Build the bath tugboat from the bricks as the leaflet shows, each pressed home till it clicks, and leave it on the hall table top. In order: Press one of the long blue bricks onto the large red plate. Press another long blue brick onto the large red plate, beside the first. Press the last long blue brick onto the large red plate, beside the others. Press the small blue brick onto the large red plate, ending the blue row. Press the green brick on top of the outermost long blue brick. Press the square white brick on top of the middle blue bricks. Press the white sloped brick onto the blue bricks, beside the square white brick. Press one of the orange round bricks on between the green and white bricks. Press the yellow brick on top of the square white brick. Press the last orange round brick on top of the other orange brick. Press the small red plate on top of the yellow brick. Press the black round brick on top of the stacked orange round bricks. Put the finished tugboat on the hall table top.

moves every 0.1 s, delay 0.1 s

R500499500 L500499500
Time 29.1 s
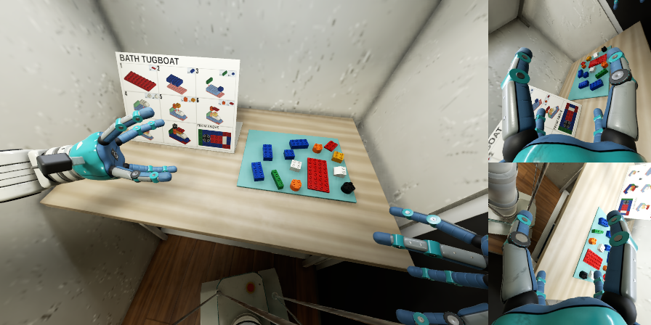C551 R560569261442573535537486592126t500427623i572500623m500572623r428500623e575523173 L460554305593507536536503407126t500573623i573500623m500427623r427500623e376514234 E490551

R500503498499499498500 L497500499499498500500
R501509496499498495500 L492501497499495500500
R502519492497497491500 L483504492497490501500
R504531487495494485500 L471507487495485502500
R505537482494490480500 L461508483494480503500
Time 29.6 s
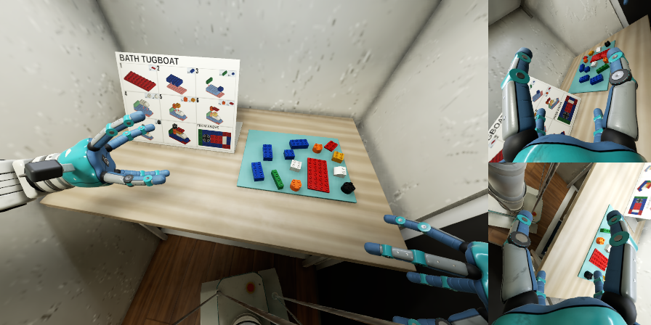C551 R561576259448580530532486594126t500427623i572500623m500572623r428500623e575523172 L454556303588510546546501411126t500573623i573500623m500427623r427500623e374514229 E490551

R505538480493488478500e495501501 L454508479494478505500
R505534480493487478500 L450507474493478507500
R505528482494487479500 L449506471493479508500
R505520485495489484500 L450503468493480510500
R503512491497492490500 L451499465492481511500
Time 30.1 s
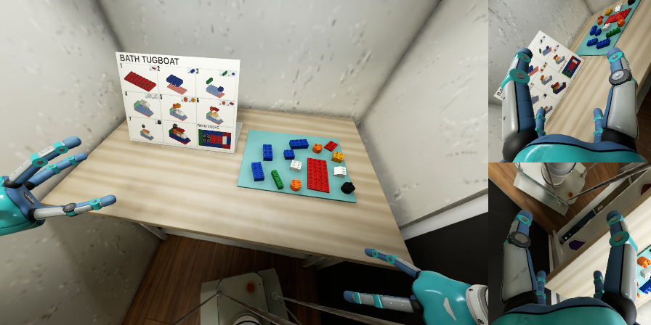C551 R565595248479597510505490599126t500427623i572500623m500572623r428500623e574523173 L427561291562527574577499436126t500573623i573500623m500427623r427500623e368510199 E490551

R502505495498495494500 L452496463492482512500
L456493462492484514500
L461490463492487514500
R500499501 L468487466492489513500
L476488474494492510500
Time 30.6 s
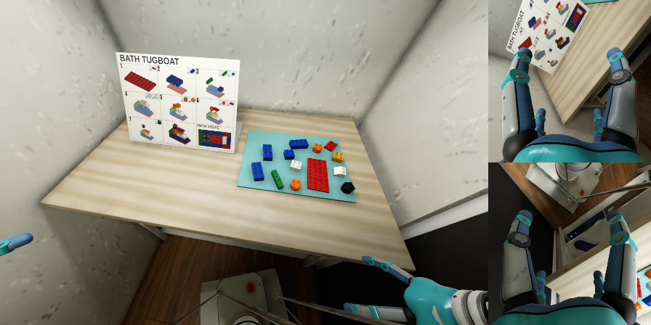C551 R565598246486599507498493600126t500427623i572500623m500572623r428500623e574523174 L403558271529550582591512460126t500573623i573500623m500427623r427500623e369496170 E490551

L486492483496495507500
L493496492498497504500
R500499500 L497497498
hold
hold
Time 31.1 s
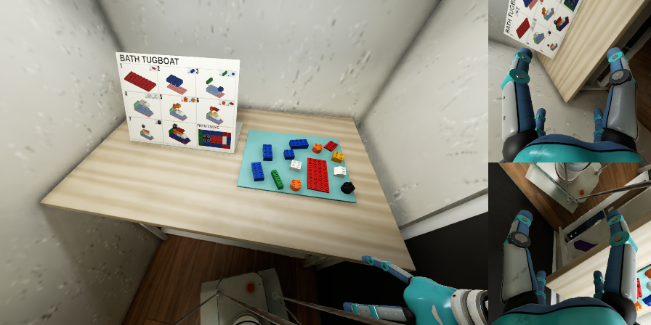C551 R565598246486599507499493600126t500427623i572500623m500572623r428500623e574524174 L397555264518557580592519466126t500573623i573500623m500427623r427500623e371488161 E490551

hold
B500500498
B500500493
B500500485
B500500476
L501500501 B500500468
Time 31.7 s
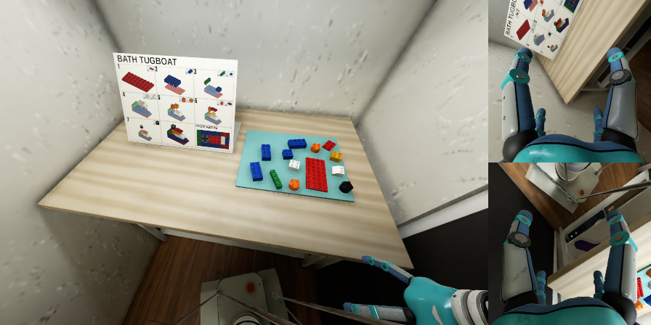C551 R565598246486599507499493600126t500427623i572500623m500572623r428500623e574524174 L397555264518557580592519466126t500573623i573500623m500427623r427500623e371488162 E490551

B500501462
L500499500 B500501456
B500501449
L500499501 B500501443
R500499500 B499501437
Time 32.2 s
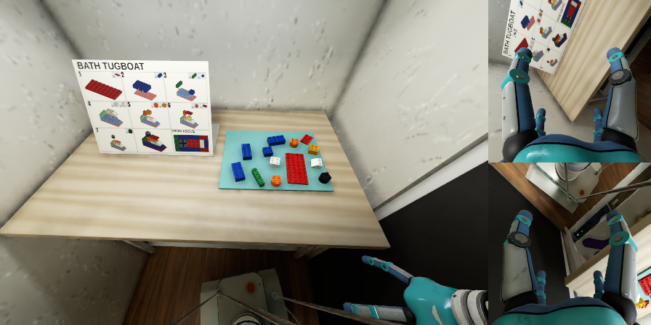C551 R565598246486599507499493600126t500427623i572500623m500572623r428500623e574524174 L397555265518557580592519466126t500573623i573500623m500427623r427500623e371488161 E490551

R500499499 L500499500 B500502432
R500499499500501500500 B500501427
B500502423
B500503420
B500503417
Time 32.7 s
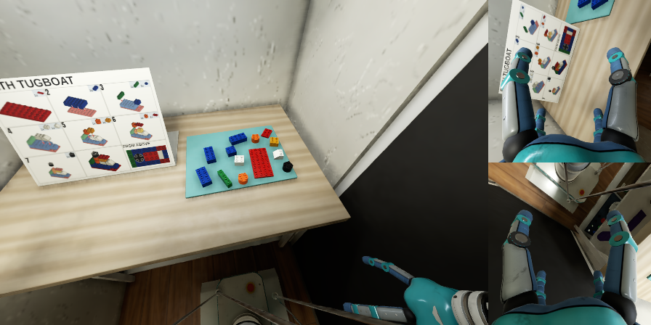C551 R565598246486599507499493600126t500427623i572500623m500572623r428500623e572523171 L397555265518557580592519466126t500573623i573500623m500427623r427500623e369488165 E490551

L500499500 B500503414
B500503413
B501504414
B501505414
B501505412
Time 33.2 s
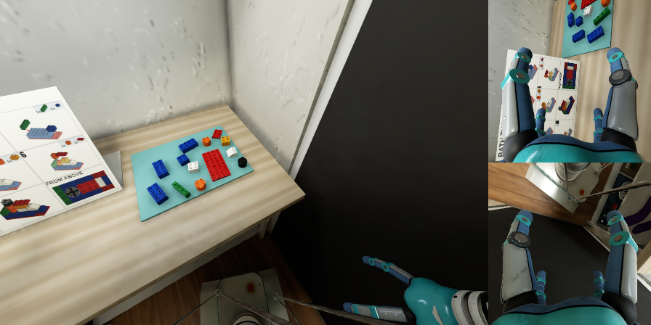C551 R565598246486599507499493600126t500427623i572500623m500572623r428500623e573523173 L397555265518557580592519466126t500573623i573500623m500427623r427500623e371489162 E490551

B500505413
B500506416
B500506419
B500506421
B499506425
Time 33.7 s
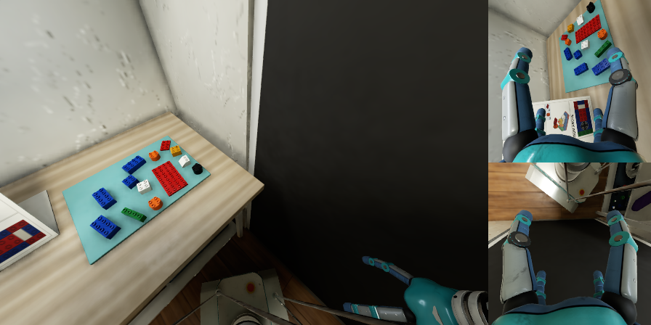C551 R565598246486599507499493600126t500427623i572500623m500572623r428500623e574523174 L397555265518557580592519466126t500573623i573500623m500427623r427500623e371489162 E490551

B499507431
B499507436
L499499499 B499506441
B499507447
B500507455
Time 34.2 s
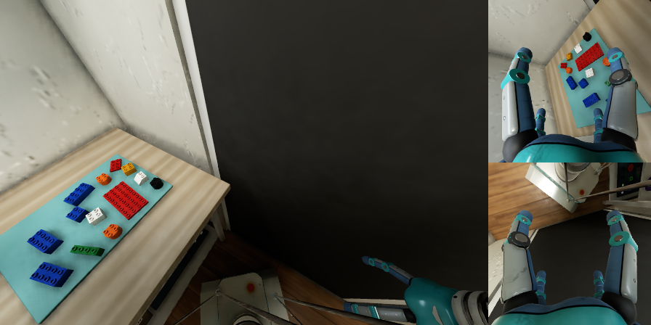C551 R565598246486599507499493600126t500427623i572500623m500572623r428500623e574523173 L397555265519557580592519466126t500573623i573500623m500427623r427500623e371488162 E490551

B500507462
B501507468
L500499500 B501507475
R500499501 B501508481
R499499500500499500500 B502508489
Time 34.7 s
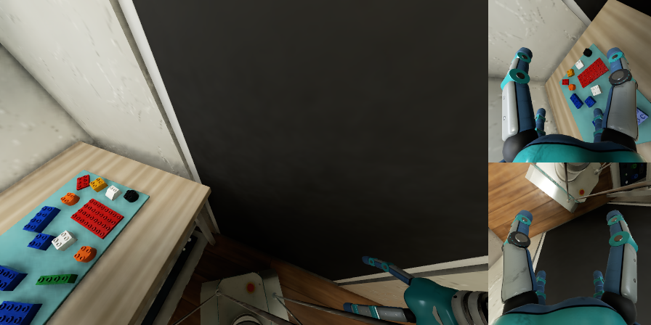C551 R565598246486599507499493600126t500427623i572500623m500572623r428500623e573523173 L397555265518557580592519466126t500573623i573500623m500427623r427500623e371488161 E490551

L500499499 B501508494
B497508484
B492508471
B487508461
B484507456
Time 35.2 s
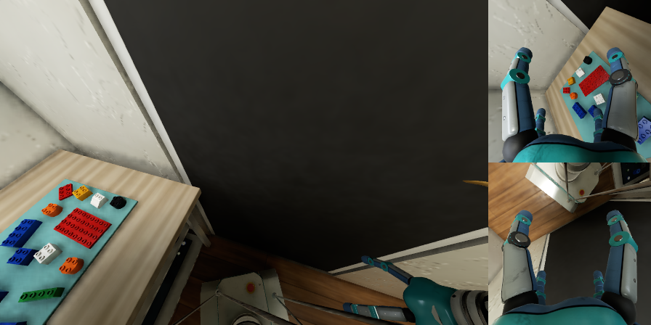C551 R565598246486599507498493600126t500427623i572500623m500572623r428500623e573524173 L397555264518557580592519466126t500573623i573500623m500427623r427500623e371488161 E490551

B483506456
R501499500 B484506459
B488507468
B494507483
R500499502
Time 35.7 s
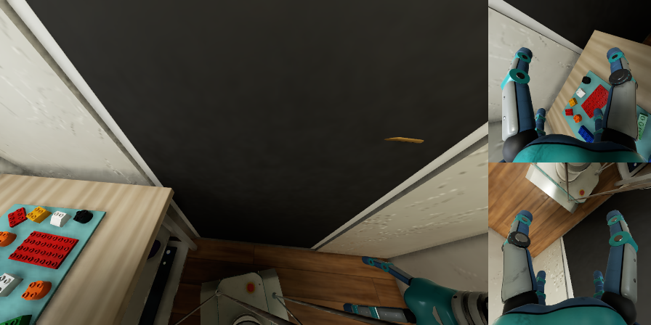C551 R565598246485599507498493600126t500427623i572500623m500572623r428500623e574523174 L397555265518556580592519466126t500573623i573500623m500427623r427500623e371488162 E490551

hold
hold
hold
hold
L500499499
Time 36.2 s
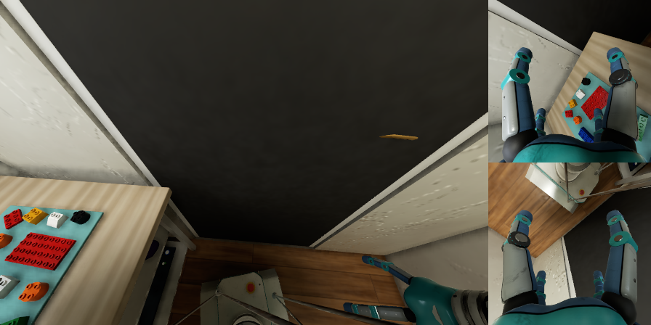C551 R565598246486599507499493600126t500427623i572500623m500572623r428500623e574524173 L397555264518557580592519466126t500573623i573500623m500427623r427500623e371488161 E490551

hold
hold
hold
hold
R500500500 L500500500 B500500500
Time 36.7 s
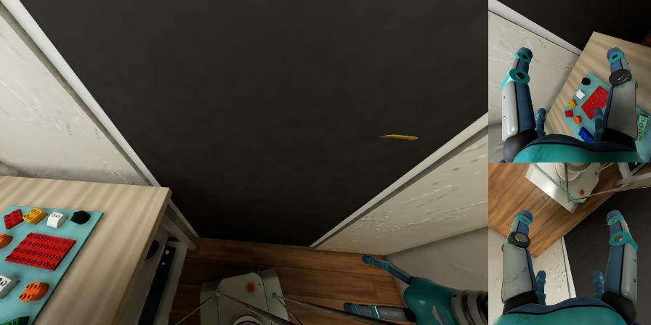C551 R565598246486599507498493600126t500427623i572500623m500572623r428500623e574524173 L397555264518557580592519466126t500573623i573500623m500427623r427500623e371488161 E490551

R500505500e508506500 L500505500e503509498
R500513499e515514501 L500513499e505520495
R500520500e517520502 L500520500e506527495
R500525501e516522503 L500525501e506530497
R500525500e514522503 L500525501e506530497
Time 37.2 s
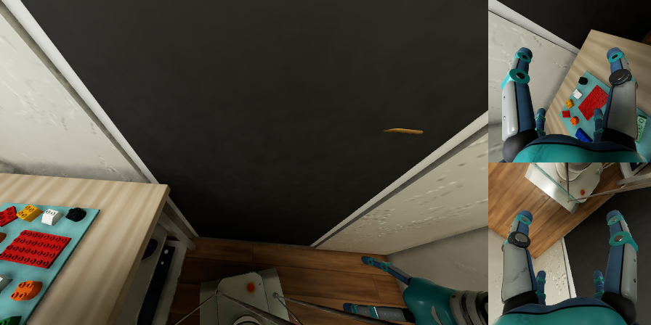C551 R565598246486599507499493600126t500427623i572500623m500572623r428500623e579524174 L397556264518557580592519466126t500573623i573500623m500427623r427500623e373490160 E490551

R500520499e511520502 L501520500e504526497
R501518500e510520501 L501518499e504523497
R500518500e511520502 L500518500e504523497
R500514500e512519501 L500514501e504522496
R500507500e511512501 L500507500e504515496
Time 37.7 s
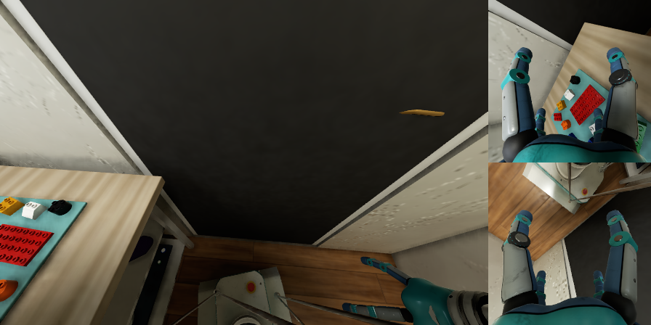C551 R565599246486599507499493600126t500427623i572500623m500572623r428500623e585523175 L397556264518556581592519466126t500573623i573500623m500427623r427500623e375493158 E490551

Re507504501 Le503506497
R500499500
hold
hold
hold
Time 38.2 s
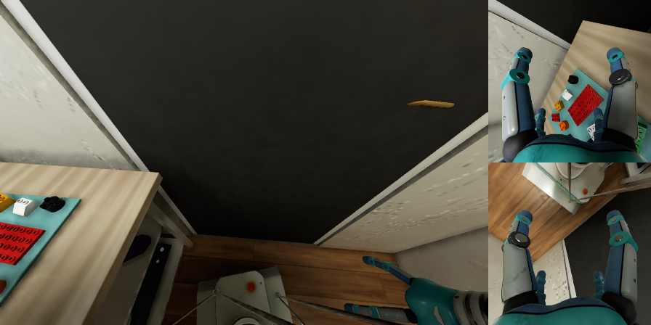C551 R565597246485599507499493600126t500427623i572500623m500572623r428500623e588523175 L397555264518556581592519466126t500573623i573500623m500427623r427500623e376493157 E490551

E512496
E537489
E571479
E602470
E626463
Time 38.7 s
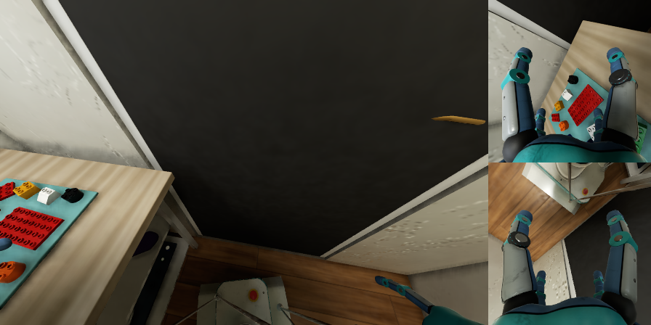C548 R567598237487599509512493599126t500427623i572500623m500572623r428500623e580524164 L402556277529556577587519454126t500573623i573500623m500427623r427500623e368494173 E498548

E638460
E636460
E622464
E595472
E560483
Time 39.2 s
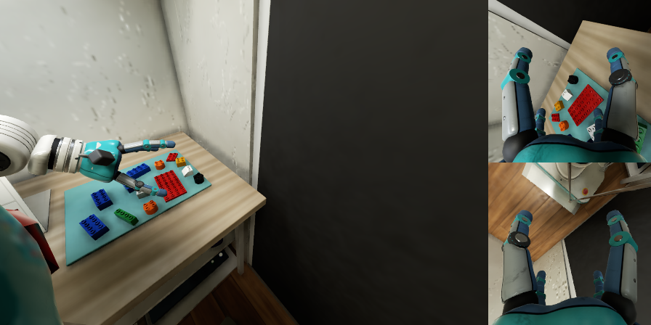C538 R557602194494599515568493573126t500427623i572500623m500572623r428500623e525527127 L449559324569556545542519411126t500573623i573500623m500427623r427500623e360498261 E534538

hold
hold
hold
hold
hold
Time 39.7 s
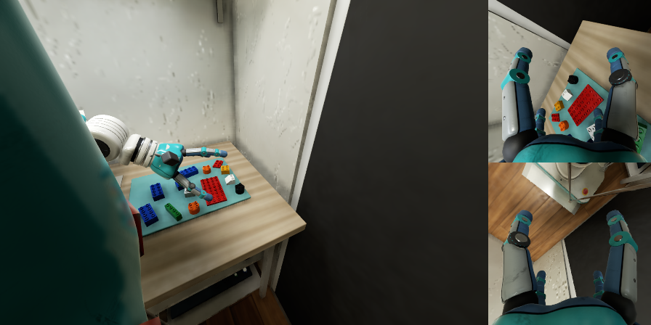C533 R546604179499599516585493551126t500427623i572500623m500572623r428500623e496529123 L477561333579556525517519403126t500573623i573500623m500427623r427500623e374500297 E550533

hold
hold
Li503500499r497500499
Li510500495r490500495
Li515500492r485500492
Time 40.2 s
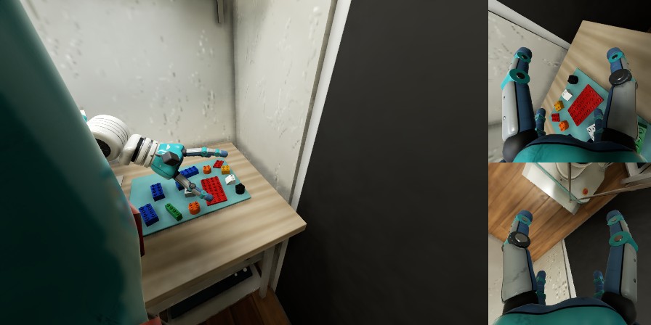C533 R546604179499599516586493551126t500427623i572500623m500572623r428500623e496529123 L477561333579556525517519403126t500573623i574500623m500427623r426500623e374500298 E550533

Li514500492r486500492
Li511500493r489500493
Li510500492r490500492
Li508500493r492500493
Li506500495r494500495
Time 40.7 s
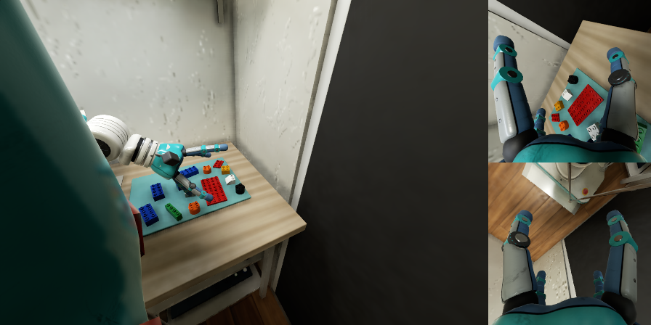C533 R546604179499599516586493551126t500427623i572500623m500572623r428500623e496529123 L477561333579556525517519403126t500573623i592500612m500427623r408500612e374500298 E550533

L501499500t500497500m500503500
L505499497500503504500t500489500m500511500
L511499494501507508500t500488500m500512500
L520503496503513516500t500489500m500511500
L527508501504519524500t500493500m500510500e533503555
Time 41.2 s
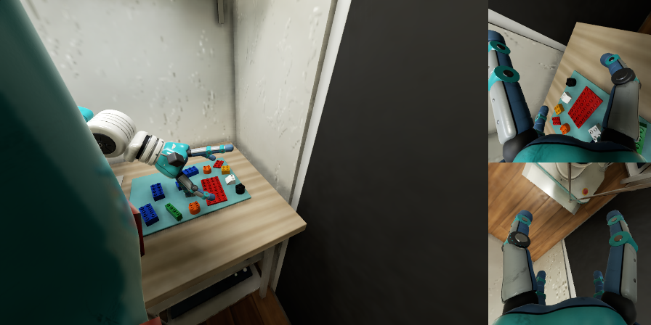C533 R546604179499599516586493551126t500427623i572500623m500572623r428500623e496529123 L480562331575563520508521403111t500562623i597500608m500438624r403500608e375500301 E550533

L514512518505524530500t500494500m500504500e540487565
L491514537506527535500m500504500e541466565
L474512548507528537500t500502500i499500501m500506500r501500501e540464553
L469510549506528536500t500506500i499500500m500500499r501500500e536479537
L468510546505526532500t500500499m500502500e529496523
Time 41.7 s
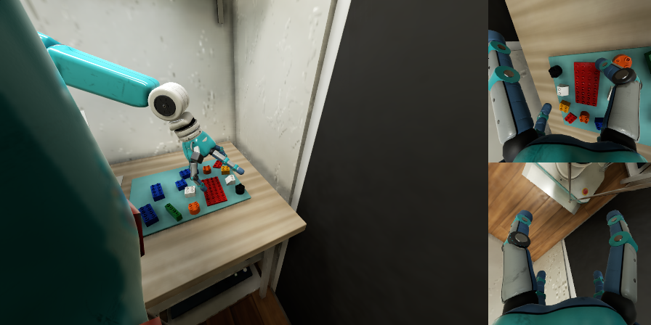C533 R546604178499599516586493551126t500427623i572500623m500572623r428500623e496529123 L478570348529596504450519415097t500557624i596500608m500447623r404500608e395490332 E550533

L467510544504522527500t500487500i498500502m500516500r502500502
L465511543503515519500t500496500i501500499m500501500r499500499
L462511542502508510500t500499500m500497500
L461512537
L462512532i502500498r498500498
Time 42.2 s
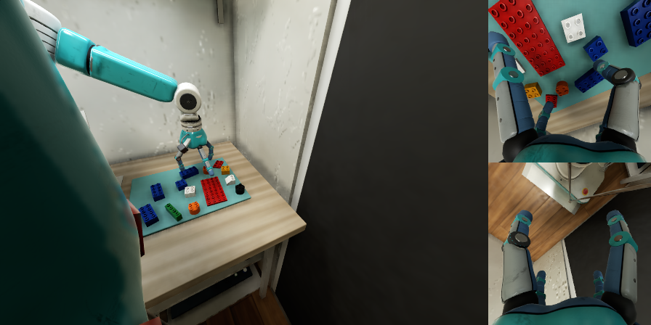C533 R546604178499599516586493551126t500427623i572500623m500572623r428500623e496529123 L459576369495600506425500434088t500553624i595500610m500451624r405500610e404489339 E550533

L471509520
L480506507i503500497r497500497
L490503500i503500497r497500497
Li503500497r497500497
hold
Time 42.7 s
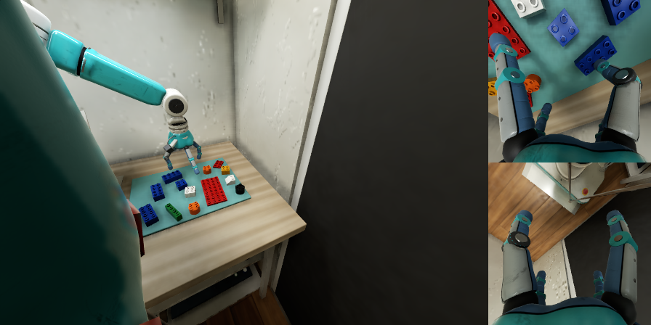C533 R546604179499599516586493551126t500427623i572500623m500572623r428500623e496529123 L445580379495600506425500434094t500554623i593500611m500446623r407500611e401488337 E550533

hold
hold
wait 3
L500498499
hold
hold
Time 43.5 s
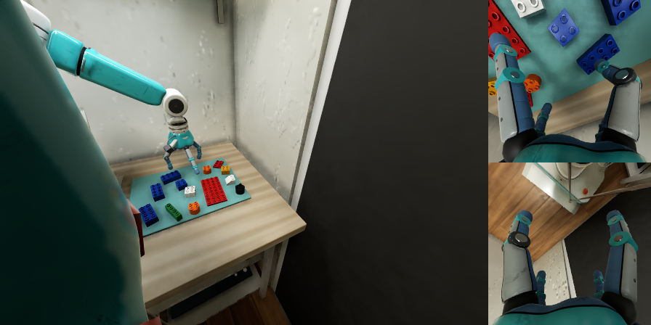C533 R546604178499599516586493551126t500427623i572500623m500572623r428500623e496529123 L446580378494600506425500434094t500554623i593500611m500446623r407500611e401488337 E550533

L496499498499500500500
L490500495498501499500
L483501491497502497500
L478501488496502496500
L481500489497501497500
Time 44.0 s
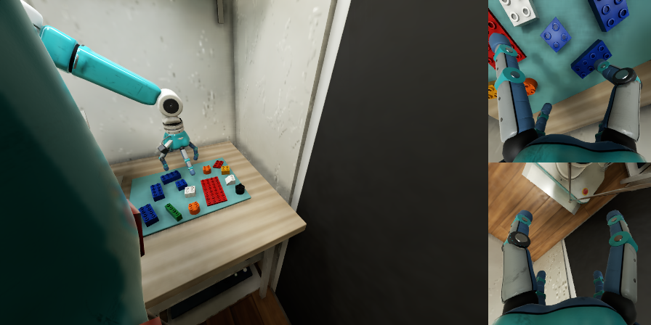C533 R546604178499599516586493551126t500427623i572500623m500572623r428500623e496529123 L441581376496600504424500435094t500554623i593500611m500446623r407500611e399485336 E550533

L488500493498501498500
L494500497
L498499499499500500500
hold
hold
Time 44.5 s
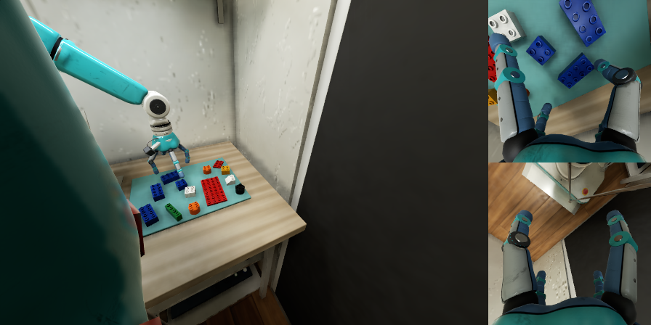C533 R546604178499599516586493551126t500427623i572500623m500572623r428500623e496529123 L436581373500600500423500437094t500554623i593500611m500446623r407500611e396482334 E550533

hold
L498502499t500495500i503500497m500504500r497500497
L495505497
L493510494m500504500
L493515494m500504500
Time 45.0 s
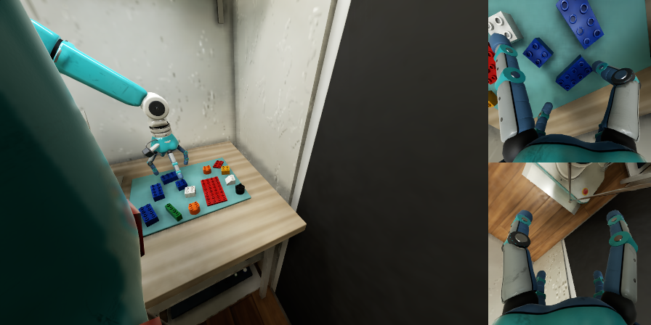C533 R546604178499599516586493551126t500427623i572500623m500572623r428500623e496529123 L434583372499600500423500437088t500550623i593500611m500449623r407500611e395482334 E550533

L495517496t500499500i503500497m500504500r497500497
L498516498t500503500m500505500
L500511499m500505500
L500506499m500505500
Lt500502500m500505500
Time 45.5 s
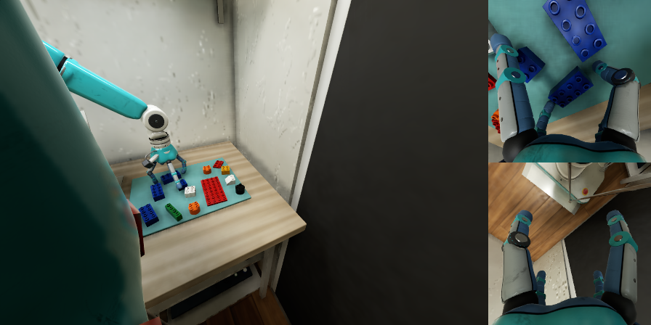C533 R546604178499599516586493551126t500427623i572500623m500572623r428500623e496529123 L432591370500600500423499437083t500551623i593500612m500455623r407500612e395488332 E550533

L500500500m500505500
Lm500505500
Lm500505500
Lm500505500
Lm500505500
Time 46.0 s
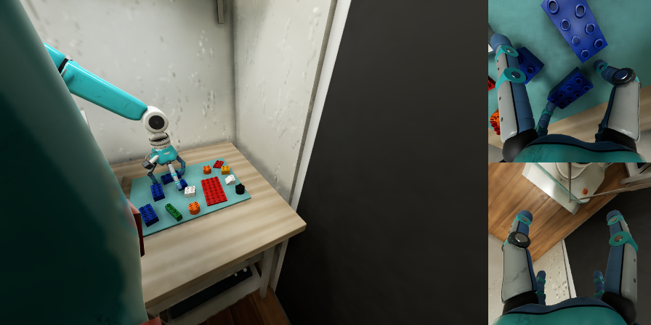C533 R546604178499599516586493551126t500427623i572500623m500572623r428500623e496529123 L432591370500600500423500437078t500553623i593500612m500461623r407500612e395489332 E550533

Lm500505500
Lm500506500
Lm500506500
Lm500506500
Lm500506500
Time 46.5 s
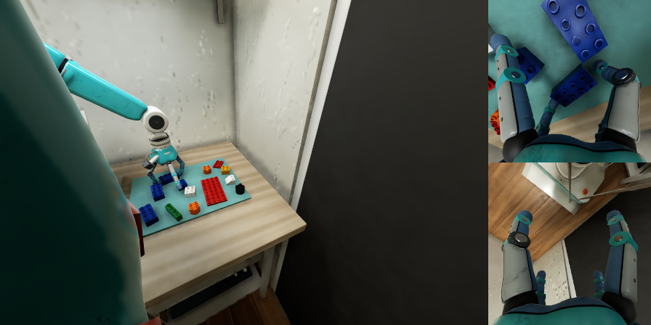C533 R546604179499599516586493551126t500427623i572500623m500572623r428500623e496529123 L432591370500600500423500437071t500553623i593500612m500469624r407500612e395489332 E550533

Lm500506500
Lm500506500
Lm500506500
Lm500506500
Lm500506500
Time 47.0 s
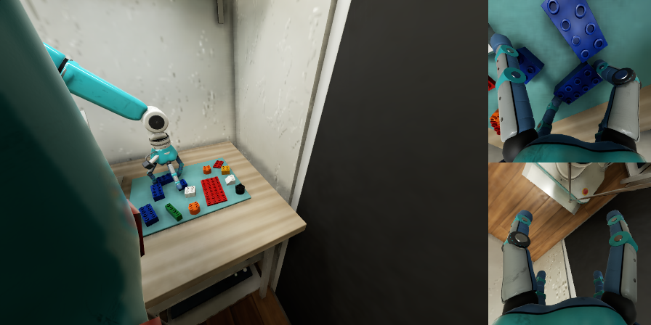C533 R546604179499599516586493551126t500427623i572500623m500572623r428500623e496529123 L432591370500600500423500437064t500553623i593500612m500476624r407500612e395489332 E550533

Lm500504500
Lt500487500i502500498m500513494r498500498
Lt500475497i500500499m500525485r501500500
Lt500467494i497500502m500533477r503500502
Lt500470494i496500503m500533477r504500503
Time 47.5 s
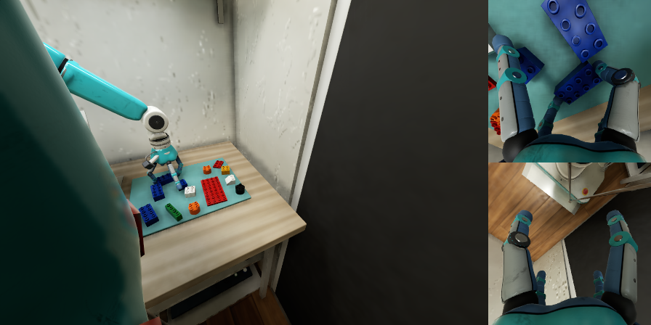C533 R546604178499599516586493551126t500427623i572500623m500572623r428500623e496529123 L432591370500600500423500437058t500551623i591500613m500480623r409500613e395489332 E550533

Lt500469494i497500503m500534477r503500502
Li498500502r502500501
Li498500501
hold
hold
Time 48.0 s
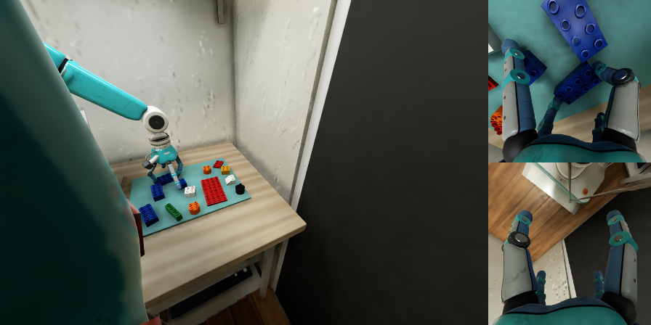C533 R546604178499599516586493551126t500427623i572500623m500572623r428500623e496529123 L432591370500600500423500437057t500550623i585500618m500479623r418500619e395489332 E550533

hold
hold
L500493500
L502486499
L510479495500501499500
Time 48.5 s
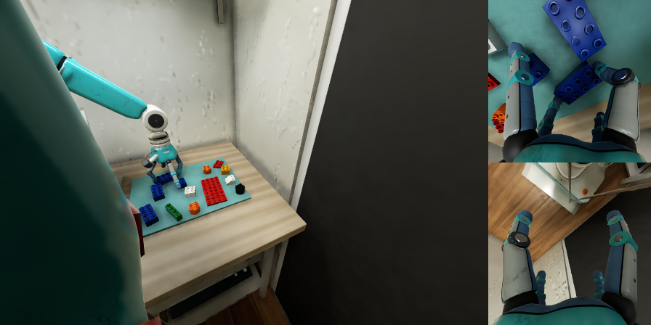C533 R546604178499599516586493551126t500427623i572500623m500572623r428500623e496529123 L433590370500600500423500437057t500550623i581500620m500479623r419500620e395488332 E550533

L520476490500503499500
L532482484500506500500
L542491479500508500500
L548497476500509500500
L549498476500509500500
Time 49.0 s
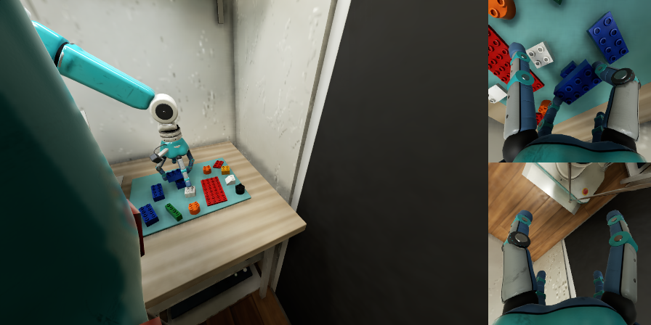C533 R546604179499599516586493551126t500427623i572500623m500572623r428500623e496529123 L449582362500600500417500445057t500550623i581500620m500479623r419500620e397484334 E550533

L550499475500509500500
L549500475500509500500
L546505477500509499500
L540509479500508499500
L529510485500505500500
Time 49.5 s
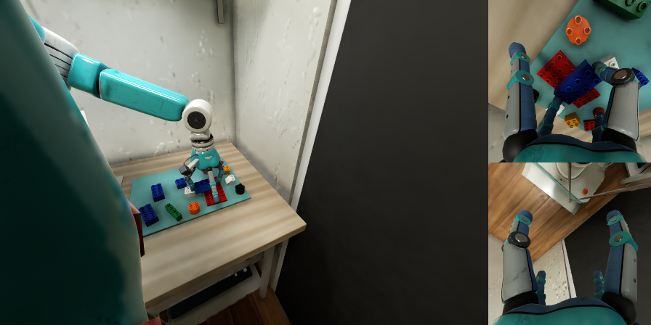C533 R546604178499599516586493551126t500427623i572500623m500572623r428500623e496529123 L475584349501600500409501459057t500550623i581500620m500479623r419500620e408499338 E550533

L518508491500503500500
L508504495
hold
hold
hold
hold
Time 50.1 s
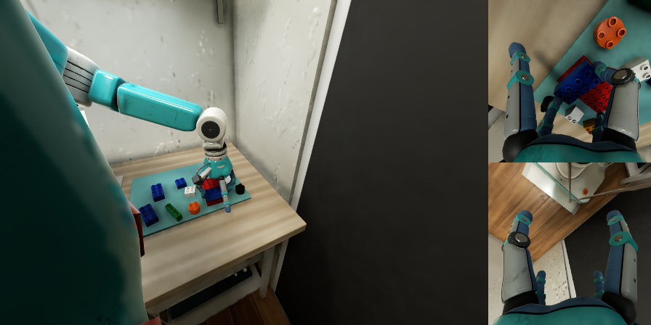C533 R546604178499599516586493551126t500427623i572500623m500572623r428500623e496529123 L482587345501600500407501463057t500550623i581500620m500480623r419500620e415507338 E550533

hold
L499501500500500501500
L499503500
L500504500
L500505500
L500505500
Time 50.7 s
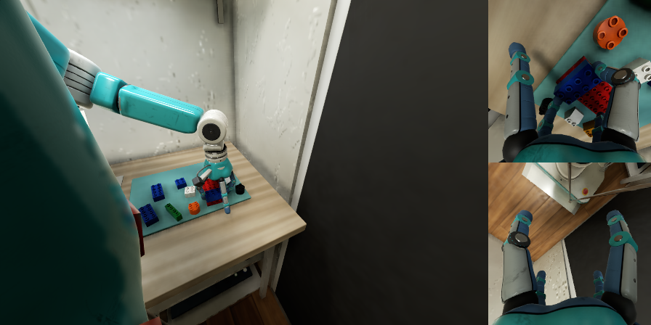C533 R546604178499599516586493551126t500427623i572500623m500572623r428500623e496529123 L481588345500600500407500463057t500550623i581500620m500479623r419500620e415508337 E550533

L500503500
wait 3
L500500499
L500501499
L500503499
L500506499
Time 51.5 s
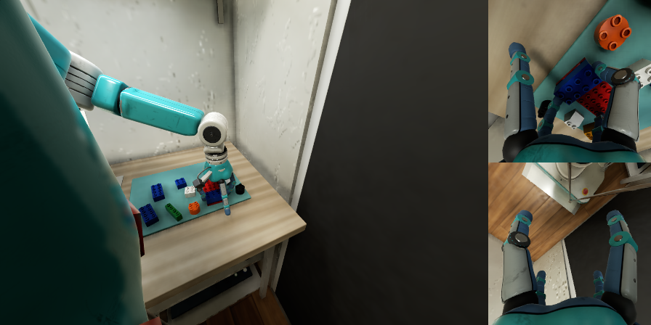C533 R546604179499599516586493551126t500427623i572500623m500572623r428500623e496529123 L481590345500600500407500463057t500550623i581500620m500480623r419500620e415509337 E550533

L499509499
L499511499
L499511499t500469493m500532479r497500498
L499510499
hold
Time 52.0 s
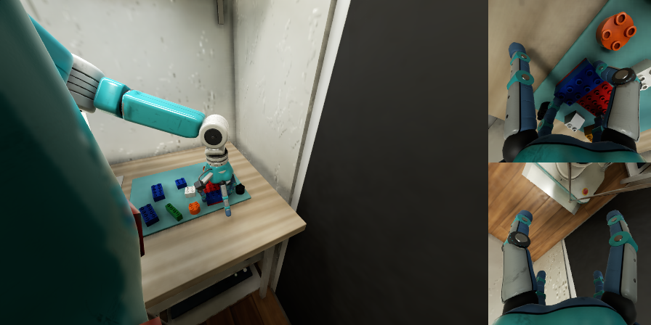C533 R546604179499599516586493551126t500427623i572500623m500572623r428500623e496529124 L482591346500600500407500463057t500551623i581500620m500481622r419500620e416510337 E550533

hold
hold
L498504498
L498500498
L498500499
hold
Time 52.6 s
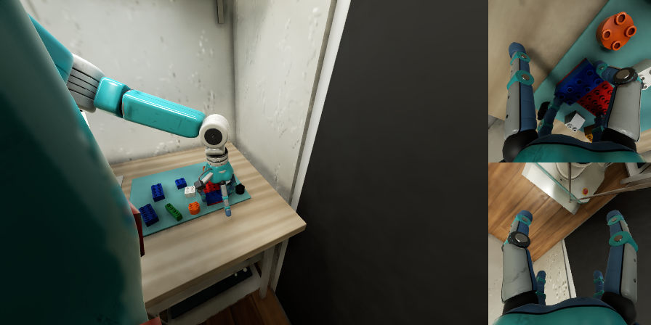C533 R546604179499599516586493551126t500427623i572500623m500572623r428500623e496529123 L482591345499600500407499463057t500551622i581500620m500481621r419500620e416509337 E550533

hold
hold
Lt500469495m500533479
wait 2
L499500499t500484499i502500499m500519491r498500499
L499498499t500501500i501500500m500501500r499500500
Lt500502500m500499500
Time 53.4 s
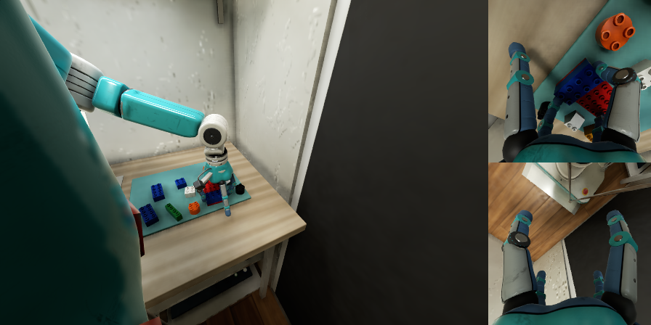C533 R546604179499599516586493551126t500427623i572500623m500572623r428500623e496529123 L481591345500600500407500463057t500551623i581500620m500480622r418500620e416509337 E550533

Lt500503500m500498500
Lt500503500m500497500
Lt500506500i504500497m500488500r496500498
Lt500504500i509500494m500479500r491500494
Lt500500501i511500492r493500495
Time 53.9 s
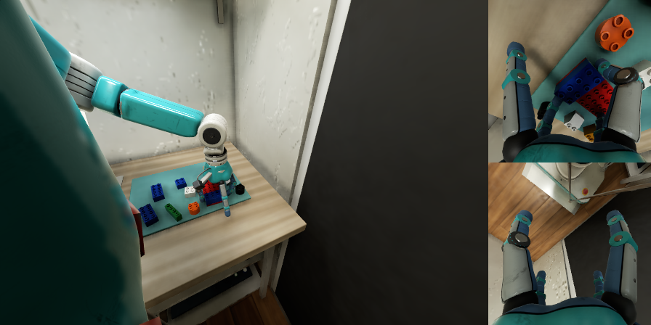C533 R546604178499599516586493551126t500427623i572500623m500572623r428500623e496529123 L481590345500600500407500463065t500555623i582500620m500477623r418500619e415509337 E550533

L500496500t500495500m500487500r491500493
L500493500t500493500i505500496r493500494
L500489500t500493500i505500495m500497500
L500487500t500494500i505500495r496500497
L500489500t500495500i503500497
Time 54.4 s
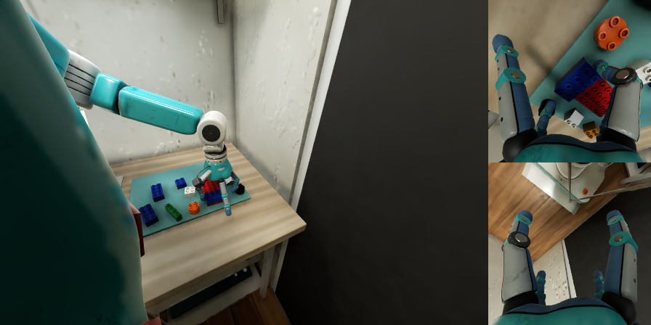C533 R546604178499599516586493551126t500427623i572500623m500572623r428500623e496529123 L481588345500600500407500463082t500552623i592500612m500457623r406500611e415508337 E550533

L500492500t500495500i502500498
L500495500t500495500
Li504500496r499500499
hold
Lr498500498
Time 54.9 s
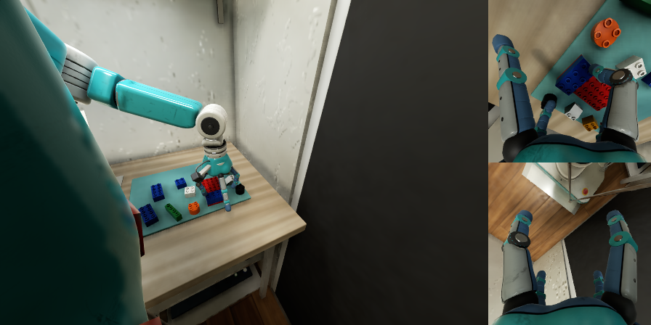C533 R546604178499599516586493551126t500427623i572500623m500572623r428500623e496529123 L481585345500600500407500463075t500544623i592500612m500456623r405500610e414506338 E550533

Lt500496500m500504500
Lt500488500m500512500
L499499499t500488500m500512500
Lt500488500m500512500
Lt500488500m500512500
Lt500488500m500512500
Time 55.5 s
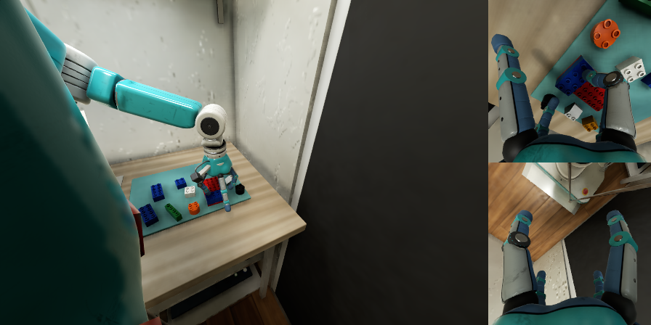C533 R546604178499599516586493551126t500427623i572500623m500572623r428500623e496529123 L481585345500600500407500463051t500532623i592500612m500467623r405500610e414506338 E550533

Lt500488500m500512500
Lt500497499m500504499
Lt500490496i502500498m500515494r501500500
Lt500498500i504500496m500504500r498500498
Lt500491497i503500498m500513495r499500499
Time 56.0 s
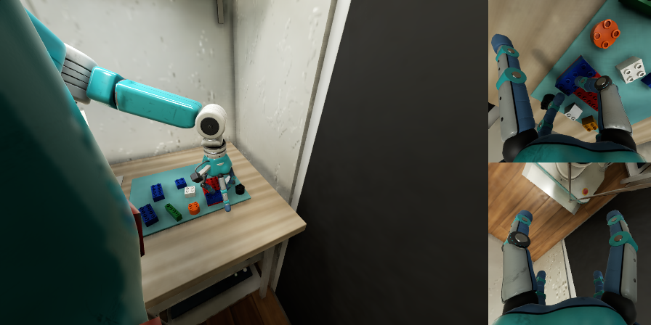C533 R546604178499599516586493551126t500427623i572500623m500572623r428500623e496529123 L481585345500600500407500463024t500519622i592500612m500481622r406500610e414506338 E550533

Lt500502502i505500496m500497502r496500497
Lt500497499i503500497m500505498r497500498
Lt500491495i499500500m500513493r501500500
Lt500499500i501500499m500501500r499500499
L499499500t500495498i501500499m500506497r501500500
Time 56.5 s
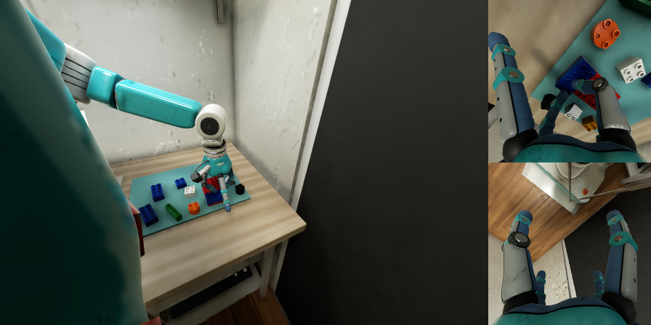C533 R546604178499599516586493551126t500427623i572500623m500572623r428500623e496529123 L481585345500600500407500463008t500512620i593500611m500490619r405500610e414506338 E550533

L498499500t500507505i505500496m500489506r498500498
L497499499t500506503i503500497m500491505r497500497
Li503500497r495500496
L498498499i503500497
L497498499
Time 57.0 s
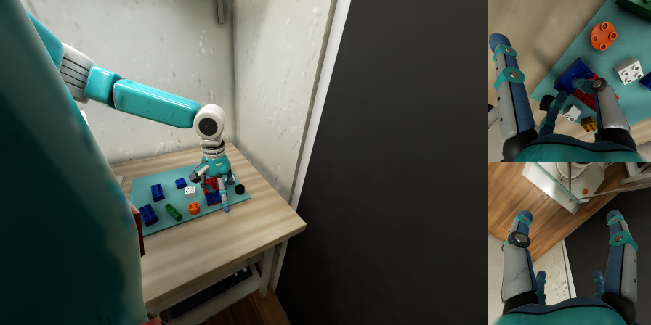C533 R546604179499599516586493551126t500427623i572500623m500572623r428500623e496529123 L480585345500600500407500463016t500515623i593500611m500486623r408500612e413505338 E550533

L497499499i503500497
L497499499i503500497
L497499499
L497499499
L498499499
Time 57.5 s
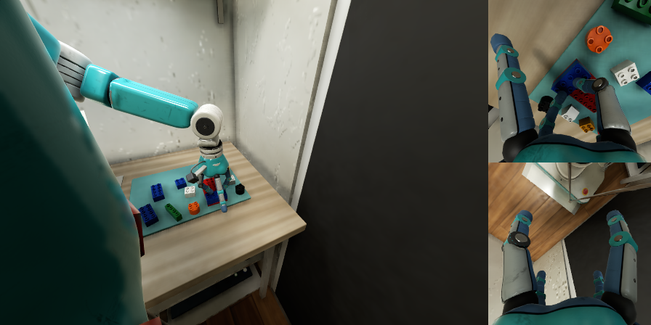C533 R546604178499599516586493551126t500427623i572500623m500572623r428500623e496529123 L479585344500600500407500463018t500516623i592500612m500484623r404500609e412504338 E550533

L498499499
hold
L499500500
L499501500
L499503499
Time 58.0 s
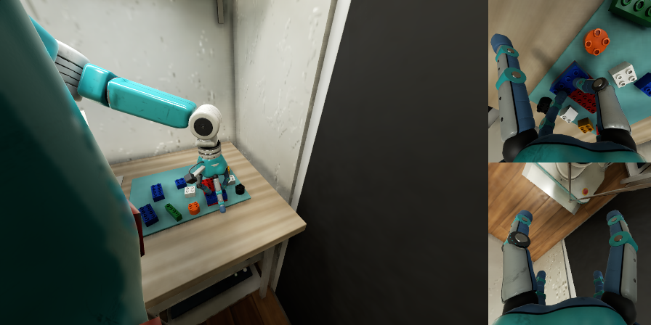C533 R546604179499599516586493551126t500427623i572500623m500572623r428500623e496529123 L478585344500600500407500463018t500516623i592500612m500484623r404500609e411504337 E550533

L500504499
L500505500
L500507500
L499509500
L499512500
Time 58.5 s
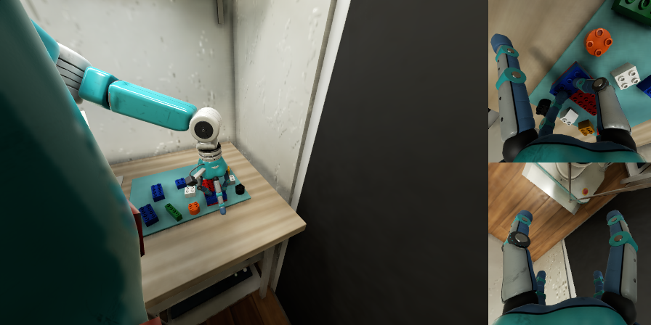C533 R546604179499599516586493551126t500427623i572500623m500572623r428500623e496529123 L478586344500600500407500463017t500516623i592500612m500486622r404500609e412505337 E550533

L499515500t500499500m500502500
L499516499t500495498i502500498m500507497r502500501
L498517499t500491496i499500501m500512494r504500504
Lt500496499i498500501m500506498r505500504
Lt500497500i499500501m500506498
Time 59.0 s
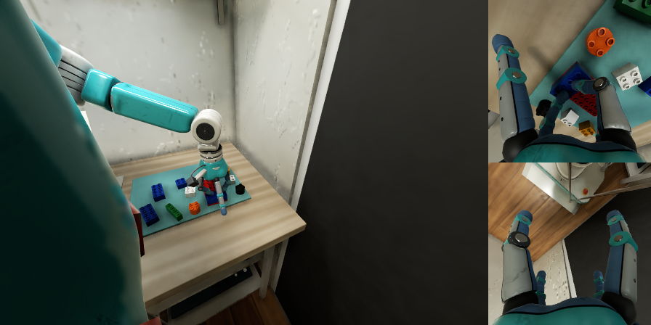C533 R546604179499599516586493551126t500427623i572500623m500572623r428500623e496529124 L478587345500600501407500463011t500513620i591500613m500488620r407500611e412506338 E550533

Lt500496500m500507498
Li498500501m500508497r502500501
L498513500t500495499i499500500m500510496r503500502
L497505500t500494499m500511496r503500502
L497495500t500493498i497500502m500512495r504500502
L498490500t500493497i496500503m500513494r504500502
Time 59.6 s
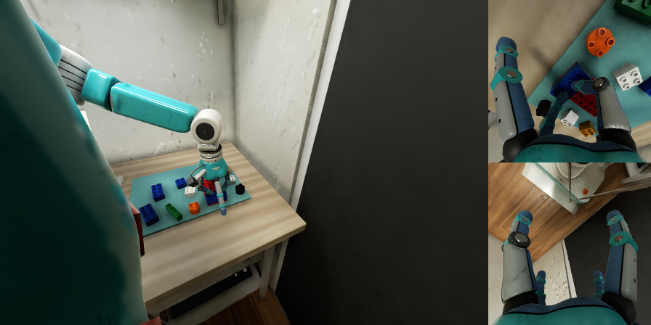C533 R546604179499599516586493551126t500427623i572500623m500572623r428500623e496529124 L478587344500600500407500463010t500512620i589500614m500488620r412500615e412506337 E550533

L500487500t500491496m500514492r504500503
L500491499t500492496i494500503m500513493r504500503
L500496500t500494497i494500503m500509495r505500503
Lt500496498i494500503m500505497r505500503
Lt500498500i495500503m500503499
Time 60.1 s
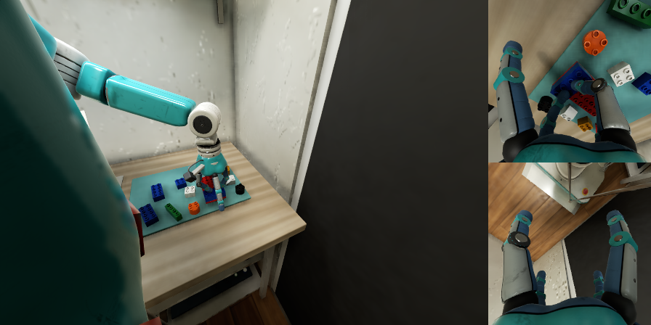C533 R546604178499599516586493551126t500427623i572500623m500572623r428500623e496529123 L478583344500600500407500463009t500512621i582500618m500490621r418500619e411503338 E550533

Lt500499500i498500501m500501500
Lt500501500i501500500m500499500r499500499
Lt500510502i506500497m500490502r495500497
Lt500524504i513500492m500471504r490500493
L500498500t500534502i513500491m500460502r489500493
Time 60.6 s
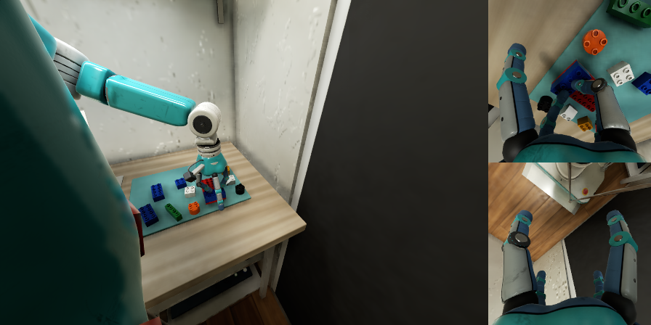C533 R546604178499599516586493551126t500427623i572500623m500572623r428500623e496529123 L478583344500600500407500463013t500514622i581500619m500488621r420500620e411503337 E550533

Lt500532499i511500492m500464500r489500492
Lt500521498i508500494m500477498r492500494
Lr494500495
hold
hold
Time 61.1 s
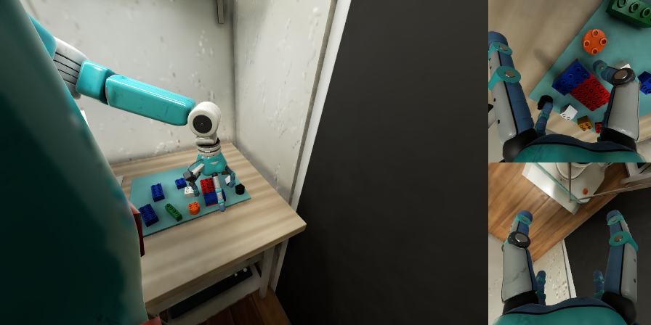C533 R546604178499599516586493551126t500427623i572500623m500572623r428500623e496529123 L478583344500600500407500463092t500553623i596500609m500447623r406500610e411503338 E550533

Lt500501500
hold
L497499498500502500500
L492498497500506500500
L481497493500515500500
L469497488500524500500
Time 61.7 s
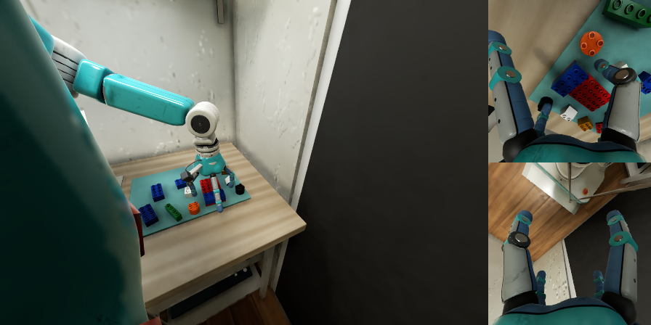C533 R546604178499599516586493551126t500427623i572500623m500572623r428500623e496529123 L476583343500600500406500467095t500554623i596500608m500446623r404500609e410502337 E550533

L458497484500532499500
L451497482500537499500
L448498481500540500500
L450498481500540500500
L453498482500537500500
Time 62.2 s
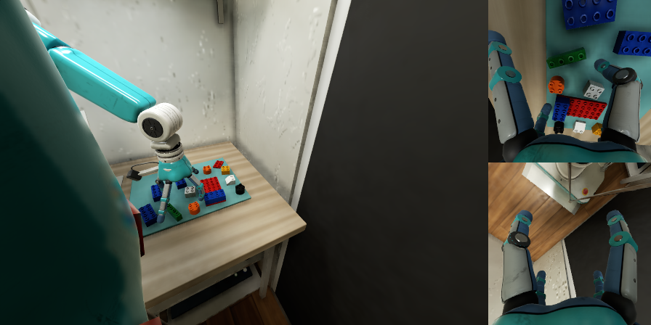C533 R546604179499599516586493551126t500427623i572500623m500572623r428500623e496529123 L453582335500600501404500527095t500554623i596500608m500446623r404500609e397483335 E550533

L458499484500532500500
L469499489500524500500
L481499493500515500500
L492499497500507500500
hold
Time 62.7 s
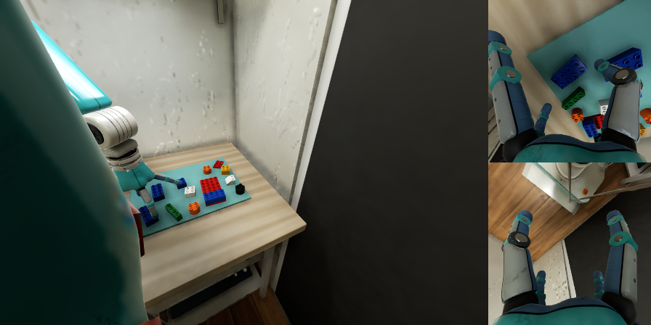C533 R546604179499599516586493551126t500427623i572500623m500572623r428500623e496529123 L434582328501600501431500572095t500554623i596500608m500446623r404500609e393468333 E550533

hold
hold
hold
L499502501t500495500m500506500
L499505501
L499510500499501500500t500495500
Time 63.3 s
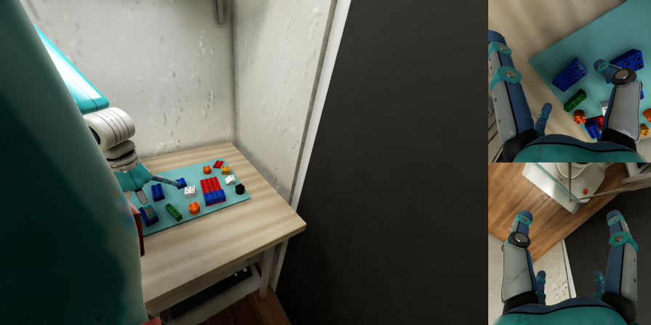C533 R546604179499599516586493551126t500427623i572500623m500572623r428500623e496529123 L433582328500600501432500573091t500552623i596500608m500448623r404500609e393469333 E550533

L499514500m500506500
L499516500m500505500
L500515500500500501500t500499500m500505500
L500511500t500498500m500505500
L500507500t500497500m500505500
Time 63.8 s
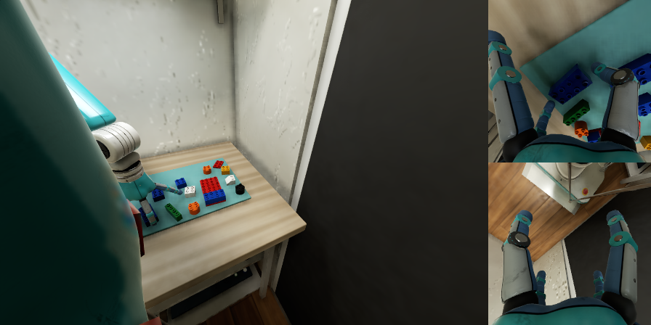C533 R546604179499599516586493551126t500427623i572500623m500572623r428500623e496529123 L433590328500600500433500574080t500548623i596500608m500455623r404500609e392477332 E550533

Lt500496500m500505500
Lt500495500m500505500
Lt500495500m500505500
Lt500495500m500505500
Lt500495500m500505500
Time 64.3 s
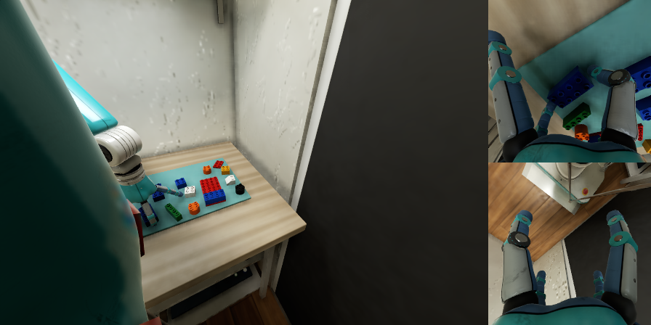C533 R546604179499599516586493551126t500427623i572500623m500572623r428500623e496529123 L433592328500600500433500574067t500542623i596500608m500462623r404500609e392479332 E550533

Lt500495500m500505500
Lt500495500m500505500
Lt500494499m500509498r500500501
Lt500484495i497500502m500523492r504500503
L500498500t500475491i494500505m500534484r505500504
L500493500t500474490m500536483r507500506
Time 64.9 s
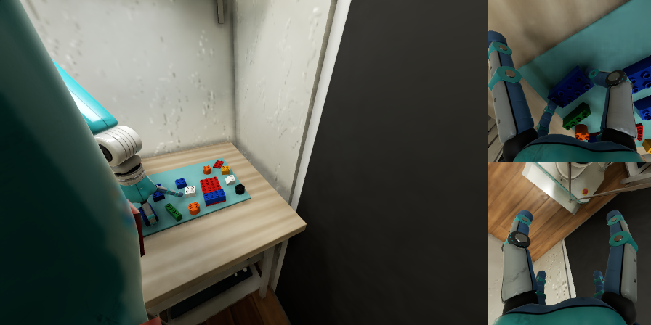C533 R546604179499599516586493551126t500427623i572500623m500572623r428500623e496529123 L433592328500600500433500574058t500537623i595500610m500466623r406500611e392479332 E550533

L502486501500498500500t500474490i495500504m500537482r505500504
L511478506500491500500i495500504r503500502
L522474513500482500500i495500504r503500502
L535479521500471500500i494500504
L545489527500462500500r503500502
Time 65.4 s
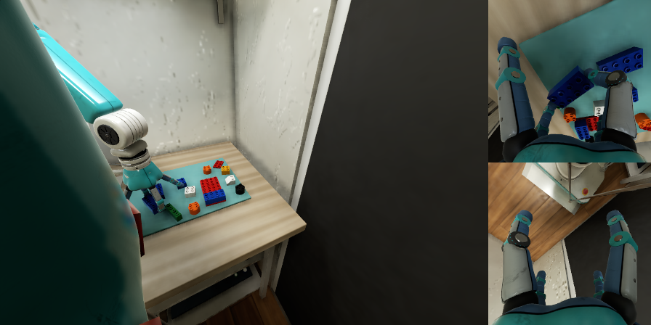C533 R546604179499599516586493551126t500427623i572500623m500572623r428500623e496529123 L440582332500600500420500559057t500536623i588500616m500466623r414500617e394473333 E550533

L552496530500457500500
L553498530501456500500i497500502
L551501529501458501500i496500502
L545504526500463500500
L532505518500473500500
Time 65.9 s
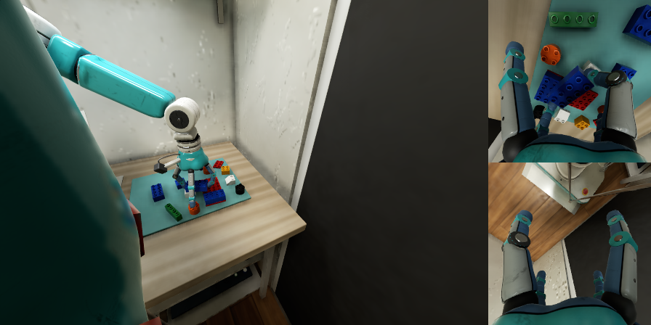C533 R546604179499599516586493551126t500427623i572500623m500572623r428500623e496529123 L467581347500600500401500484057t500536623i581500619m500466623r417500618e403491337 E550533

L519504511501484500500i497500501
L509502505501492500500
Li497500501
hold
hold
hold
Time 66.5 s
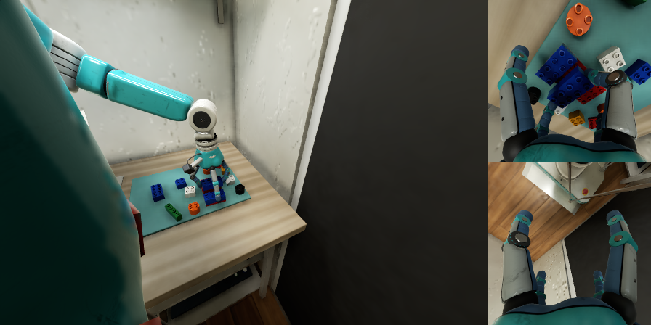C533 R546604178499599516586493551126t500427623i572500623m500572623r428500623e496529123 L475583352500600500407500463057t500536623i576500621m500466623r417500619e410500339 E550533

hold
L498501500500501500500
L498503500
L498506500499501500500
L499508499
L500508499
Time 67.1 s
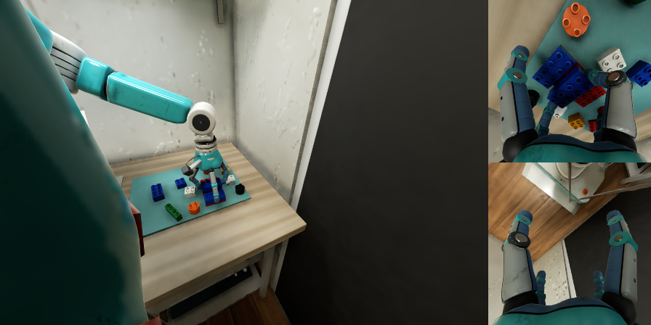C533 R546604179499599516586493551126t500427623i572500623m500572623r428500623e496529123 L474585352500600500407500464057t500536623i576500621m500466623r417500619e410501338 E550533

L501507499
L501506499
L501504499
L500502499
L500501499
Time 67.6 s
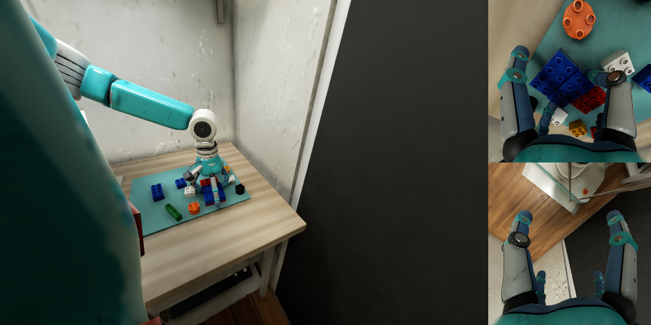C533 R546604178499599516586493551126t500427623i572500623m500572623r428500623e496529123 L474589351500600500407500464057t500537623i576500621m500466623r417500619e411504338 E550533

hold
hold
L500500500500500500500
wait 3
L501500500500499500500
L502500500
hold
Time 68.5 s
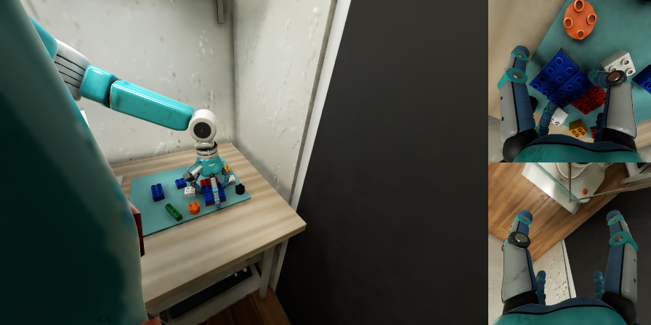C533 R546604179499599516586493551126t500427623i572500623m500572623r428500623e496529123 L474589351500600500407500464057t500537623i576500621m500466622r417500619e411504337 E550533

hold
L499501500
L499503500
L499506500
L499509500
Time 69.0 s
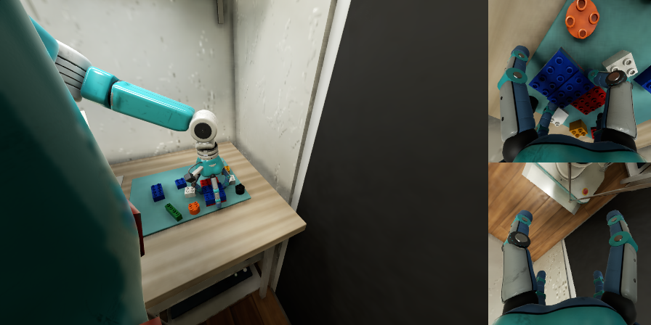C533 R546604179499599516586493551126t500427623i572500623m500572623r428500623e496529123 L475590351501600500407501463057t500537623i576500621m500466622r417500619e411504338 E550533

L499510500
L499511499i499500501m500535484
L499511499
hold
hold
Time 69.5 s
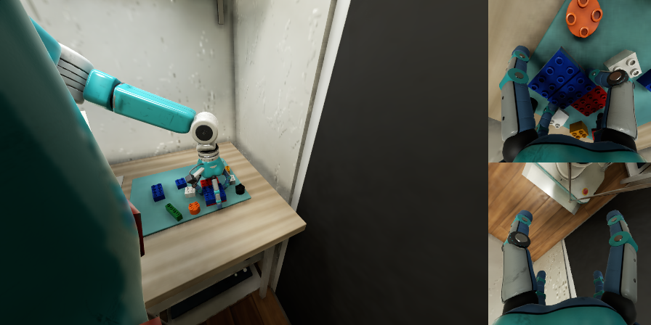C533 R546604179499599516586493551126t500427623i572500623m500572623r428500623e496529124 L475591352500600500407501464057t500538622i576500622m500468621r417500619e412505338 E550533

hold
L498503499t500486497m500518495
L498498499t500501500m500501500
L498498499t500502500m500499500e500496502
Lt500503500m500498500
Lt500503500m500498500
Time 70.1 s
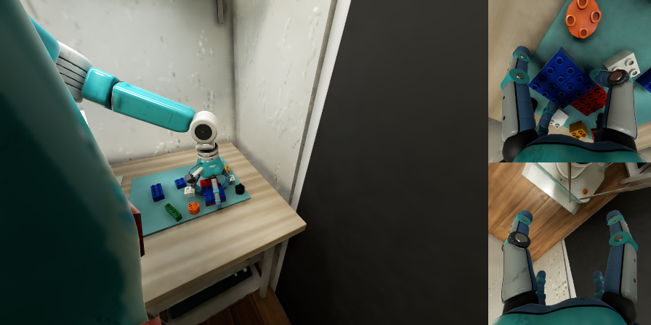C533 R546604178499599516586493551126t500427623i572500623m500572623r428500623e496529123 L475591351500600500407500463061t500540623i575500622m500466622r417500619e412504337 E550533

Lt500505500i506500497m500492500r496500498
Li512500494m500492501r493500495
Lt500501500i512500493
L500498500t500502501i511500493m500494501
L499493500t500509501m500488501r491500493
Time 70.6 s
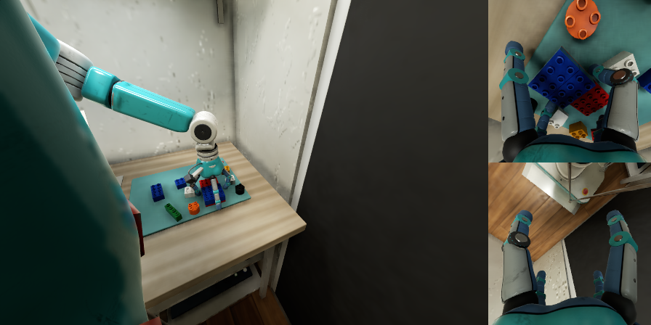C533 R546604178499599516586493551126t500427623i572500623m500572623r428500623e496529123 L474591351500600500407500463074t500545622i585500617m500458622r413500616e412504338 E550533

L498486501500498500500i506500496
L492480501500491501500t500507500i503500497
L485478499500484500500i504500497r497500497
L476485499500474500500i506500495r497500498
L468493499500465500500
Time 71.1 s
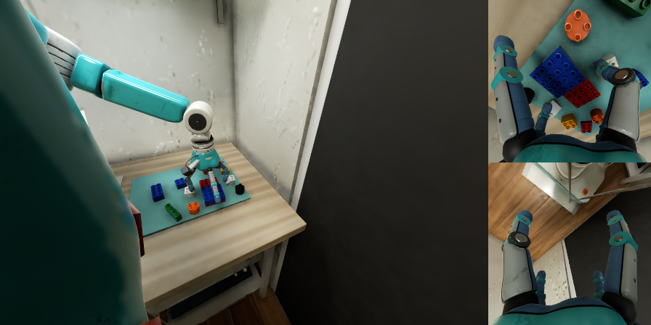C533 R546604178499599516586493551126t500427623i572500623m500572623r428500623e496529123 L471583351500600500412500452094t500554623i591500613m500447624r406500610e407498338 E550533

L464497499500461500500r497500497
L463499500500460501500
L463499500500459501500r499500499
L463499499500459500500
L463499499500459500500
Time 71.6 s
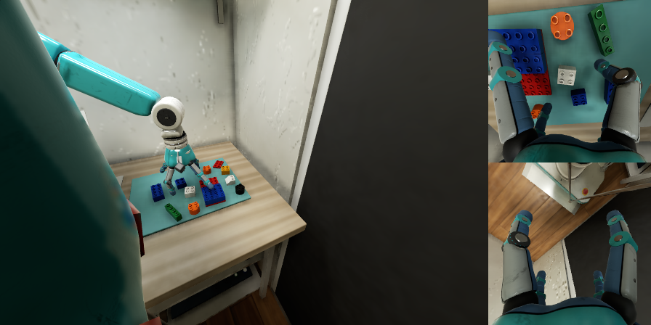C533 R546604179499599516586493551126t500427623i572500623m500572623r428500623e496529123 L452581351500600500466500406094t500554623i596500609m500447623r404500608e395488333 E550533

L463499499500459500500
L465499499500462501500
L469499499500466501500
L478499500500475500500
L487500500500485500500e500492500
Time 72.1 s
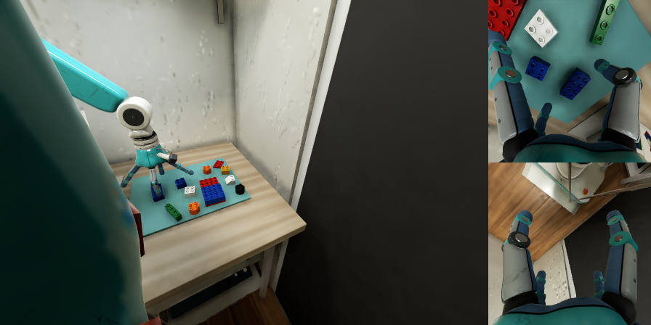C533 R546604179499599516586493551126t500427623i572500623m500572623r428500623e496529123 L433581351500600500538500407094t500554623i596500609m500447623r404500608e388477327 E550533

L494500500e501497501
L498499500500498500500
hold
hold
hold
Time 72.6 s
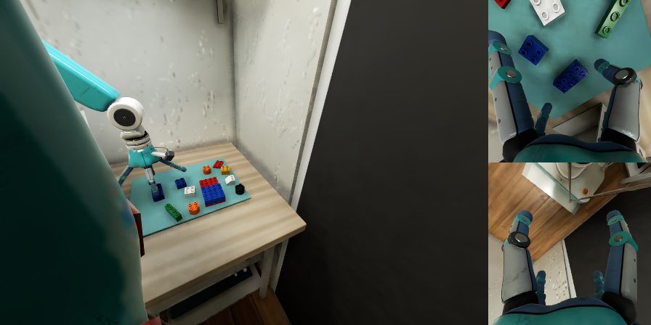C533 R546604179499599516586493551126t500427623i572500623m500572623r428500623e496529123 L429582351500600500551500414094t500554623i596500609m500447623r404500608e387474327 E550533

L500502500t500495500m500504500
L500505499
L499510499m500504500
L499514499501500501500t500498500m500504500
L499516500m500504500
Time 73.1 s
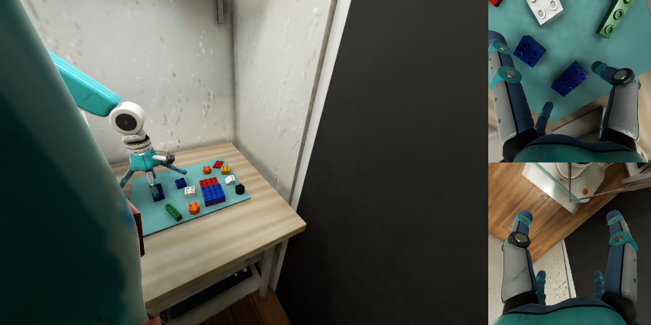C533 R546604179499599516586493551126t500427623i572500623m500572623r428500623e496529123 L429585350500600500550500414086t500549623i596500609m500450623r404500608e387477326 E550533

L500515500t500503500m500504500
L500511500m500505500
L500506500m500505500
L500502500m500505500
Lm500505500
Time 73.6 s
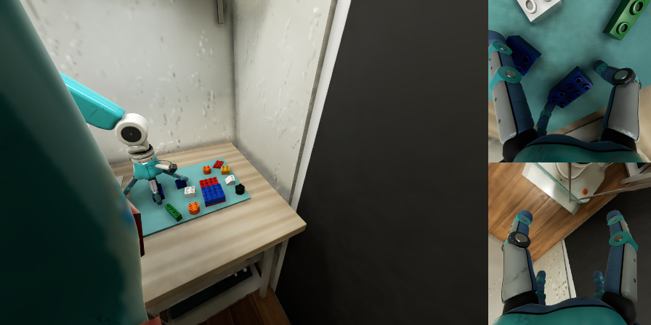C533 R546604179499599516586493551126t500427623i572500623m500572623r428500623e496529123 L429592350500600500551501414082t500552623i596500609m500456623r404500608e386486325 E550533

Lm500505500
Lm500505500
Lm500505500
Lm500505500
Lm500506500
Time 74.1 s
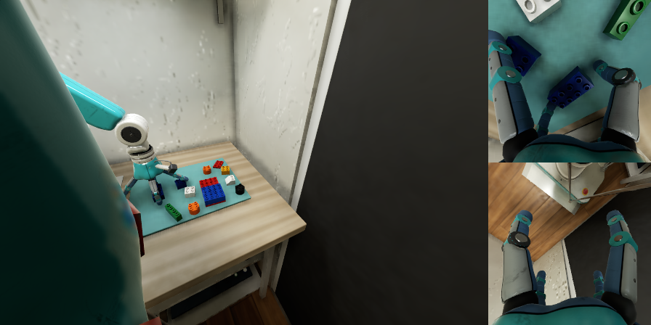C533 R546604179499599516586493551126t500427623i572500623m500572623r428500623e496529123 L429592350500600500551501414076t500552623i596500608m500463624r404500608e386486325 E550533

Lm500506500
Lm500506500
Lm500506500
Lm500506500
Lm500506500
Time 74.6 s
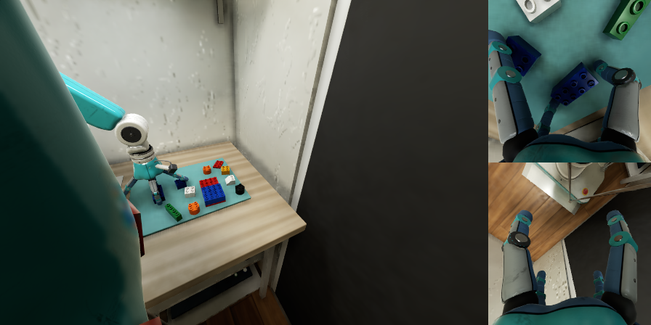C533 R546604179499599516586493551126t500427623i572500623m500572623r428500623e496529123 L429592350500600500551501414068t500552623i596500608m500471624r404500608e386486325 E550533

Lm500506500
Lm500506500
Lm500506500
Lm500506500
Lt500492500m500508497r501500501
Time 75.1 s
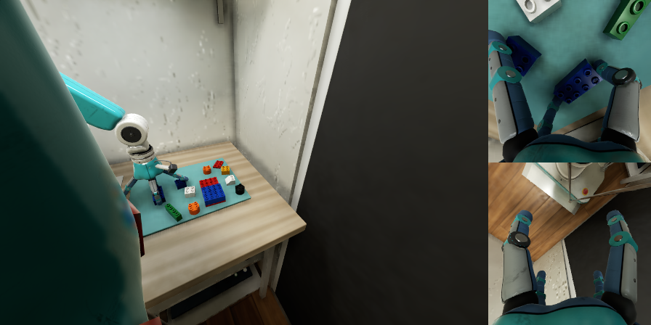C533 R546604179499599516586493551126t500427623i572500623m500572623r428500623e496529123 L429592350500600500551501414062t500553623i596500608m500477624r404500608e386486325 E550533

Lt500480498i497500502m500520489r504500504
Lt500470495i495500504m500530480r505500504
Lt500469494i495500505m500533477r505500504
Lt500469493i495500504m500534477r505500504
Li495500504r505500504
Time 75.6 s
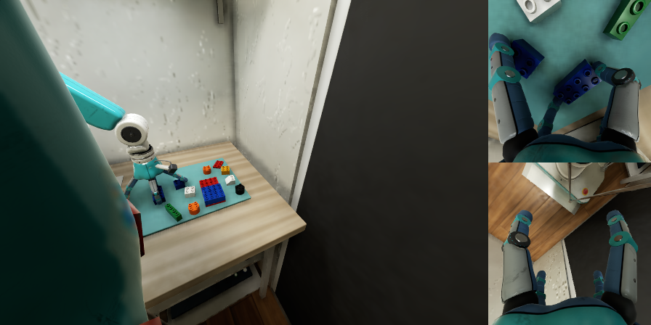C533 R546604179499599516586493551126t500427623i572500623m500572623r428500623e496529123 L429592350500600501551501414057t500550623i593500611m500479623r409500612e386486325 E550533

Li493500505r505500504
Lt500470494r506500504
Li496500503r506500504
hold
Li497500502r504500503
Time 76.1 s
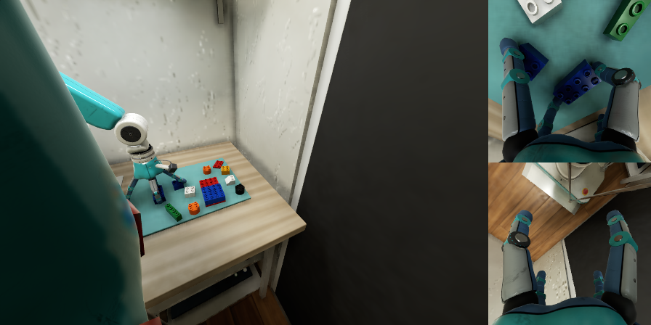C533 R546604179499599516586493551126t500427623i572500623m500572623r428500623e496529123 L429591350500600501550501414057t500549623i587500616m500479623r416500618e386485325 E550533

hold
L500496500
L501489501500501500500i499500501r498500498
L506483502500506500500i498500501
L512479502499513500500
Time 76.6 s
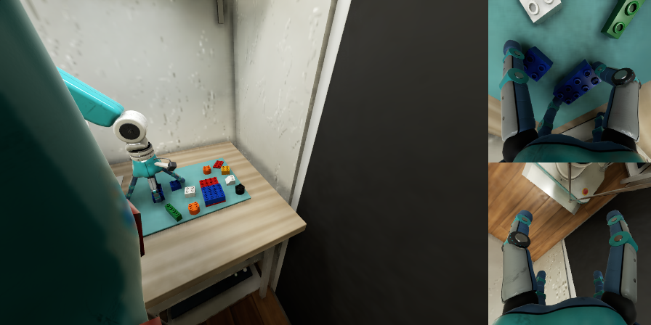C533 R546604179499599516586493551126t500427623i572500623m500572623r428500623e496529123 L429589351500600501549501413057t500549623i584500618m500479623r418500620e386484325 E550533

L522483505499524500500
L530492507500533500500i498500501
L535498508500538500500
L537499508499540500500
L538499508500541500500i498500501
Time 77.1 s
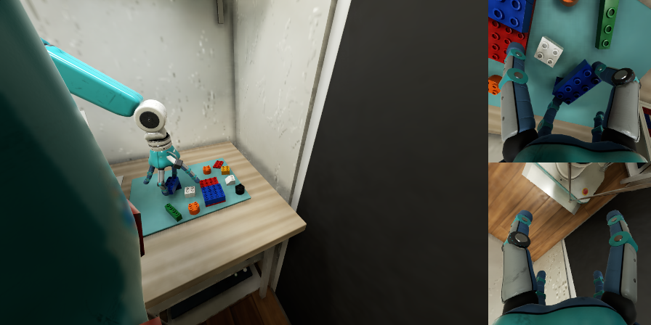C533 R546604179499599516586493551126t500427623i572500623m500572623r428500623e496529123 L444584354499600500496500400057t500549623i581500619m500479623r420500620e391484330 E550533

L538499508500541500500
L537499508500541500500
L537499508500542499500i498500501
L536498507499540499500
L532498507500536500500
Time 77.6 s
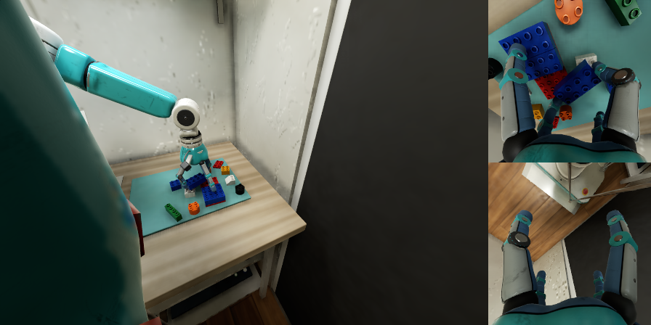C533 R546604178499599516586493551126t500427623i572500623m500572623r428500623e496529123 L464584358500600500427500432057t500549623i579500620m500479623r420500620e403495336 E550533

L525499505500527500500
L516499503500518500500
L507499502500509500500
L502499500500503500500
hold
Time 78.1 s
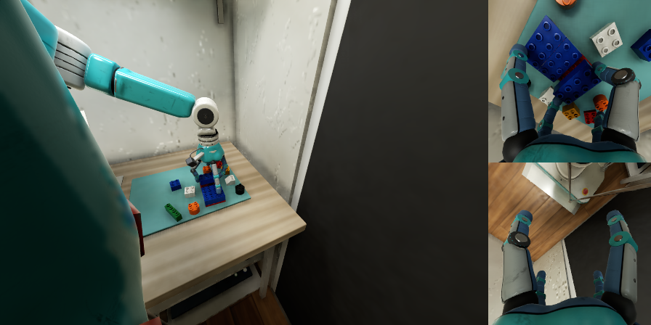C533 R546604178499599516586493551126t500427623i572500623m500572623r428500623e496529123 L474584360499600500407499463057t500549623i579500621m500479623r420500620e412499340 E550533

L500499500
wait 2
Li508500495r495500497
Li511500493
Li511500493r495500497
Li510500492r495500496
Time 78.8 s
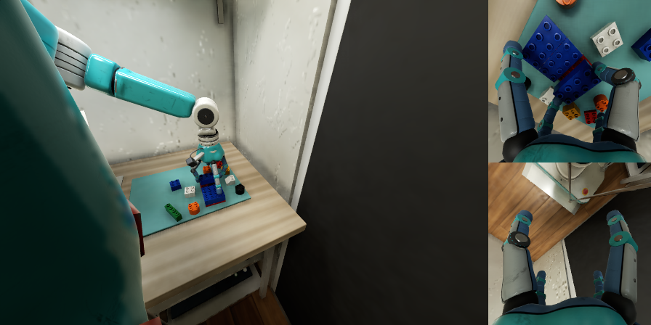C533 R546604179499599516586493551126t500427623i572500623m500572623r428500623e496529123 L474584360499600500407500463057t500549623i586500617m500479623r416500618e412499340 E550533

Li509500493r495500496
Li508500493r495500496
Li506500494
hold
hold
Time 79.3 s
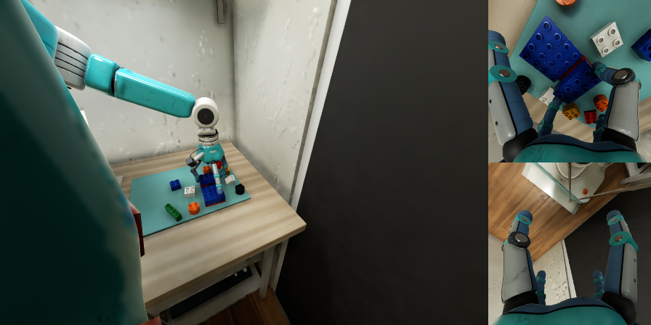C533 R546604178499599516586493551126t500427623i572500623m500572623r428500623e496529123 L474584360499600500407500463057t500549623i597500608m500479623r414500617e412499340 E550533

hold
L500501500500500499500
L500505500
L500508499
L500508499
L500508499
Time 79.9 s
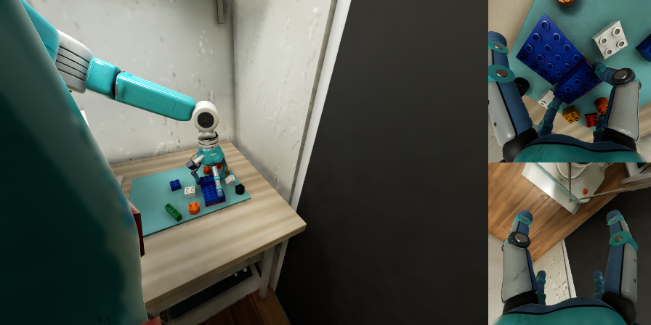C533 R546604178499599516586493551126t500427623i572500623m500572623r428500623e496529123 L474586360500600500407500463057t500549623i595500609m500479623r414500617e412501340 E550533

L500506498
L500504498
L500503499
Lr495500496
L500501500499500500500r495500496
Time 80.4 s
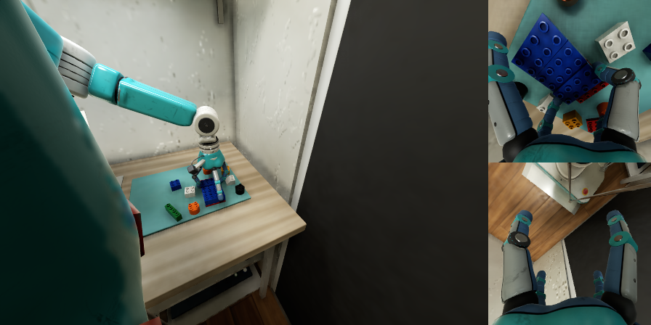C533 R546604179499599516586493551126t500427623i572500623m500572623r428500623e496529123 L474589360500600501407500463057t500549623i595500609m500479623r412500615e413503339 E550533

Lr495500496
Lr495500496
Lr495500496
Lr495500496
Lr495500496
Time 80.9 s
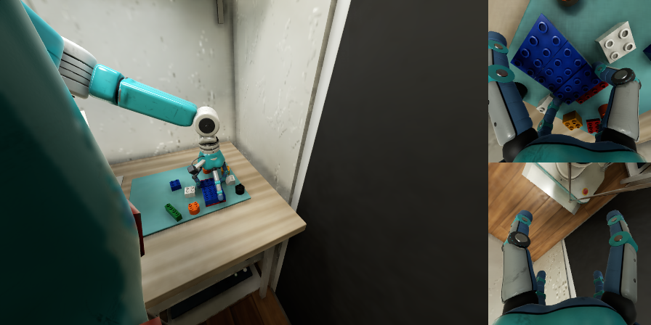C533 R546604179499599516586493551126t500427623i572500623m500572623r428500623e496529123 L474590360500600500407500463057t500549623i595500609m500479623r407500612e413503339 E550533

Lr496500496
Lr496500496
L500501500r496500496
L500503500
L500506500r495500495
L500509500
L499511500
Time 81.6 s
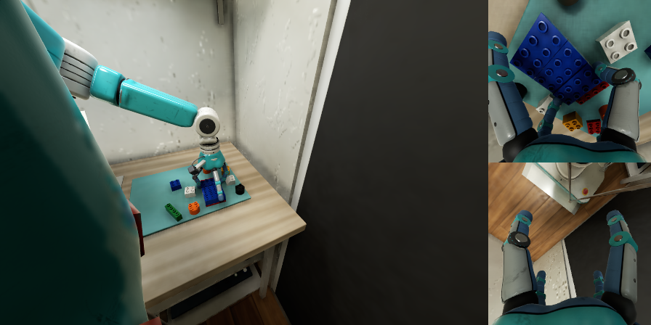C533 R546604179499599516586493551126t500427623i572500623m500572623r428500623e496529123 L474590360500600500407500463057t500550623i595500609m500480622r402500607e414504339 E550533

L499511499
L499511499
hold
hold
hold
L498504499
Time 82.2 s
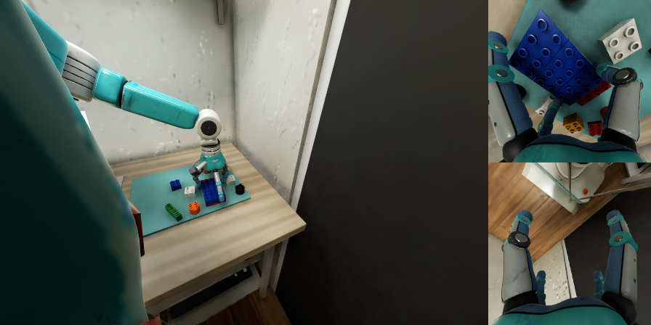C533 R546604179499599516586493551126t500427623i572500623m500572623r428500623e496529124 L475591360499600500407499463057t500551623i595500609m500481621r400500605e415505339 E550533

L498500499
L498500499
hold
hold
hold
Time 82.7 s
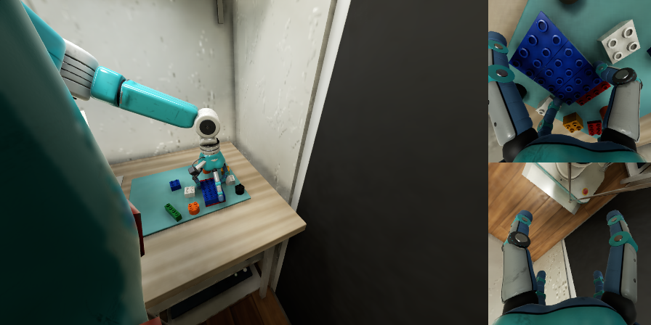C533 R546604179499599516586493551126t500427623i572500623m500572623r428500623e496529123 L474591360500600500407500463057t500551623i595500609m500480622r400500605e414504339 E550533

hold
L499499500t500484499i502500499m500518491
Lt500499500i501500500m500501500r499500500
L499499500t500502500i499500501m500499500
Lt500503500i498500501m500498500
L500499500t500503500i499500500m500497500r500500501
Lt500506500m500488500
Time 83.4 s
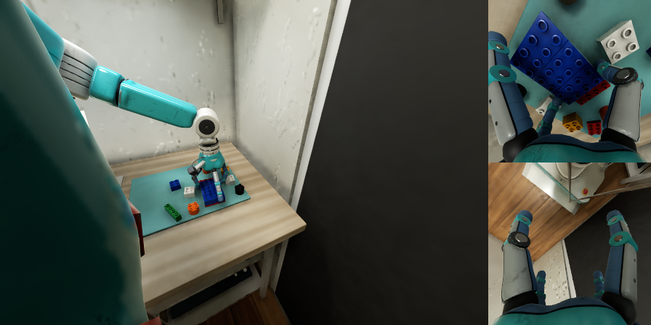C533 R546604178499599516586493551126t500427623i572500623m500572623r428500623e496529123 L474591359500600500407500463063t500554623i595500609m500478622r402500606e414504339 E550533

Lt500504500i501500500m500479500r501500502
L500498500t500500501r503500503
L500496500t500495500i501500500m500487500
L500492500t500493500r501500501
L500489500t500493500r501500501
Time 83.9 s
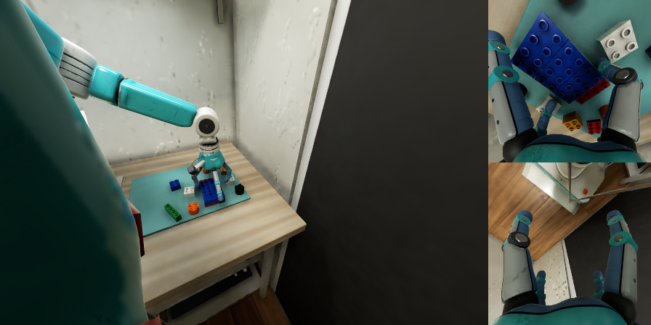C533 R546604178499599516586493551126t500427623i572500623m500572623r428500623e496529123 L474590359500600500407500463084t500555623i597500608m500458623r402500607e413503339 E550533

L500487500t500494500
L500488500
L500492500t500496500
L500496500t500495500
Lt500496500
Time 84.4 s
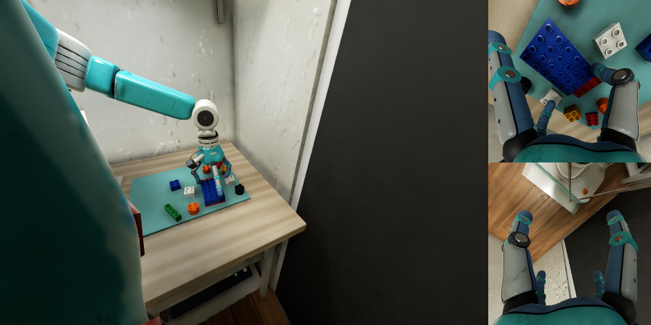C533 R546604179499599516586493551126t500427623i572500623m500572623r428500623e496529123 L474585359500600500407500463077t500547623i596500608m500457623r403500608e412500340 E550533

hold
hold
Lt500495500m500505500
L499499500t500488500m500512500
Lt500488500
Lt500488500m500512500
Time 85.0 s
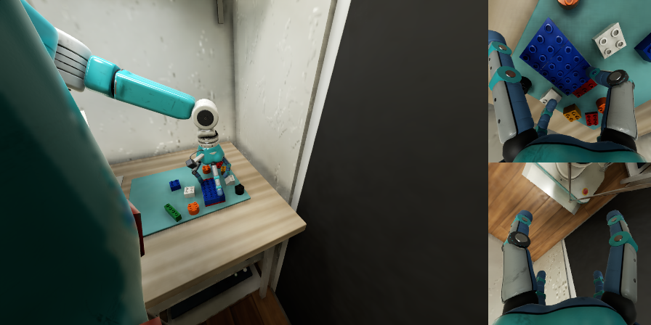C533 R546604178499599516586493551126t500427623i572500623m500572623r428500623e496529123 L474585359500600500407500463061t500537623i596500608m500463623r403500608e412500340 E550533

Lt500488500m500511500
Lt500488500m500511500
Lt500488500m500511500
Lt500495500m500511500
Lt500495500m500504500
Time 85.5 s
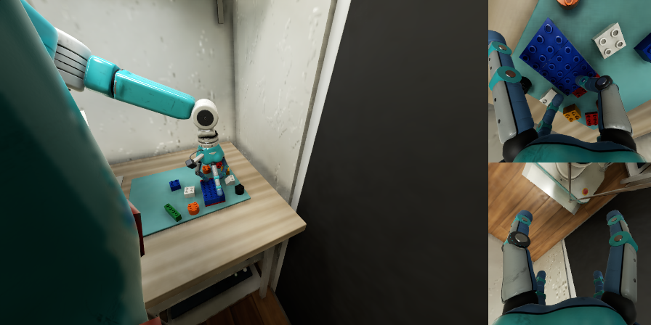C533 R546604178499599516586493551126t500427623i572500623m500572623r428500623e496529123 L474585359500600500407500463028t500519623i596500608m500478623r403500608e412500340 E550533

Lm500505500
Lt500495498m500504498r501500501
Lt500491496i497500502m500513494r503500503
Lt500497499i499500500m500504499r501500500
L499498499t500495498i498500501m500507497r502500502
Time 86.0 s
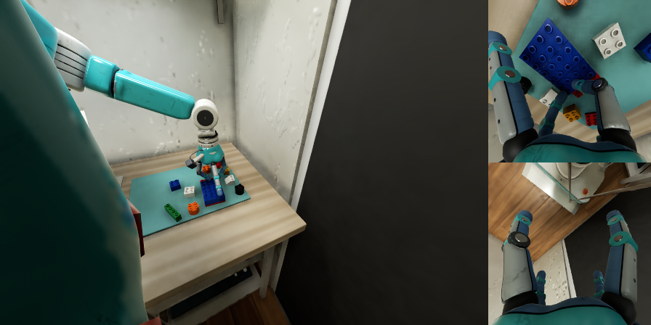C533 R546604178499599516586493551126t500427623i572500623m500572623r428500623e496529123 L474585359500600500407500463010t500512621i595500610m500488620r405500609e412500340 E550533

L498498499t500504502i502500498m500494503r499500499
L497499499t500505502i502500499m500495503r497500497
L497499499i501500499r497500497
L497499499i501500500
L498499499500499500500r498500498
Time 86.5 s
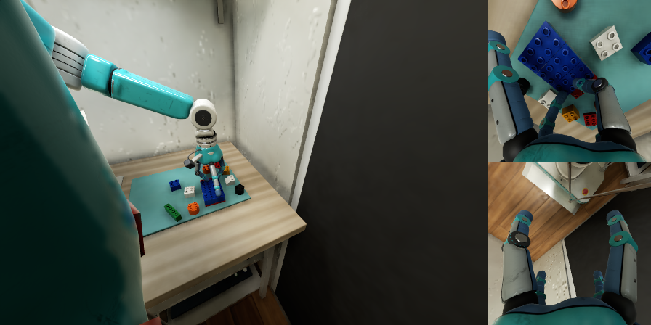C533 R546604178499599516586493551126t500427623i572500623m500572623r428500623e496529123 L473584359500600500407500463017t500516623i596500609m500485623r406500611e411499339 E550533

L498499499
L497499499
L497499499
L497498499r498500498
L497498499
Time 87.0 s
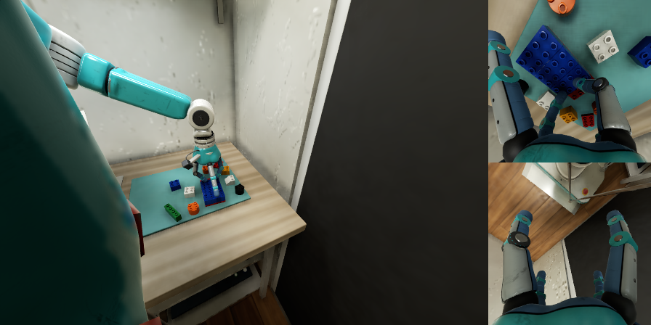C533 R546604178499599516586493551126t500427623i572500623m500572623r428500623e496529123 L472584359500600500407500463018t500516623i596500608m500485623r406500611e410499339 E550533

L498499499
L498500499r498500498
hold
L499501500
L500503500r498500498
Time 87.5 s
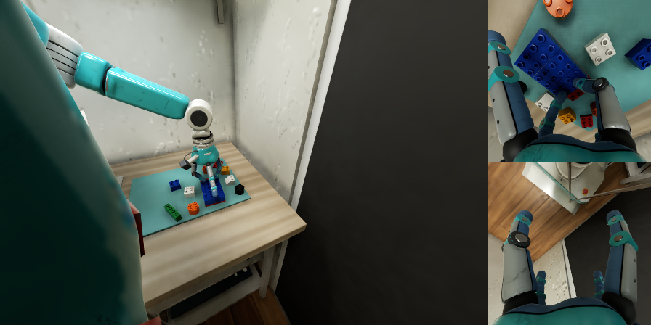C533 R546604178499599516586493551126t500427623i572500623m500572623r428500623e496529123 L471585358500600500407500463018t500516623i596500608m500485623r408500612e409498339 E550533

L500505499r496500496
L499507499
L498509499m500497501
L497512498m500496502
L496514498m500494504
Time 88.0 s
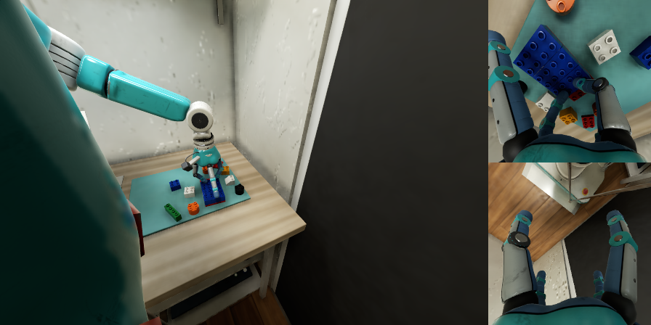C533 R546604179499599516586493551126t500427623i572500623m500572623r428500623e496529123 L471586359501600501407502463014t500516623i596500608m500488620r408500612e410499339 E550533

L496515498t500497499i499500501m500498502r496500497
L496516498t500494498i497500503m500502501r498500498
L496517498i496500503r499500499
Lm500502501r501500501
Lt500497500i497500502m500500502r504500503
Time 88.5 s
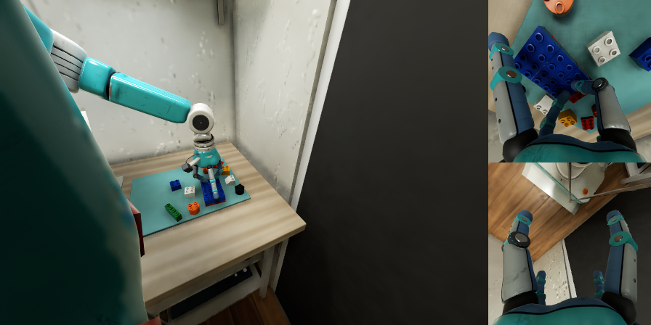C533 R546604179499599516586493551126t500427623i572500623m500572623r428500623e496529124 L471587359500600501407500463003t500511619i593500611m500494616r406500611e410500339 E550533

Lt500501502i495500503m500496504
Li496500503r502500502
L501510500t500503503m500497502r503500502
L500502500t500502503i497500502m500498502r504500503
L500493500t500501502i495500503m500499501
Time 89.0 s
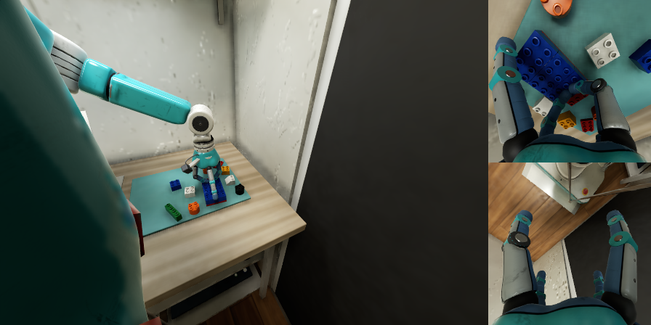C533 R546604179499599516586493551126t500427623i572500623m500572623r428500623e496529124 L471588359500600501407500463000t500508617i588500614m500495617r410500614e410501339 E550533

L501488500t500501503i494500504m500499502r505500503
L501487499t500506504i510500493m500491505r491500493
L500492499t500506503r491500493
Li510500493r491500493
Lt500503501i504500496r496500496
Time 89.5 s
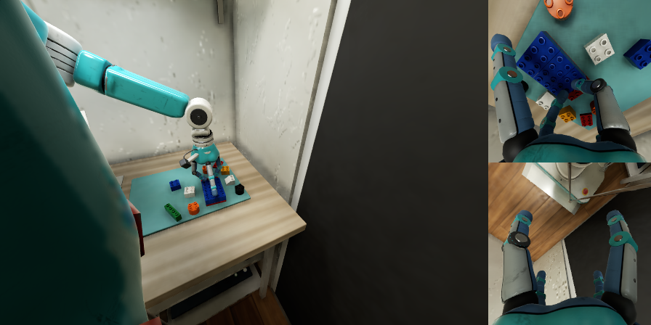C533 R546604179499599516586493551126t500427623i572500623m500572623r428500623e496529123 L471583358500600500407500463013t500513622i594500611m500487622r407500611e409498339 E550533

hold
Lt500507500m500493500
L499498500t500515500i502500498m500485500
L496497501500499500500t500522500i502500498m500478500
L488496502499497499500i502500498
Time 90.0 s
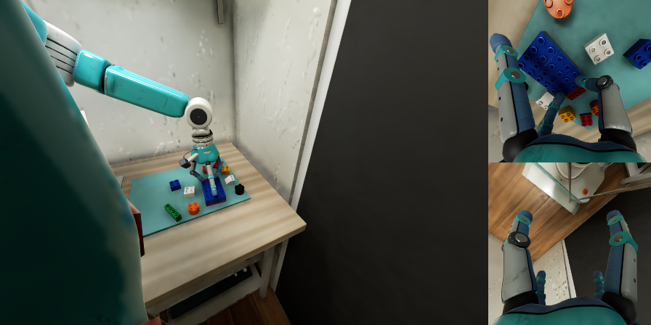C533 R546604178499599516586493551126t500427623i572500623m500572623r428500623e496529123 L470583358500600500407500463034t500524623i593500611m500477623r404500608e409497339 E550533

L477495503498495499500
L464494504497493499500i502500498
L457495505496491498500i502500498
L458497506496491498500i502500498
L464498505497493498500i502500498
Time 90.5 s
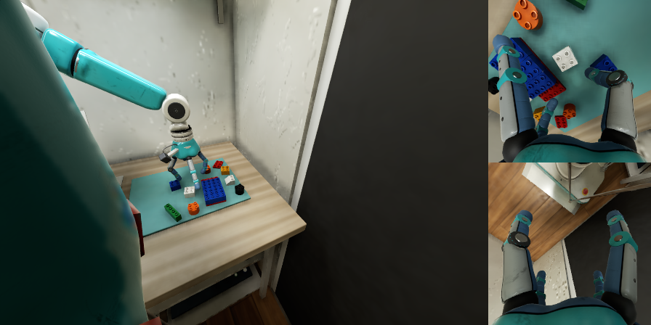C533 R546604179499599516586493551126t500427623i572500623m500572623r428500623e496529123 L454581360503600495413500451062t500538623i591500613m500462623r404500608e400488336 E550533

L474498504498495499500
L485499502499497500500
L494499500i504500497
hold
L500499500
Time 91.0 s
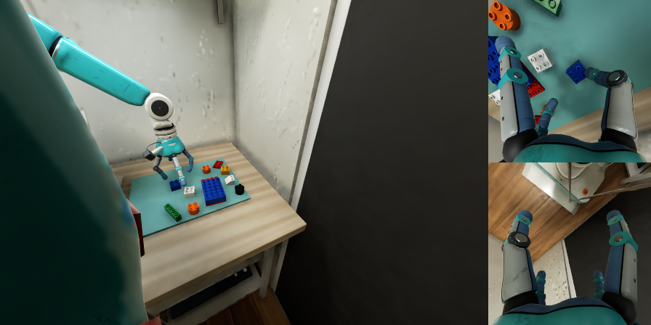C533 R546604179499599516586493551126t500427623i572500623m500572623r428500623e496529123 L444581362505600493416500446063t500538623i591500613m500462623r404500608e396481334 E550533

Li503500497
Li503500497
Li503500497
Li502500498
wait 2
L498499499500501500500i504500496
L495499497500502500500
L493500496500503500500
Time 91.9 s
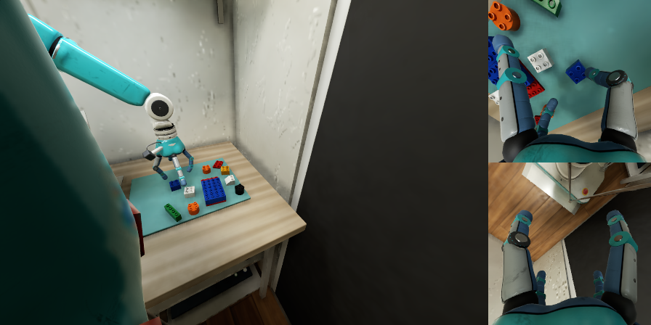C533 R546604178499599516586493551126t500427623i572500623m500572623r428500623e496529123 L444581361504600493416500446063t500538623i592500612m500462623r404500608e396481334 E550533

L492500495500504499500
L494499496499504499500
L496499498
hold
hold
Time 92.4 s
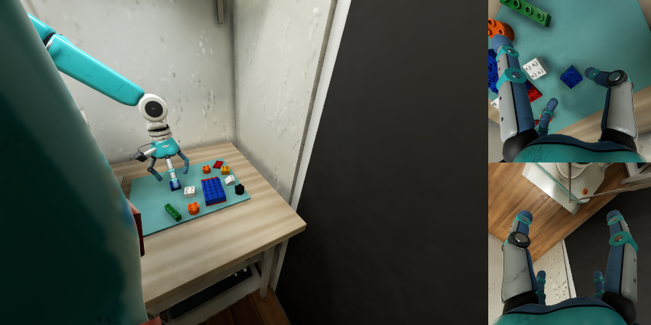C533 R546604179499599516586493551126t500427623i572500623m500572623r428500623e496529123 L440581360505600492413500451063t500538623i592500612m500462623r404500608e394479333 E550533

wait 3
L500501499t500495500m500505500
L500505499
L500510500501500501500t500495500m500505500
L501514500t500495500m500505500
L501515500t500495500m500505500
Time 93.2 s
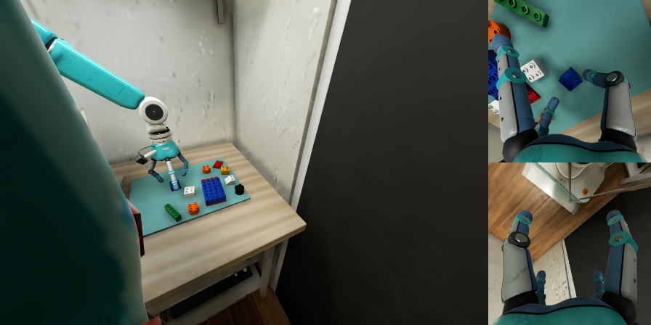C533 R546604179499599516586493551126t500427623i572500623m500572623r428500623e496529123 L440584359504600492413500451054t500534623i592500612m500466623r404500608e395481333 E550533

L500515499t500495500m500505500
L500511500t500495500m500505500
L500506500t500495500m500505500
Lt500495500m500505500
Lt500495500m500505500
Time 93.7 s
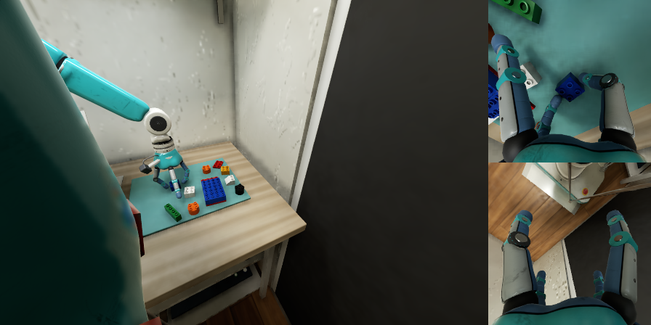C533 R546604178499599516586493551126t500427623i572500623m500572623r428500623e496529123 L440591359504600493413500451040t500526623i592500612m500473623r404500608e395488333 E550533

L500499500t500495500m500505500
Lt500495500m500505500
Lt500495500m500505500
Lt500496498m500506497
Lt500487493i502500498m500519490r502500502
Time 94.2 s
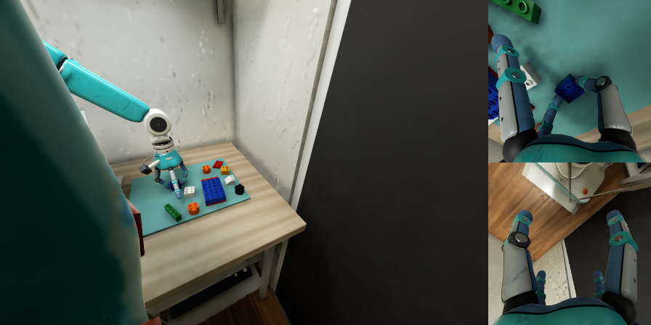C533 R546604179499599516586493551126t500427623i572500623m500572623r428500623e496529123 L440591359504600493413500451029t500520624i592500612m500478624r404500608e395488333 E550533

Lt500479487i499500501m500530480r504500503
Lt500477486i497500503m500532479r505500504
L501497500500501500500i496500503m500532479r505500504
L503494501i496500503r505500504
L510490503500502500500i496500503r505500504
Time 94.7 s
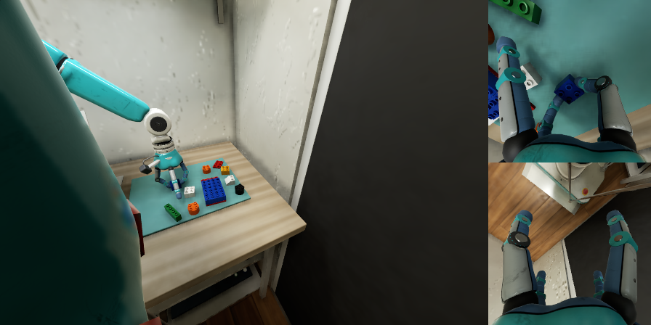C533 R546604179499599516586493551126t500427623i572500623m500572623r428500623e496529123 L441590359504600493412500452025t500519622i589500615m500480622r409500612e395488333 E550533

L520487505500503500500i496500503r506500504
L533486509500505500500i498500502r506500504
L543486511500506500500r506500503
L545488512500506500500r506500503
L542491511499506500500r506500503
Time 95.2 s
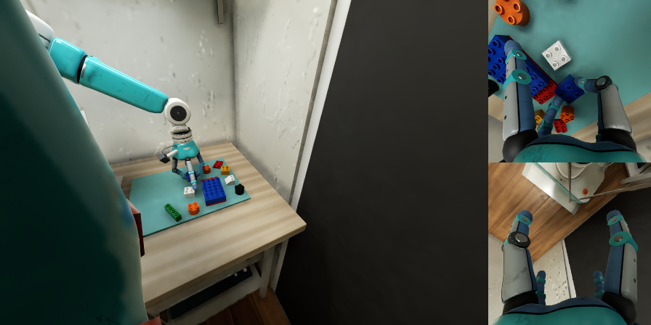C533 R546604178499599516586493551126t500427623i572500623m500572623r428500623e496529123 L457584364503600492409500459025t500519622i584500618m500480622r417500618e401491336 E550533

L530495507500505500500
L518498504500503500500
L508499502r503500502
hold
L500499500
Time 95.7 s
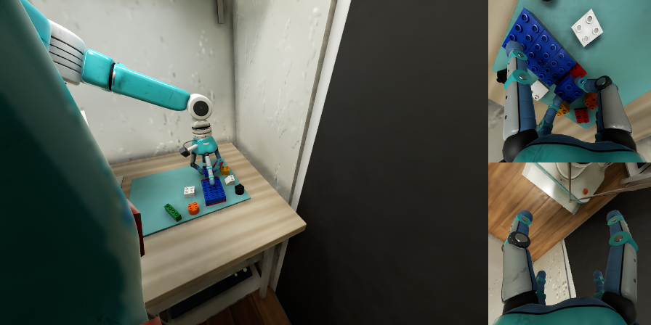C533 R546604178499599516586493551126t500427623i572500623m500572623r428500623e496529123 L469582367503600491406499465025t500519622i583500619m500480622r423500621e411497340 E550533

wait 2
Li505500496r488500493
Lr487500492
Lr487500492
Li505500496r488500491
Lr489500491
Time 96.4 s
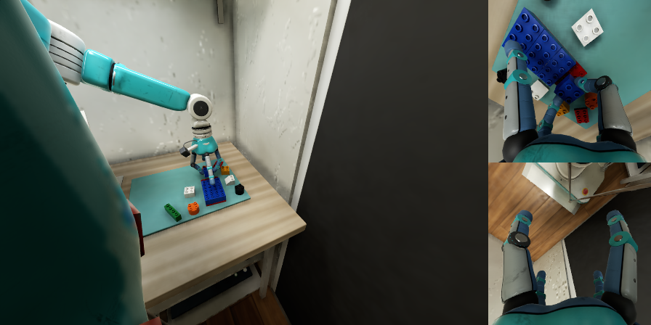C533 R546604178499599516586493551126t500427623i572500623m500572623r428500623e496529123 L469582367503600491407500464025t500519622i584500618m500480622r411500614e411497340 E550533

hold
Li505500496
hold
hold
L500501500501501499500
L501503500501502499500
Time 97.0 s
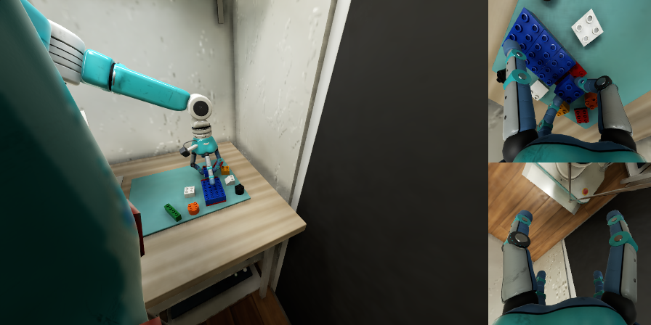C533 R546604178499599516586493551126t500427623i572500623m500572623r428500623e496529123 L469583367503600492406500465025t500519622i585500617m500480622r402500606e410497340 E550533

L501506499
L501508500
L500508500
L500508499
L500506498
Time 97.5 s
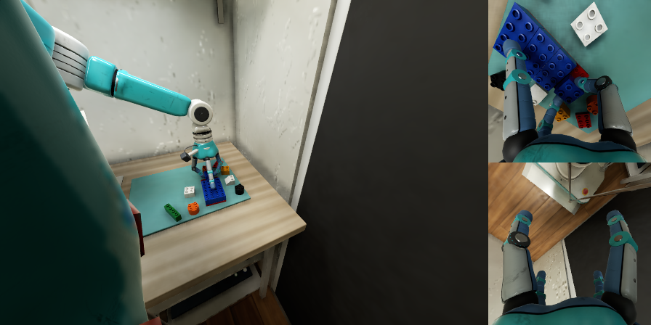C533 R546604178499599516586493551126t500427623i572500623m500572623r428500623e496529123 L469587367504600492406501466025t500519622i585500617m500480622r402500606e411500339 E550533

L500504498
L500502499
L500501500
L500500500
hold
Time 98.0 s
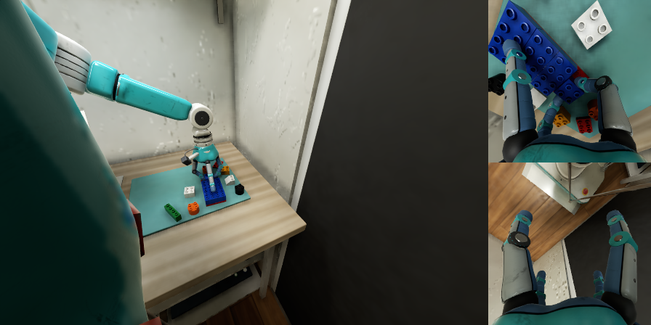C533 R546604179499599516586493551126t500427623i572500623m500572623r428500623e496529123 L469589366503600492406501466025t500519622i585500617m500480622r402500606e412501339 E550533

hold
L500500500
L500501500499500501500
L500503500
L500506500
L500508500
L500509500
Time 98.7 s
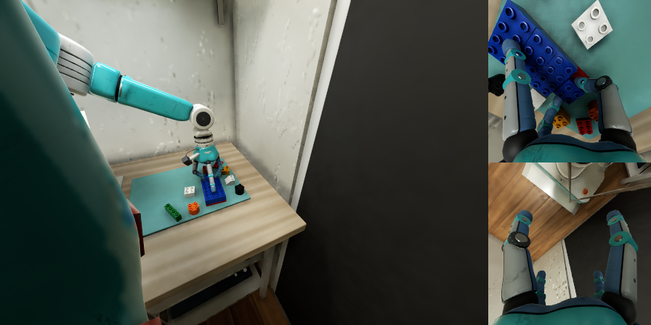C533 R546604179499599516586493551126t500427623i572500623m500572623r428500623e496529123 L469590366503600491406500466025t500519622i586500617m500480622r402500606e413502339 E550533

L500509499i505500496
L500510499i505500496
hold
Li505500496
hold
Li505500496
hold
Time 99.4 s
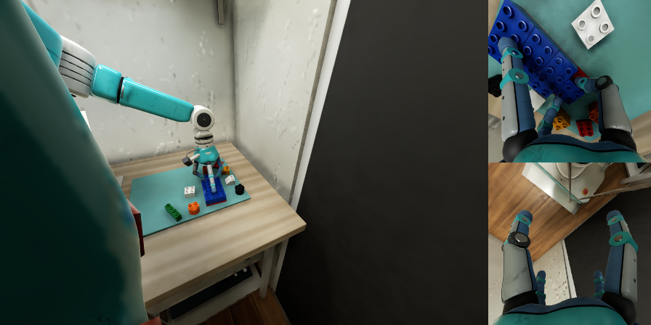C533 R546604179499599516586493551126t500427623i572500623m500572623r428500623e496529124 L469590367503600491406500466025t500519622i589500615m500481621r402500606e413503339 E550533

L500510499i505500496
Li505500496
L499510499i505500496
Li505500496
L499510499i504500496
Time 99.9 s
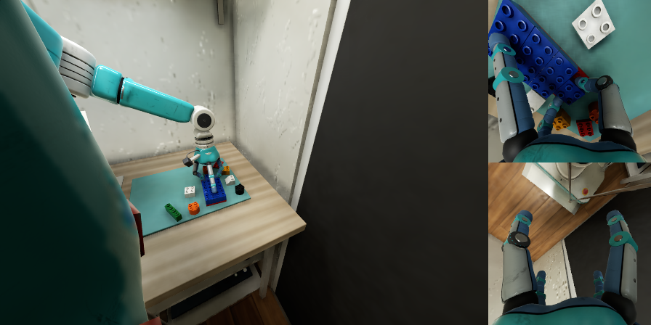C533 R546604179499599516586493551126t500427623i572500623m500572623r428500623e496529124 L469591367503600492406500466025t500519622i594500610m500481621r402500606e413503340 E550533

Li504500496
L499509499t500483491i502500498m500524486
L499504499t500494498i499500501m500509497
L499500499t500501500i498500502m500499500
L499499499t500502500m500498500
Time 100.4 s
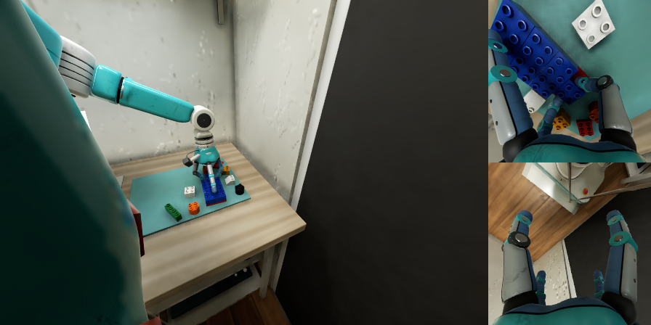C533 R546604179499599516586493551126t500427623i572500623m500572623r428500623e496529124 L469590367503600492406500466026t500520622i598500607m500481621r402500606e413503339 E550533

Lt500503500m500498500
Lt500503500m500497500
Lt500503500
Lt500503500
Lt500503500
L500496500t500512501m500489501r501500501
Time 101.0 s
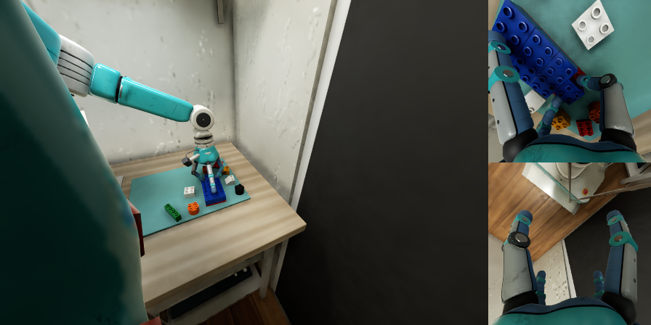C533 R546604178499599516586493551126t500427623i572500623m500572623r428500623e496529123 L469590366503600491406499466033t500523621i596500609m500477621r402500606e413502339 E550533

L500491500t500523501m500477501
L499484499501501500500t500526501m500472501r501500502
L498479497501503500500t500520501m500477501
L494481490501509499500
L489489480501517499500t500504500r501500501
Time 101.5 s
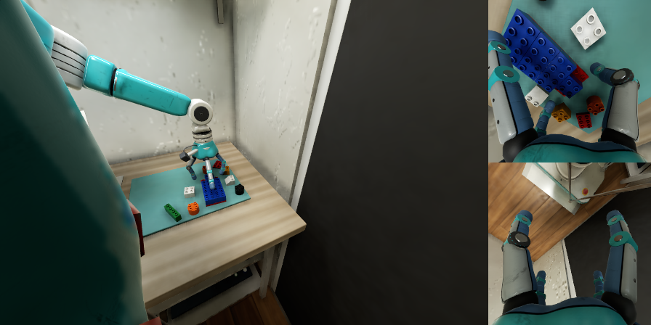C533 R546604178499599516586493551126t500427623i572500623m500572623r428500623e496529123 L469584365502600492405500468085t500550623i596500609m500452623r403500607e410498339 E550533

L484496470501525499500
L480498462502531499500
L478499458503534499500
L477499457503535499500
L478499459503534499500
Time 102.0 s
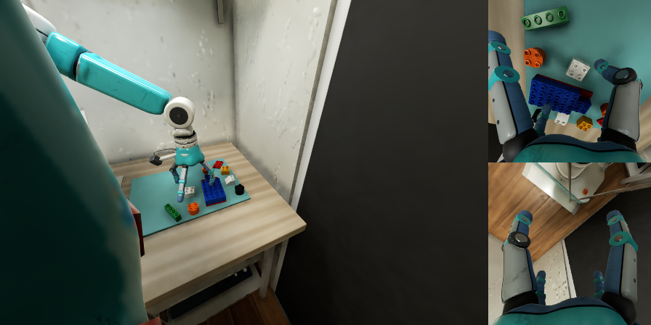C533 R546604178499599516586493551126t500427623i572500623m500572623r428500623e496529123 L460582348501600496401501517094t500554623i596500609m500446623r403500608e401488337 E550533

L480499462503531499500
L484499470502525499500
L490499480501517500500
L494499489500509500500
L498499496500503500500
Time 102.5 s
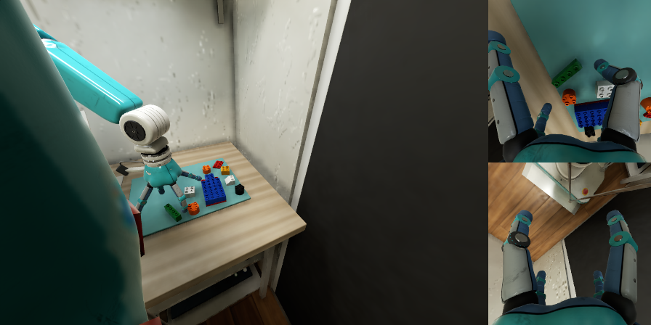C533 R546604179499599516586493551126t500427623i572500623m500572623r428500623e496529123 L450582331500600500423500564094t500554623i596500609m500446623r403500608e395481334 E550533

hold
hold
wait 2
L500501500t500492500m500505500
L500505500
L500510500t500494500m500505500
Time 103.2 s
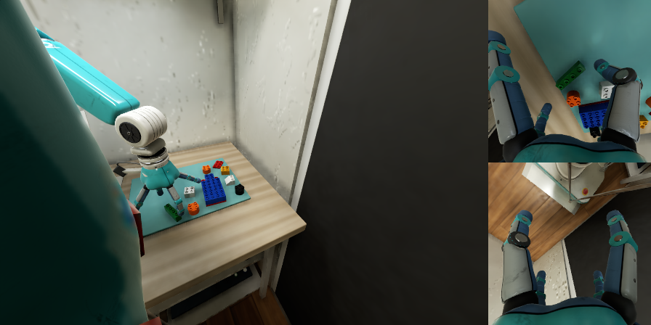C533 R546604179499599516586493551126t500427623i572500623m500572623r428500623e496529123 L449582329500600500425500566093t500553623i596500609m500447623r403500608e395481334 E550533

L499514500500499500500t500499500m500505500
L499515500m500505500
L500515500m500505500
L501511500t500498500m500505500
L500506500t500496500m500505500
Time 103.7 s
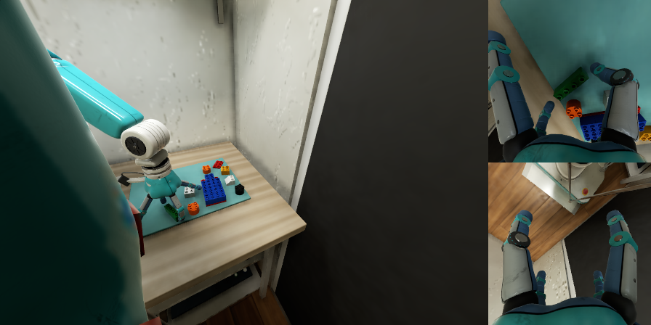C533 R546604179499599516586493551126t500427623i572500623m500572623r428500623e496529123 L449590330500600500424500565080t500547623i596500609m500454623r403500608e395488332 E550533

Lt500496500m500505500
L500500500t500495500m500505500
Lt500495500m500505500
Lt500495500m500505500
Lt500495500m500505500
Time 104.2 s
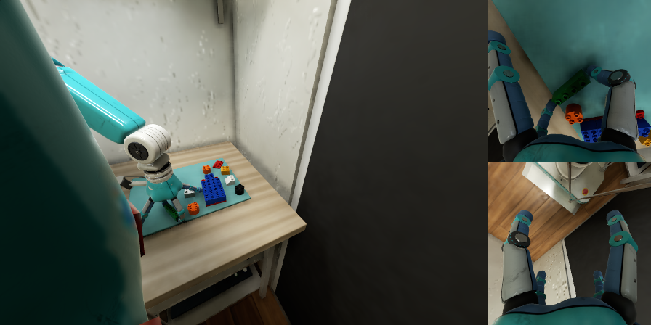C533 R546604179499599516586493551126t500427623i572500623m500572623r428500623e496529123 L449592330500600500424500565067t500541623i596500609m500461623r403500608e395490332 E550533

Lt500495500m500505500
Lt500499500m500501500
Lt500490497i498500502m500515496r503500502
L500498500t500481494i495500504m500528490r505500504
L500493500t500474490m500537483r505500504
L501487501500498500500i495500504r505500504
L507480503500492501500t500473490i495500504m500536483r505500504
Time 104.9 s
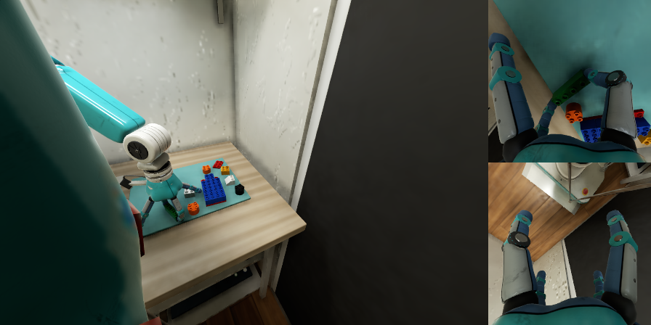C533 R546604178499599516586493551126t500427623i572500623m500572623r428500623e496529123 L449591330500600500424500565058t500536623i592500612m500465623r407500611e395489332 E550533

L515477506500485501500i495500504r505500504
L525484510500475500500t500474490i494500504r506500504
L532493513500467500500i494500504r506500504
L536497514500463500500
L537498514500462500500i495500503r506500503
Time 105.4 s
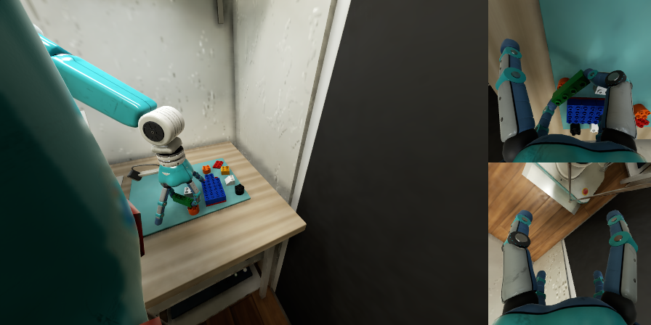C533 R546604179499599516586493551126t500427623i572500623m500572623r428500623e496529123 L460583334500600500406500533057t500536623i585500617m500465623r415500617e399491334 E550533

L535499514500464501500r506500503
L531499512500468501500r506500503
L523499509501477500500i498500501r505500503
L514499505501486500500
L506499502500493500500
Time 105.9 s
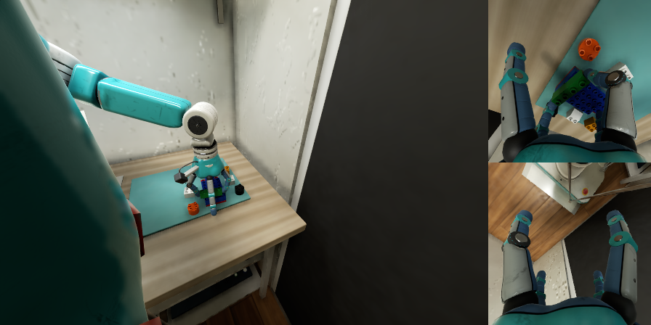C533 R546604178499599516586493551126t500427623i572500623m500572623r428500623e496529123 L477582340500600500404499473057t500536623i581500620m500465623r422500621e409505335 E550533

Li498500501
hold
hold
hold
L498501501500500499500
L498502502500499499500
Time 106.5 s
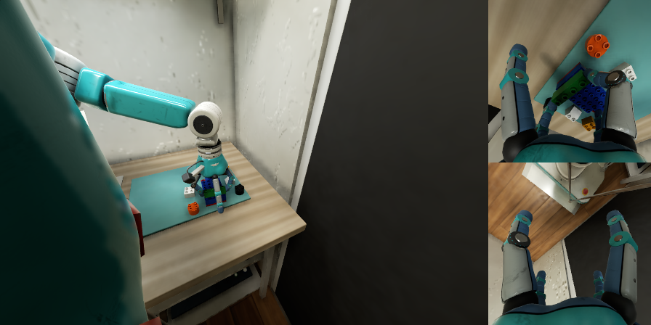C533 R546604178499599516586493551126t500427623i572500623m500572623r428500623e496529123 L478583341500600500406500467057t500536623i579500621m500465623r424500622e410507335 E550533

L498503501
L499503500
L500502499
L500502500
L500501500
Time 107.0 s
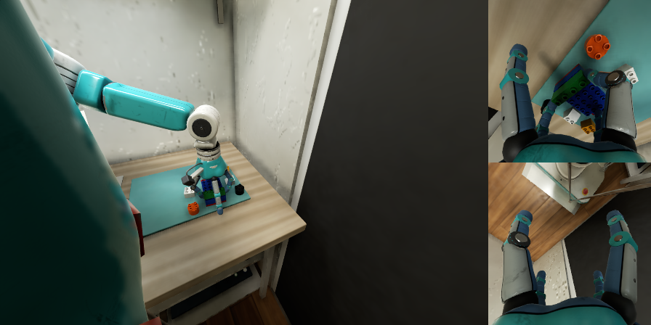C533 R546604179499599516586493551126t500427623i572500623m500572623r428500623e496529123 L478584341500600500406500466057t500536623i578500621m500465623r424500622e410507335 E550533

hold
hold
L501500501
L501500502
L501500502500499501500
hold
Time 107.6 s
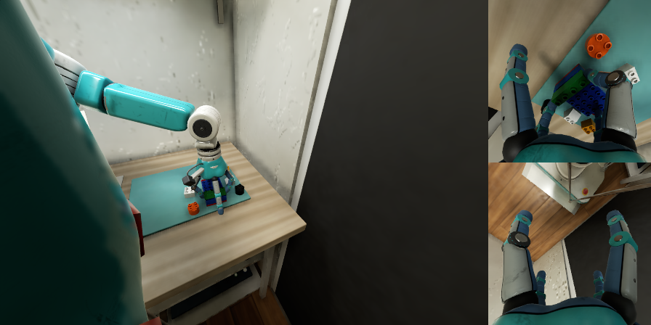C533 R546604179499599516586493551126t500427623i572500623m500572623r428500623e496529123 L478585342501600500406501466057t500536623i578500621m500465623r424500622e410508335 E550533

hold
L499500499
L499502499
L499505499
L499507500
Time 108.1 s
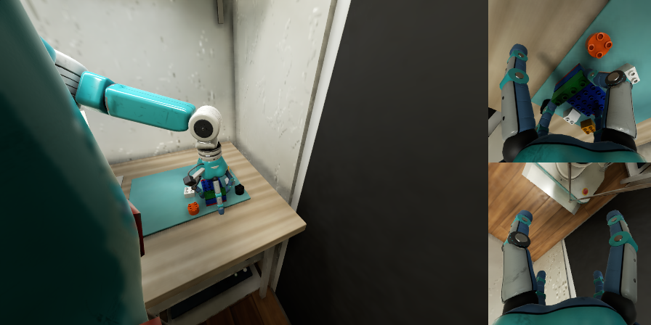C533 R546604179499599516586493551126t500427623i572500623m500572623r428500623e496529123 L478585342500600500406500465057t500536623i578500621m500465623r424500622e410508335 E550533

L500508499
L500507499
L499508499
hold
hold
L499502499t500486496m500519494
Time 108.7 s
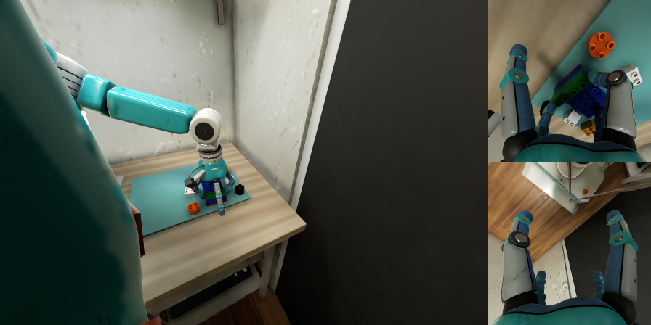C533 R546604179499599516586493551126t500427623i572500623m500572623r428500623e496529124 L478586342500600501406500465057t500536622i578500621m500466622r424500622e411509335 E550533

L499498499t500500501m500501500
L499498499t500502500m500499500
Lt500503500m500498500
Lt500503499m500498500
Lt500506500i505500497m500493500r494500497
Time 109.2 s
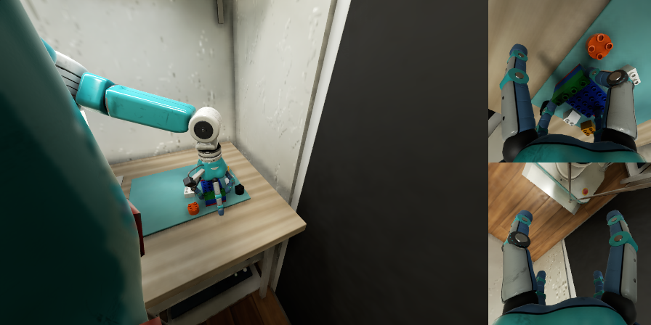C533 R546604179499599516586493551126t500427623i572500623m500572623r428500623e496529123 L478586342500600500406500465063t500539623i578500621m500463622r424500622e410508335 E550533

Lt500505500i511500493r488500493
Lt500503501i514500491m500494501
L500498500r489500493
L500493501i508500494r490500492
L499487501500498500500i505500496r491500493
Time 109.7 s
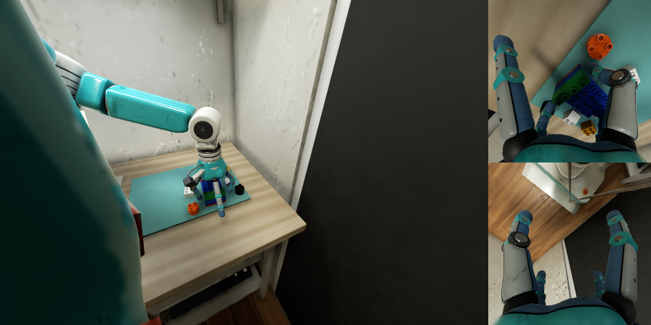C533 R546604178499599516586493551126t500427623i572500623m500572623r428500623e496529123 L478585342500600500406500465075t500544623i592500612m500456623r411500615e410508335 E550533

L495483502500492499500
L490483503500484499500i502500498
L485489506499473499500
L481496507499465498500i501500499
L478499508499461498500i502500498e480490491
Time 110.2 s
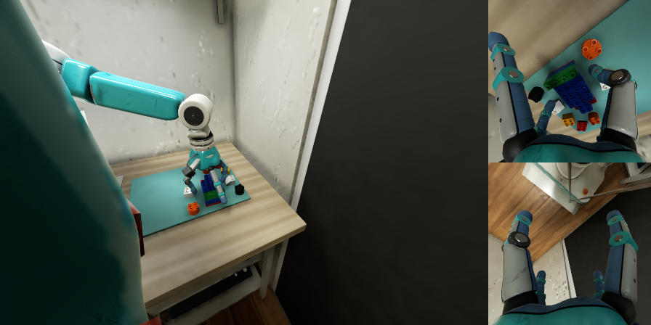C533 R546604179499599516586493551126t500427623i572500623m500572623r428500623e496529123 L473579344502600499422501438075t500544623i594500610m500456623r404500609e405503334 E550533

L477499508499459498500e480491489
L477499509499458498500e480493487
L477500508499458498500
L479502508499461498500
L482504507499466498500
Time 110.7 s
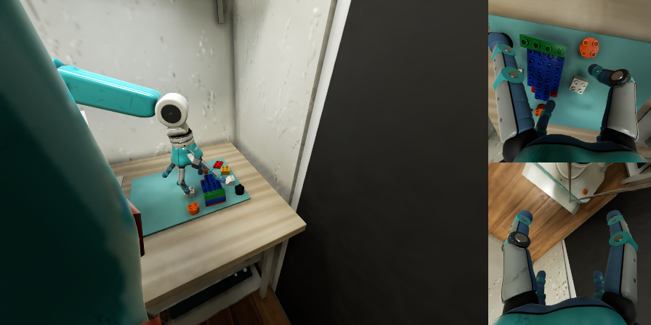C533 R546604179499599516586493551126t500427623i572500623m500572623r428500623e496529123 L461579348506600501488501401075t500544623i594500610m500456623r404500609e394499328 E550533

L487505505499475499500
L492504503500485499500
L496502501500493500500
hold
hold
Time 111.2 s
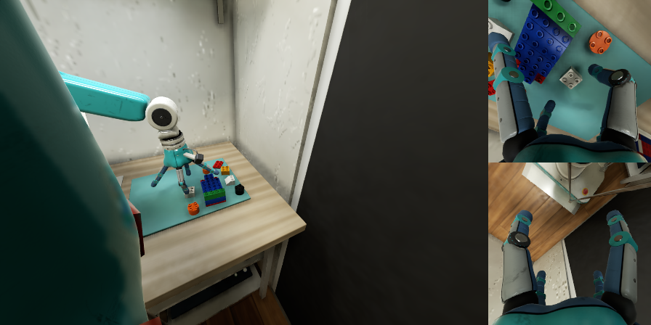C533 R546604179499599516586493551126t500427623i572500623m500572623r428500623e496529123 L456581350508600502522500402075t500544623i594500610m500456623r404500609e390500323 E550533

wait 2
L500500500t500495500i502500498m500505500
L500501500
L500504500t500495500m500505500
L500506500t500495500m500505500
L499507500t500495500m500505500
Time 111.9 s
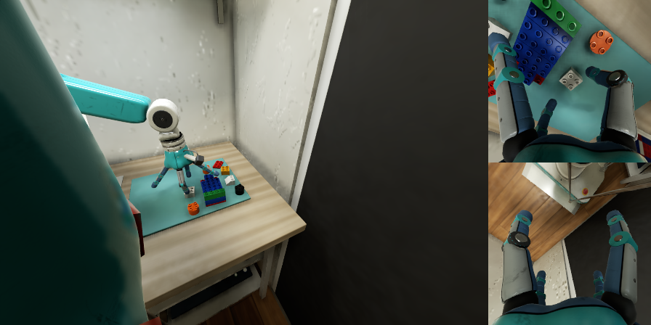C533 R546604179499599516586493551126t500427623i572500623m500572623r428500623e496529123 L456583350508600502521500402066t500539623i594500611m500460623r404500609e390501323 E550533

L499507500t500494500m500505500
L500507500501500499500t500494500m500505500
L500508500t500494500m500506500
L499508500500500500500t500494500m500506500
L500507500t500494500m500506500
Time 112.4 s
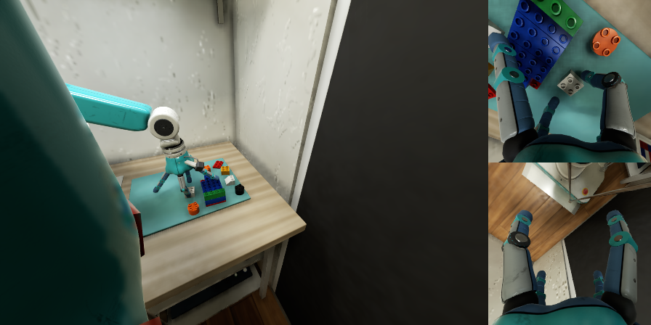C533 R546604179499599516586493551126t500427623i572500623m500572623r428500623e496529123 L455587350509600502521501402050t500531624i594500611m500467623r404500609e391504322 E550533

L500507500t500494500m500506500
L500506500t500494500m500506500
L500504500t500494500m500506500
Lt500494500m500506500
L500500500t500494500m500506500
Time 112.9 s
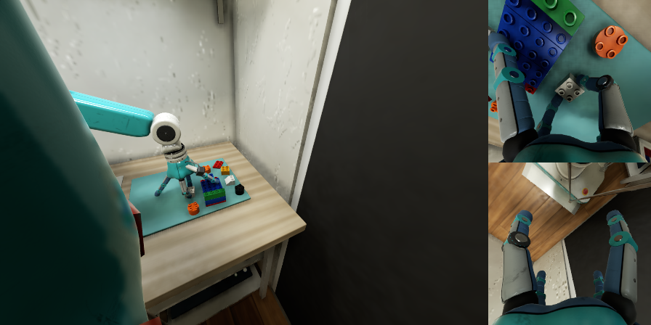C533 R546604179499599516586493551126t500427623i572500623m500572623r428500623e496529123 L455591351509600502521500402033t500522624i594500610m500476624r404500609e392507321 E550533

Lt500494500m500506500
Lt500494497m500508496
Lt500486492i499500500m500522489r502500502
Lt500478486i497500503m500532479r505500504
Lt500476484i494500505m500534477r506500505
L500498500t500477485i493500505m500534477r506500505
L500494500t500477486i493500505r505500504
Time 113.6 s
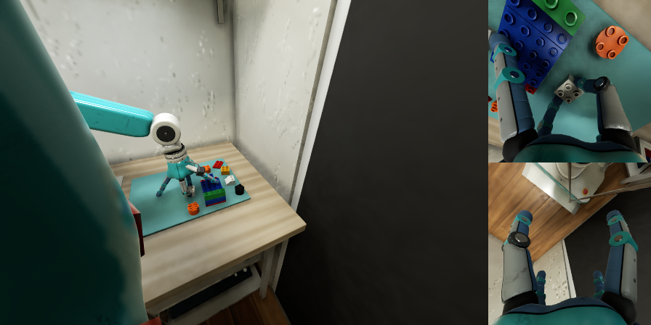C533 R546604179499599516586493551126t500427623i572500623m500572623r428500623e496529123 L455591351509600502522501402025t500517623i593500611m500479623r408500612e392507321 E550533

L500487500500502500500i494500504r505500504
L503476501500509500500i494500504r505500503
L507469502500517500500
L512474504500527500500i494500503r502500501
L516484504499535500500i496500502r504500503
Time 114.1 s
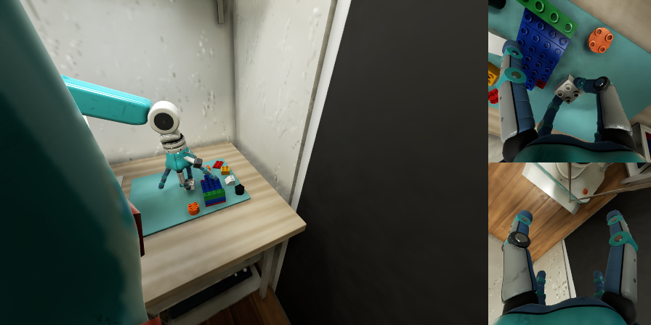C533 R546604179499599516586493551126t500427623i572500623m500572623r428500623e496529123 L457582351509600501508501400025t500517622i584500618m500479623r415500617e391500324 E550533

L517492504499539500500r506500503
L518497504500541500500i496500502r504500502
L518499504500542500500r501500500
L518499504500542500500r502500501
L517499504499539500500
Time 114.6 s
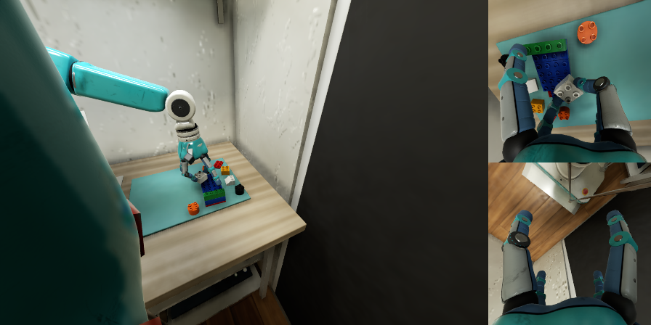C533 R546604179499599516586493551126t500427623i572500623m500572623r428500623e496529123 L466578353507600495440500420025t500517622i578500621m500479623r420500620e399498332 E550533

L515499504499534500500
L510499503500525499500
L506499501500516499500
L503499500500508500500
hold
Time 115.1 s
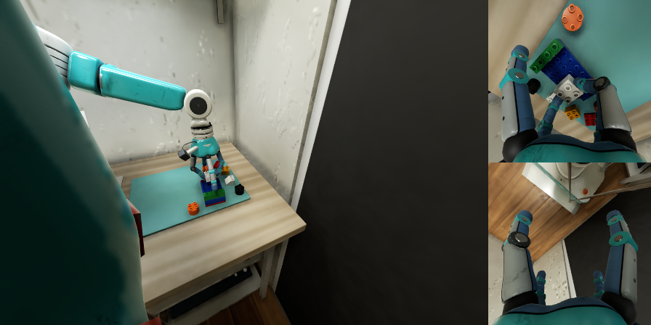C533 R546604178499599516586493551126t500427623i572500623m500572623r428500623e496529123 L473578355503600492407500464025t500517622i577500622m500479623r422500621e407500337 E550533

hold
hold
hold
L499501499
L498505498501500500500
L498508498
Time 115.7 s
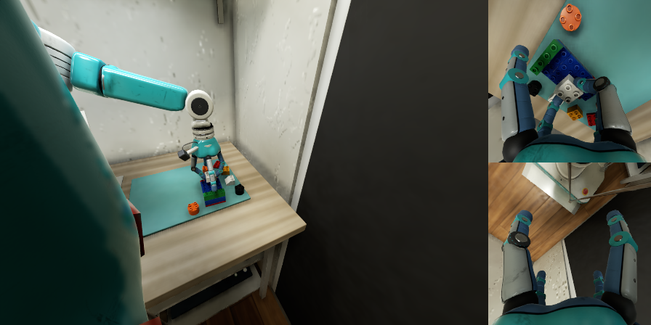C533 R546604178499599516586493551126t500427623i572500623m500572623r428500623e496529123 L473578354503600492406500466025t500517622i577500622m500479623r422500621e407500337 E550533

L499508499
L500508500
L500508499
L500505499
L500503500
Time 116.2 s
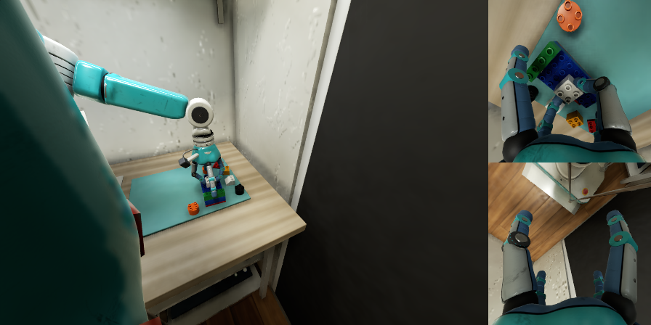C533 R546604178499599516586493551126t500427623i572500623m500572623r428500623e496529123 L472583354503600492406500466025t500517622i577500622m500479623r422500621e408503336 E550533

hold
L500500500
hold
hold
L500500500500501500500
L500501500499501499500
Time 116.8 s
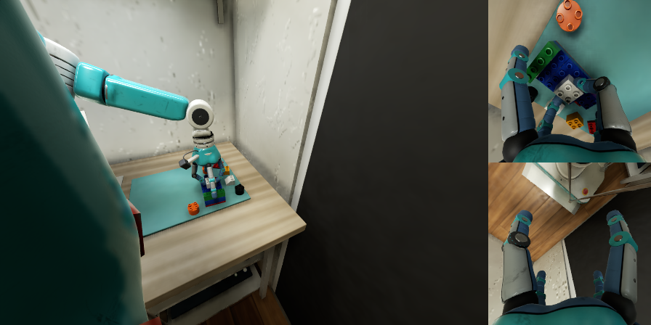C533 R546604179499599516586493551126t500427623i572500623m500572623r428500623e496529123 L472584354503600492406500466025t500517622i577500622m500479623r422500621e408504336 E550533

L500503500
L500505500
L500507500
L500509500
L500508500
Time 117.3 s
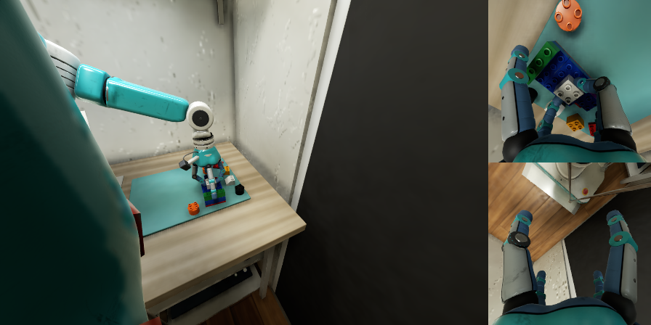C533 R546604179499599516586493551126t500427623i572500623m500572623r428500623e496529123 L472585354504600492406501467025t500517622i577500622m500479622r422500621e408504336 E550533

L499508500
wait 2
L499503500t500487494m500518492
L499499500t500499500m500501500
L499499500t500502500m500499500
L500499500t500503500m500498500
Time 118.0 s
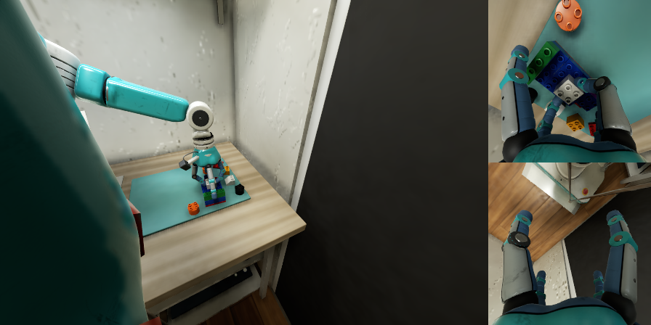C533 R546604179499599516586493551126t500427623i572500623m500572623r428500623e496529123 L472585354504600492406501467026t500518623i577500622m500478623r422500621e408504336 E550533

Lt500504499m500498499
Lt500507500i506500497m500495500r495500497
Lt500507500i512500493m500494500r489500493
L500499499m500496501r486500491
L500498499t500503500i511500493
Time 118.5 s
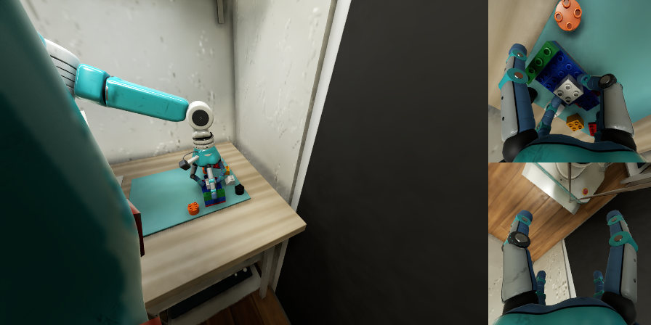C533 R546604178499599516586493551126t500427623i572500623m500572623r428500623e496529123 L472585354503600491406500467039t500526623i581500619m500473623r419500619e408504335 E550533

L500493500i510500493r491500493
L500488501500498501500r494500495
L503485503501491502500i504500496
L506485505501482502500i503500497
L510490507502472503500i503500497
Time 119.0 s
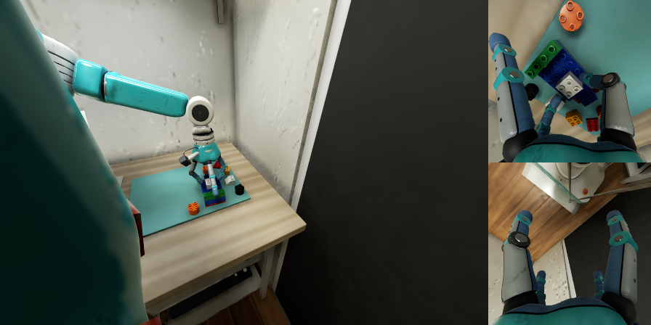C533 R546604178499599516586493551126t500427623i572500623m500572623r428500623e496529123 L473581355503600492408499461044t500528623i594500611m500471623r405500609e408502336 E550533

L514496510502463505500
L516499511502458506500
L517499511503456505500
L516498512503456505500
L515499512503457506500
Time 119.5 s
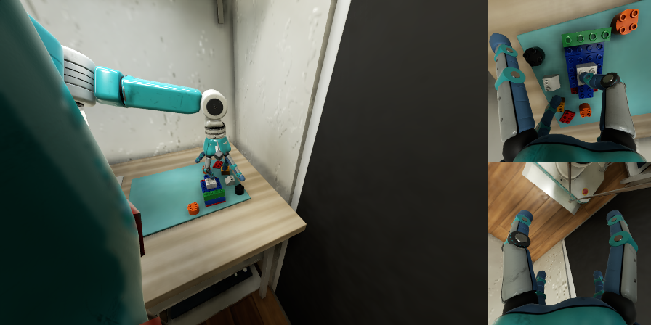C533 R546604178499599516586493551126t500427623i572500623m500572623r428500623e496529123 L480579360499600496454496411044t500528623i593500611m500471623r404500609e415508337 E550533

L515502511503460506500
L514504509503464505500
L510504506502473503500
L505504504501484501500
L502502502501492501500
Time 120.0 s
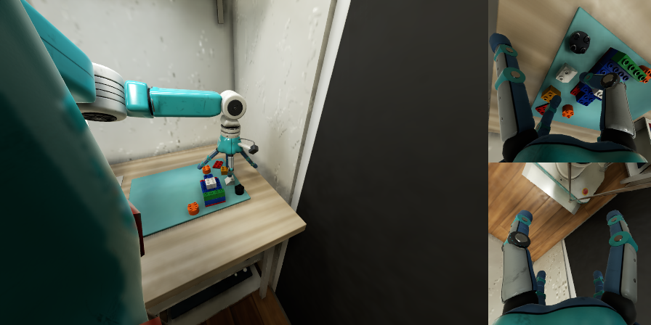C533 R546604178499599516586493551126t500427623i572500623m500572623r428500623e496529123 L487580365492600497522499402044t500528623i593500611m500471623r404500609e427516337 E550533

hold
L500499500500500500500
hold
hold
hold
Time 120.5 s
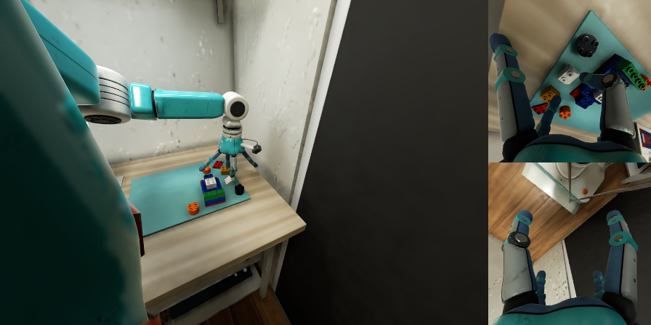C533 R546604178499599516586493551126t500427623i572500623m500572623r428500623e496529123 L488581366491600497529500404044t500528623i593500611m500471623r404500609e428516337 E550533

L500501499
L499504499
L499509500500501500500
L499513500
L500515500
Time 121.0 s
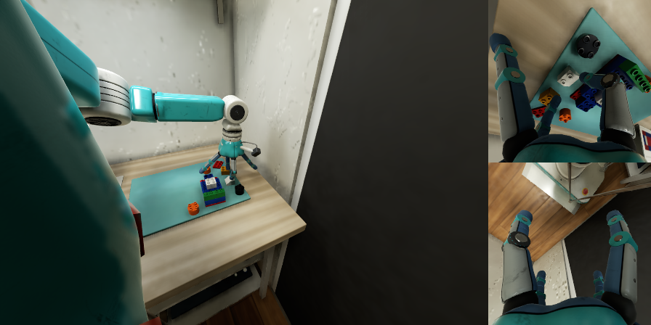C533 R546604179499599516586493551126t500427623i572500623m500572623r428500623e496529123 L488584366491600497528500404044t500528623i593500611m500471623r404500609e429517336 E550533

L499515499
L500510499
L500506500
L500502500500500499500
hold
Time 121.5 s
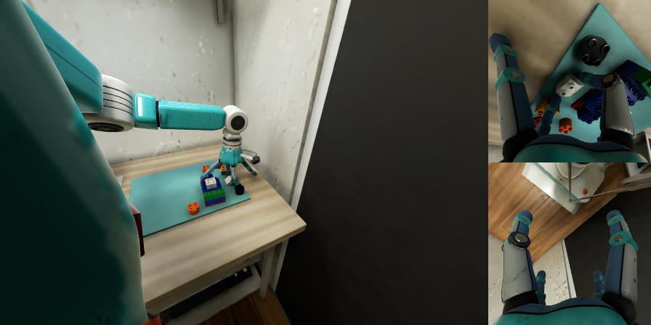C533 R546604178499599516586493551126t500427623i572500623m500572623r428500623e496529123 L488591366491600497528500404044t500528623i593500611m500471623r404500609e430520335 E550533

hold
L500499500t500496501i503500497m500505500
L500500500
Lt500496500m500505500
Lt500494500m500506500
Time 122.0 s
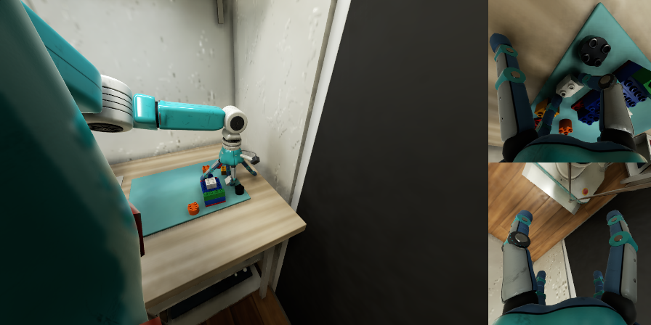C533 R546604178499599516586493551126t500427623i572500623m500572623r428500623e496529123 L487591366492600497528500404037t500525624i593500611m500475623r404500609e430520335 E550533

Lt500494500m500505500
Lt500495500m500506500
Lt500499500m500502500
Lt500491495i502500498m500515493r502500501
Lt500482490i499500500m500527484r505500504
L500496500t500475485i497500502m500534476r505500504
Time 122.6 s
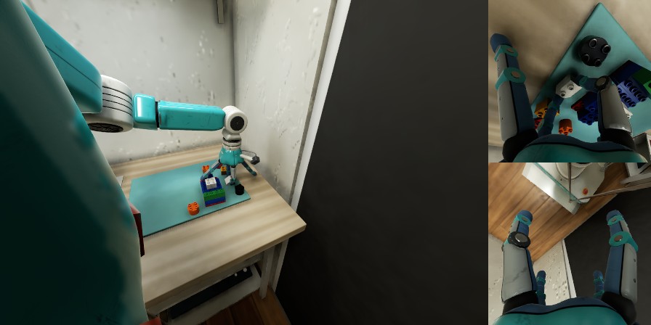C533 R546604178499599516586493551126t500427623i572500623m500572623r428500623e496529123 L487591366492600497528500404028t500521623i593500612m500479624r405500609e430520335 E550533

L499491500500502500500t500477486i496500503m500533478r505500504
L496485499500509500500t500477486i497500502r505500504
L492480498500518500500i498500501r505500504
L488477497500528500500r506500504
L484477496500536500500
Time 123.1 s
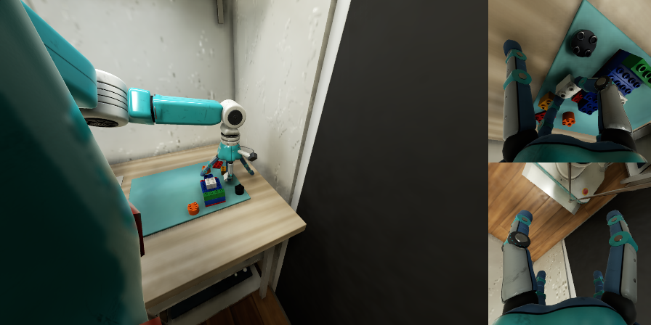C533 R546604178499599516586493551126t500427623i572500623m500572623r428500623e496529123 L486585365492600499514500401025t500519622i584500618m500480623r412500615e426517336 E550533

L482479495500541500500i502500499r506500504
L482483495500543499500r506500503
L481491495500544499500
L481498495500544500500
L483502495500540500500r505500502
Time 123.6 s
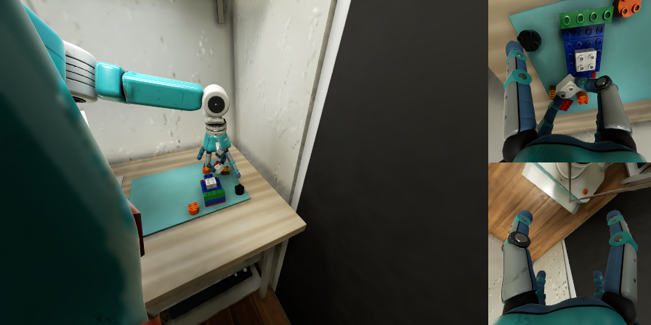C533 R546604179499599516586493551126t500427623i572500623m500572623r428500623e496529123 L477576363494600506441501419025t500519622i584500618m500480623r420500620e414505338 E550533

L485503496499536500500
L489503497499526500500
L494501499500516500500
L497500499500508500500
hold
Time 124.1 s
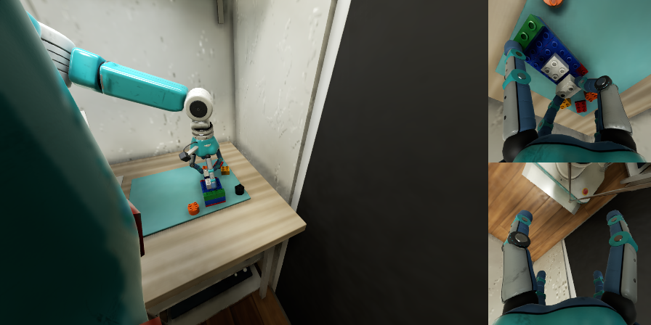C533 R546604179499599516586493551126t500427623i572500623m500572623r428500623e496529123 L470578361497600508407500462025t500519622i584500618m500480623r424500621e407498338 E550533

hold
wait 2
Li505500496r488500493
Lr486500492
Li505500496r487500492
Li505500496r487500491
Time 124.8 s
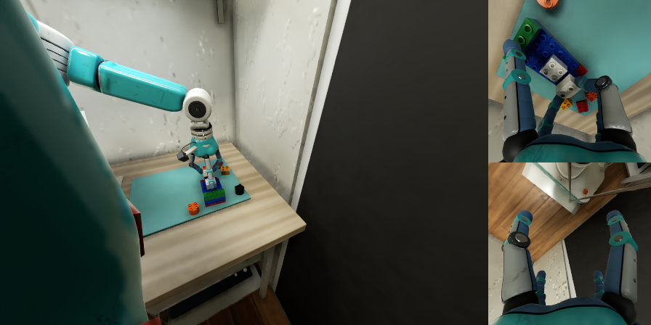C533 R546604178499599516586493551126t500427623i572500623m500572623r428500623e496529123 L470578361497600508406500466025t500519622i586500617m500480623r417500618e407498338 E550533

Lr489500491
Lr491500493
Li505500496
L500499500
hold
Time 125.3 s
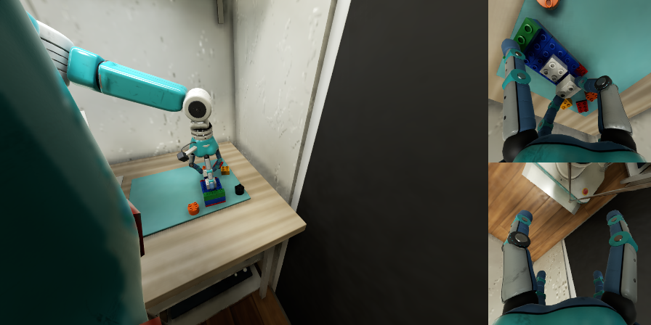C533 R546604178499599516586493551126t500427623i572500623m500572623r428500623e496529123 L470578361497600508406500466025t500519622i587500616m500480623r401500606e407498338 E550533

hold
L501500501
L502502501
L501505501501500501500
L500508500
L500508500500500500500
L500508499
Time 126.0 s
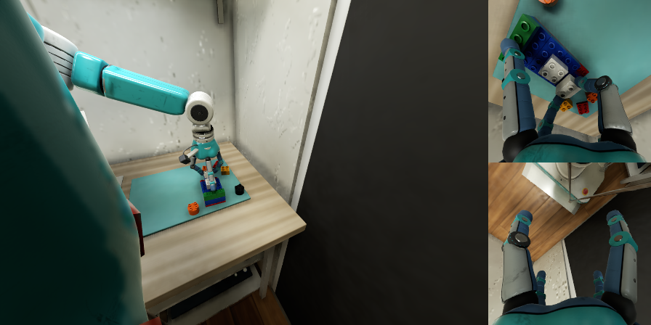C533 R546604178499599516586493551126t500427623i572500623m500572623r428500623e496529123 L470580362496600509406500466025t500519622i587500616m500480623r401500606e408500338 E550533

L500507498i505500496
L500506498i505500496
L500506499i505500496
Li505500496
L500503499i505500496
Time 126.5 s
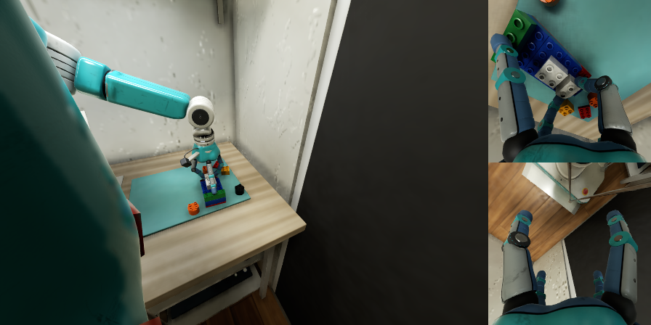C533 R546604179499599516586493551126t500427623i572500623m500572623r428500623e496529123 L470583361497600507406500466025t500519622i594500611m500480623r402500606e409502337 E550533

Li504500496
hold
Li501500499
Li499500500
hold
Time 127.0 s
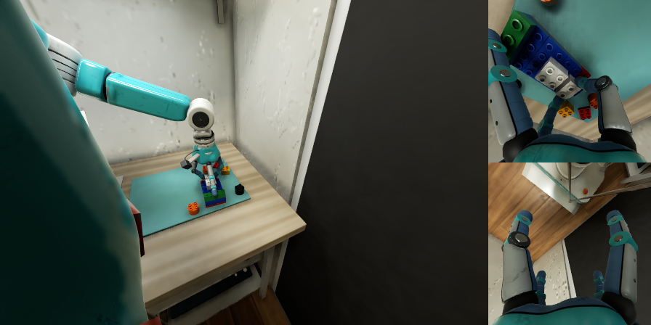C533 R546604179499599516586493551126t500427623i572500623m500572623r428500623e496529123 L470584361497600508406500466025t500519622i599500606m500480623r402500606e409502337 E550533

hold
L500500498
L500499496500501500500i502500498
hold
hold
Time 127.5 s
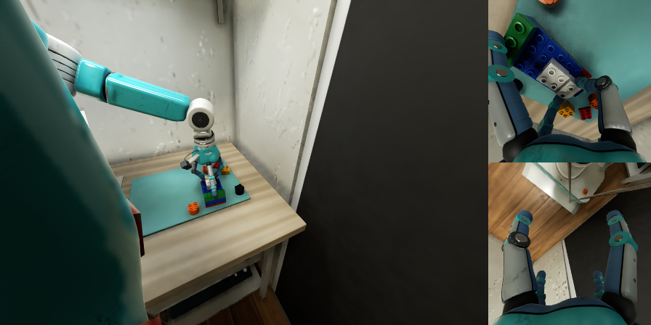C533 R546604179499599516586493551126t500427623i572500623m500572623r428500623e496529123 L470584360497600508406500467025t500519622i596500608m500480623r402500606e409502337 E550533

L500500500i502500498
L500501500
L500501500
Li503500497
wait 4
L500503500
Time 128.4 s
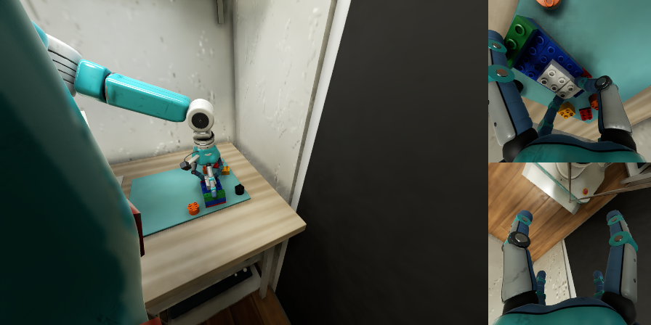C533 R546604179499599516586493551126t500427623i572500623m500572623r428500623e496529123 L470584360497600508406500467025t500519622i597500607m500480623r402500606e409502337 E550533

L500505500
L500507500
L500510500
L500509500i501500499
L500509500
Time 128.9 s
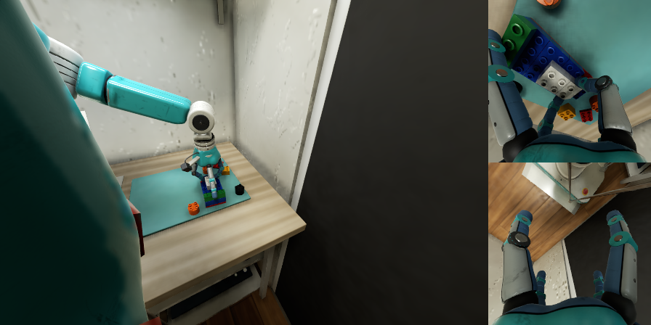C533 R546604179499599516586493551126t500427623i572500623m500572623r428500623e496529124 L471585361497600508406500467025t500519622i598500606m500481622r402500606e409503337 E550533

L500509500500500500500
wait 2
L500503500t500488495m500518492
L499498500t500500501m500501500
L500498500t500502500m500499500
Lt500502499m500498499
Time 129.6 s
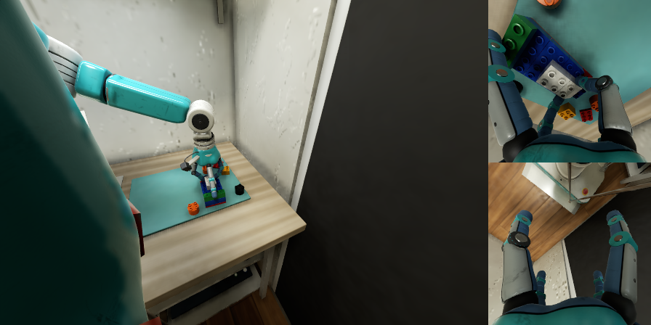C533 R546604179499599516586493551126t500427623i572500623m500572623r428500623e496529123 L470585360497600508406500467028t500521623i598500606m500480623r402500606e409503337 E550533

Lt500503499m500497499
Lt500505500i500500501m500495500
Lt500506501i499500501m500494501r501500501
L499498500t500505501i498500502m500494501r502500502
L499494500t500512501m500487501
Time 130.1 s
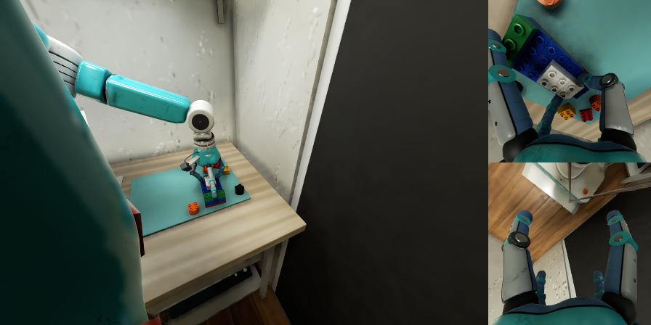C533 R546604178499599516586493551126t500427623i572500623m500572623r428500623e496529123 L471585360497600508406500467039t500527623i598500606m500474623r402500607e409503337 E550533

L499490501500498500500i498500502
L499490504500492500500i499500501
L498492507500485500500
L496495512500476500500e502499502
L494498516500468500500
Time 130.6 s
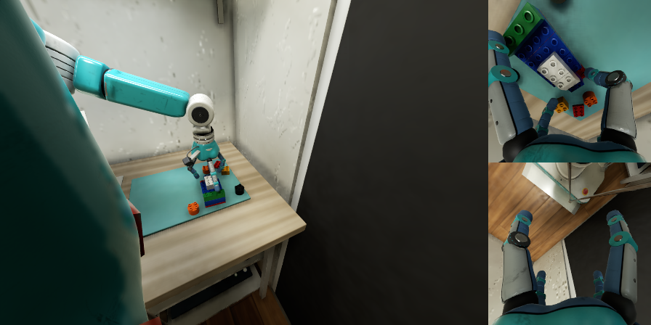C533 R546604179499599516586493551126t500427623i572500623m500572623r428500623e496529123 L470581363496600508413500452062t500538623i596500608m500463623r403500608e408501337 E550533

L494498518500464500500
L494499518500463500500
L494499518500463500500
L494499518500462501500
L494499518500462501500
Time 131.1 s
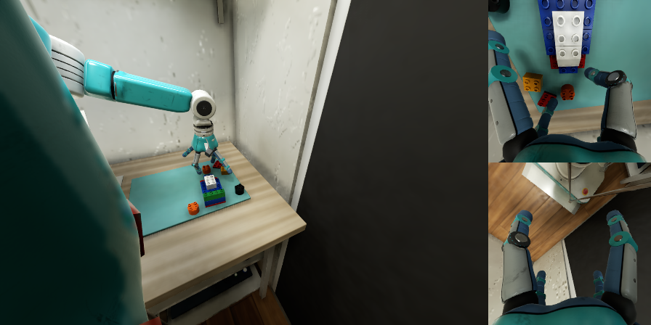C533 R546604179499599516586493551126t500427623i572500623m500572623r428500623e496529123 L466580372492600503464500407062t500538623i596500608m500462623r403500608e410503337 E550533

L493499518500463500500
L494499517501465500500
L495499515501469500500
L496499510500478500500
L498499506500487500500
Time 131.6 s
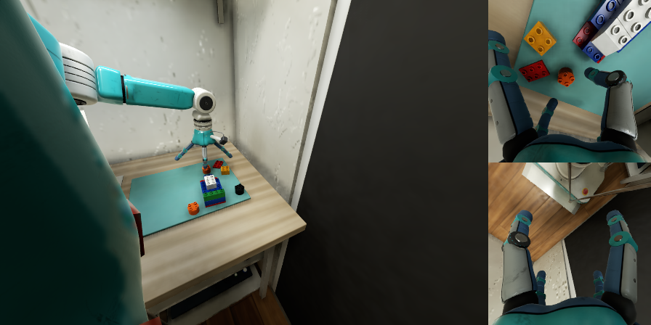C533 R546604178499599516586493551126t500427623i572500623m500572623r428500623e496529123 L463581381492600498527500404062t500538623i596500608m500462623r403500608e414507337 E550533

L499499503500494501500
hold
L500499500500500500500
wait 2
L500501499t500495500m500505500
L500505499
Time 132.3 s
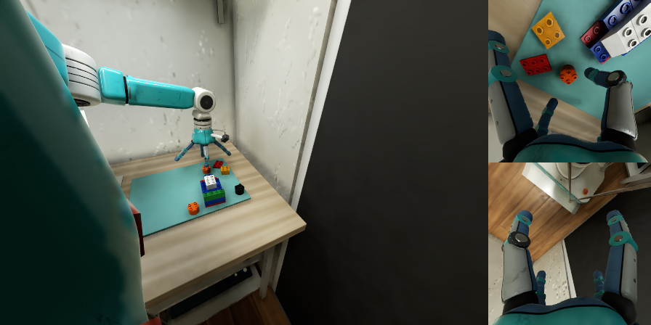C533 R546604178499599516586493551126t500427623i572500623m500572623r428500623e496529123 L463581382492600497535500406062t500538623i596500608m500462623r403500608e415508337 E550533

L500510499500501500500t500495500m500505500
L501514500t500494500m500505500
L501516500t500494500m500505500
L500515500t500494500m500505500
L500511499t500494500m500505500
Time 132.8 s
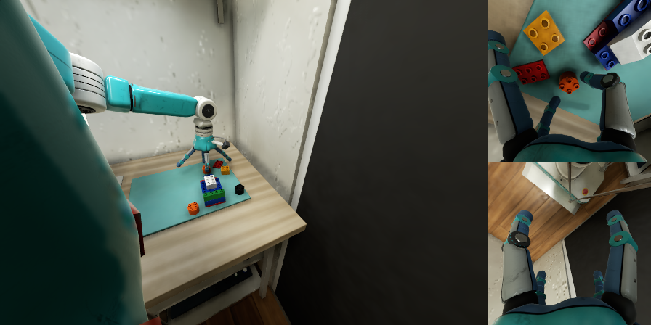C533 R546604178499599516586493551126t500427623i572500623m500572623r428500623e496529123 L463588382492600497534500406046t500529623i596500608m500470623r403500608e417511337 E550533

L500506500t500494500m500505500
L500503500t500494500m500505500
Lt500494500m500505500
Lt500495500m500505500
Lt500495500m500505500
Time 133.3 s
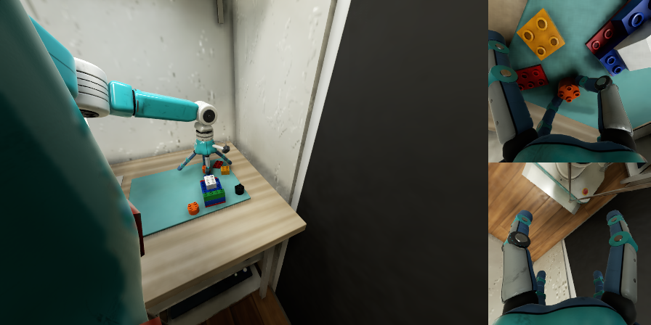C533 R546604178499599516586493551126t500427623i572500623m500572623r428500623e496529123 L463591382492600497534500406031t500520623i596500608m500476623r403500608e419513336 E550533

Lt500495498m500507498
Lt500486493i497500503m500520490r503500503
L500498500t500479486i495500504m500531480r505500504
L500492500500501500500t500477485i495500504m500534477r505500504
L500485498500502500500t500477485i495500504r505500504
L502475493500508500500t500477486i495500504m500534478r505500504
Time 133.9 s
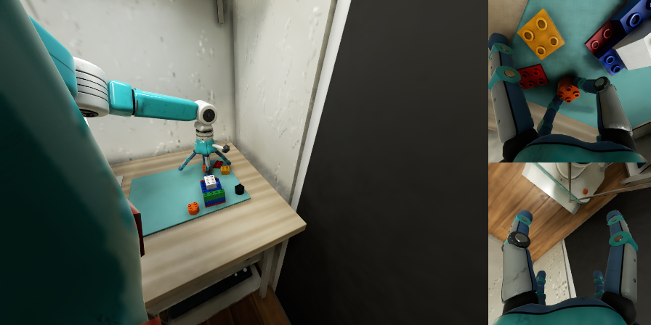C533 R546604178499599516586493551126t500427623i572500623m500572623r428500623e496529123 L463590382492600497534500406025t500517622i592500612m500478623r408500612e418512336 E550533

L504467488500515500500i495500504r505500504
L507469481500524499500i494500504r506500504
L508477474500531499500i494500504r506500504
L510487470500535500500i494500504r505500503e490486501
L510495470499537500500i494500503r505500503
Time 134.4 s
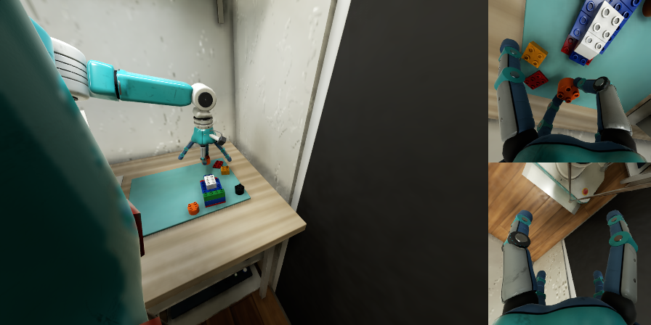C533 R546604178499599516586493551126t500427623i572500623m500572623r428500623e496529123 L466576374492600501499501400025t500517622i585500617m500478623r415500617e410504337 E550533

L511498470499537500500
L510499470500537500500
L510499470500537500500i496500502r503500501
L510500469499537500500
L510502472499534499500
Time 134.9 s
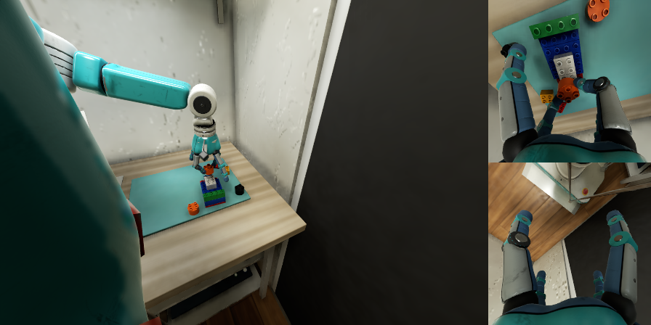C533 R546604179499599516586493551126t500427623i572500623m500572623r428500623e496529123 L471575357493600506434500425025t500517622i579500620m500478623r420500620e408501337 E550533

L509503476500530499500i498500501r503500501
L506504482500522500500
L504504489500513500500
L502502495500506500500
hold
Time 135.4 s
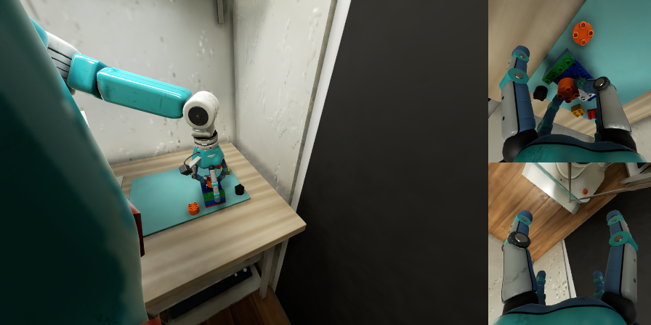C533 R546604179499599516586493551126t500427623i572500623m500572623r428500623e496529123 L475577346497600508407500464025t500517622i576500622m500478623r424500621e409501337 E550533

hold
hold
hold
L498502501492500497500
L497505501486499495500
L498505501490499496500
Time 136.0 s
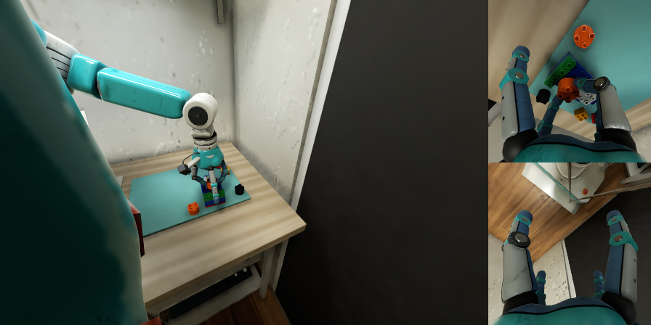C533 R546604179499599516586493551126t500427623i572500623m500572623r428500623e496529123 L475579345500600500406500466025t500517622i576500622m500478623r424500621e408501337 E550533

L499504500
L500502500
L500501501
L499500502
L498499503
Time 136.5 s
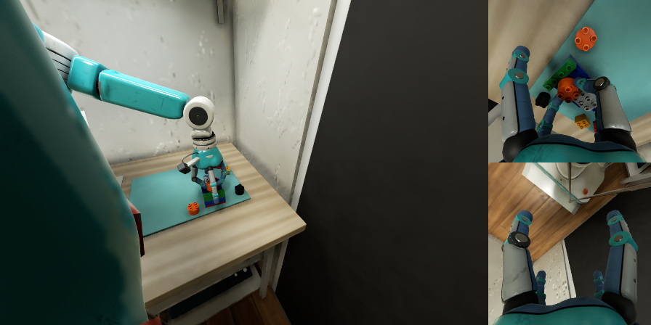C533 R546604178499599516586493551126t500427623i572500623m500572623r428500623e496529123 L475581346502600495406500465025t500517622i576500622m500478623r424500621e408501337 E550533

L499500502502500501500
L500501500505500502500
L501503498508500503500
L501504497510500504500
L501504498507500503500
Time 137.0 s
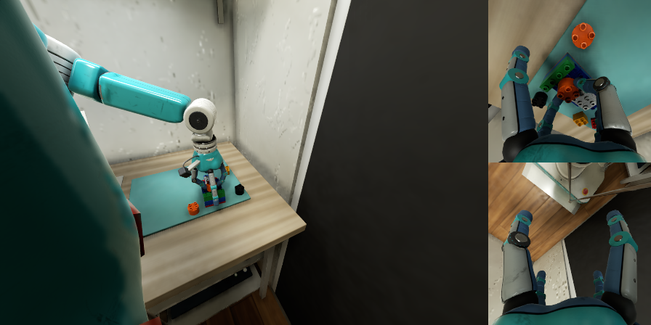C533 R546604178499599516586493551126t500427623i572500623m500572623r428500623e496529123 L475582346499600503406500465025t500517622i576500622m500478623r424500621e408502336 E550533

L501504499503500501500
L500504499
L500504499
hold
hold
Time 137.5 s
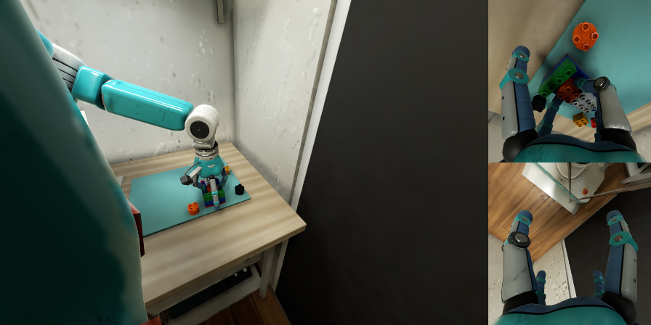C533 R546604179499599516586493551126t500427623i572500623m500572623r428500623e496529123 L475584346497600508406500465025t500517622i576500622m500478623r424500621e410505336 E550533

hold
L499500500
L498500500
L497500499t500478487m500534477r501500501
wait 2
L500501500
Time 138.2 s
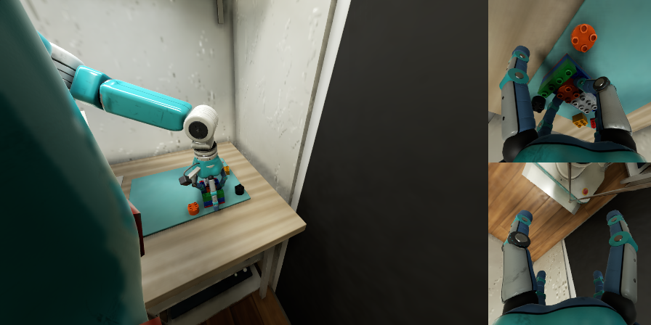C533 R546604179499599516586493551126t500427623i572500623m500572623r428500623e496529123 L474585346497600508406500465025t500517622i576500622m500478623r424500622e409505336 E550533

L500503500
L500505500
L500507500
L500509500
L500508500
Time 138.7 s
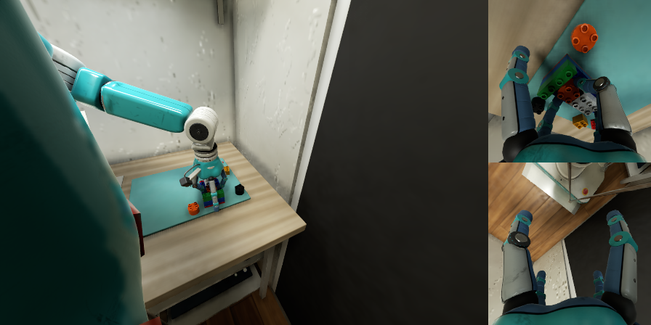C533 R546604179499599516586493551126t500427623i572500623m500572623r428500623e496529123 L474585346497600508406500465025t500517622i576500622m500479622r425500622e409506336 E550533

L500509500t500477486m500533480
hold
L500508500499500499500
hold
hold
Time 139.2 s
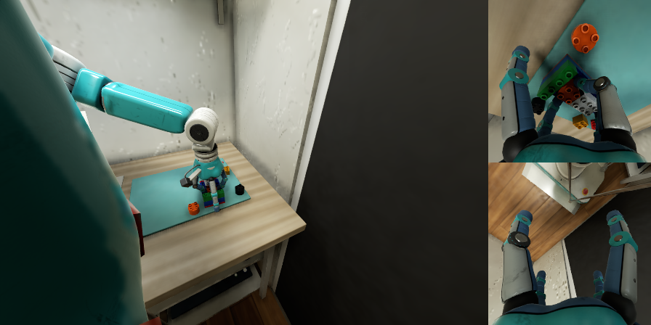C533 R546604179499599516586493551126t500427623i572500623m500572623r428500623e496529124 L475586346497600509406501465025t500517622i576500622m500479622r424500622e410506336 E550533

L500503500t500482490m500526486
L500498500t500494497m500510496
L500498500t500501500m500499500
L500498500t500502500m500498500
Lt500503500m500497500
Lt500503500m500497500
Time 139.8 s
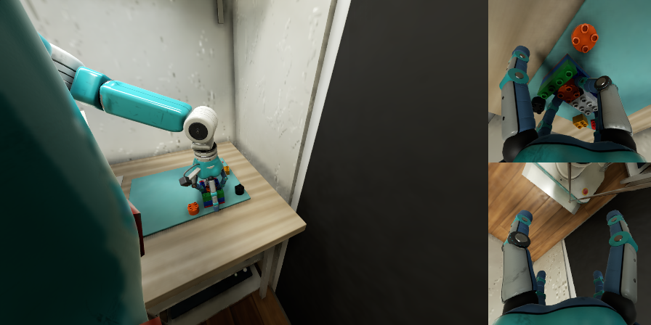C533 R546604179499599516586493551126t500427623i572500623m500572623r428500623e496529123 L474585346497600508406500465029t500519623i576500622m500477623r424500622e409505335 E550533

Lt500507500i510500495m500495500r490500494
Li513500493m500497500r488500493
Lt500505500i516500490r488500493
L500496500t500508500i511500492m500494500r489500493
L500491501t500511500i508500493m500490500r491500493
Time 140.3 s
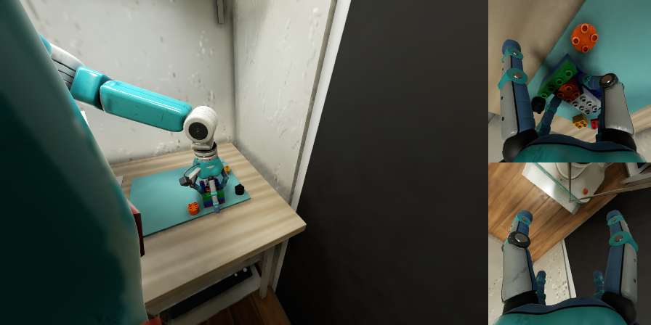C533 R546604178499599516586493551126t500427623i572500623m500572623r428500623e496529123 L474585346498600508406500465041t500527623i587500616m500472623r415500617e409505335 E550533

L502486508500502500500r492500494
L504484519499504500500i504500497
L506488534498506500500
L510494549496509499500r499500499
L512499556496510499500
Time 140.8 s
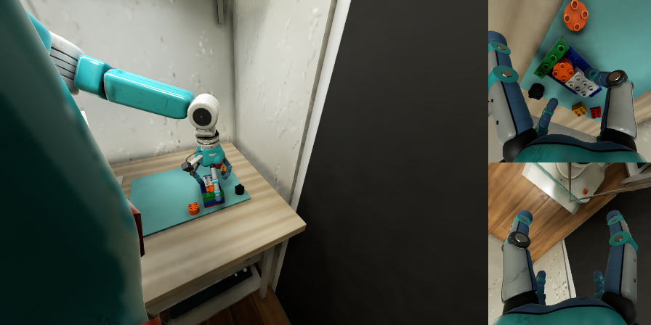C533 R546604179499599516586493551126t500427623i572500623m500572623r428500623e496529123 L476579354498600507404500470061t500537623i596500609m500463623r404500609e411501339 E550533

L511503555496510499500
L509505544497508500500
L506504530499506500500r498500498
L503503516500504500500
L500501506
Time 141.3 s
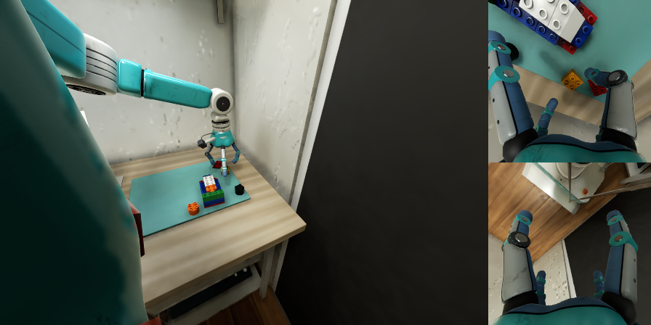C533 R546604178499599516586493551126t500427623i572500623m500572623r428500623e496529123 L481581379500600500401500486062t500538623i596500608m500463623r405500610e424503343 E550533

hold
hold
L500499500
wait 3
L500501500t500496500m500504500r498500499
L500504500
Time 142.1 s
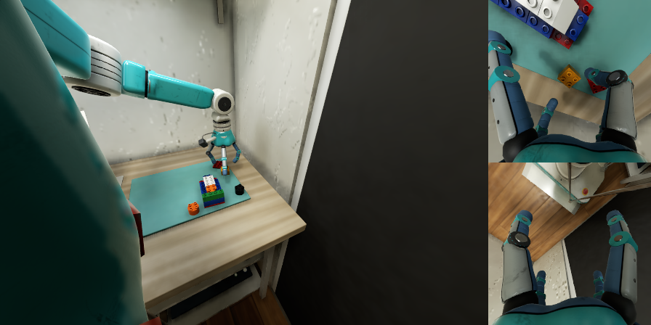C533 R546604178499599516586493551126t500427623i572500623m500572623r428500623e496529123 L482581381500600501401500487062t500538623i596500608m500463623r405500610e425504343 E550533

L500509500t500496500m500504500
L500514500499499499500t500496500m500504500
L501516500t500496500m500504500
L500515500500500500500t500496500m500504500
L500510500t500496500m500504500
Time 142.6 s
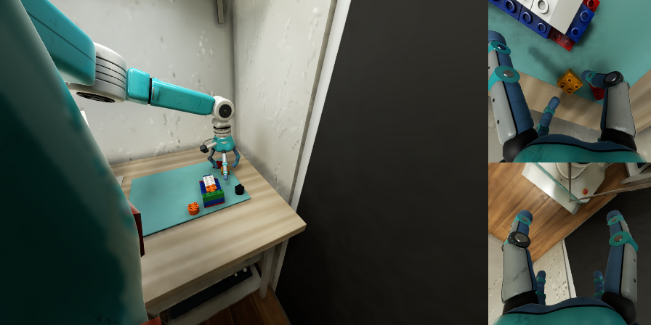C533 R546604178499599516586493551126t500427623i572500623m500572623r428500623e496529123 L482588381500600499401500486051t500532623i596500608m500468623r404500608e427507342 E550533

L500505500t500496500m500504500
L500502500t500496500m500504500
Lt500496500m500504500
Lt500496500m500504500
Lt500496500m500504500
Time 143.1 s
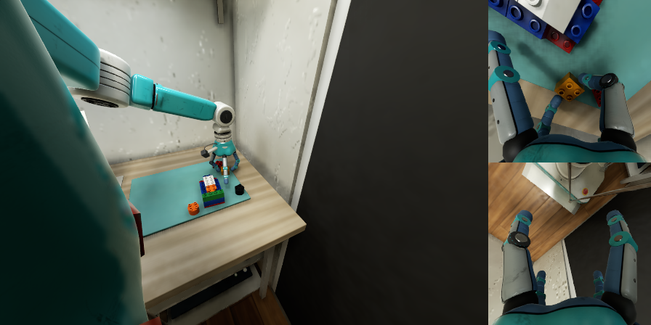C533 R546604178499599516586493551126t500427623i572500623m500572623r428500623e496529123 L482591381500600500401500487039t500526623i596500608m500473623r404500608e429509342 E550533

Lt500496500m500504500
Lt500496500m500504500
Lt500496500m500504500
Lt500498500m500504500
Lt500493497i498500502m500512495r502500502
L500498499t500484491i496500504m500524486r504500504
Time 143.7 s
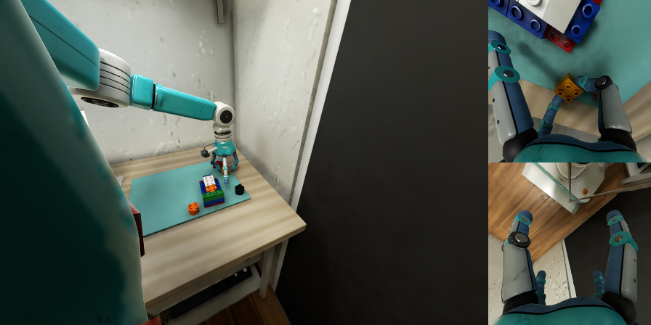C533 R546604179499599516586493551126t500427623i572500623m500572623r428500623e496529123 L482591381500600500401500487029t500520623i596500608m500478623r404500608e429509342 E550533

L499493499t500477486i495500504m500532478r505500504
L499486498i494500505r505500504
L496475490500498500500t500477486i495500504m500531480r505500504
L493468480500495500500i495500504r505500504
L489473469500492500500t500478487i495500504r506500504
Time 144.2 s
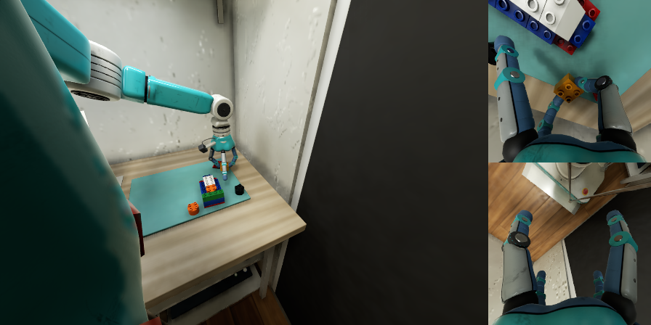C533 R546604178499599516586493551126t500427623i572500623m500572623r428500623e496529123 L481583378500600500401500484025t500519622i590500614m500480622r410500614e425506342 E550533

L486483460500490500500
L485491457500490500500i497500502r505500503
L487496460500491500500r506500503
L491499471500493500500
L494499482499496500500i499500501r505500503
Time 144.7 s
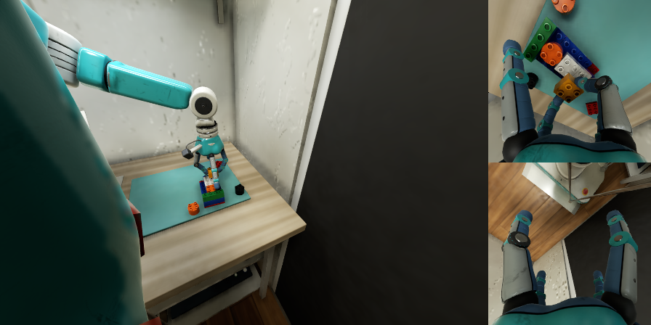C533 R546604179499599516586493551126t500427623i572500623m500572623r428500623e496529123 L474577357500600501405500468025t500519622i585500618m500480622r418500619e410498339 E550533

L497499492r505500503
hold
hold
hold
hold
L499501499500499500500
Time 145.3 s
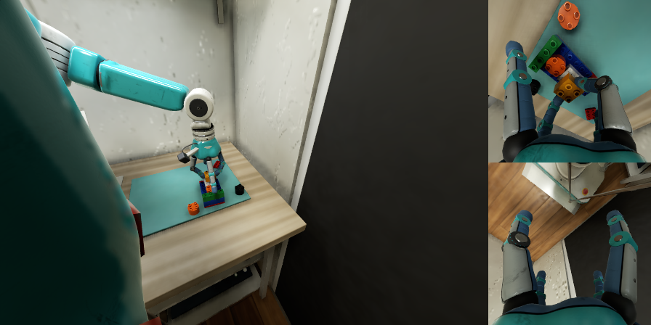C533 R546604179499599516586493551126t500427623i572500623m500572623r428500623e496529123 L473577354500600500406500466025t500519622i583500619m500480622r424500622e407498338 E550533

L498502497
L498503498
L498504499
L499504500
L500502500
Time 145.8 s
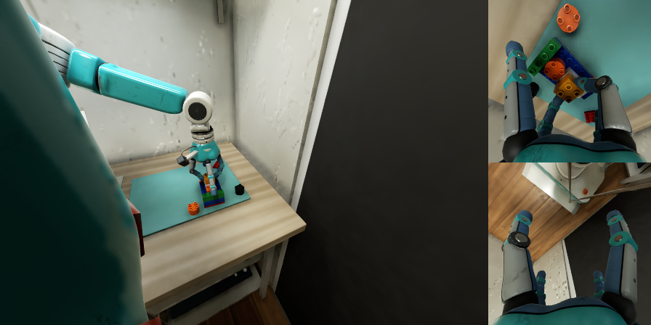C533 R546604178499599516586493551126t500427623i572500623m500572623r428500623e496529123 L472579353500600500406500465025t500519622i583500619m500480622r424500622e407498338 E550533

hold
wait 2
L500500500501500500500
L500501500
L500503500
L500506500
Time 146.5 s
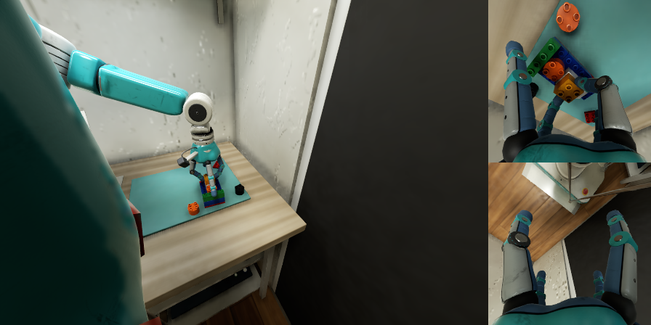C533 R546604179499599516586493551126t500427623i572500623m500572623r428500623e496529123 L472580354500600501406500465025t500519622i583500619m500480622r424500622e407499337 E550533

L500508500
L500509499
L500508500
L500509500
hold
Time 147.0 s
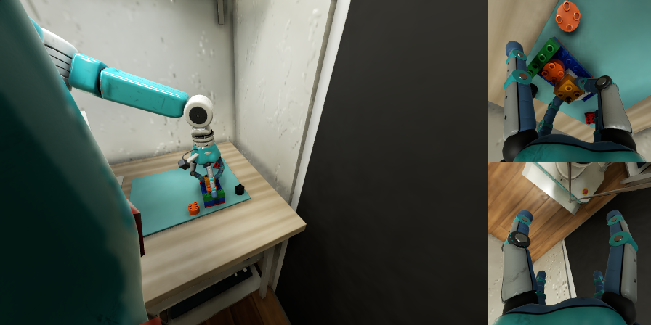C533 R546604179499599516586493551126t500427623i572500623m500572623r428500623e496529124 L472581354500600501406500465025t500519622i583500619m500480621r424500622e408500338 E550533

hold
L500503500t500483491i501500499m500524487r499500499
L500499499t500494498i501500500m500509497r499500500
L500499499t500501500m500499500r500500501
Lt500502500m500498500r501500500
Lt500503500m500497500
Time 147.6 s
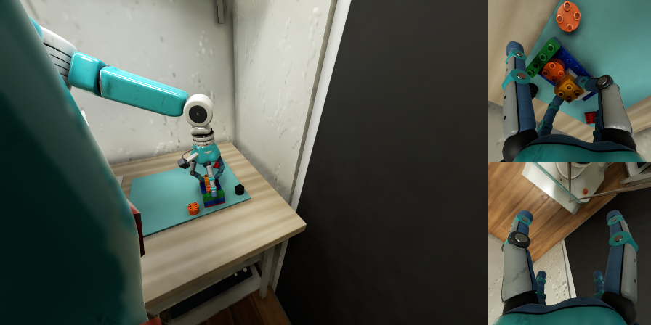C533 R546604178499599516586493551126t500427623i572500623m500572623r428500623e496529123 L472580353500600501406500465027t500520622i583500619m500480622r422500622e407499337 E550533

Lt500503500i500500501m500497500r501500500
L500499500
Lt500502500i502500499m500498500r495500498
L499495500500499500500t500508501i506500496m500492501r489500494
L499490500t500513501i507500495m500487501r489500493
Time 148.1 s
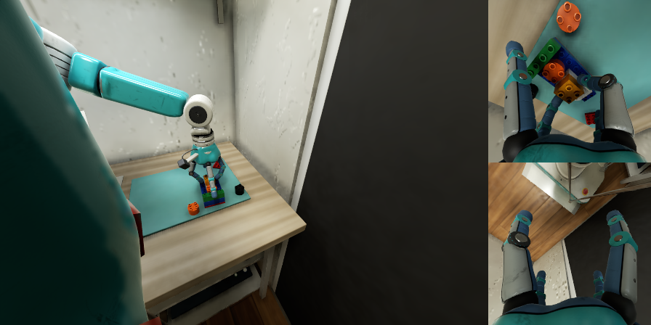C533 R546604178499599516586493551126t500427623i572500623m500572623r428500623e496529123 L472580353500600501406500465036t500524622i584500618m500475622r422500621e407500337 E550533

L499485498500496500500i510500492m500488501r490500494
L497481495500489500500t500508500r491500494
L495484489500481500500m500496500r491500493
L493491484500472500500i506500495m500498500
L492497481500466500500i506500495e490498494
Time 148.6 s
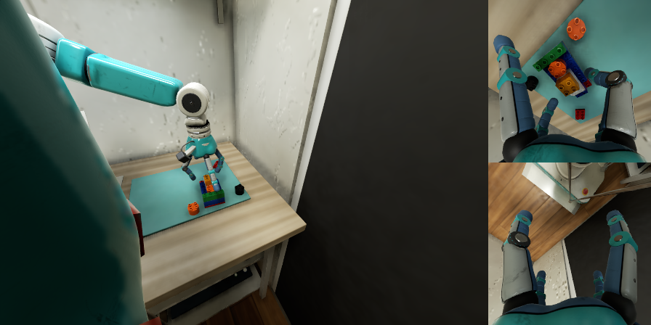C533 R546604178499599516586493551126t500427623i572500623m500572623r428500623e496529123 L471573350500600501416500445061t500538623i591500613m500463623r408500612e404495337 E550533

L491499481500464500500r497500497
L491500480500464500500i502500498
L491501479500463500500r497500497
L491506480499464500500r498500498
L492514482500467500500r498500498
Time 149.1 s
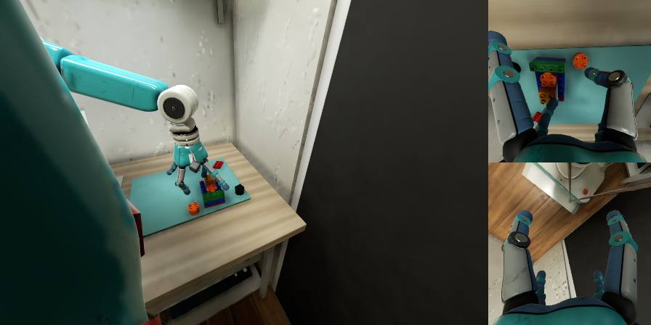C533 R546604179499599516586493551126t500427623i572500623m500572623r428500623e496529123 L466574339500600500470500405062t500538623i596500609m500462623r408500612e398496333 E550533

L494517486500473500500r498500498
L496514490500482500500r498500498
L498508495500490500500
L499503498
Lr496500497
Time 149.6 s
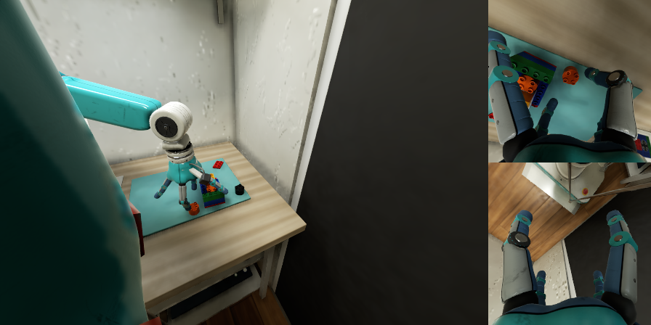C533 R546604179499599516586493551126t500427623i572500623m500572623r428500623e496529123 L463581333500600500506500400062t500538623i596500609m500462623r410500614e395503326 E550533

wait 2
Lr497500497
Lr497500497
Lr497500497
Lr498500498
L500500500500498500500t500495500m500505500r496500497
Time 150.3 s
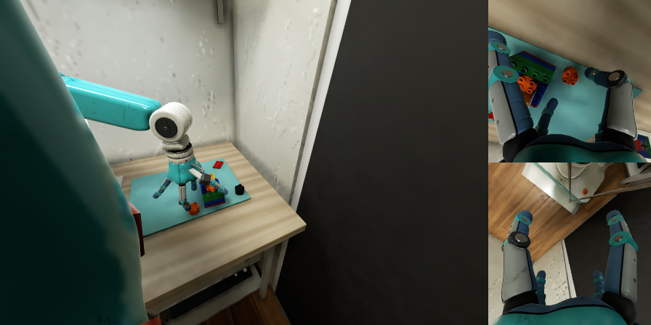C533 R546604179499599516586493551126t500427623i572500623m500572623r428500623e496529123 L463581333500600500506500400062t500538623i596500609m500462623r407500612e395503326 E550533

L500503499500496500500
L500507499500492500500t500495500m500505500
L500512499500489501500t500495500m500505500
L500515499500490501500t500495500m500505500
L500516499500495500500t500495500m500505500
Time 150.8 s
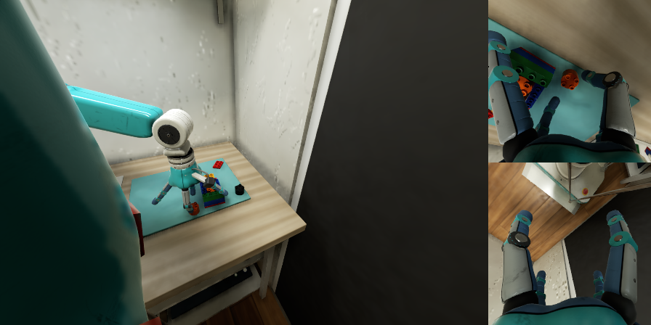C533 R546604179499599516586493551126t500427623i572500623m500572623r428500623e496529123 L463585333500600500519500402050t500531623i596500609m500468623r405500610e396507324 E550533

L500514500500498500500t500495500m500505500
L500509500t500495500m500505500
L500504500t500495500m500505500
Lt500495500m500505500
Lt500495500m500505500
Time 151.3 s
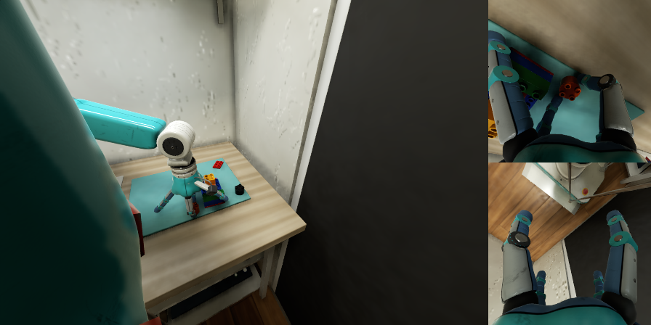C533 R546604179499599516586493551126t500427623i572500623m500572623r428500623e496529123 L463591333499600500522500402035t500524623i596500609m500475623r405500610e397512322 E550533

Lt500495500m500505500
Lt500495500m500505500
Lt500496498m500507497
Lt500487493i496500503m500520490r501500501
L500496500t500479487i495500504m500531480r503500503
L500490500t500477485i495500504m500532478r506500505
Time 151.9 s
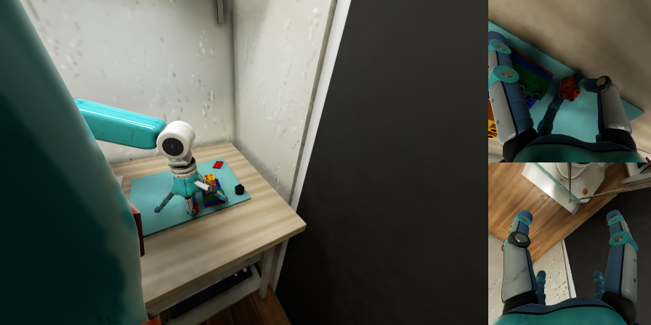C533 R546604178499599516586493551126t500427623i572500623m500572623r428500623e496529123 L463591333499600500522500402026t500519623i594500610m500480623r406500610e397512322 E550533

L501480501500505500500t500477486i495500504m500533478r507500505
L503469503500512500500i495500504r506500504
L505465506500521499500t500478487i494500504r505500503
L508469508500531499500i494500504r506500504
L510477510500537500500i494500504r506500503
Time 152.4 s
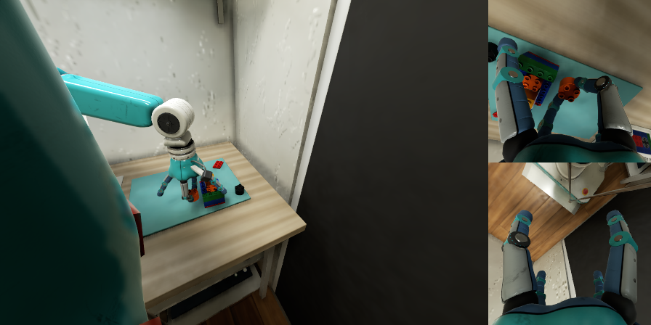C533 R546604179499599516586493551126t500427623i572500623m500572623r428500623e496529123 L465578334500600500498500400025t500518622i587500616m500480622r414500617e396503327 E550533

L510488510499539500500i494500503r506500503
L510495511499540500500i494500503r504500502
L509498510500541500500i495500503r505500502
L509499510500541500500i495500502
L510500510500541499500
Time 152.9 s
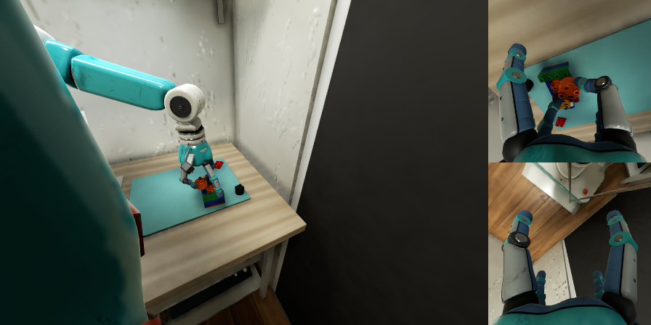C533 R546604178499599516586493551126t500427623i572500623m500572623r428500623e496529123 L470573340500600500430500428025t500518622i579500620m500480622r422500621e402496335 E550533

L510499510500540499500
L509499509500537500500
L507499507500529500500
L505499504500520500500
L502499502500511500500
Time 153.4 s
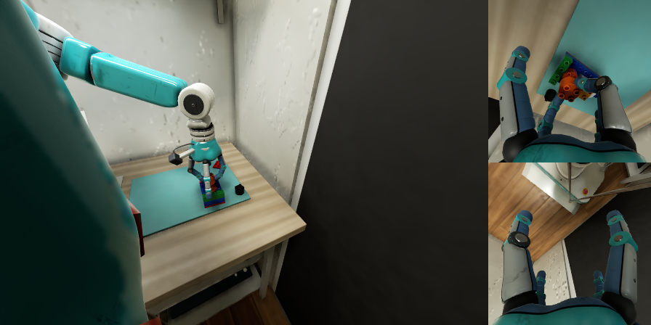C533 R546604178499599516586493551126t500427623i572500623m500572623r428500623e496529123 L475573345500600500401500485025t500518622i575500622m500480622r424500621e407495339 E550533

hold
hold
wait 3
L500500500
L500502500500501500500
L500505500
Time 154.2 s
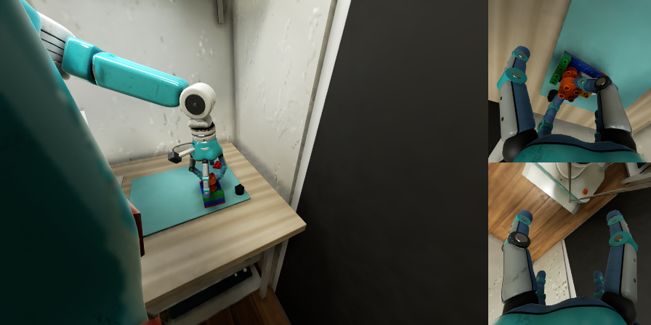C533 R546604179499599516586493551126t500427623i572500623m500572623r428500623e496529123 L475573345500600500400500491025t500518622i575500621m500480622r424500621e408495339 E550533

L500508500
L500509500
L499508500
L499505501
L500504501
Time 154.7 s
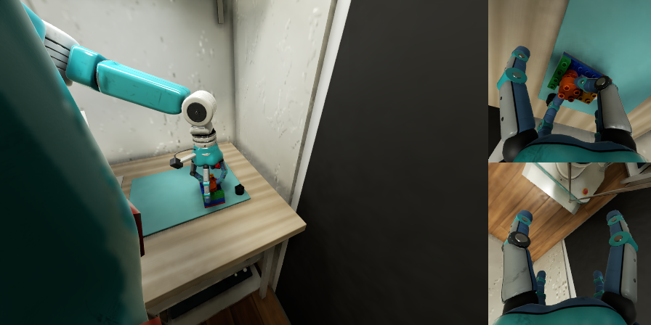C533 R546604178499599516586493551126t500427623i572500623m500572623r428500623e496529123 L475578345500600500400500492025t500518622i575500621m500480622r424500621e408497339 E550533

L500503501
hold
hold
hold
hold
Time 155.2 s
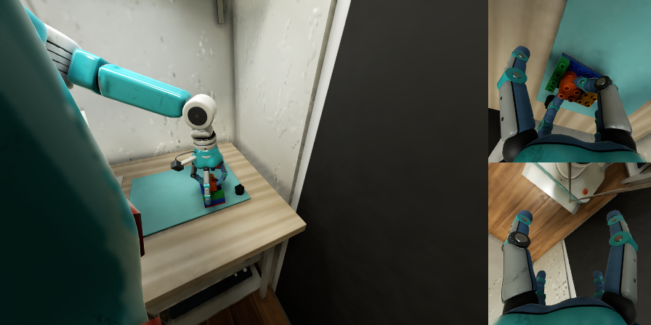C533 R546604178499599516586493551126t500427623i572500623m500572623r428500623e496529123 L475579346500600500400500492025t500518622i575500621m500480622r424500621e409498338 E550533

L500500500
L500501500
L500503500
L499506500
L499508500
L500509500
L500508500
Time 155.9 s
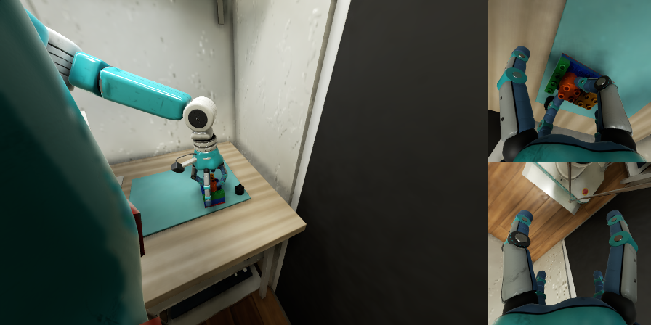C533 R546604179499599516586493551126t500427623i572500623m500572623r428500623e496529123 L475581346500600500400500492025t500518622i575500621m500480622r424500621e409499338 E550533

L499509500
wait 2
L499503500t500482491m500525487
L499498500t500494498m500509497
L499498500t500501500m500499500
Lt500502500m500499500
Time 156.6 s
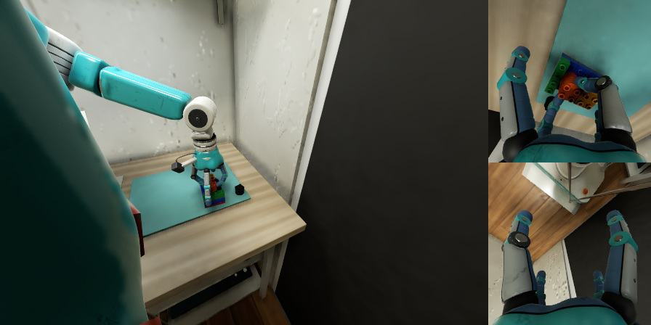C533 R546604179499599516586493551126t500427623i572500623m500572623r428500623e496529123 L475580346500600500400500492026t500519622i575500621m500480622r424500621e409499338 E550533

Lt500503499m500498499
Lt500504499m500497499
Lt500506500i509500495m500495500r491500495
Lt500505501i512500494m500495501r486500492
L500499500i511500494r488500493
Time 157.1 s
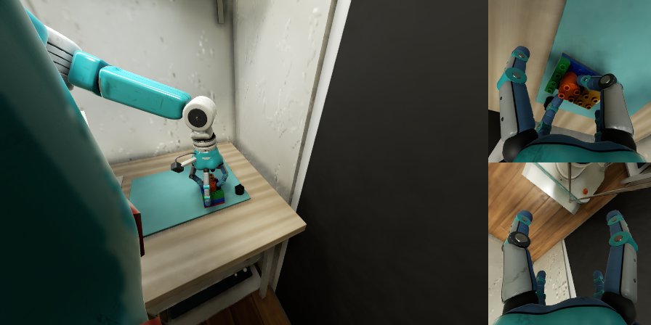C533 R546604178499599516586493551126t500427623i572500623m500572623r428500623e496529123 L475580346500600500400500492033t500523622i575500621m500477622r424500621e409499338 E550533

Lt500508503i508500495m500492503r492500495
Lt500522505i507500495m500478505r494500496
Lt500536503i507500495m500464503r494500496
Lt500535499i506500496m500463499r494500496
Lt500527495i505500496m500472495r496500496
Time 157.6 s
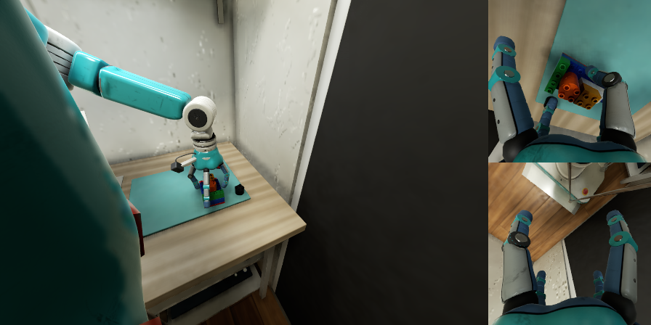C533 R546604178499599516586493551126t500427623i572500623m500572623r428500623e496529123 L475580346500600500400500492078t500547628i591500613m500455628r408500612e409499338 E550533

Lt500514496i503500497
Lt500506498
Lr497500497
L500498501t500495500m500504500r497500497
L500494506500501500500t500487500m500513500
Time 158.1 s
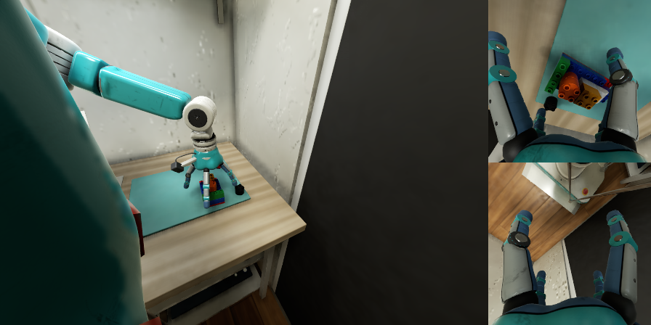C533 R546604178499599516586493551126t500427623i572500623m500572623r428500623e496529123 L475580346500600500400500492126t500573623i595500609m500427623r407500611e409499338 E550533

L499489513500504500500
L498488525500507500500t500490500m500511500
L498489537500510500500t500493500m500511500
L498493545500513500500m500512500
L498498548500514499500t500495500m500511500
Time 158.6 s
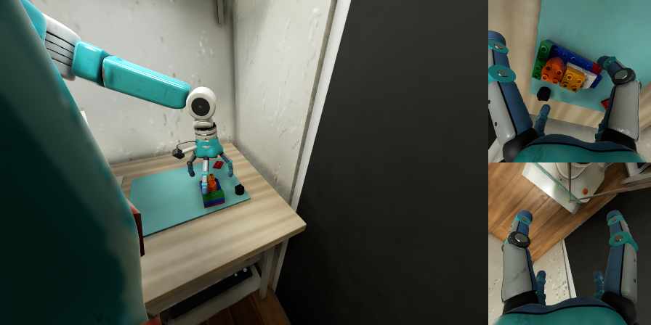C533 R546604179499599516586493551126t500427623i572500623m500572623r428500623e496529123 L474576354500600500400500500104t500559624i596500608m500441623r407500612e410495340 E550533

L498503549500514499500t500494500m500511499
L497507549500514500500t500493499m500512495
L498515545500514500500t500492499m500512492
L498522540500512500500t500492500m500513489
L498520529500509500500t500492498m500510492
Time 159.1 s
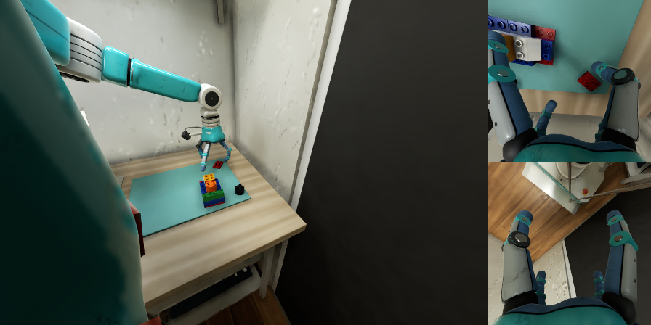C533 R546604178499599516586493551126t500427623i572500623m500572623r428500623e496529123 L473579383501600499404501528074t500548623i596500608m500461619r407500612e419498344 E550533

L499513518501506500500t500492495m500504495
L499505508t500490492m500503498
L499501502t500488490
Lt500491496m500505498r497500497
Lt500493500i499500501m500512495r499500499
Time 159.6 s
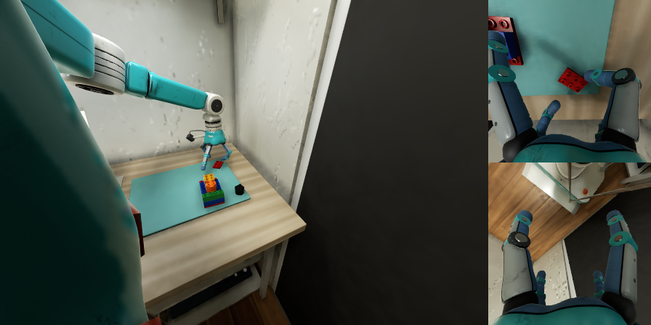C533 R546604178499599516586493551126t500427623i572500623m500572623r428500623e496529123 L472586392501600500407501537050t500534616i596500608m500471611r407500612e427503344 E550533

Lt500504503i501500500m500500501r496500497
Lt500501497
Lt500500496m500496502
Lm500497501
Lm500498500
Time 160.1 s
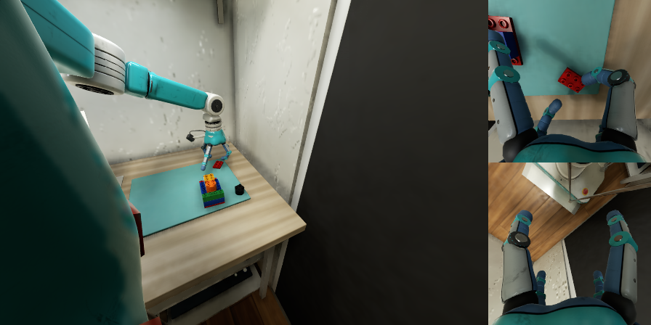C533 R546604178499599516586493551126t500427623i572500623m500572623r428500623e496529123 L472586392501600500407501537044t500529612i597500608m500472611r405500610e427503344 E550533

Lr498500498
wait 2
L500501500
L500504500
L500510499
L500514499500501501500
L500516499
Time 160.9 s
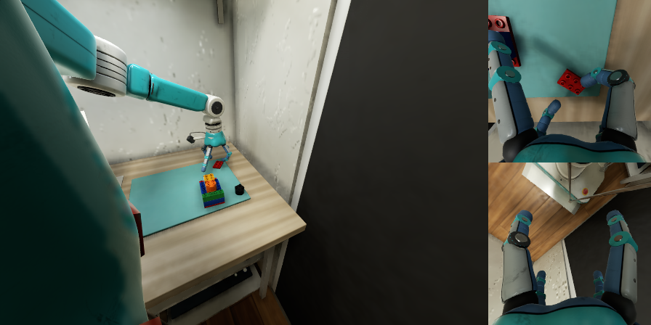C533 R546604178499599516586493551126t500427623i572500623m500572623r428500623e496529123 L472588392500600500407500537045t500529611i597500608m500471611r405500610e428505344 E550533

L501514500
L500510500
L500506500i501500499
Li499500500
L500500500i501500499
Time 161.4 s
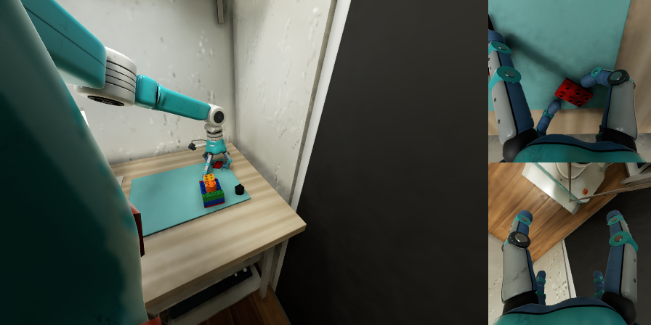C533 R546604178499599516586493551126t500427623i572500623m500572623r428500623e496529123 L472595392500600500407500538045t500529611i597500608m500471611r406500610e432509342 E550533

Li500500499
hold
Lt500498500i501500499m500504500
Lt500497500m500505500
Lt500496500m500505500r498500498
Lt500494500m500505500
Lt500495500m500505500
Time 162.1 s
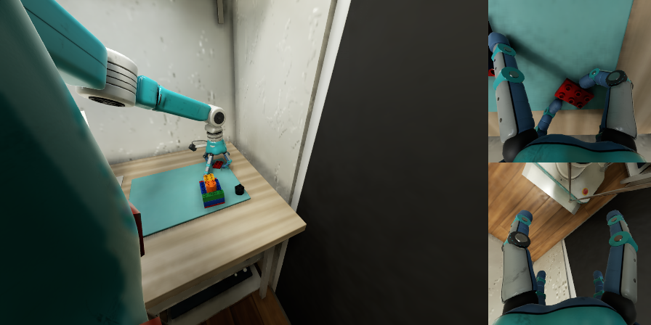C533 R546604178499599516586493551126t500427623i572500623m500572623r428500623e496529123 L473596392500600500407500537038t500526611i594500610m500475611r406500610e432509342 E550533

Lt500496500m500505500
Lt500497500m500505500
Lt500500499m500502499r498500498
Lt500498498i499500500m500505497r500500499
Li497500503r503500502
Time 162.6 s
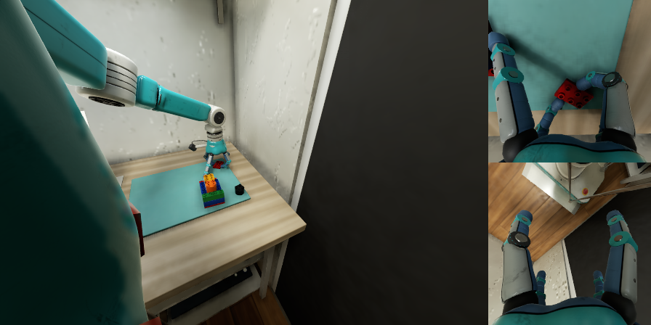C533 R546604179499599516586493551126t500427623i572500623m500572623r428500623e496529123 L473595392500600500407500537029t500522612i595500610m500479612r406500610e432509342 E550533

Lt500496498i495500504m500506497r504500503
Li496500503r503500503
Li496500503r502500501
Li496500503
Li496500503r501500501
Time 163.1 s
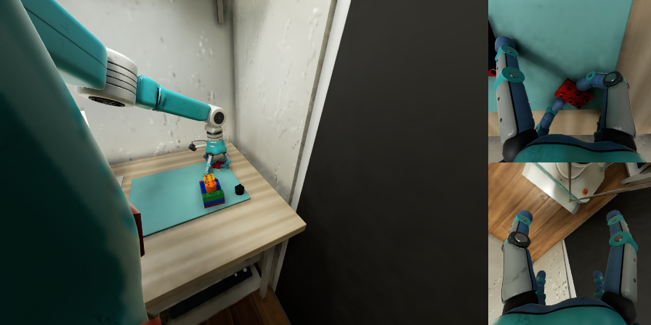C533 R546604179499599516586493551126t500427623i572500623m500572623r428500623e496529123 L472595392499600500407500537028t500522611i590500614m500481611r413500616e432509342 E550533

L500498500r504500502
L500493500
L500486500t500496498i498500501r502500501
L499475497500498500500r503500502
L499465491500495500500i499500500r504500502
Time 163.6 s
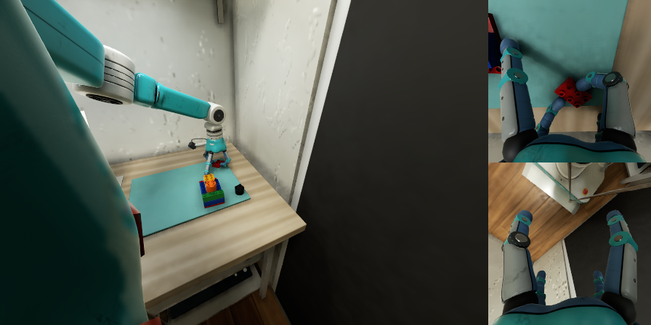C533 R546604178499599516586493551126t500427623i572500623m500572623r428500623e496529123 L473593392500600500407500537027t500521611i586500617m500481610r417500618e430507343 E550533

L500461478500488500500i497500502r504500502
L500463464500480500500i495500503r502500501
L500473452500473500500
L500484445500469500500
L501495444500469500500
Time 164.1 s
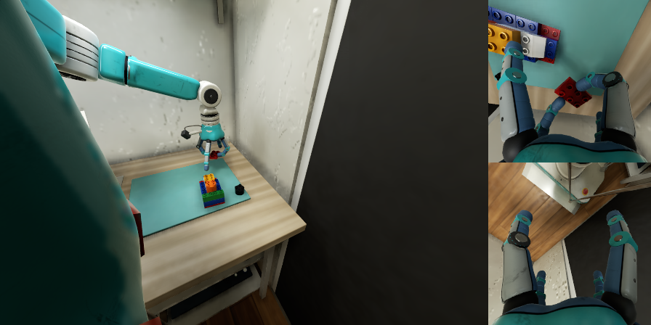C533 R546604179499599516586493551126t500427623i572500623m500572623r428500623e496529123 L473575377500600501400500509027t500521611i582500619m500481611r420500620e415495343 E550533

L501502450500473500500e487498494
L501504464500480499500
L500504479500487499500
L500502491499494500500
L501500497
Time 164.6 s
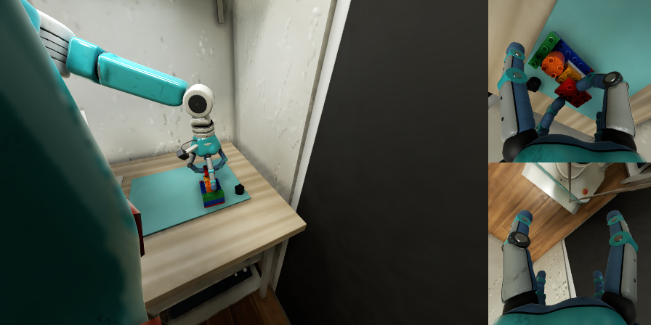C533 R546604179499599516586493551126t500427623i572500623m500572623r428500623e496529123 L473575354500600501406501467027t500521611i581500619m500481611r420500620e408494339 E550533

hold
hold
hold
L499501499
L499503499500501500500
L499504499
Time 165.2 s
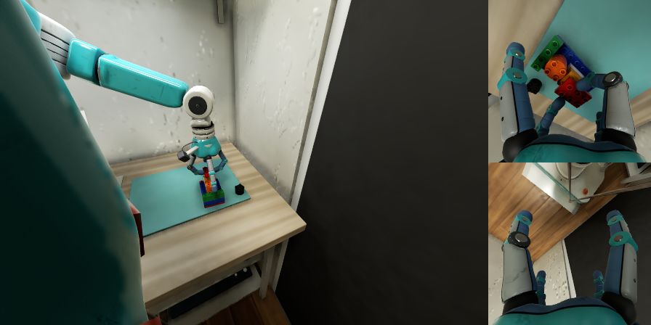C533 R546604178499599516586493551126t500427623i572500623m500572623r428500623e496529123 L473576353500600500406500466027t500521611i581500619m500481611r420500620e408495339 E550533

L500503500
L500503500
L500502500
hold
hold
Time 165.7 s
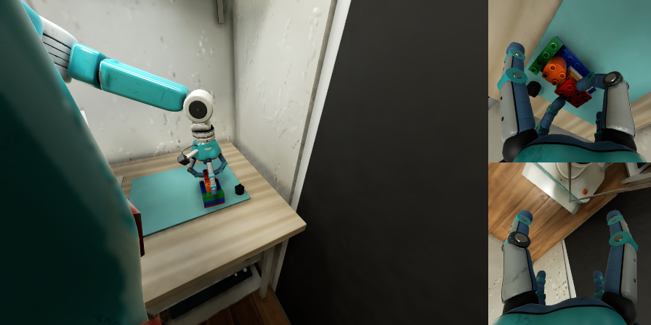C533 R546604179499599516586493551126t500427623i572500623m500572623r428500623e496529123 L473578353500600500406500466027t500521610i581500619m500481610r420500620e408496339 E550533

hold
L498501500500501500500
L497500500
hold
L498500499
L499500499
L500500500
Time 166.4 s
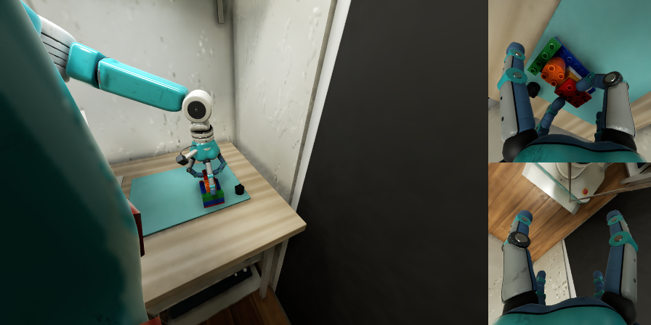C533 R546604179499599516586493551126t500427623i572500623m500572623r428500623e496529123 L472578353500600500406500467027t500521610i581500619m500481610r420500620e407495339 E550533

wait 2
Lt500498499m500503499
L501499500t500499500m500501500
L501497500t500502500m500498500
L500495500t500503500m500497500
L500492500t500505500m500495500
L500492500i507500496m500494500r493500496
L500495500i511500493r489500493
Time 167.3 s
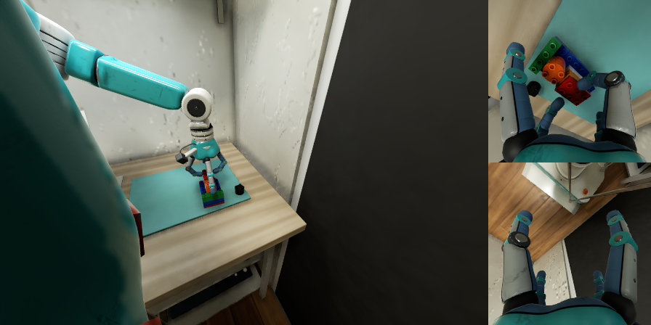C533 R546604178499599516586493551126t500427623i572500623m500572623r428500623e496529123 L472576353500600500406500467032t500524611i581500619m500479611r420500620e407494339 E550533

Lr489500493
Lm500499501r491500493
Li504500497r493500494
Lt500495501i505500495m500503501
Lm500505500r496500496
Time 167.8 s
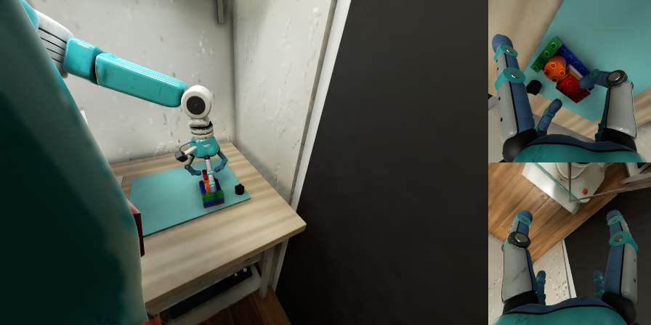C533 R546604179499599516586493551126t500427623i572500623m500572623r428500623e496529123 L472575353500600500406500467039t500526611i592500612m500474611r408500612e407494339 E550533

Lm500505500
Lt500496500m500506500
Lm500505500
Lt500497500m500505500
Lt500496500m500506500
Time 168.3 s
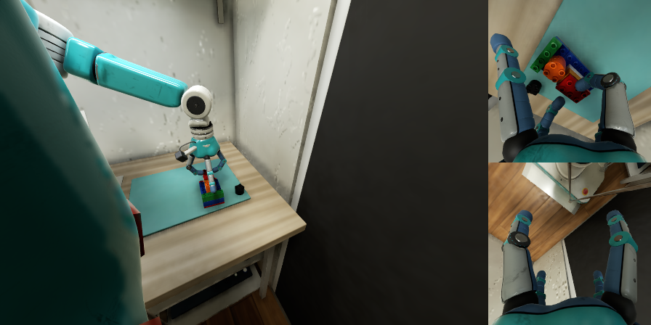C533 R546604179499599516586493551126t500427623i572500623m500572623r428500623e496529123 L472575353500600500406500467025t500520611i593500612m500481612r408500612e407494339 E550533

Lt500496500m500505500
Lt500496500m500506500
Lt500495500m500506500
Lt500495500m500506500
Lt500495499m500506499
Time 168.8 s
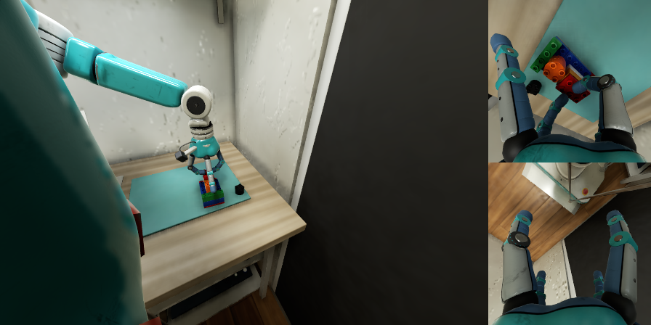C533 R546604179499599516586493551126t500427623i572500623m500572623r428500623e496529123 L472575353500600500406500467011t500513612i593500612m500489612r408500612e407494339 E550533

Lt500495499m500506499
Lt500495500m500506500
Lt500495500m500504500
Lt500495500
Lt500498498m500504497
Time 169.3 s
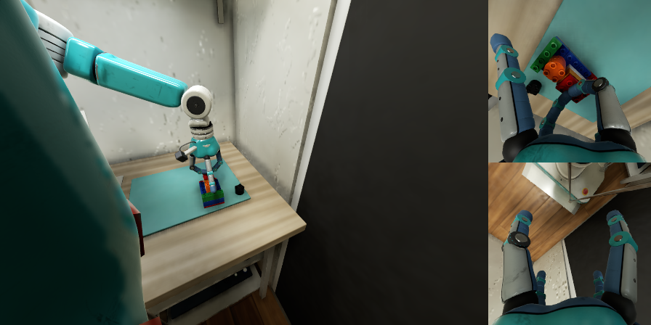C533 R546604178499599516586493551126t500427623i572500623m500572623r428500623e496529123 L472575353500600500406500467000t500507612i593500612m500496612r408500612e407494339 E550533

Lt500498498i501500499m500505497r498500498
Lt500498498i499500500m500505496r499500500
L499499500m500505497r501500500
Li499500500
L499499500499499500500r502500501
Lr504500503
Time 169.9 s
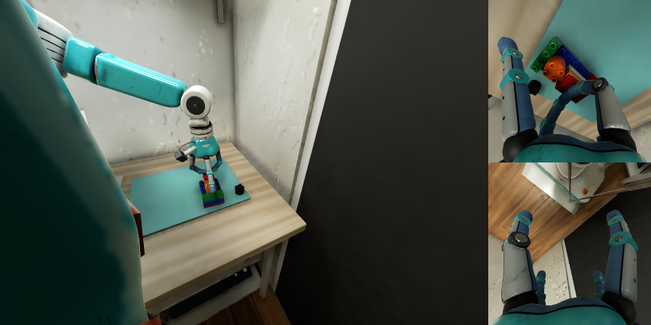C533 R546604178499599516586493551126t500427623i572500623m500572623r428500623e496529123 L472575353500600500406500467000t500506611i588500615m500496612r409500613e407494339 E550533

Lt500498498m500504497r503500502
Lr503500502
Lm500503497r502500502
Lr501500501
L500502500
L500504500t500499499
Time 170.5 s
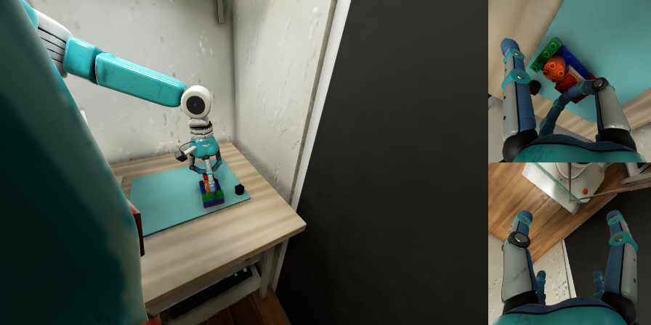C533 R546604178499599516586493551126t500427623i572500623m500572623r428500623e496529123 L472575353500600499406500466000t500506611i587500616m500496611r413500616e407494339 E550533

L500504500
L499505500t500496497m500506495
L499507500t500491493m500514488
L500509499t500486488i502500499m500520480r504500502
L500510499i501500500m500520482r505500503
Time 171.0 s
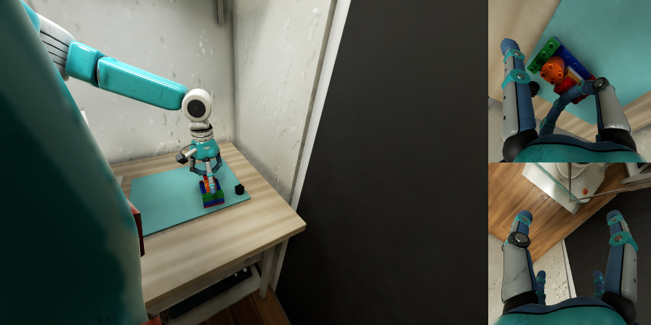C533 R546604179499599516586493551126t500427623i572500623m500572623r428500623e496529123 L472577354500600500406500466000t500506609i587500616m500497609r414500616e407495339 E550533

L500511500t500486490i499500500r506500503
L500511500i498500501r506500503
L500512500r506500503
hold
Li502500499r503500502
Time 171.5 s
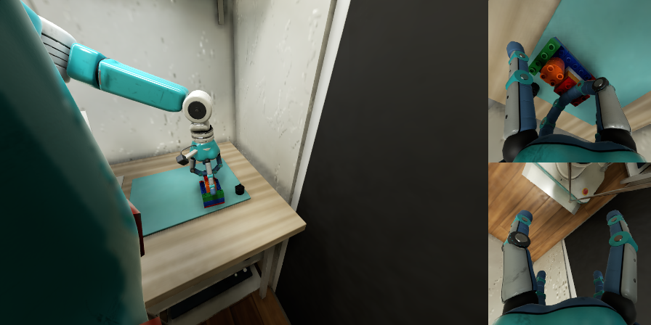C533 R546604179499599516586493551126t500427623i572500623m500572623r428500623e496529124 L472578354500600500406500466000t500505608i582500619m500497608r422500620e408496340 E550533

Lr502500501
hold
L500511500
L500504500
L500495500
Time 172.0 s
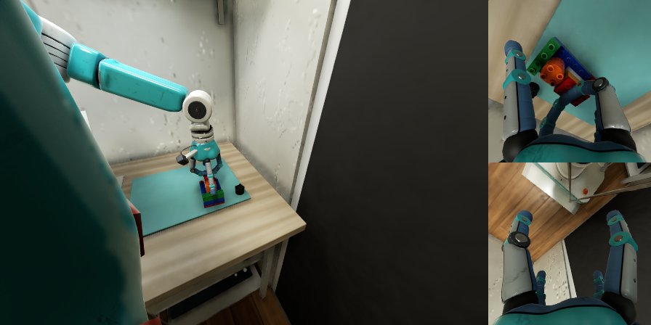C533 R546604179499599516586493551126t500427623i572500623m500572623r428500623e496529124 L472578354500600500406500466000t500505609i584500618m500497609r424500622e408496340 E550533

L500488500
L500483500
L500488499m500521480
L500495500
hold
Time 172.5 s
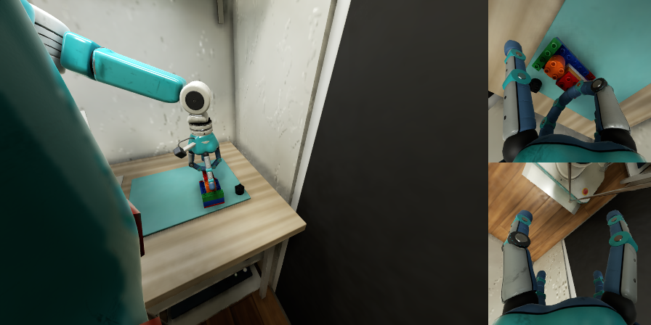C533 R546604179499599516586493551126t500427623i572500623m500572623r428500623e496529123 L472573353500600499406500466000t500505610i584500618m500497610r424500622e407492340 E550533

hold
Lt500489490m500518483
Lt500495498i502500498m500512493r497500499
Lt500517512i506500496m500485512r490500495
Lt500550517m500449518r486500492
Lt500559512i512500491m500433512r485500490
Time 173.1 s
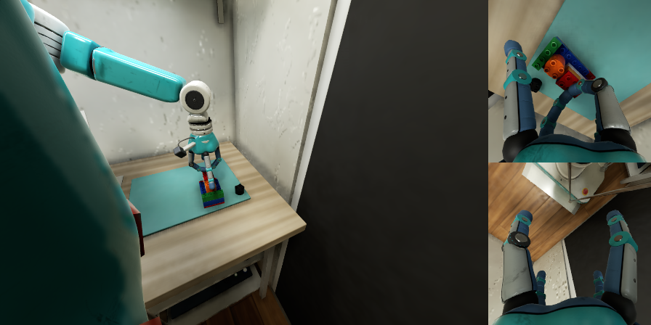C533 R546604178499599516586493551126t500427623i572500623m500572623r428500623e496529123 L472573353500600499406500466005t500512617i585500617m500494616r419500619e407492339 E550533

Lt500547503i509500493m500443503r487500491
Lt500529495m500465494
Lm500485495r495500496
Li502500498m500494497
L501498500t500498499m500502499
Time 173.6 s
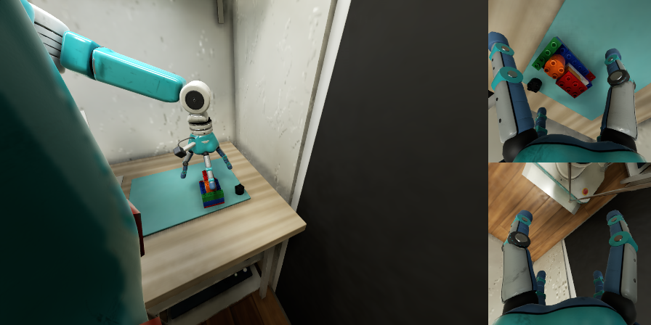C533 R546604178499599516586493551126t500427623i572500623m500572623r428500623e496529123 L472573353500600499406500466126t500572624i595500610m500428624r404500609e407492339 E550533

L505496500500498500500t500488499m500512499
L512493500500495500500t500488500
L524493500501491500500t500489499m500510499
L534495500501487500500t500492500m500510500
L540500500500485500500t500494500m500511500
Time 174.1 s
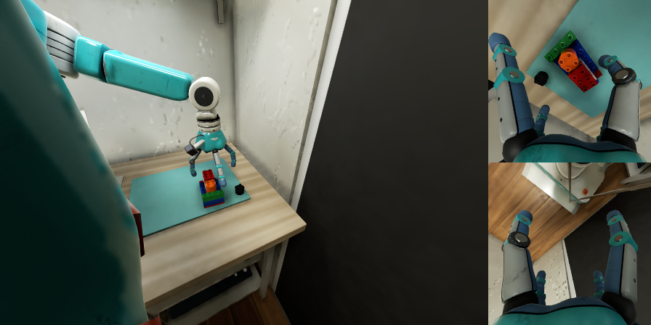C533 R546604179499599516586493551126t500427623i572500623m500572623r428500623e496529123 L479571353500600500410500457106t500559623i594500611m500440623r404500608e410494341 E550533

L540507500500484501500t500495500m500512500
L533516499501487501500t500495500m500511500
L523521499501491500500t500494500m500511500
L512519499t500493500m500510500
L504513500t500492500m500505500
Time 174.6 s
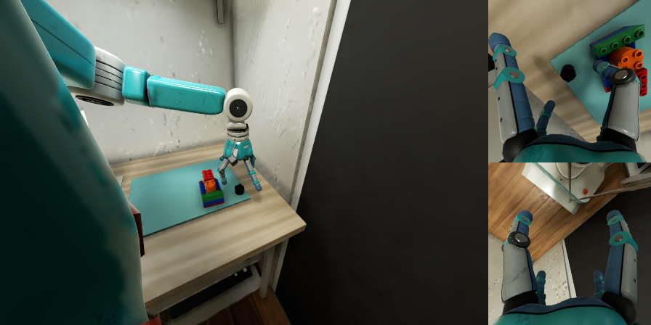C533 R546604178499599516586493551126t500427623i572500623m500572623r428500623e496529123 L496578353499600500422500437081t500551623i594500611m500456623r404500608e426508341 E550533

L500506500500500500500t500492500m500504500
Lt500492500
L500499500t500498500m500506499
Lt500491498i501500499m500517496r502500502
Lt500497499i503500498m500504499r501500500
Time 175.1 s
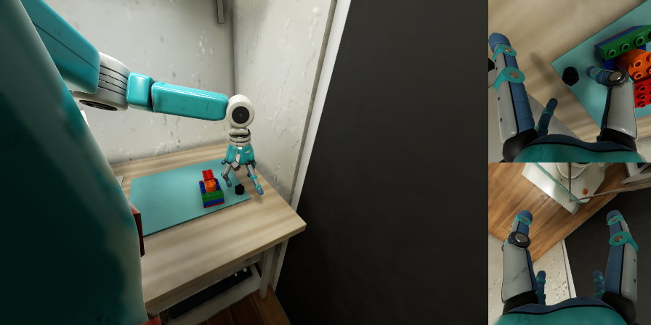C533 R546604178499599516586493551126t500427623i572500623m500572623r428500623e496529123 L497581353499600500422500437064t500541623i594500611m500463623r404500608e428510341 E550533

Lt500498500i503500497m500496501
Lr499500499
Lr498500498
Li501500499r498500498
Lr497500497
hold
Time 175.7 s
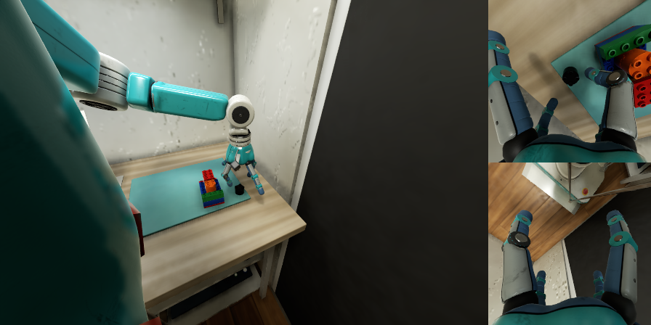C533 R546604178499599516586493551126t500427623i572500623m500572623r428500623e496529123 L497581353500600500422500437063t500538623i596500608m500462623r407500612e428510341 E550533

Lr497500497
Lt500496500m500505500
L499501500t500495500
L499504500500499499500t500495500m500505500r496500497
L499510499t500495500m500506500
L499514499t500495500m500506500
L499516500t500495500m500506500
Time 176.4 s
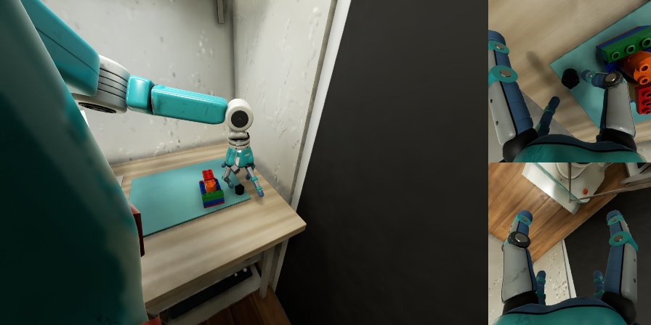C533 R546604178499599516586493551126t500427623i572500623m500572623r428500623e496529123 L497584353500600500423500436050t500532623i596500608m500468623r405500610e428511340 E550533

L499515500t500495500m500506500
L499511499t500495500m500506500
L500507499t500495500m500506500
Lt500495500m500506500
L500500500t500495500m500506500
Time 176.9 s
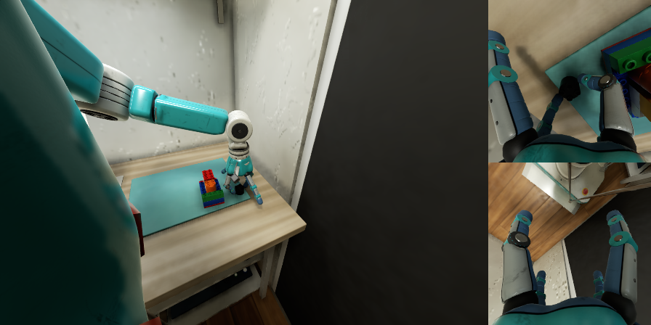C533 R546604178499599516586493551126t500427623i572500623m500572623r428500623e496529123 L496591353500600500423500436034t500524623i596500608m500477624r404500609e429515338 E550533

Lt500495500m500506500
Lt500499500m500502499
Lt500491496i498500502m500515493r502500501
Lt500482490i495500504m500527483r504500504
L500498500t500476485m500534476r505500504
L499492500t500477486i495500504m500532478r505500504
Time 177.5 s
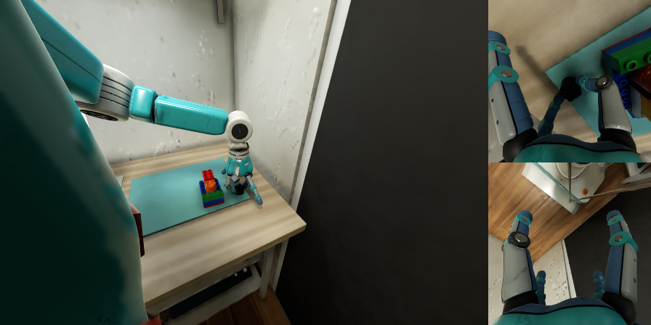C533 R546604178499599516586493551126t500427623i572500623m500572623r428500623e496529123 L496591353500600500423500436026t500521623i595500610m500481623r406500610e429515338 E550533

L498485500500501500500i495500504m500532478r505500504
L492474497500504500500i495500504r505500504
L484465494500507500500i494500504m500533478r506500504
L474464491500511500500i494500504r506500504
L466469488499515500500i494500504r506500504
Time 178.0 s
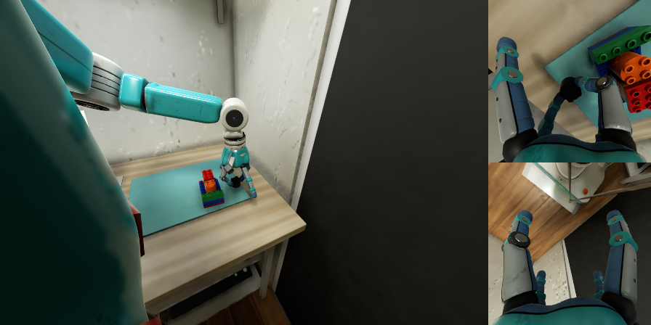C533 R546604178499599516586493551126t500427623i572500623m500572623r428500623e496529123 L494583352500600500420500440025t500520622i588500615m500481623r412500615e424509340 E550533

L465479487499516500500i494500503r506500503
L468489487500514500500i494500503
L477495491500510500500
L486499495499507500500i495500502r504500502
L494500498
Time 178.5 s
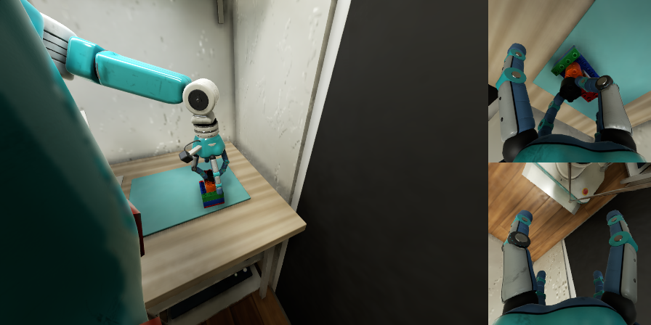C533 R546604179499599516586493551126t500427623i572500623m500572623r428500623e496529123 L476571346500600500407501463025t500520622i579500620m500481623r421500620e408494340 E550533

L498499500
hold
hold
hold
L501502498
L501505497501500501500
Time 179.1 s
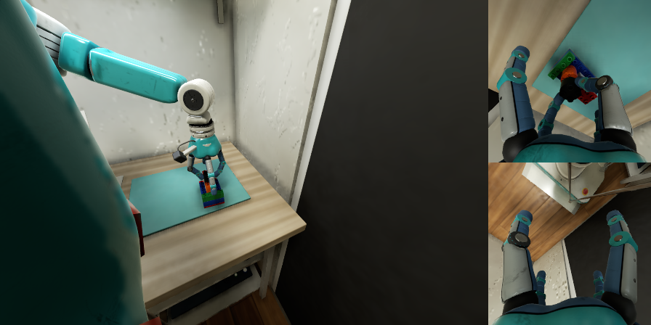C533 R546604178499599516586493551126t500427623i572500623m500572623r428500623e496529123 L475571345500600500406500466025t500520622i576500621m500481623r424500622e407493339 E550533

L501506499
L500504501
L500502501
L499501501
hold
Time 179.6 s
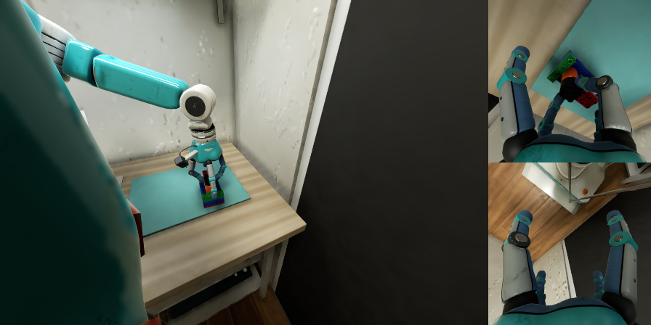C533 R546604178499599516586493551126t500427623i572500623m500572623r428500623e496529123 L475574345499600500406500466025t500520622i576500621m500481623r424500622e408495339 E550533

L500501500
hold
hold
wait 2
L500500500500501499500
L500503500
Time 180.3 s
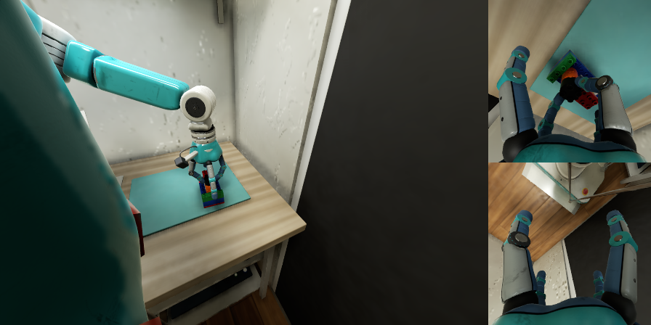C533 R546604179499599516586493551126t500427623i572500623m500572623r428500623e496529123 L475574345500600500406500466025t500520622i576500621m500481623r424500622e408496339 E550533

L500505500
L500507500
L500509500
L500508500
L500508500
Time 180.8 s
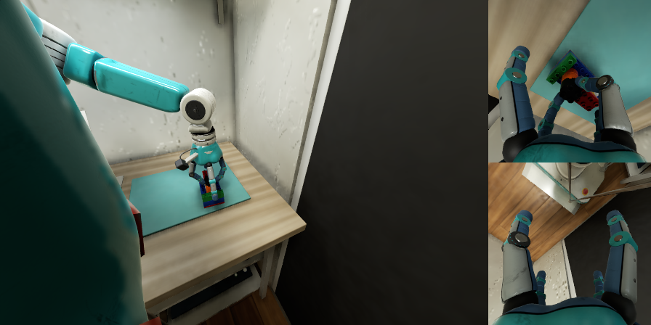C533 R546604179499599516586493551126t500427623i572500623m500572623r428500623e496529123 L475576345500600501406501467025t500520622i576500621m500482622r424500622e408497339 E550533

L500508500
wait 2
L500503500499500500500t500488495m500518492
L500498500t500499500m500501500
Lt500502500m500499500
Lt500502500m500498500
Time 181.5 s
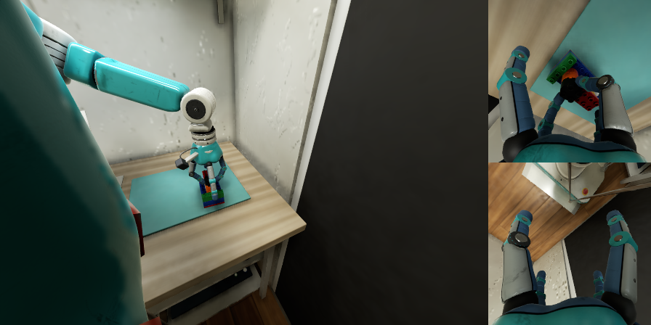C533 R546604179499599516586493551126t500427623i572500623m500572623r428500623e496529123 L475575345500600500406500467026t500521622i576500621m500481623r424500622e408496339 E550533

L499499500t500503499m500497499
L499499500t500508500i506500497m500490500r494500497
Lt500508500i513500493m500489500r488500493
Lt500505501m500491501
Li514500491m500496501r489500493
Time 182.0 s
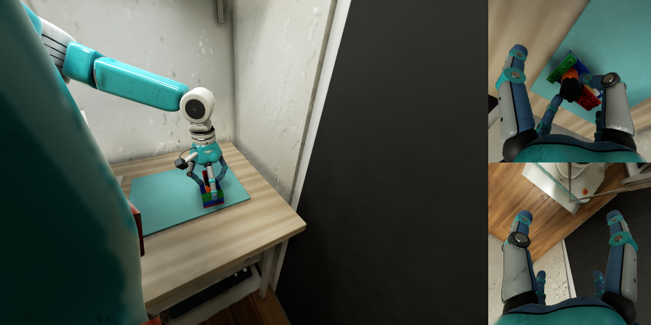C533 R546604178499599516586493551126t500427623i572500623m500572623r428500623e496529123 L475575345500600500406500467042t500529622i580500619m500473622r419500620e408496339 E550533

L499501502502500501500i510500493r490500493
L498505504506500502500r492500494
L497511508512500504500i504500497
L496517512517499506500i502500498r497500497
L496516513517499506500t500501500
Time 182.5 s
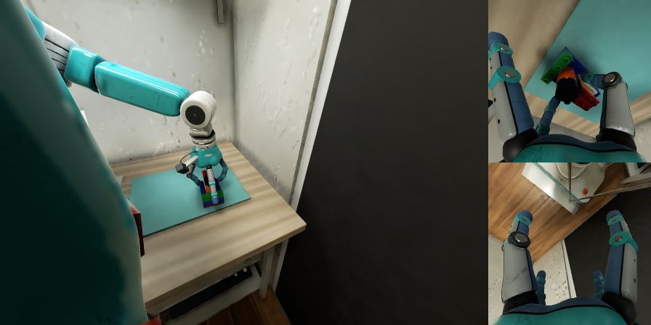C533 R546604178499599516586493551126t500427623i572500623m500572623r428500623e496529123 L474578347497600509406500467048t500530623i595500610m500469623r405500610e409499338 E550533

L497511510513500505500
L498506506508500503500i502500498r497500497
Li502500498r497500497
hold
hold
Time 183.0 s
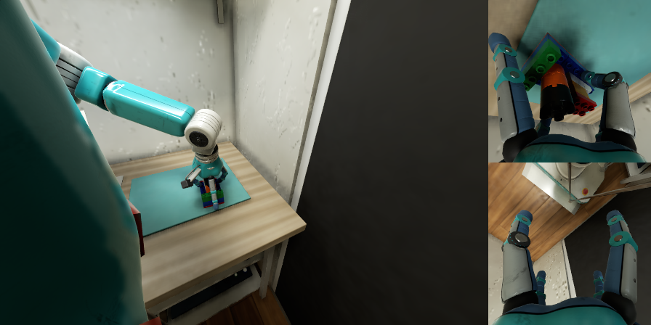C533 R546604178499599516586493551126t500427623i572500623m500572623r428500623e496529123 L472584352490595529406500466049t500531623i594500611m500469623r406500611e412505337 E550533

L500500499t500496500m500505500r498500498
L499501499500501500500
L499501500i503500497m500505500
Lt500496501m500505500
Lt500496501m500505500r497500497
Lt500495500m500505500
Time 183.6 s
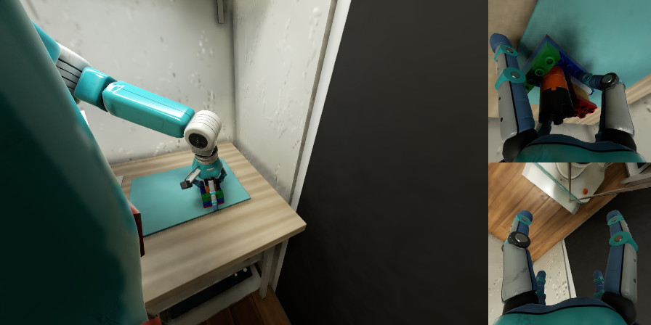C533 R546604178499599516586493551126t500427623i572500623m500572623r428500623e496529123 L472585352490595529406500467039t500527623i593500611m500474623r407500611e411505337 E550533

Lt500494500m500506500
Lt500494500m500506500
Lt500495500m500503500
Lt500495497i503500497m500509496r497500497
Lt500486492i501500499m500522488r499500499
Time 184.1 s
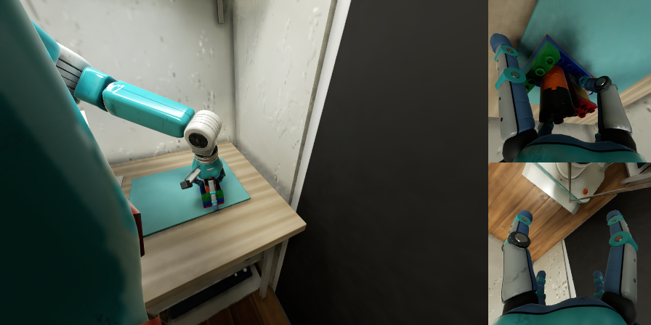C533 R546604179499599516586493551126t500427623i572500623m500572623r428500623e496529123 L472584352490595529406500467028t500521624i593500612m500479624r407500612e411505337 E550533

Lt500478486i498500501m500532478r502500501
L500498499t500476486i496500503m500533477r504500503
L500494499i496500503m500533477r504500503
L500489499500502500500i497500502r503500502
L503487494500509500500
L507488489500517500500
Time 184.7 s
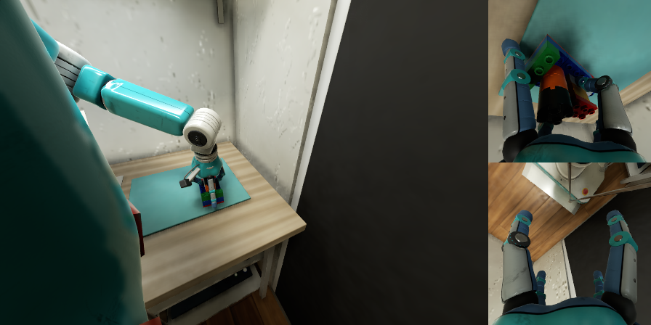C533 R546604178499599516586493551126t500427623i572500623m500572623r428500623e496529123 L472583352490595529405500468025t500520622i585500617m500481623r415500617e411504337 E550533

L511492482500527500500
L513496476500535500500i502500499r498500499
L514498473500540499500
L516499472499542499500
L516499472499542500500
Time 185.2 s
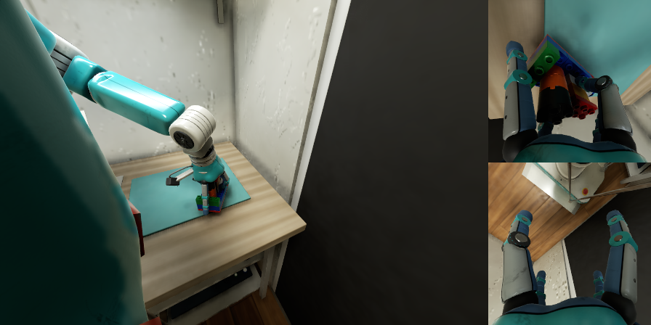C533 R546604178499599516586493551126t500427623i572500623m500572623r428500623e496529123 L478580341507595530402500522025t500520622i583500619m500481623r416500619e410500338 E550533

L516500473500542500500
L515505474500539500500
L513509478500534500500
L509510484500525500500
L505508490500516500500
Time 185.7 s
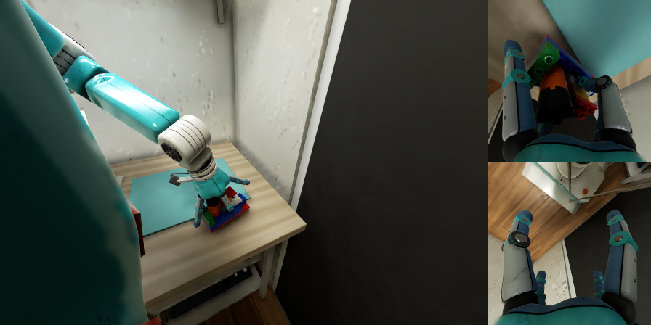C533 R546604179499599516586493551126t500427623i572500623m500572623r428500623e496529123 L487582327525595518443500582025t500520622i585500618m500481623r415500618e413500340 E550533

L503506495499508500500
L501505499
L500504500
L499503500
L499502500
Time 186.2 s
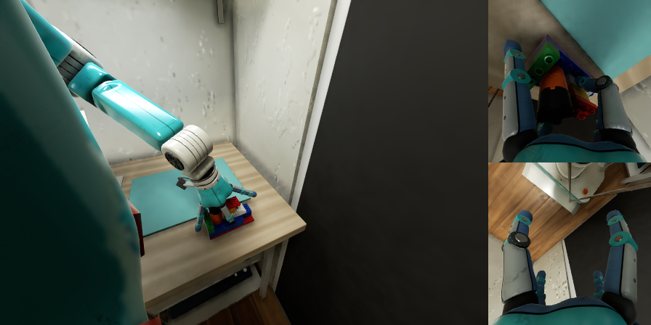C533 R546604178499599516586493551126t500427623i572500623m500572623r428500623e496529123 L489586324527595513457500590025t500520622i585500618m500481623r415500618e415502340 E550533

L500501499
hold
L500500500
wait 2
Lt500488494m500519491
L500499500t500501500m500501500
Lt500502500m500499500
Lt500502500m500497500
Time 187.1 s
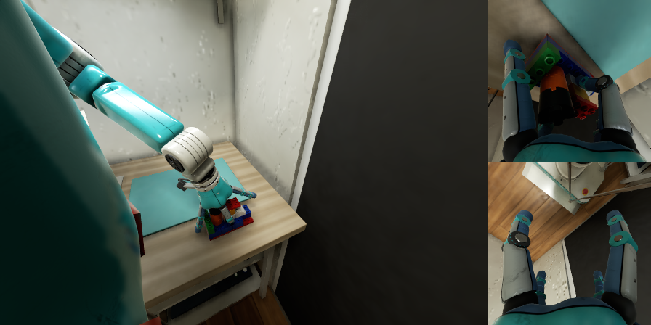C533 R546604179499599516586493551126t500427623i572500623m500572623r428500623e496529123 L489587324527595513456500590028t500521623i585500618m500480623r415500618e415502340 E550533

Lt500503500m500497500
Lt500508500i503500498m500491500r497500498
Lt500512500i505500496m500486500r495500496
Lm500489500
Li509500493r491500493
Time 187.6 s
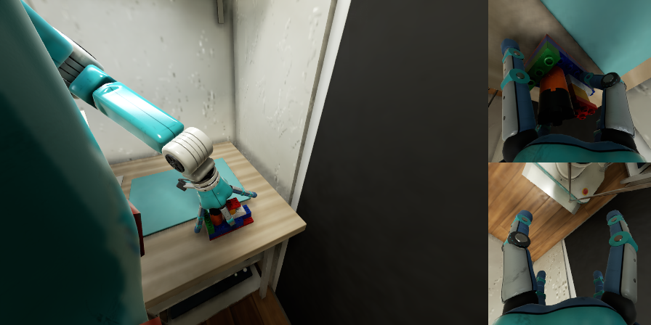C533 R546604178499599516586493551126t500427623i572500623m500572623r428500623e496529123 L489587324527595513456500590048t500531623i587500616m500470623r413500616e415502340 E550533

Le496504496
Le490512489
Li503500497r497500497e486518483
Li503500498r497500498e485521480
Le486522478
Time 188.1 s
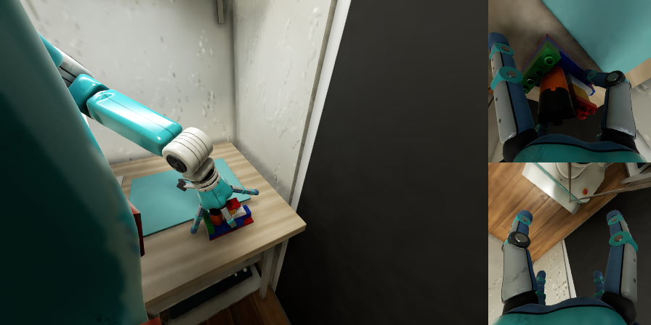C533 R546604178499599516586493551126t500427623i572500623m500572623r428500623e496529123 L489587324527595513456500590056t500535623i594500610m500466623r406500610e411507336 E550533

Le487522477
L501498500501500499500e488522474
Le490524472
Li502500498r498500498e492525470
Le494525468
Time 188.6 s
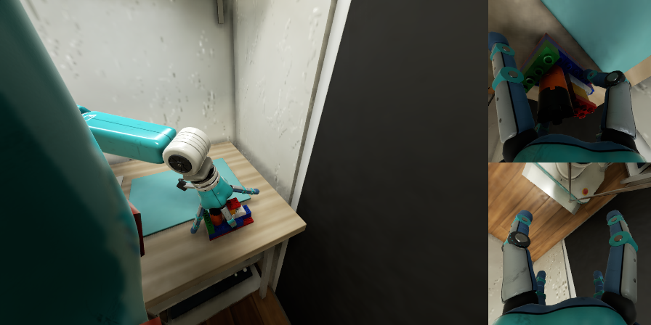C533 R546604179499599516586493551126t500427623i572500623m500572623r428500623e496529123 L489587324528595513456500590056t500535623i595500610m500466623r405500610e404519323 E550533

Le497525466
Le500525464
Le503524463
Le507523463
Le510522462
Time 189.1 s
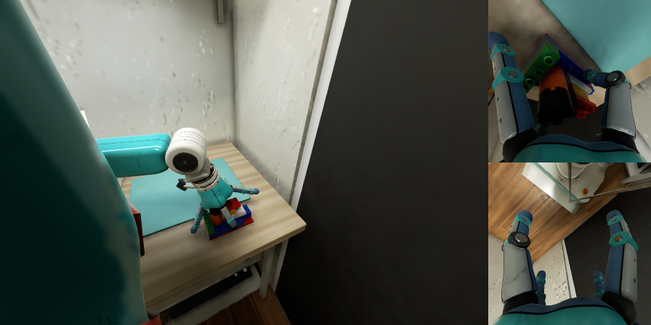C533 R546604178499599516586493551126t500427623i572500623m500572623r428500623e496529123 L489587324528595513456500590056t500535623i595500610m500466623r405500610e403532304 E550533

Le513521462
Le516519462
L501499500e520518462
Le523515463
L501496500t500508501m500492500e519510473
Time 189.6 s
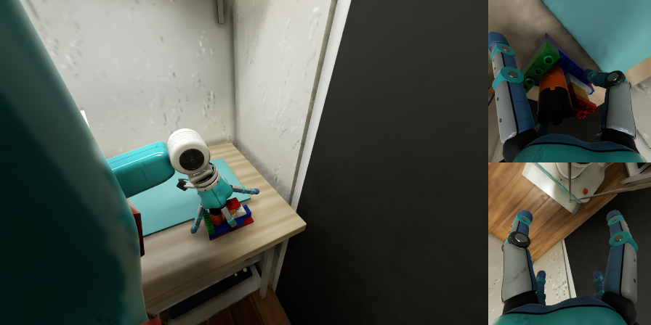C533 R546604179499599516586493551126t500427623i572500623m500572623r428500623e496529123 L489587324528595514456500590056t500535623i595500610m500466623r405500610e411543283 E550533

L500491500500500500500t500516501m500484500e507503492
L499483500t500516500m500484500e499500506
L500472500e500499511
L501465501501499500500e503500511
L502462503504499499500e504500510
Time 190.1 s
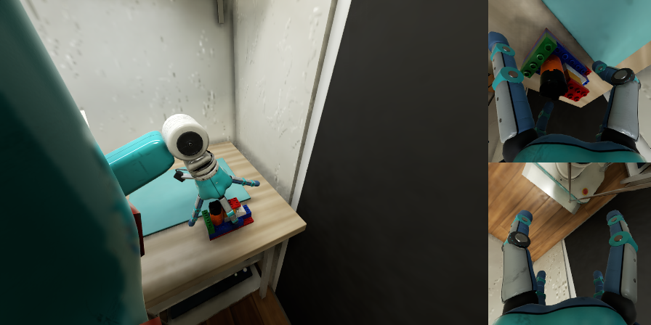C533 R546604179499599516586493551126t500427623i572500623m500572623r428500623e496529123 L489578324528595514456500590088t500551623i595500610m500450624r405500610e415546279 E550533

L504462504509499498500e503501507
L506463506515498496500e502500504
L506468507516498496500e503501499
L506478505511499497500e514507483
L504487503507499498500e532512461
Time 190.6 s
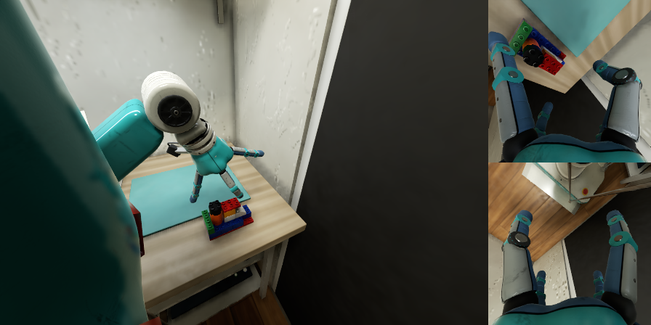C533 R546604179499599516586493551126t500427623i572500623m500572623r428500623e496529123 L491559327532588534453483587090t500552623i595500610m500449623r405500610e417546282 E550533

L502494502e527509466
L500498500501500500500e511503486
hold
hold
hold
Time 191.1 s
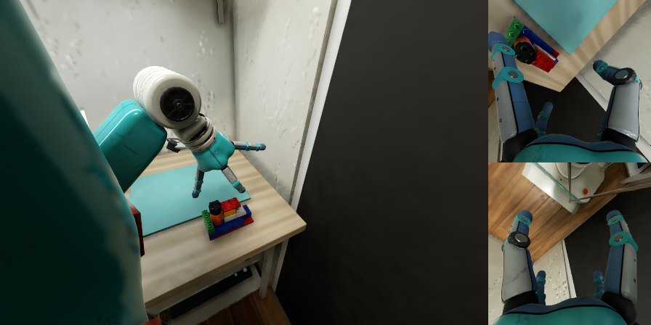C533 R546604178499599516586493551126t500427623i572500623m500572623r428500623e496529123 L492557328533586538453480586090t500552623i595500610m500449623r405500610e426549270 E550533

hold
hold
hold
hold
hold
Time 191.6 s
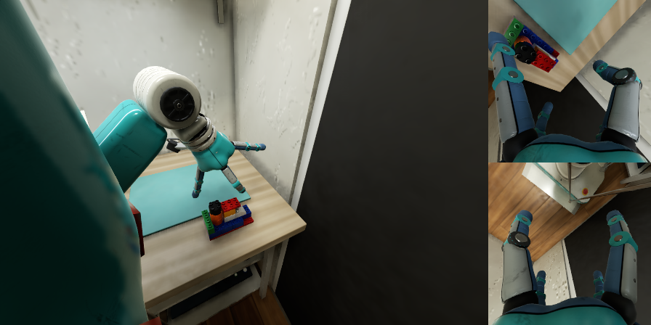C533 R546604178499599516586493551126t500427623i572500623m500572623r428500623e496529123 L492557328533586538453480586090t500552623i595500610m500449623r405500610e426549270 E550533

hold
hold
hold
hold
hold
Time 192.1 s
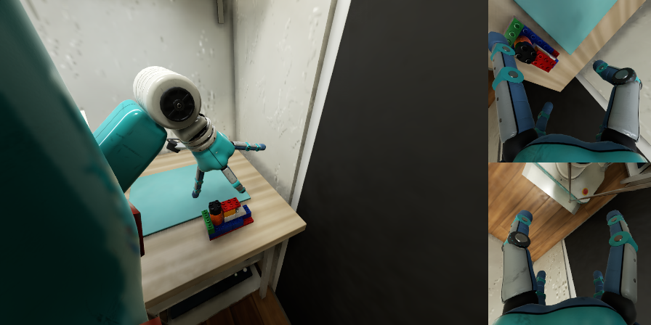C533 R546604179499599516586493551126t500427623i572500623m500572623r428500623e496529123 L492557328533586538453480586090t500552623i595500610m500449623r405500610e426549270 E550533

done
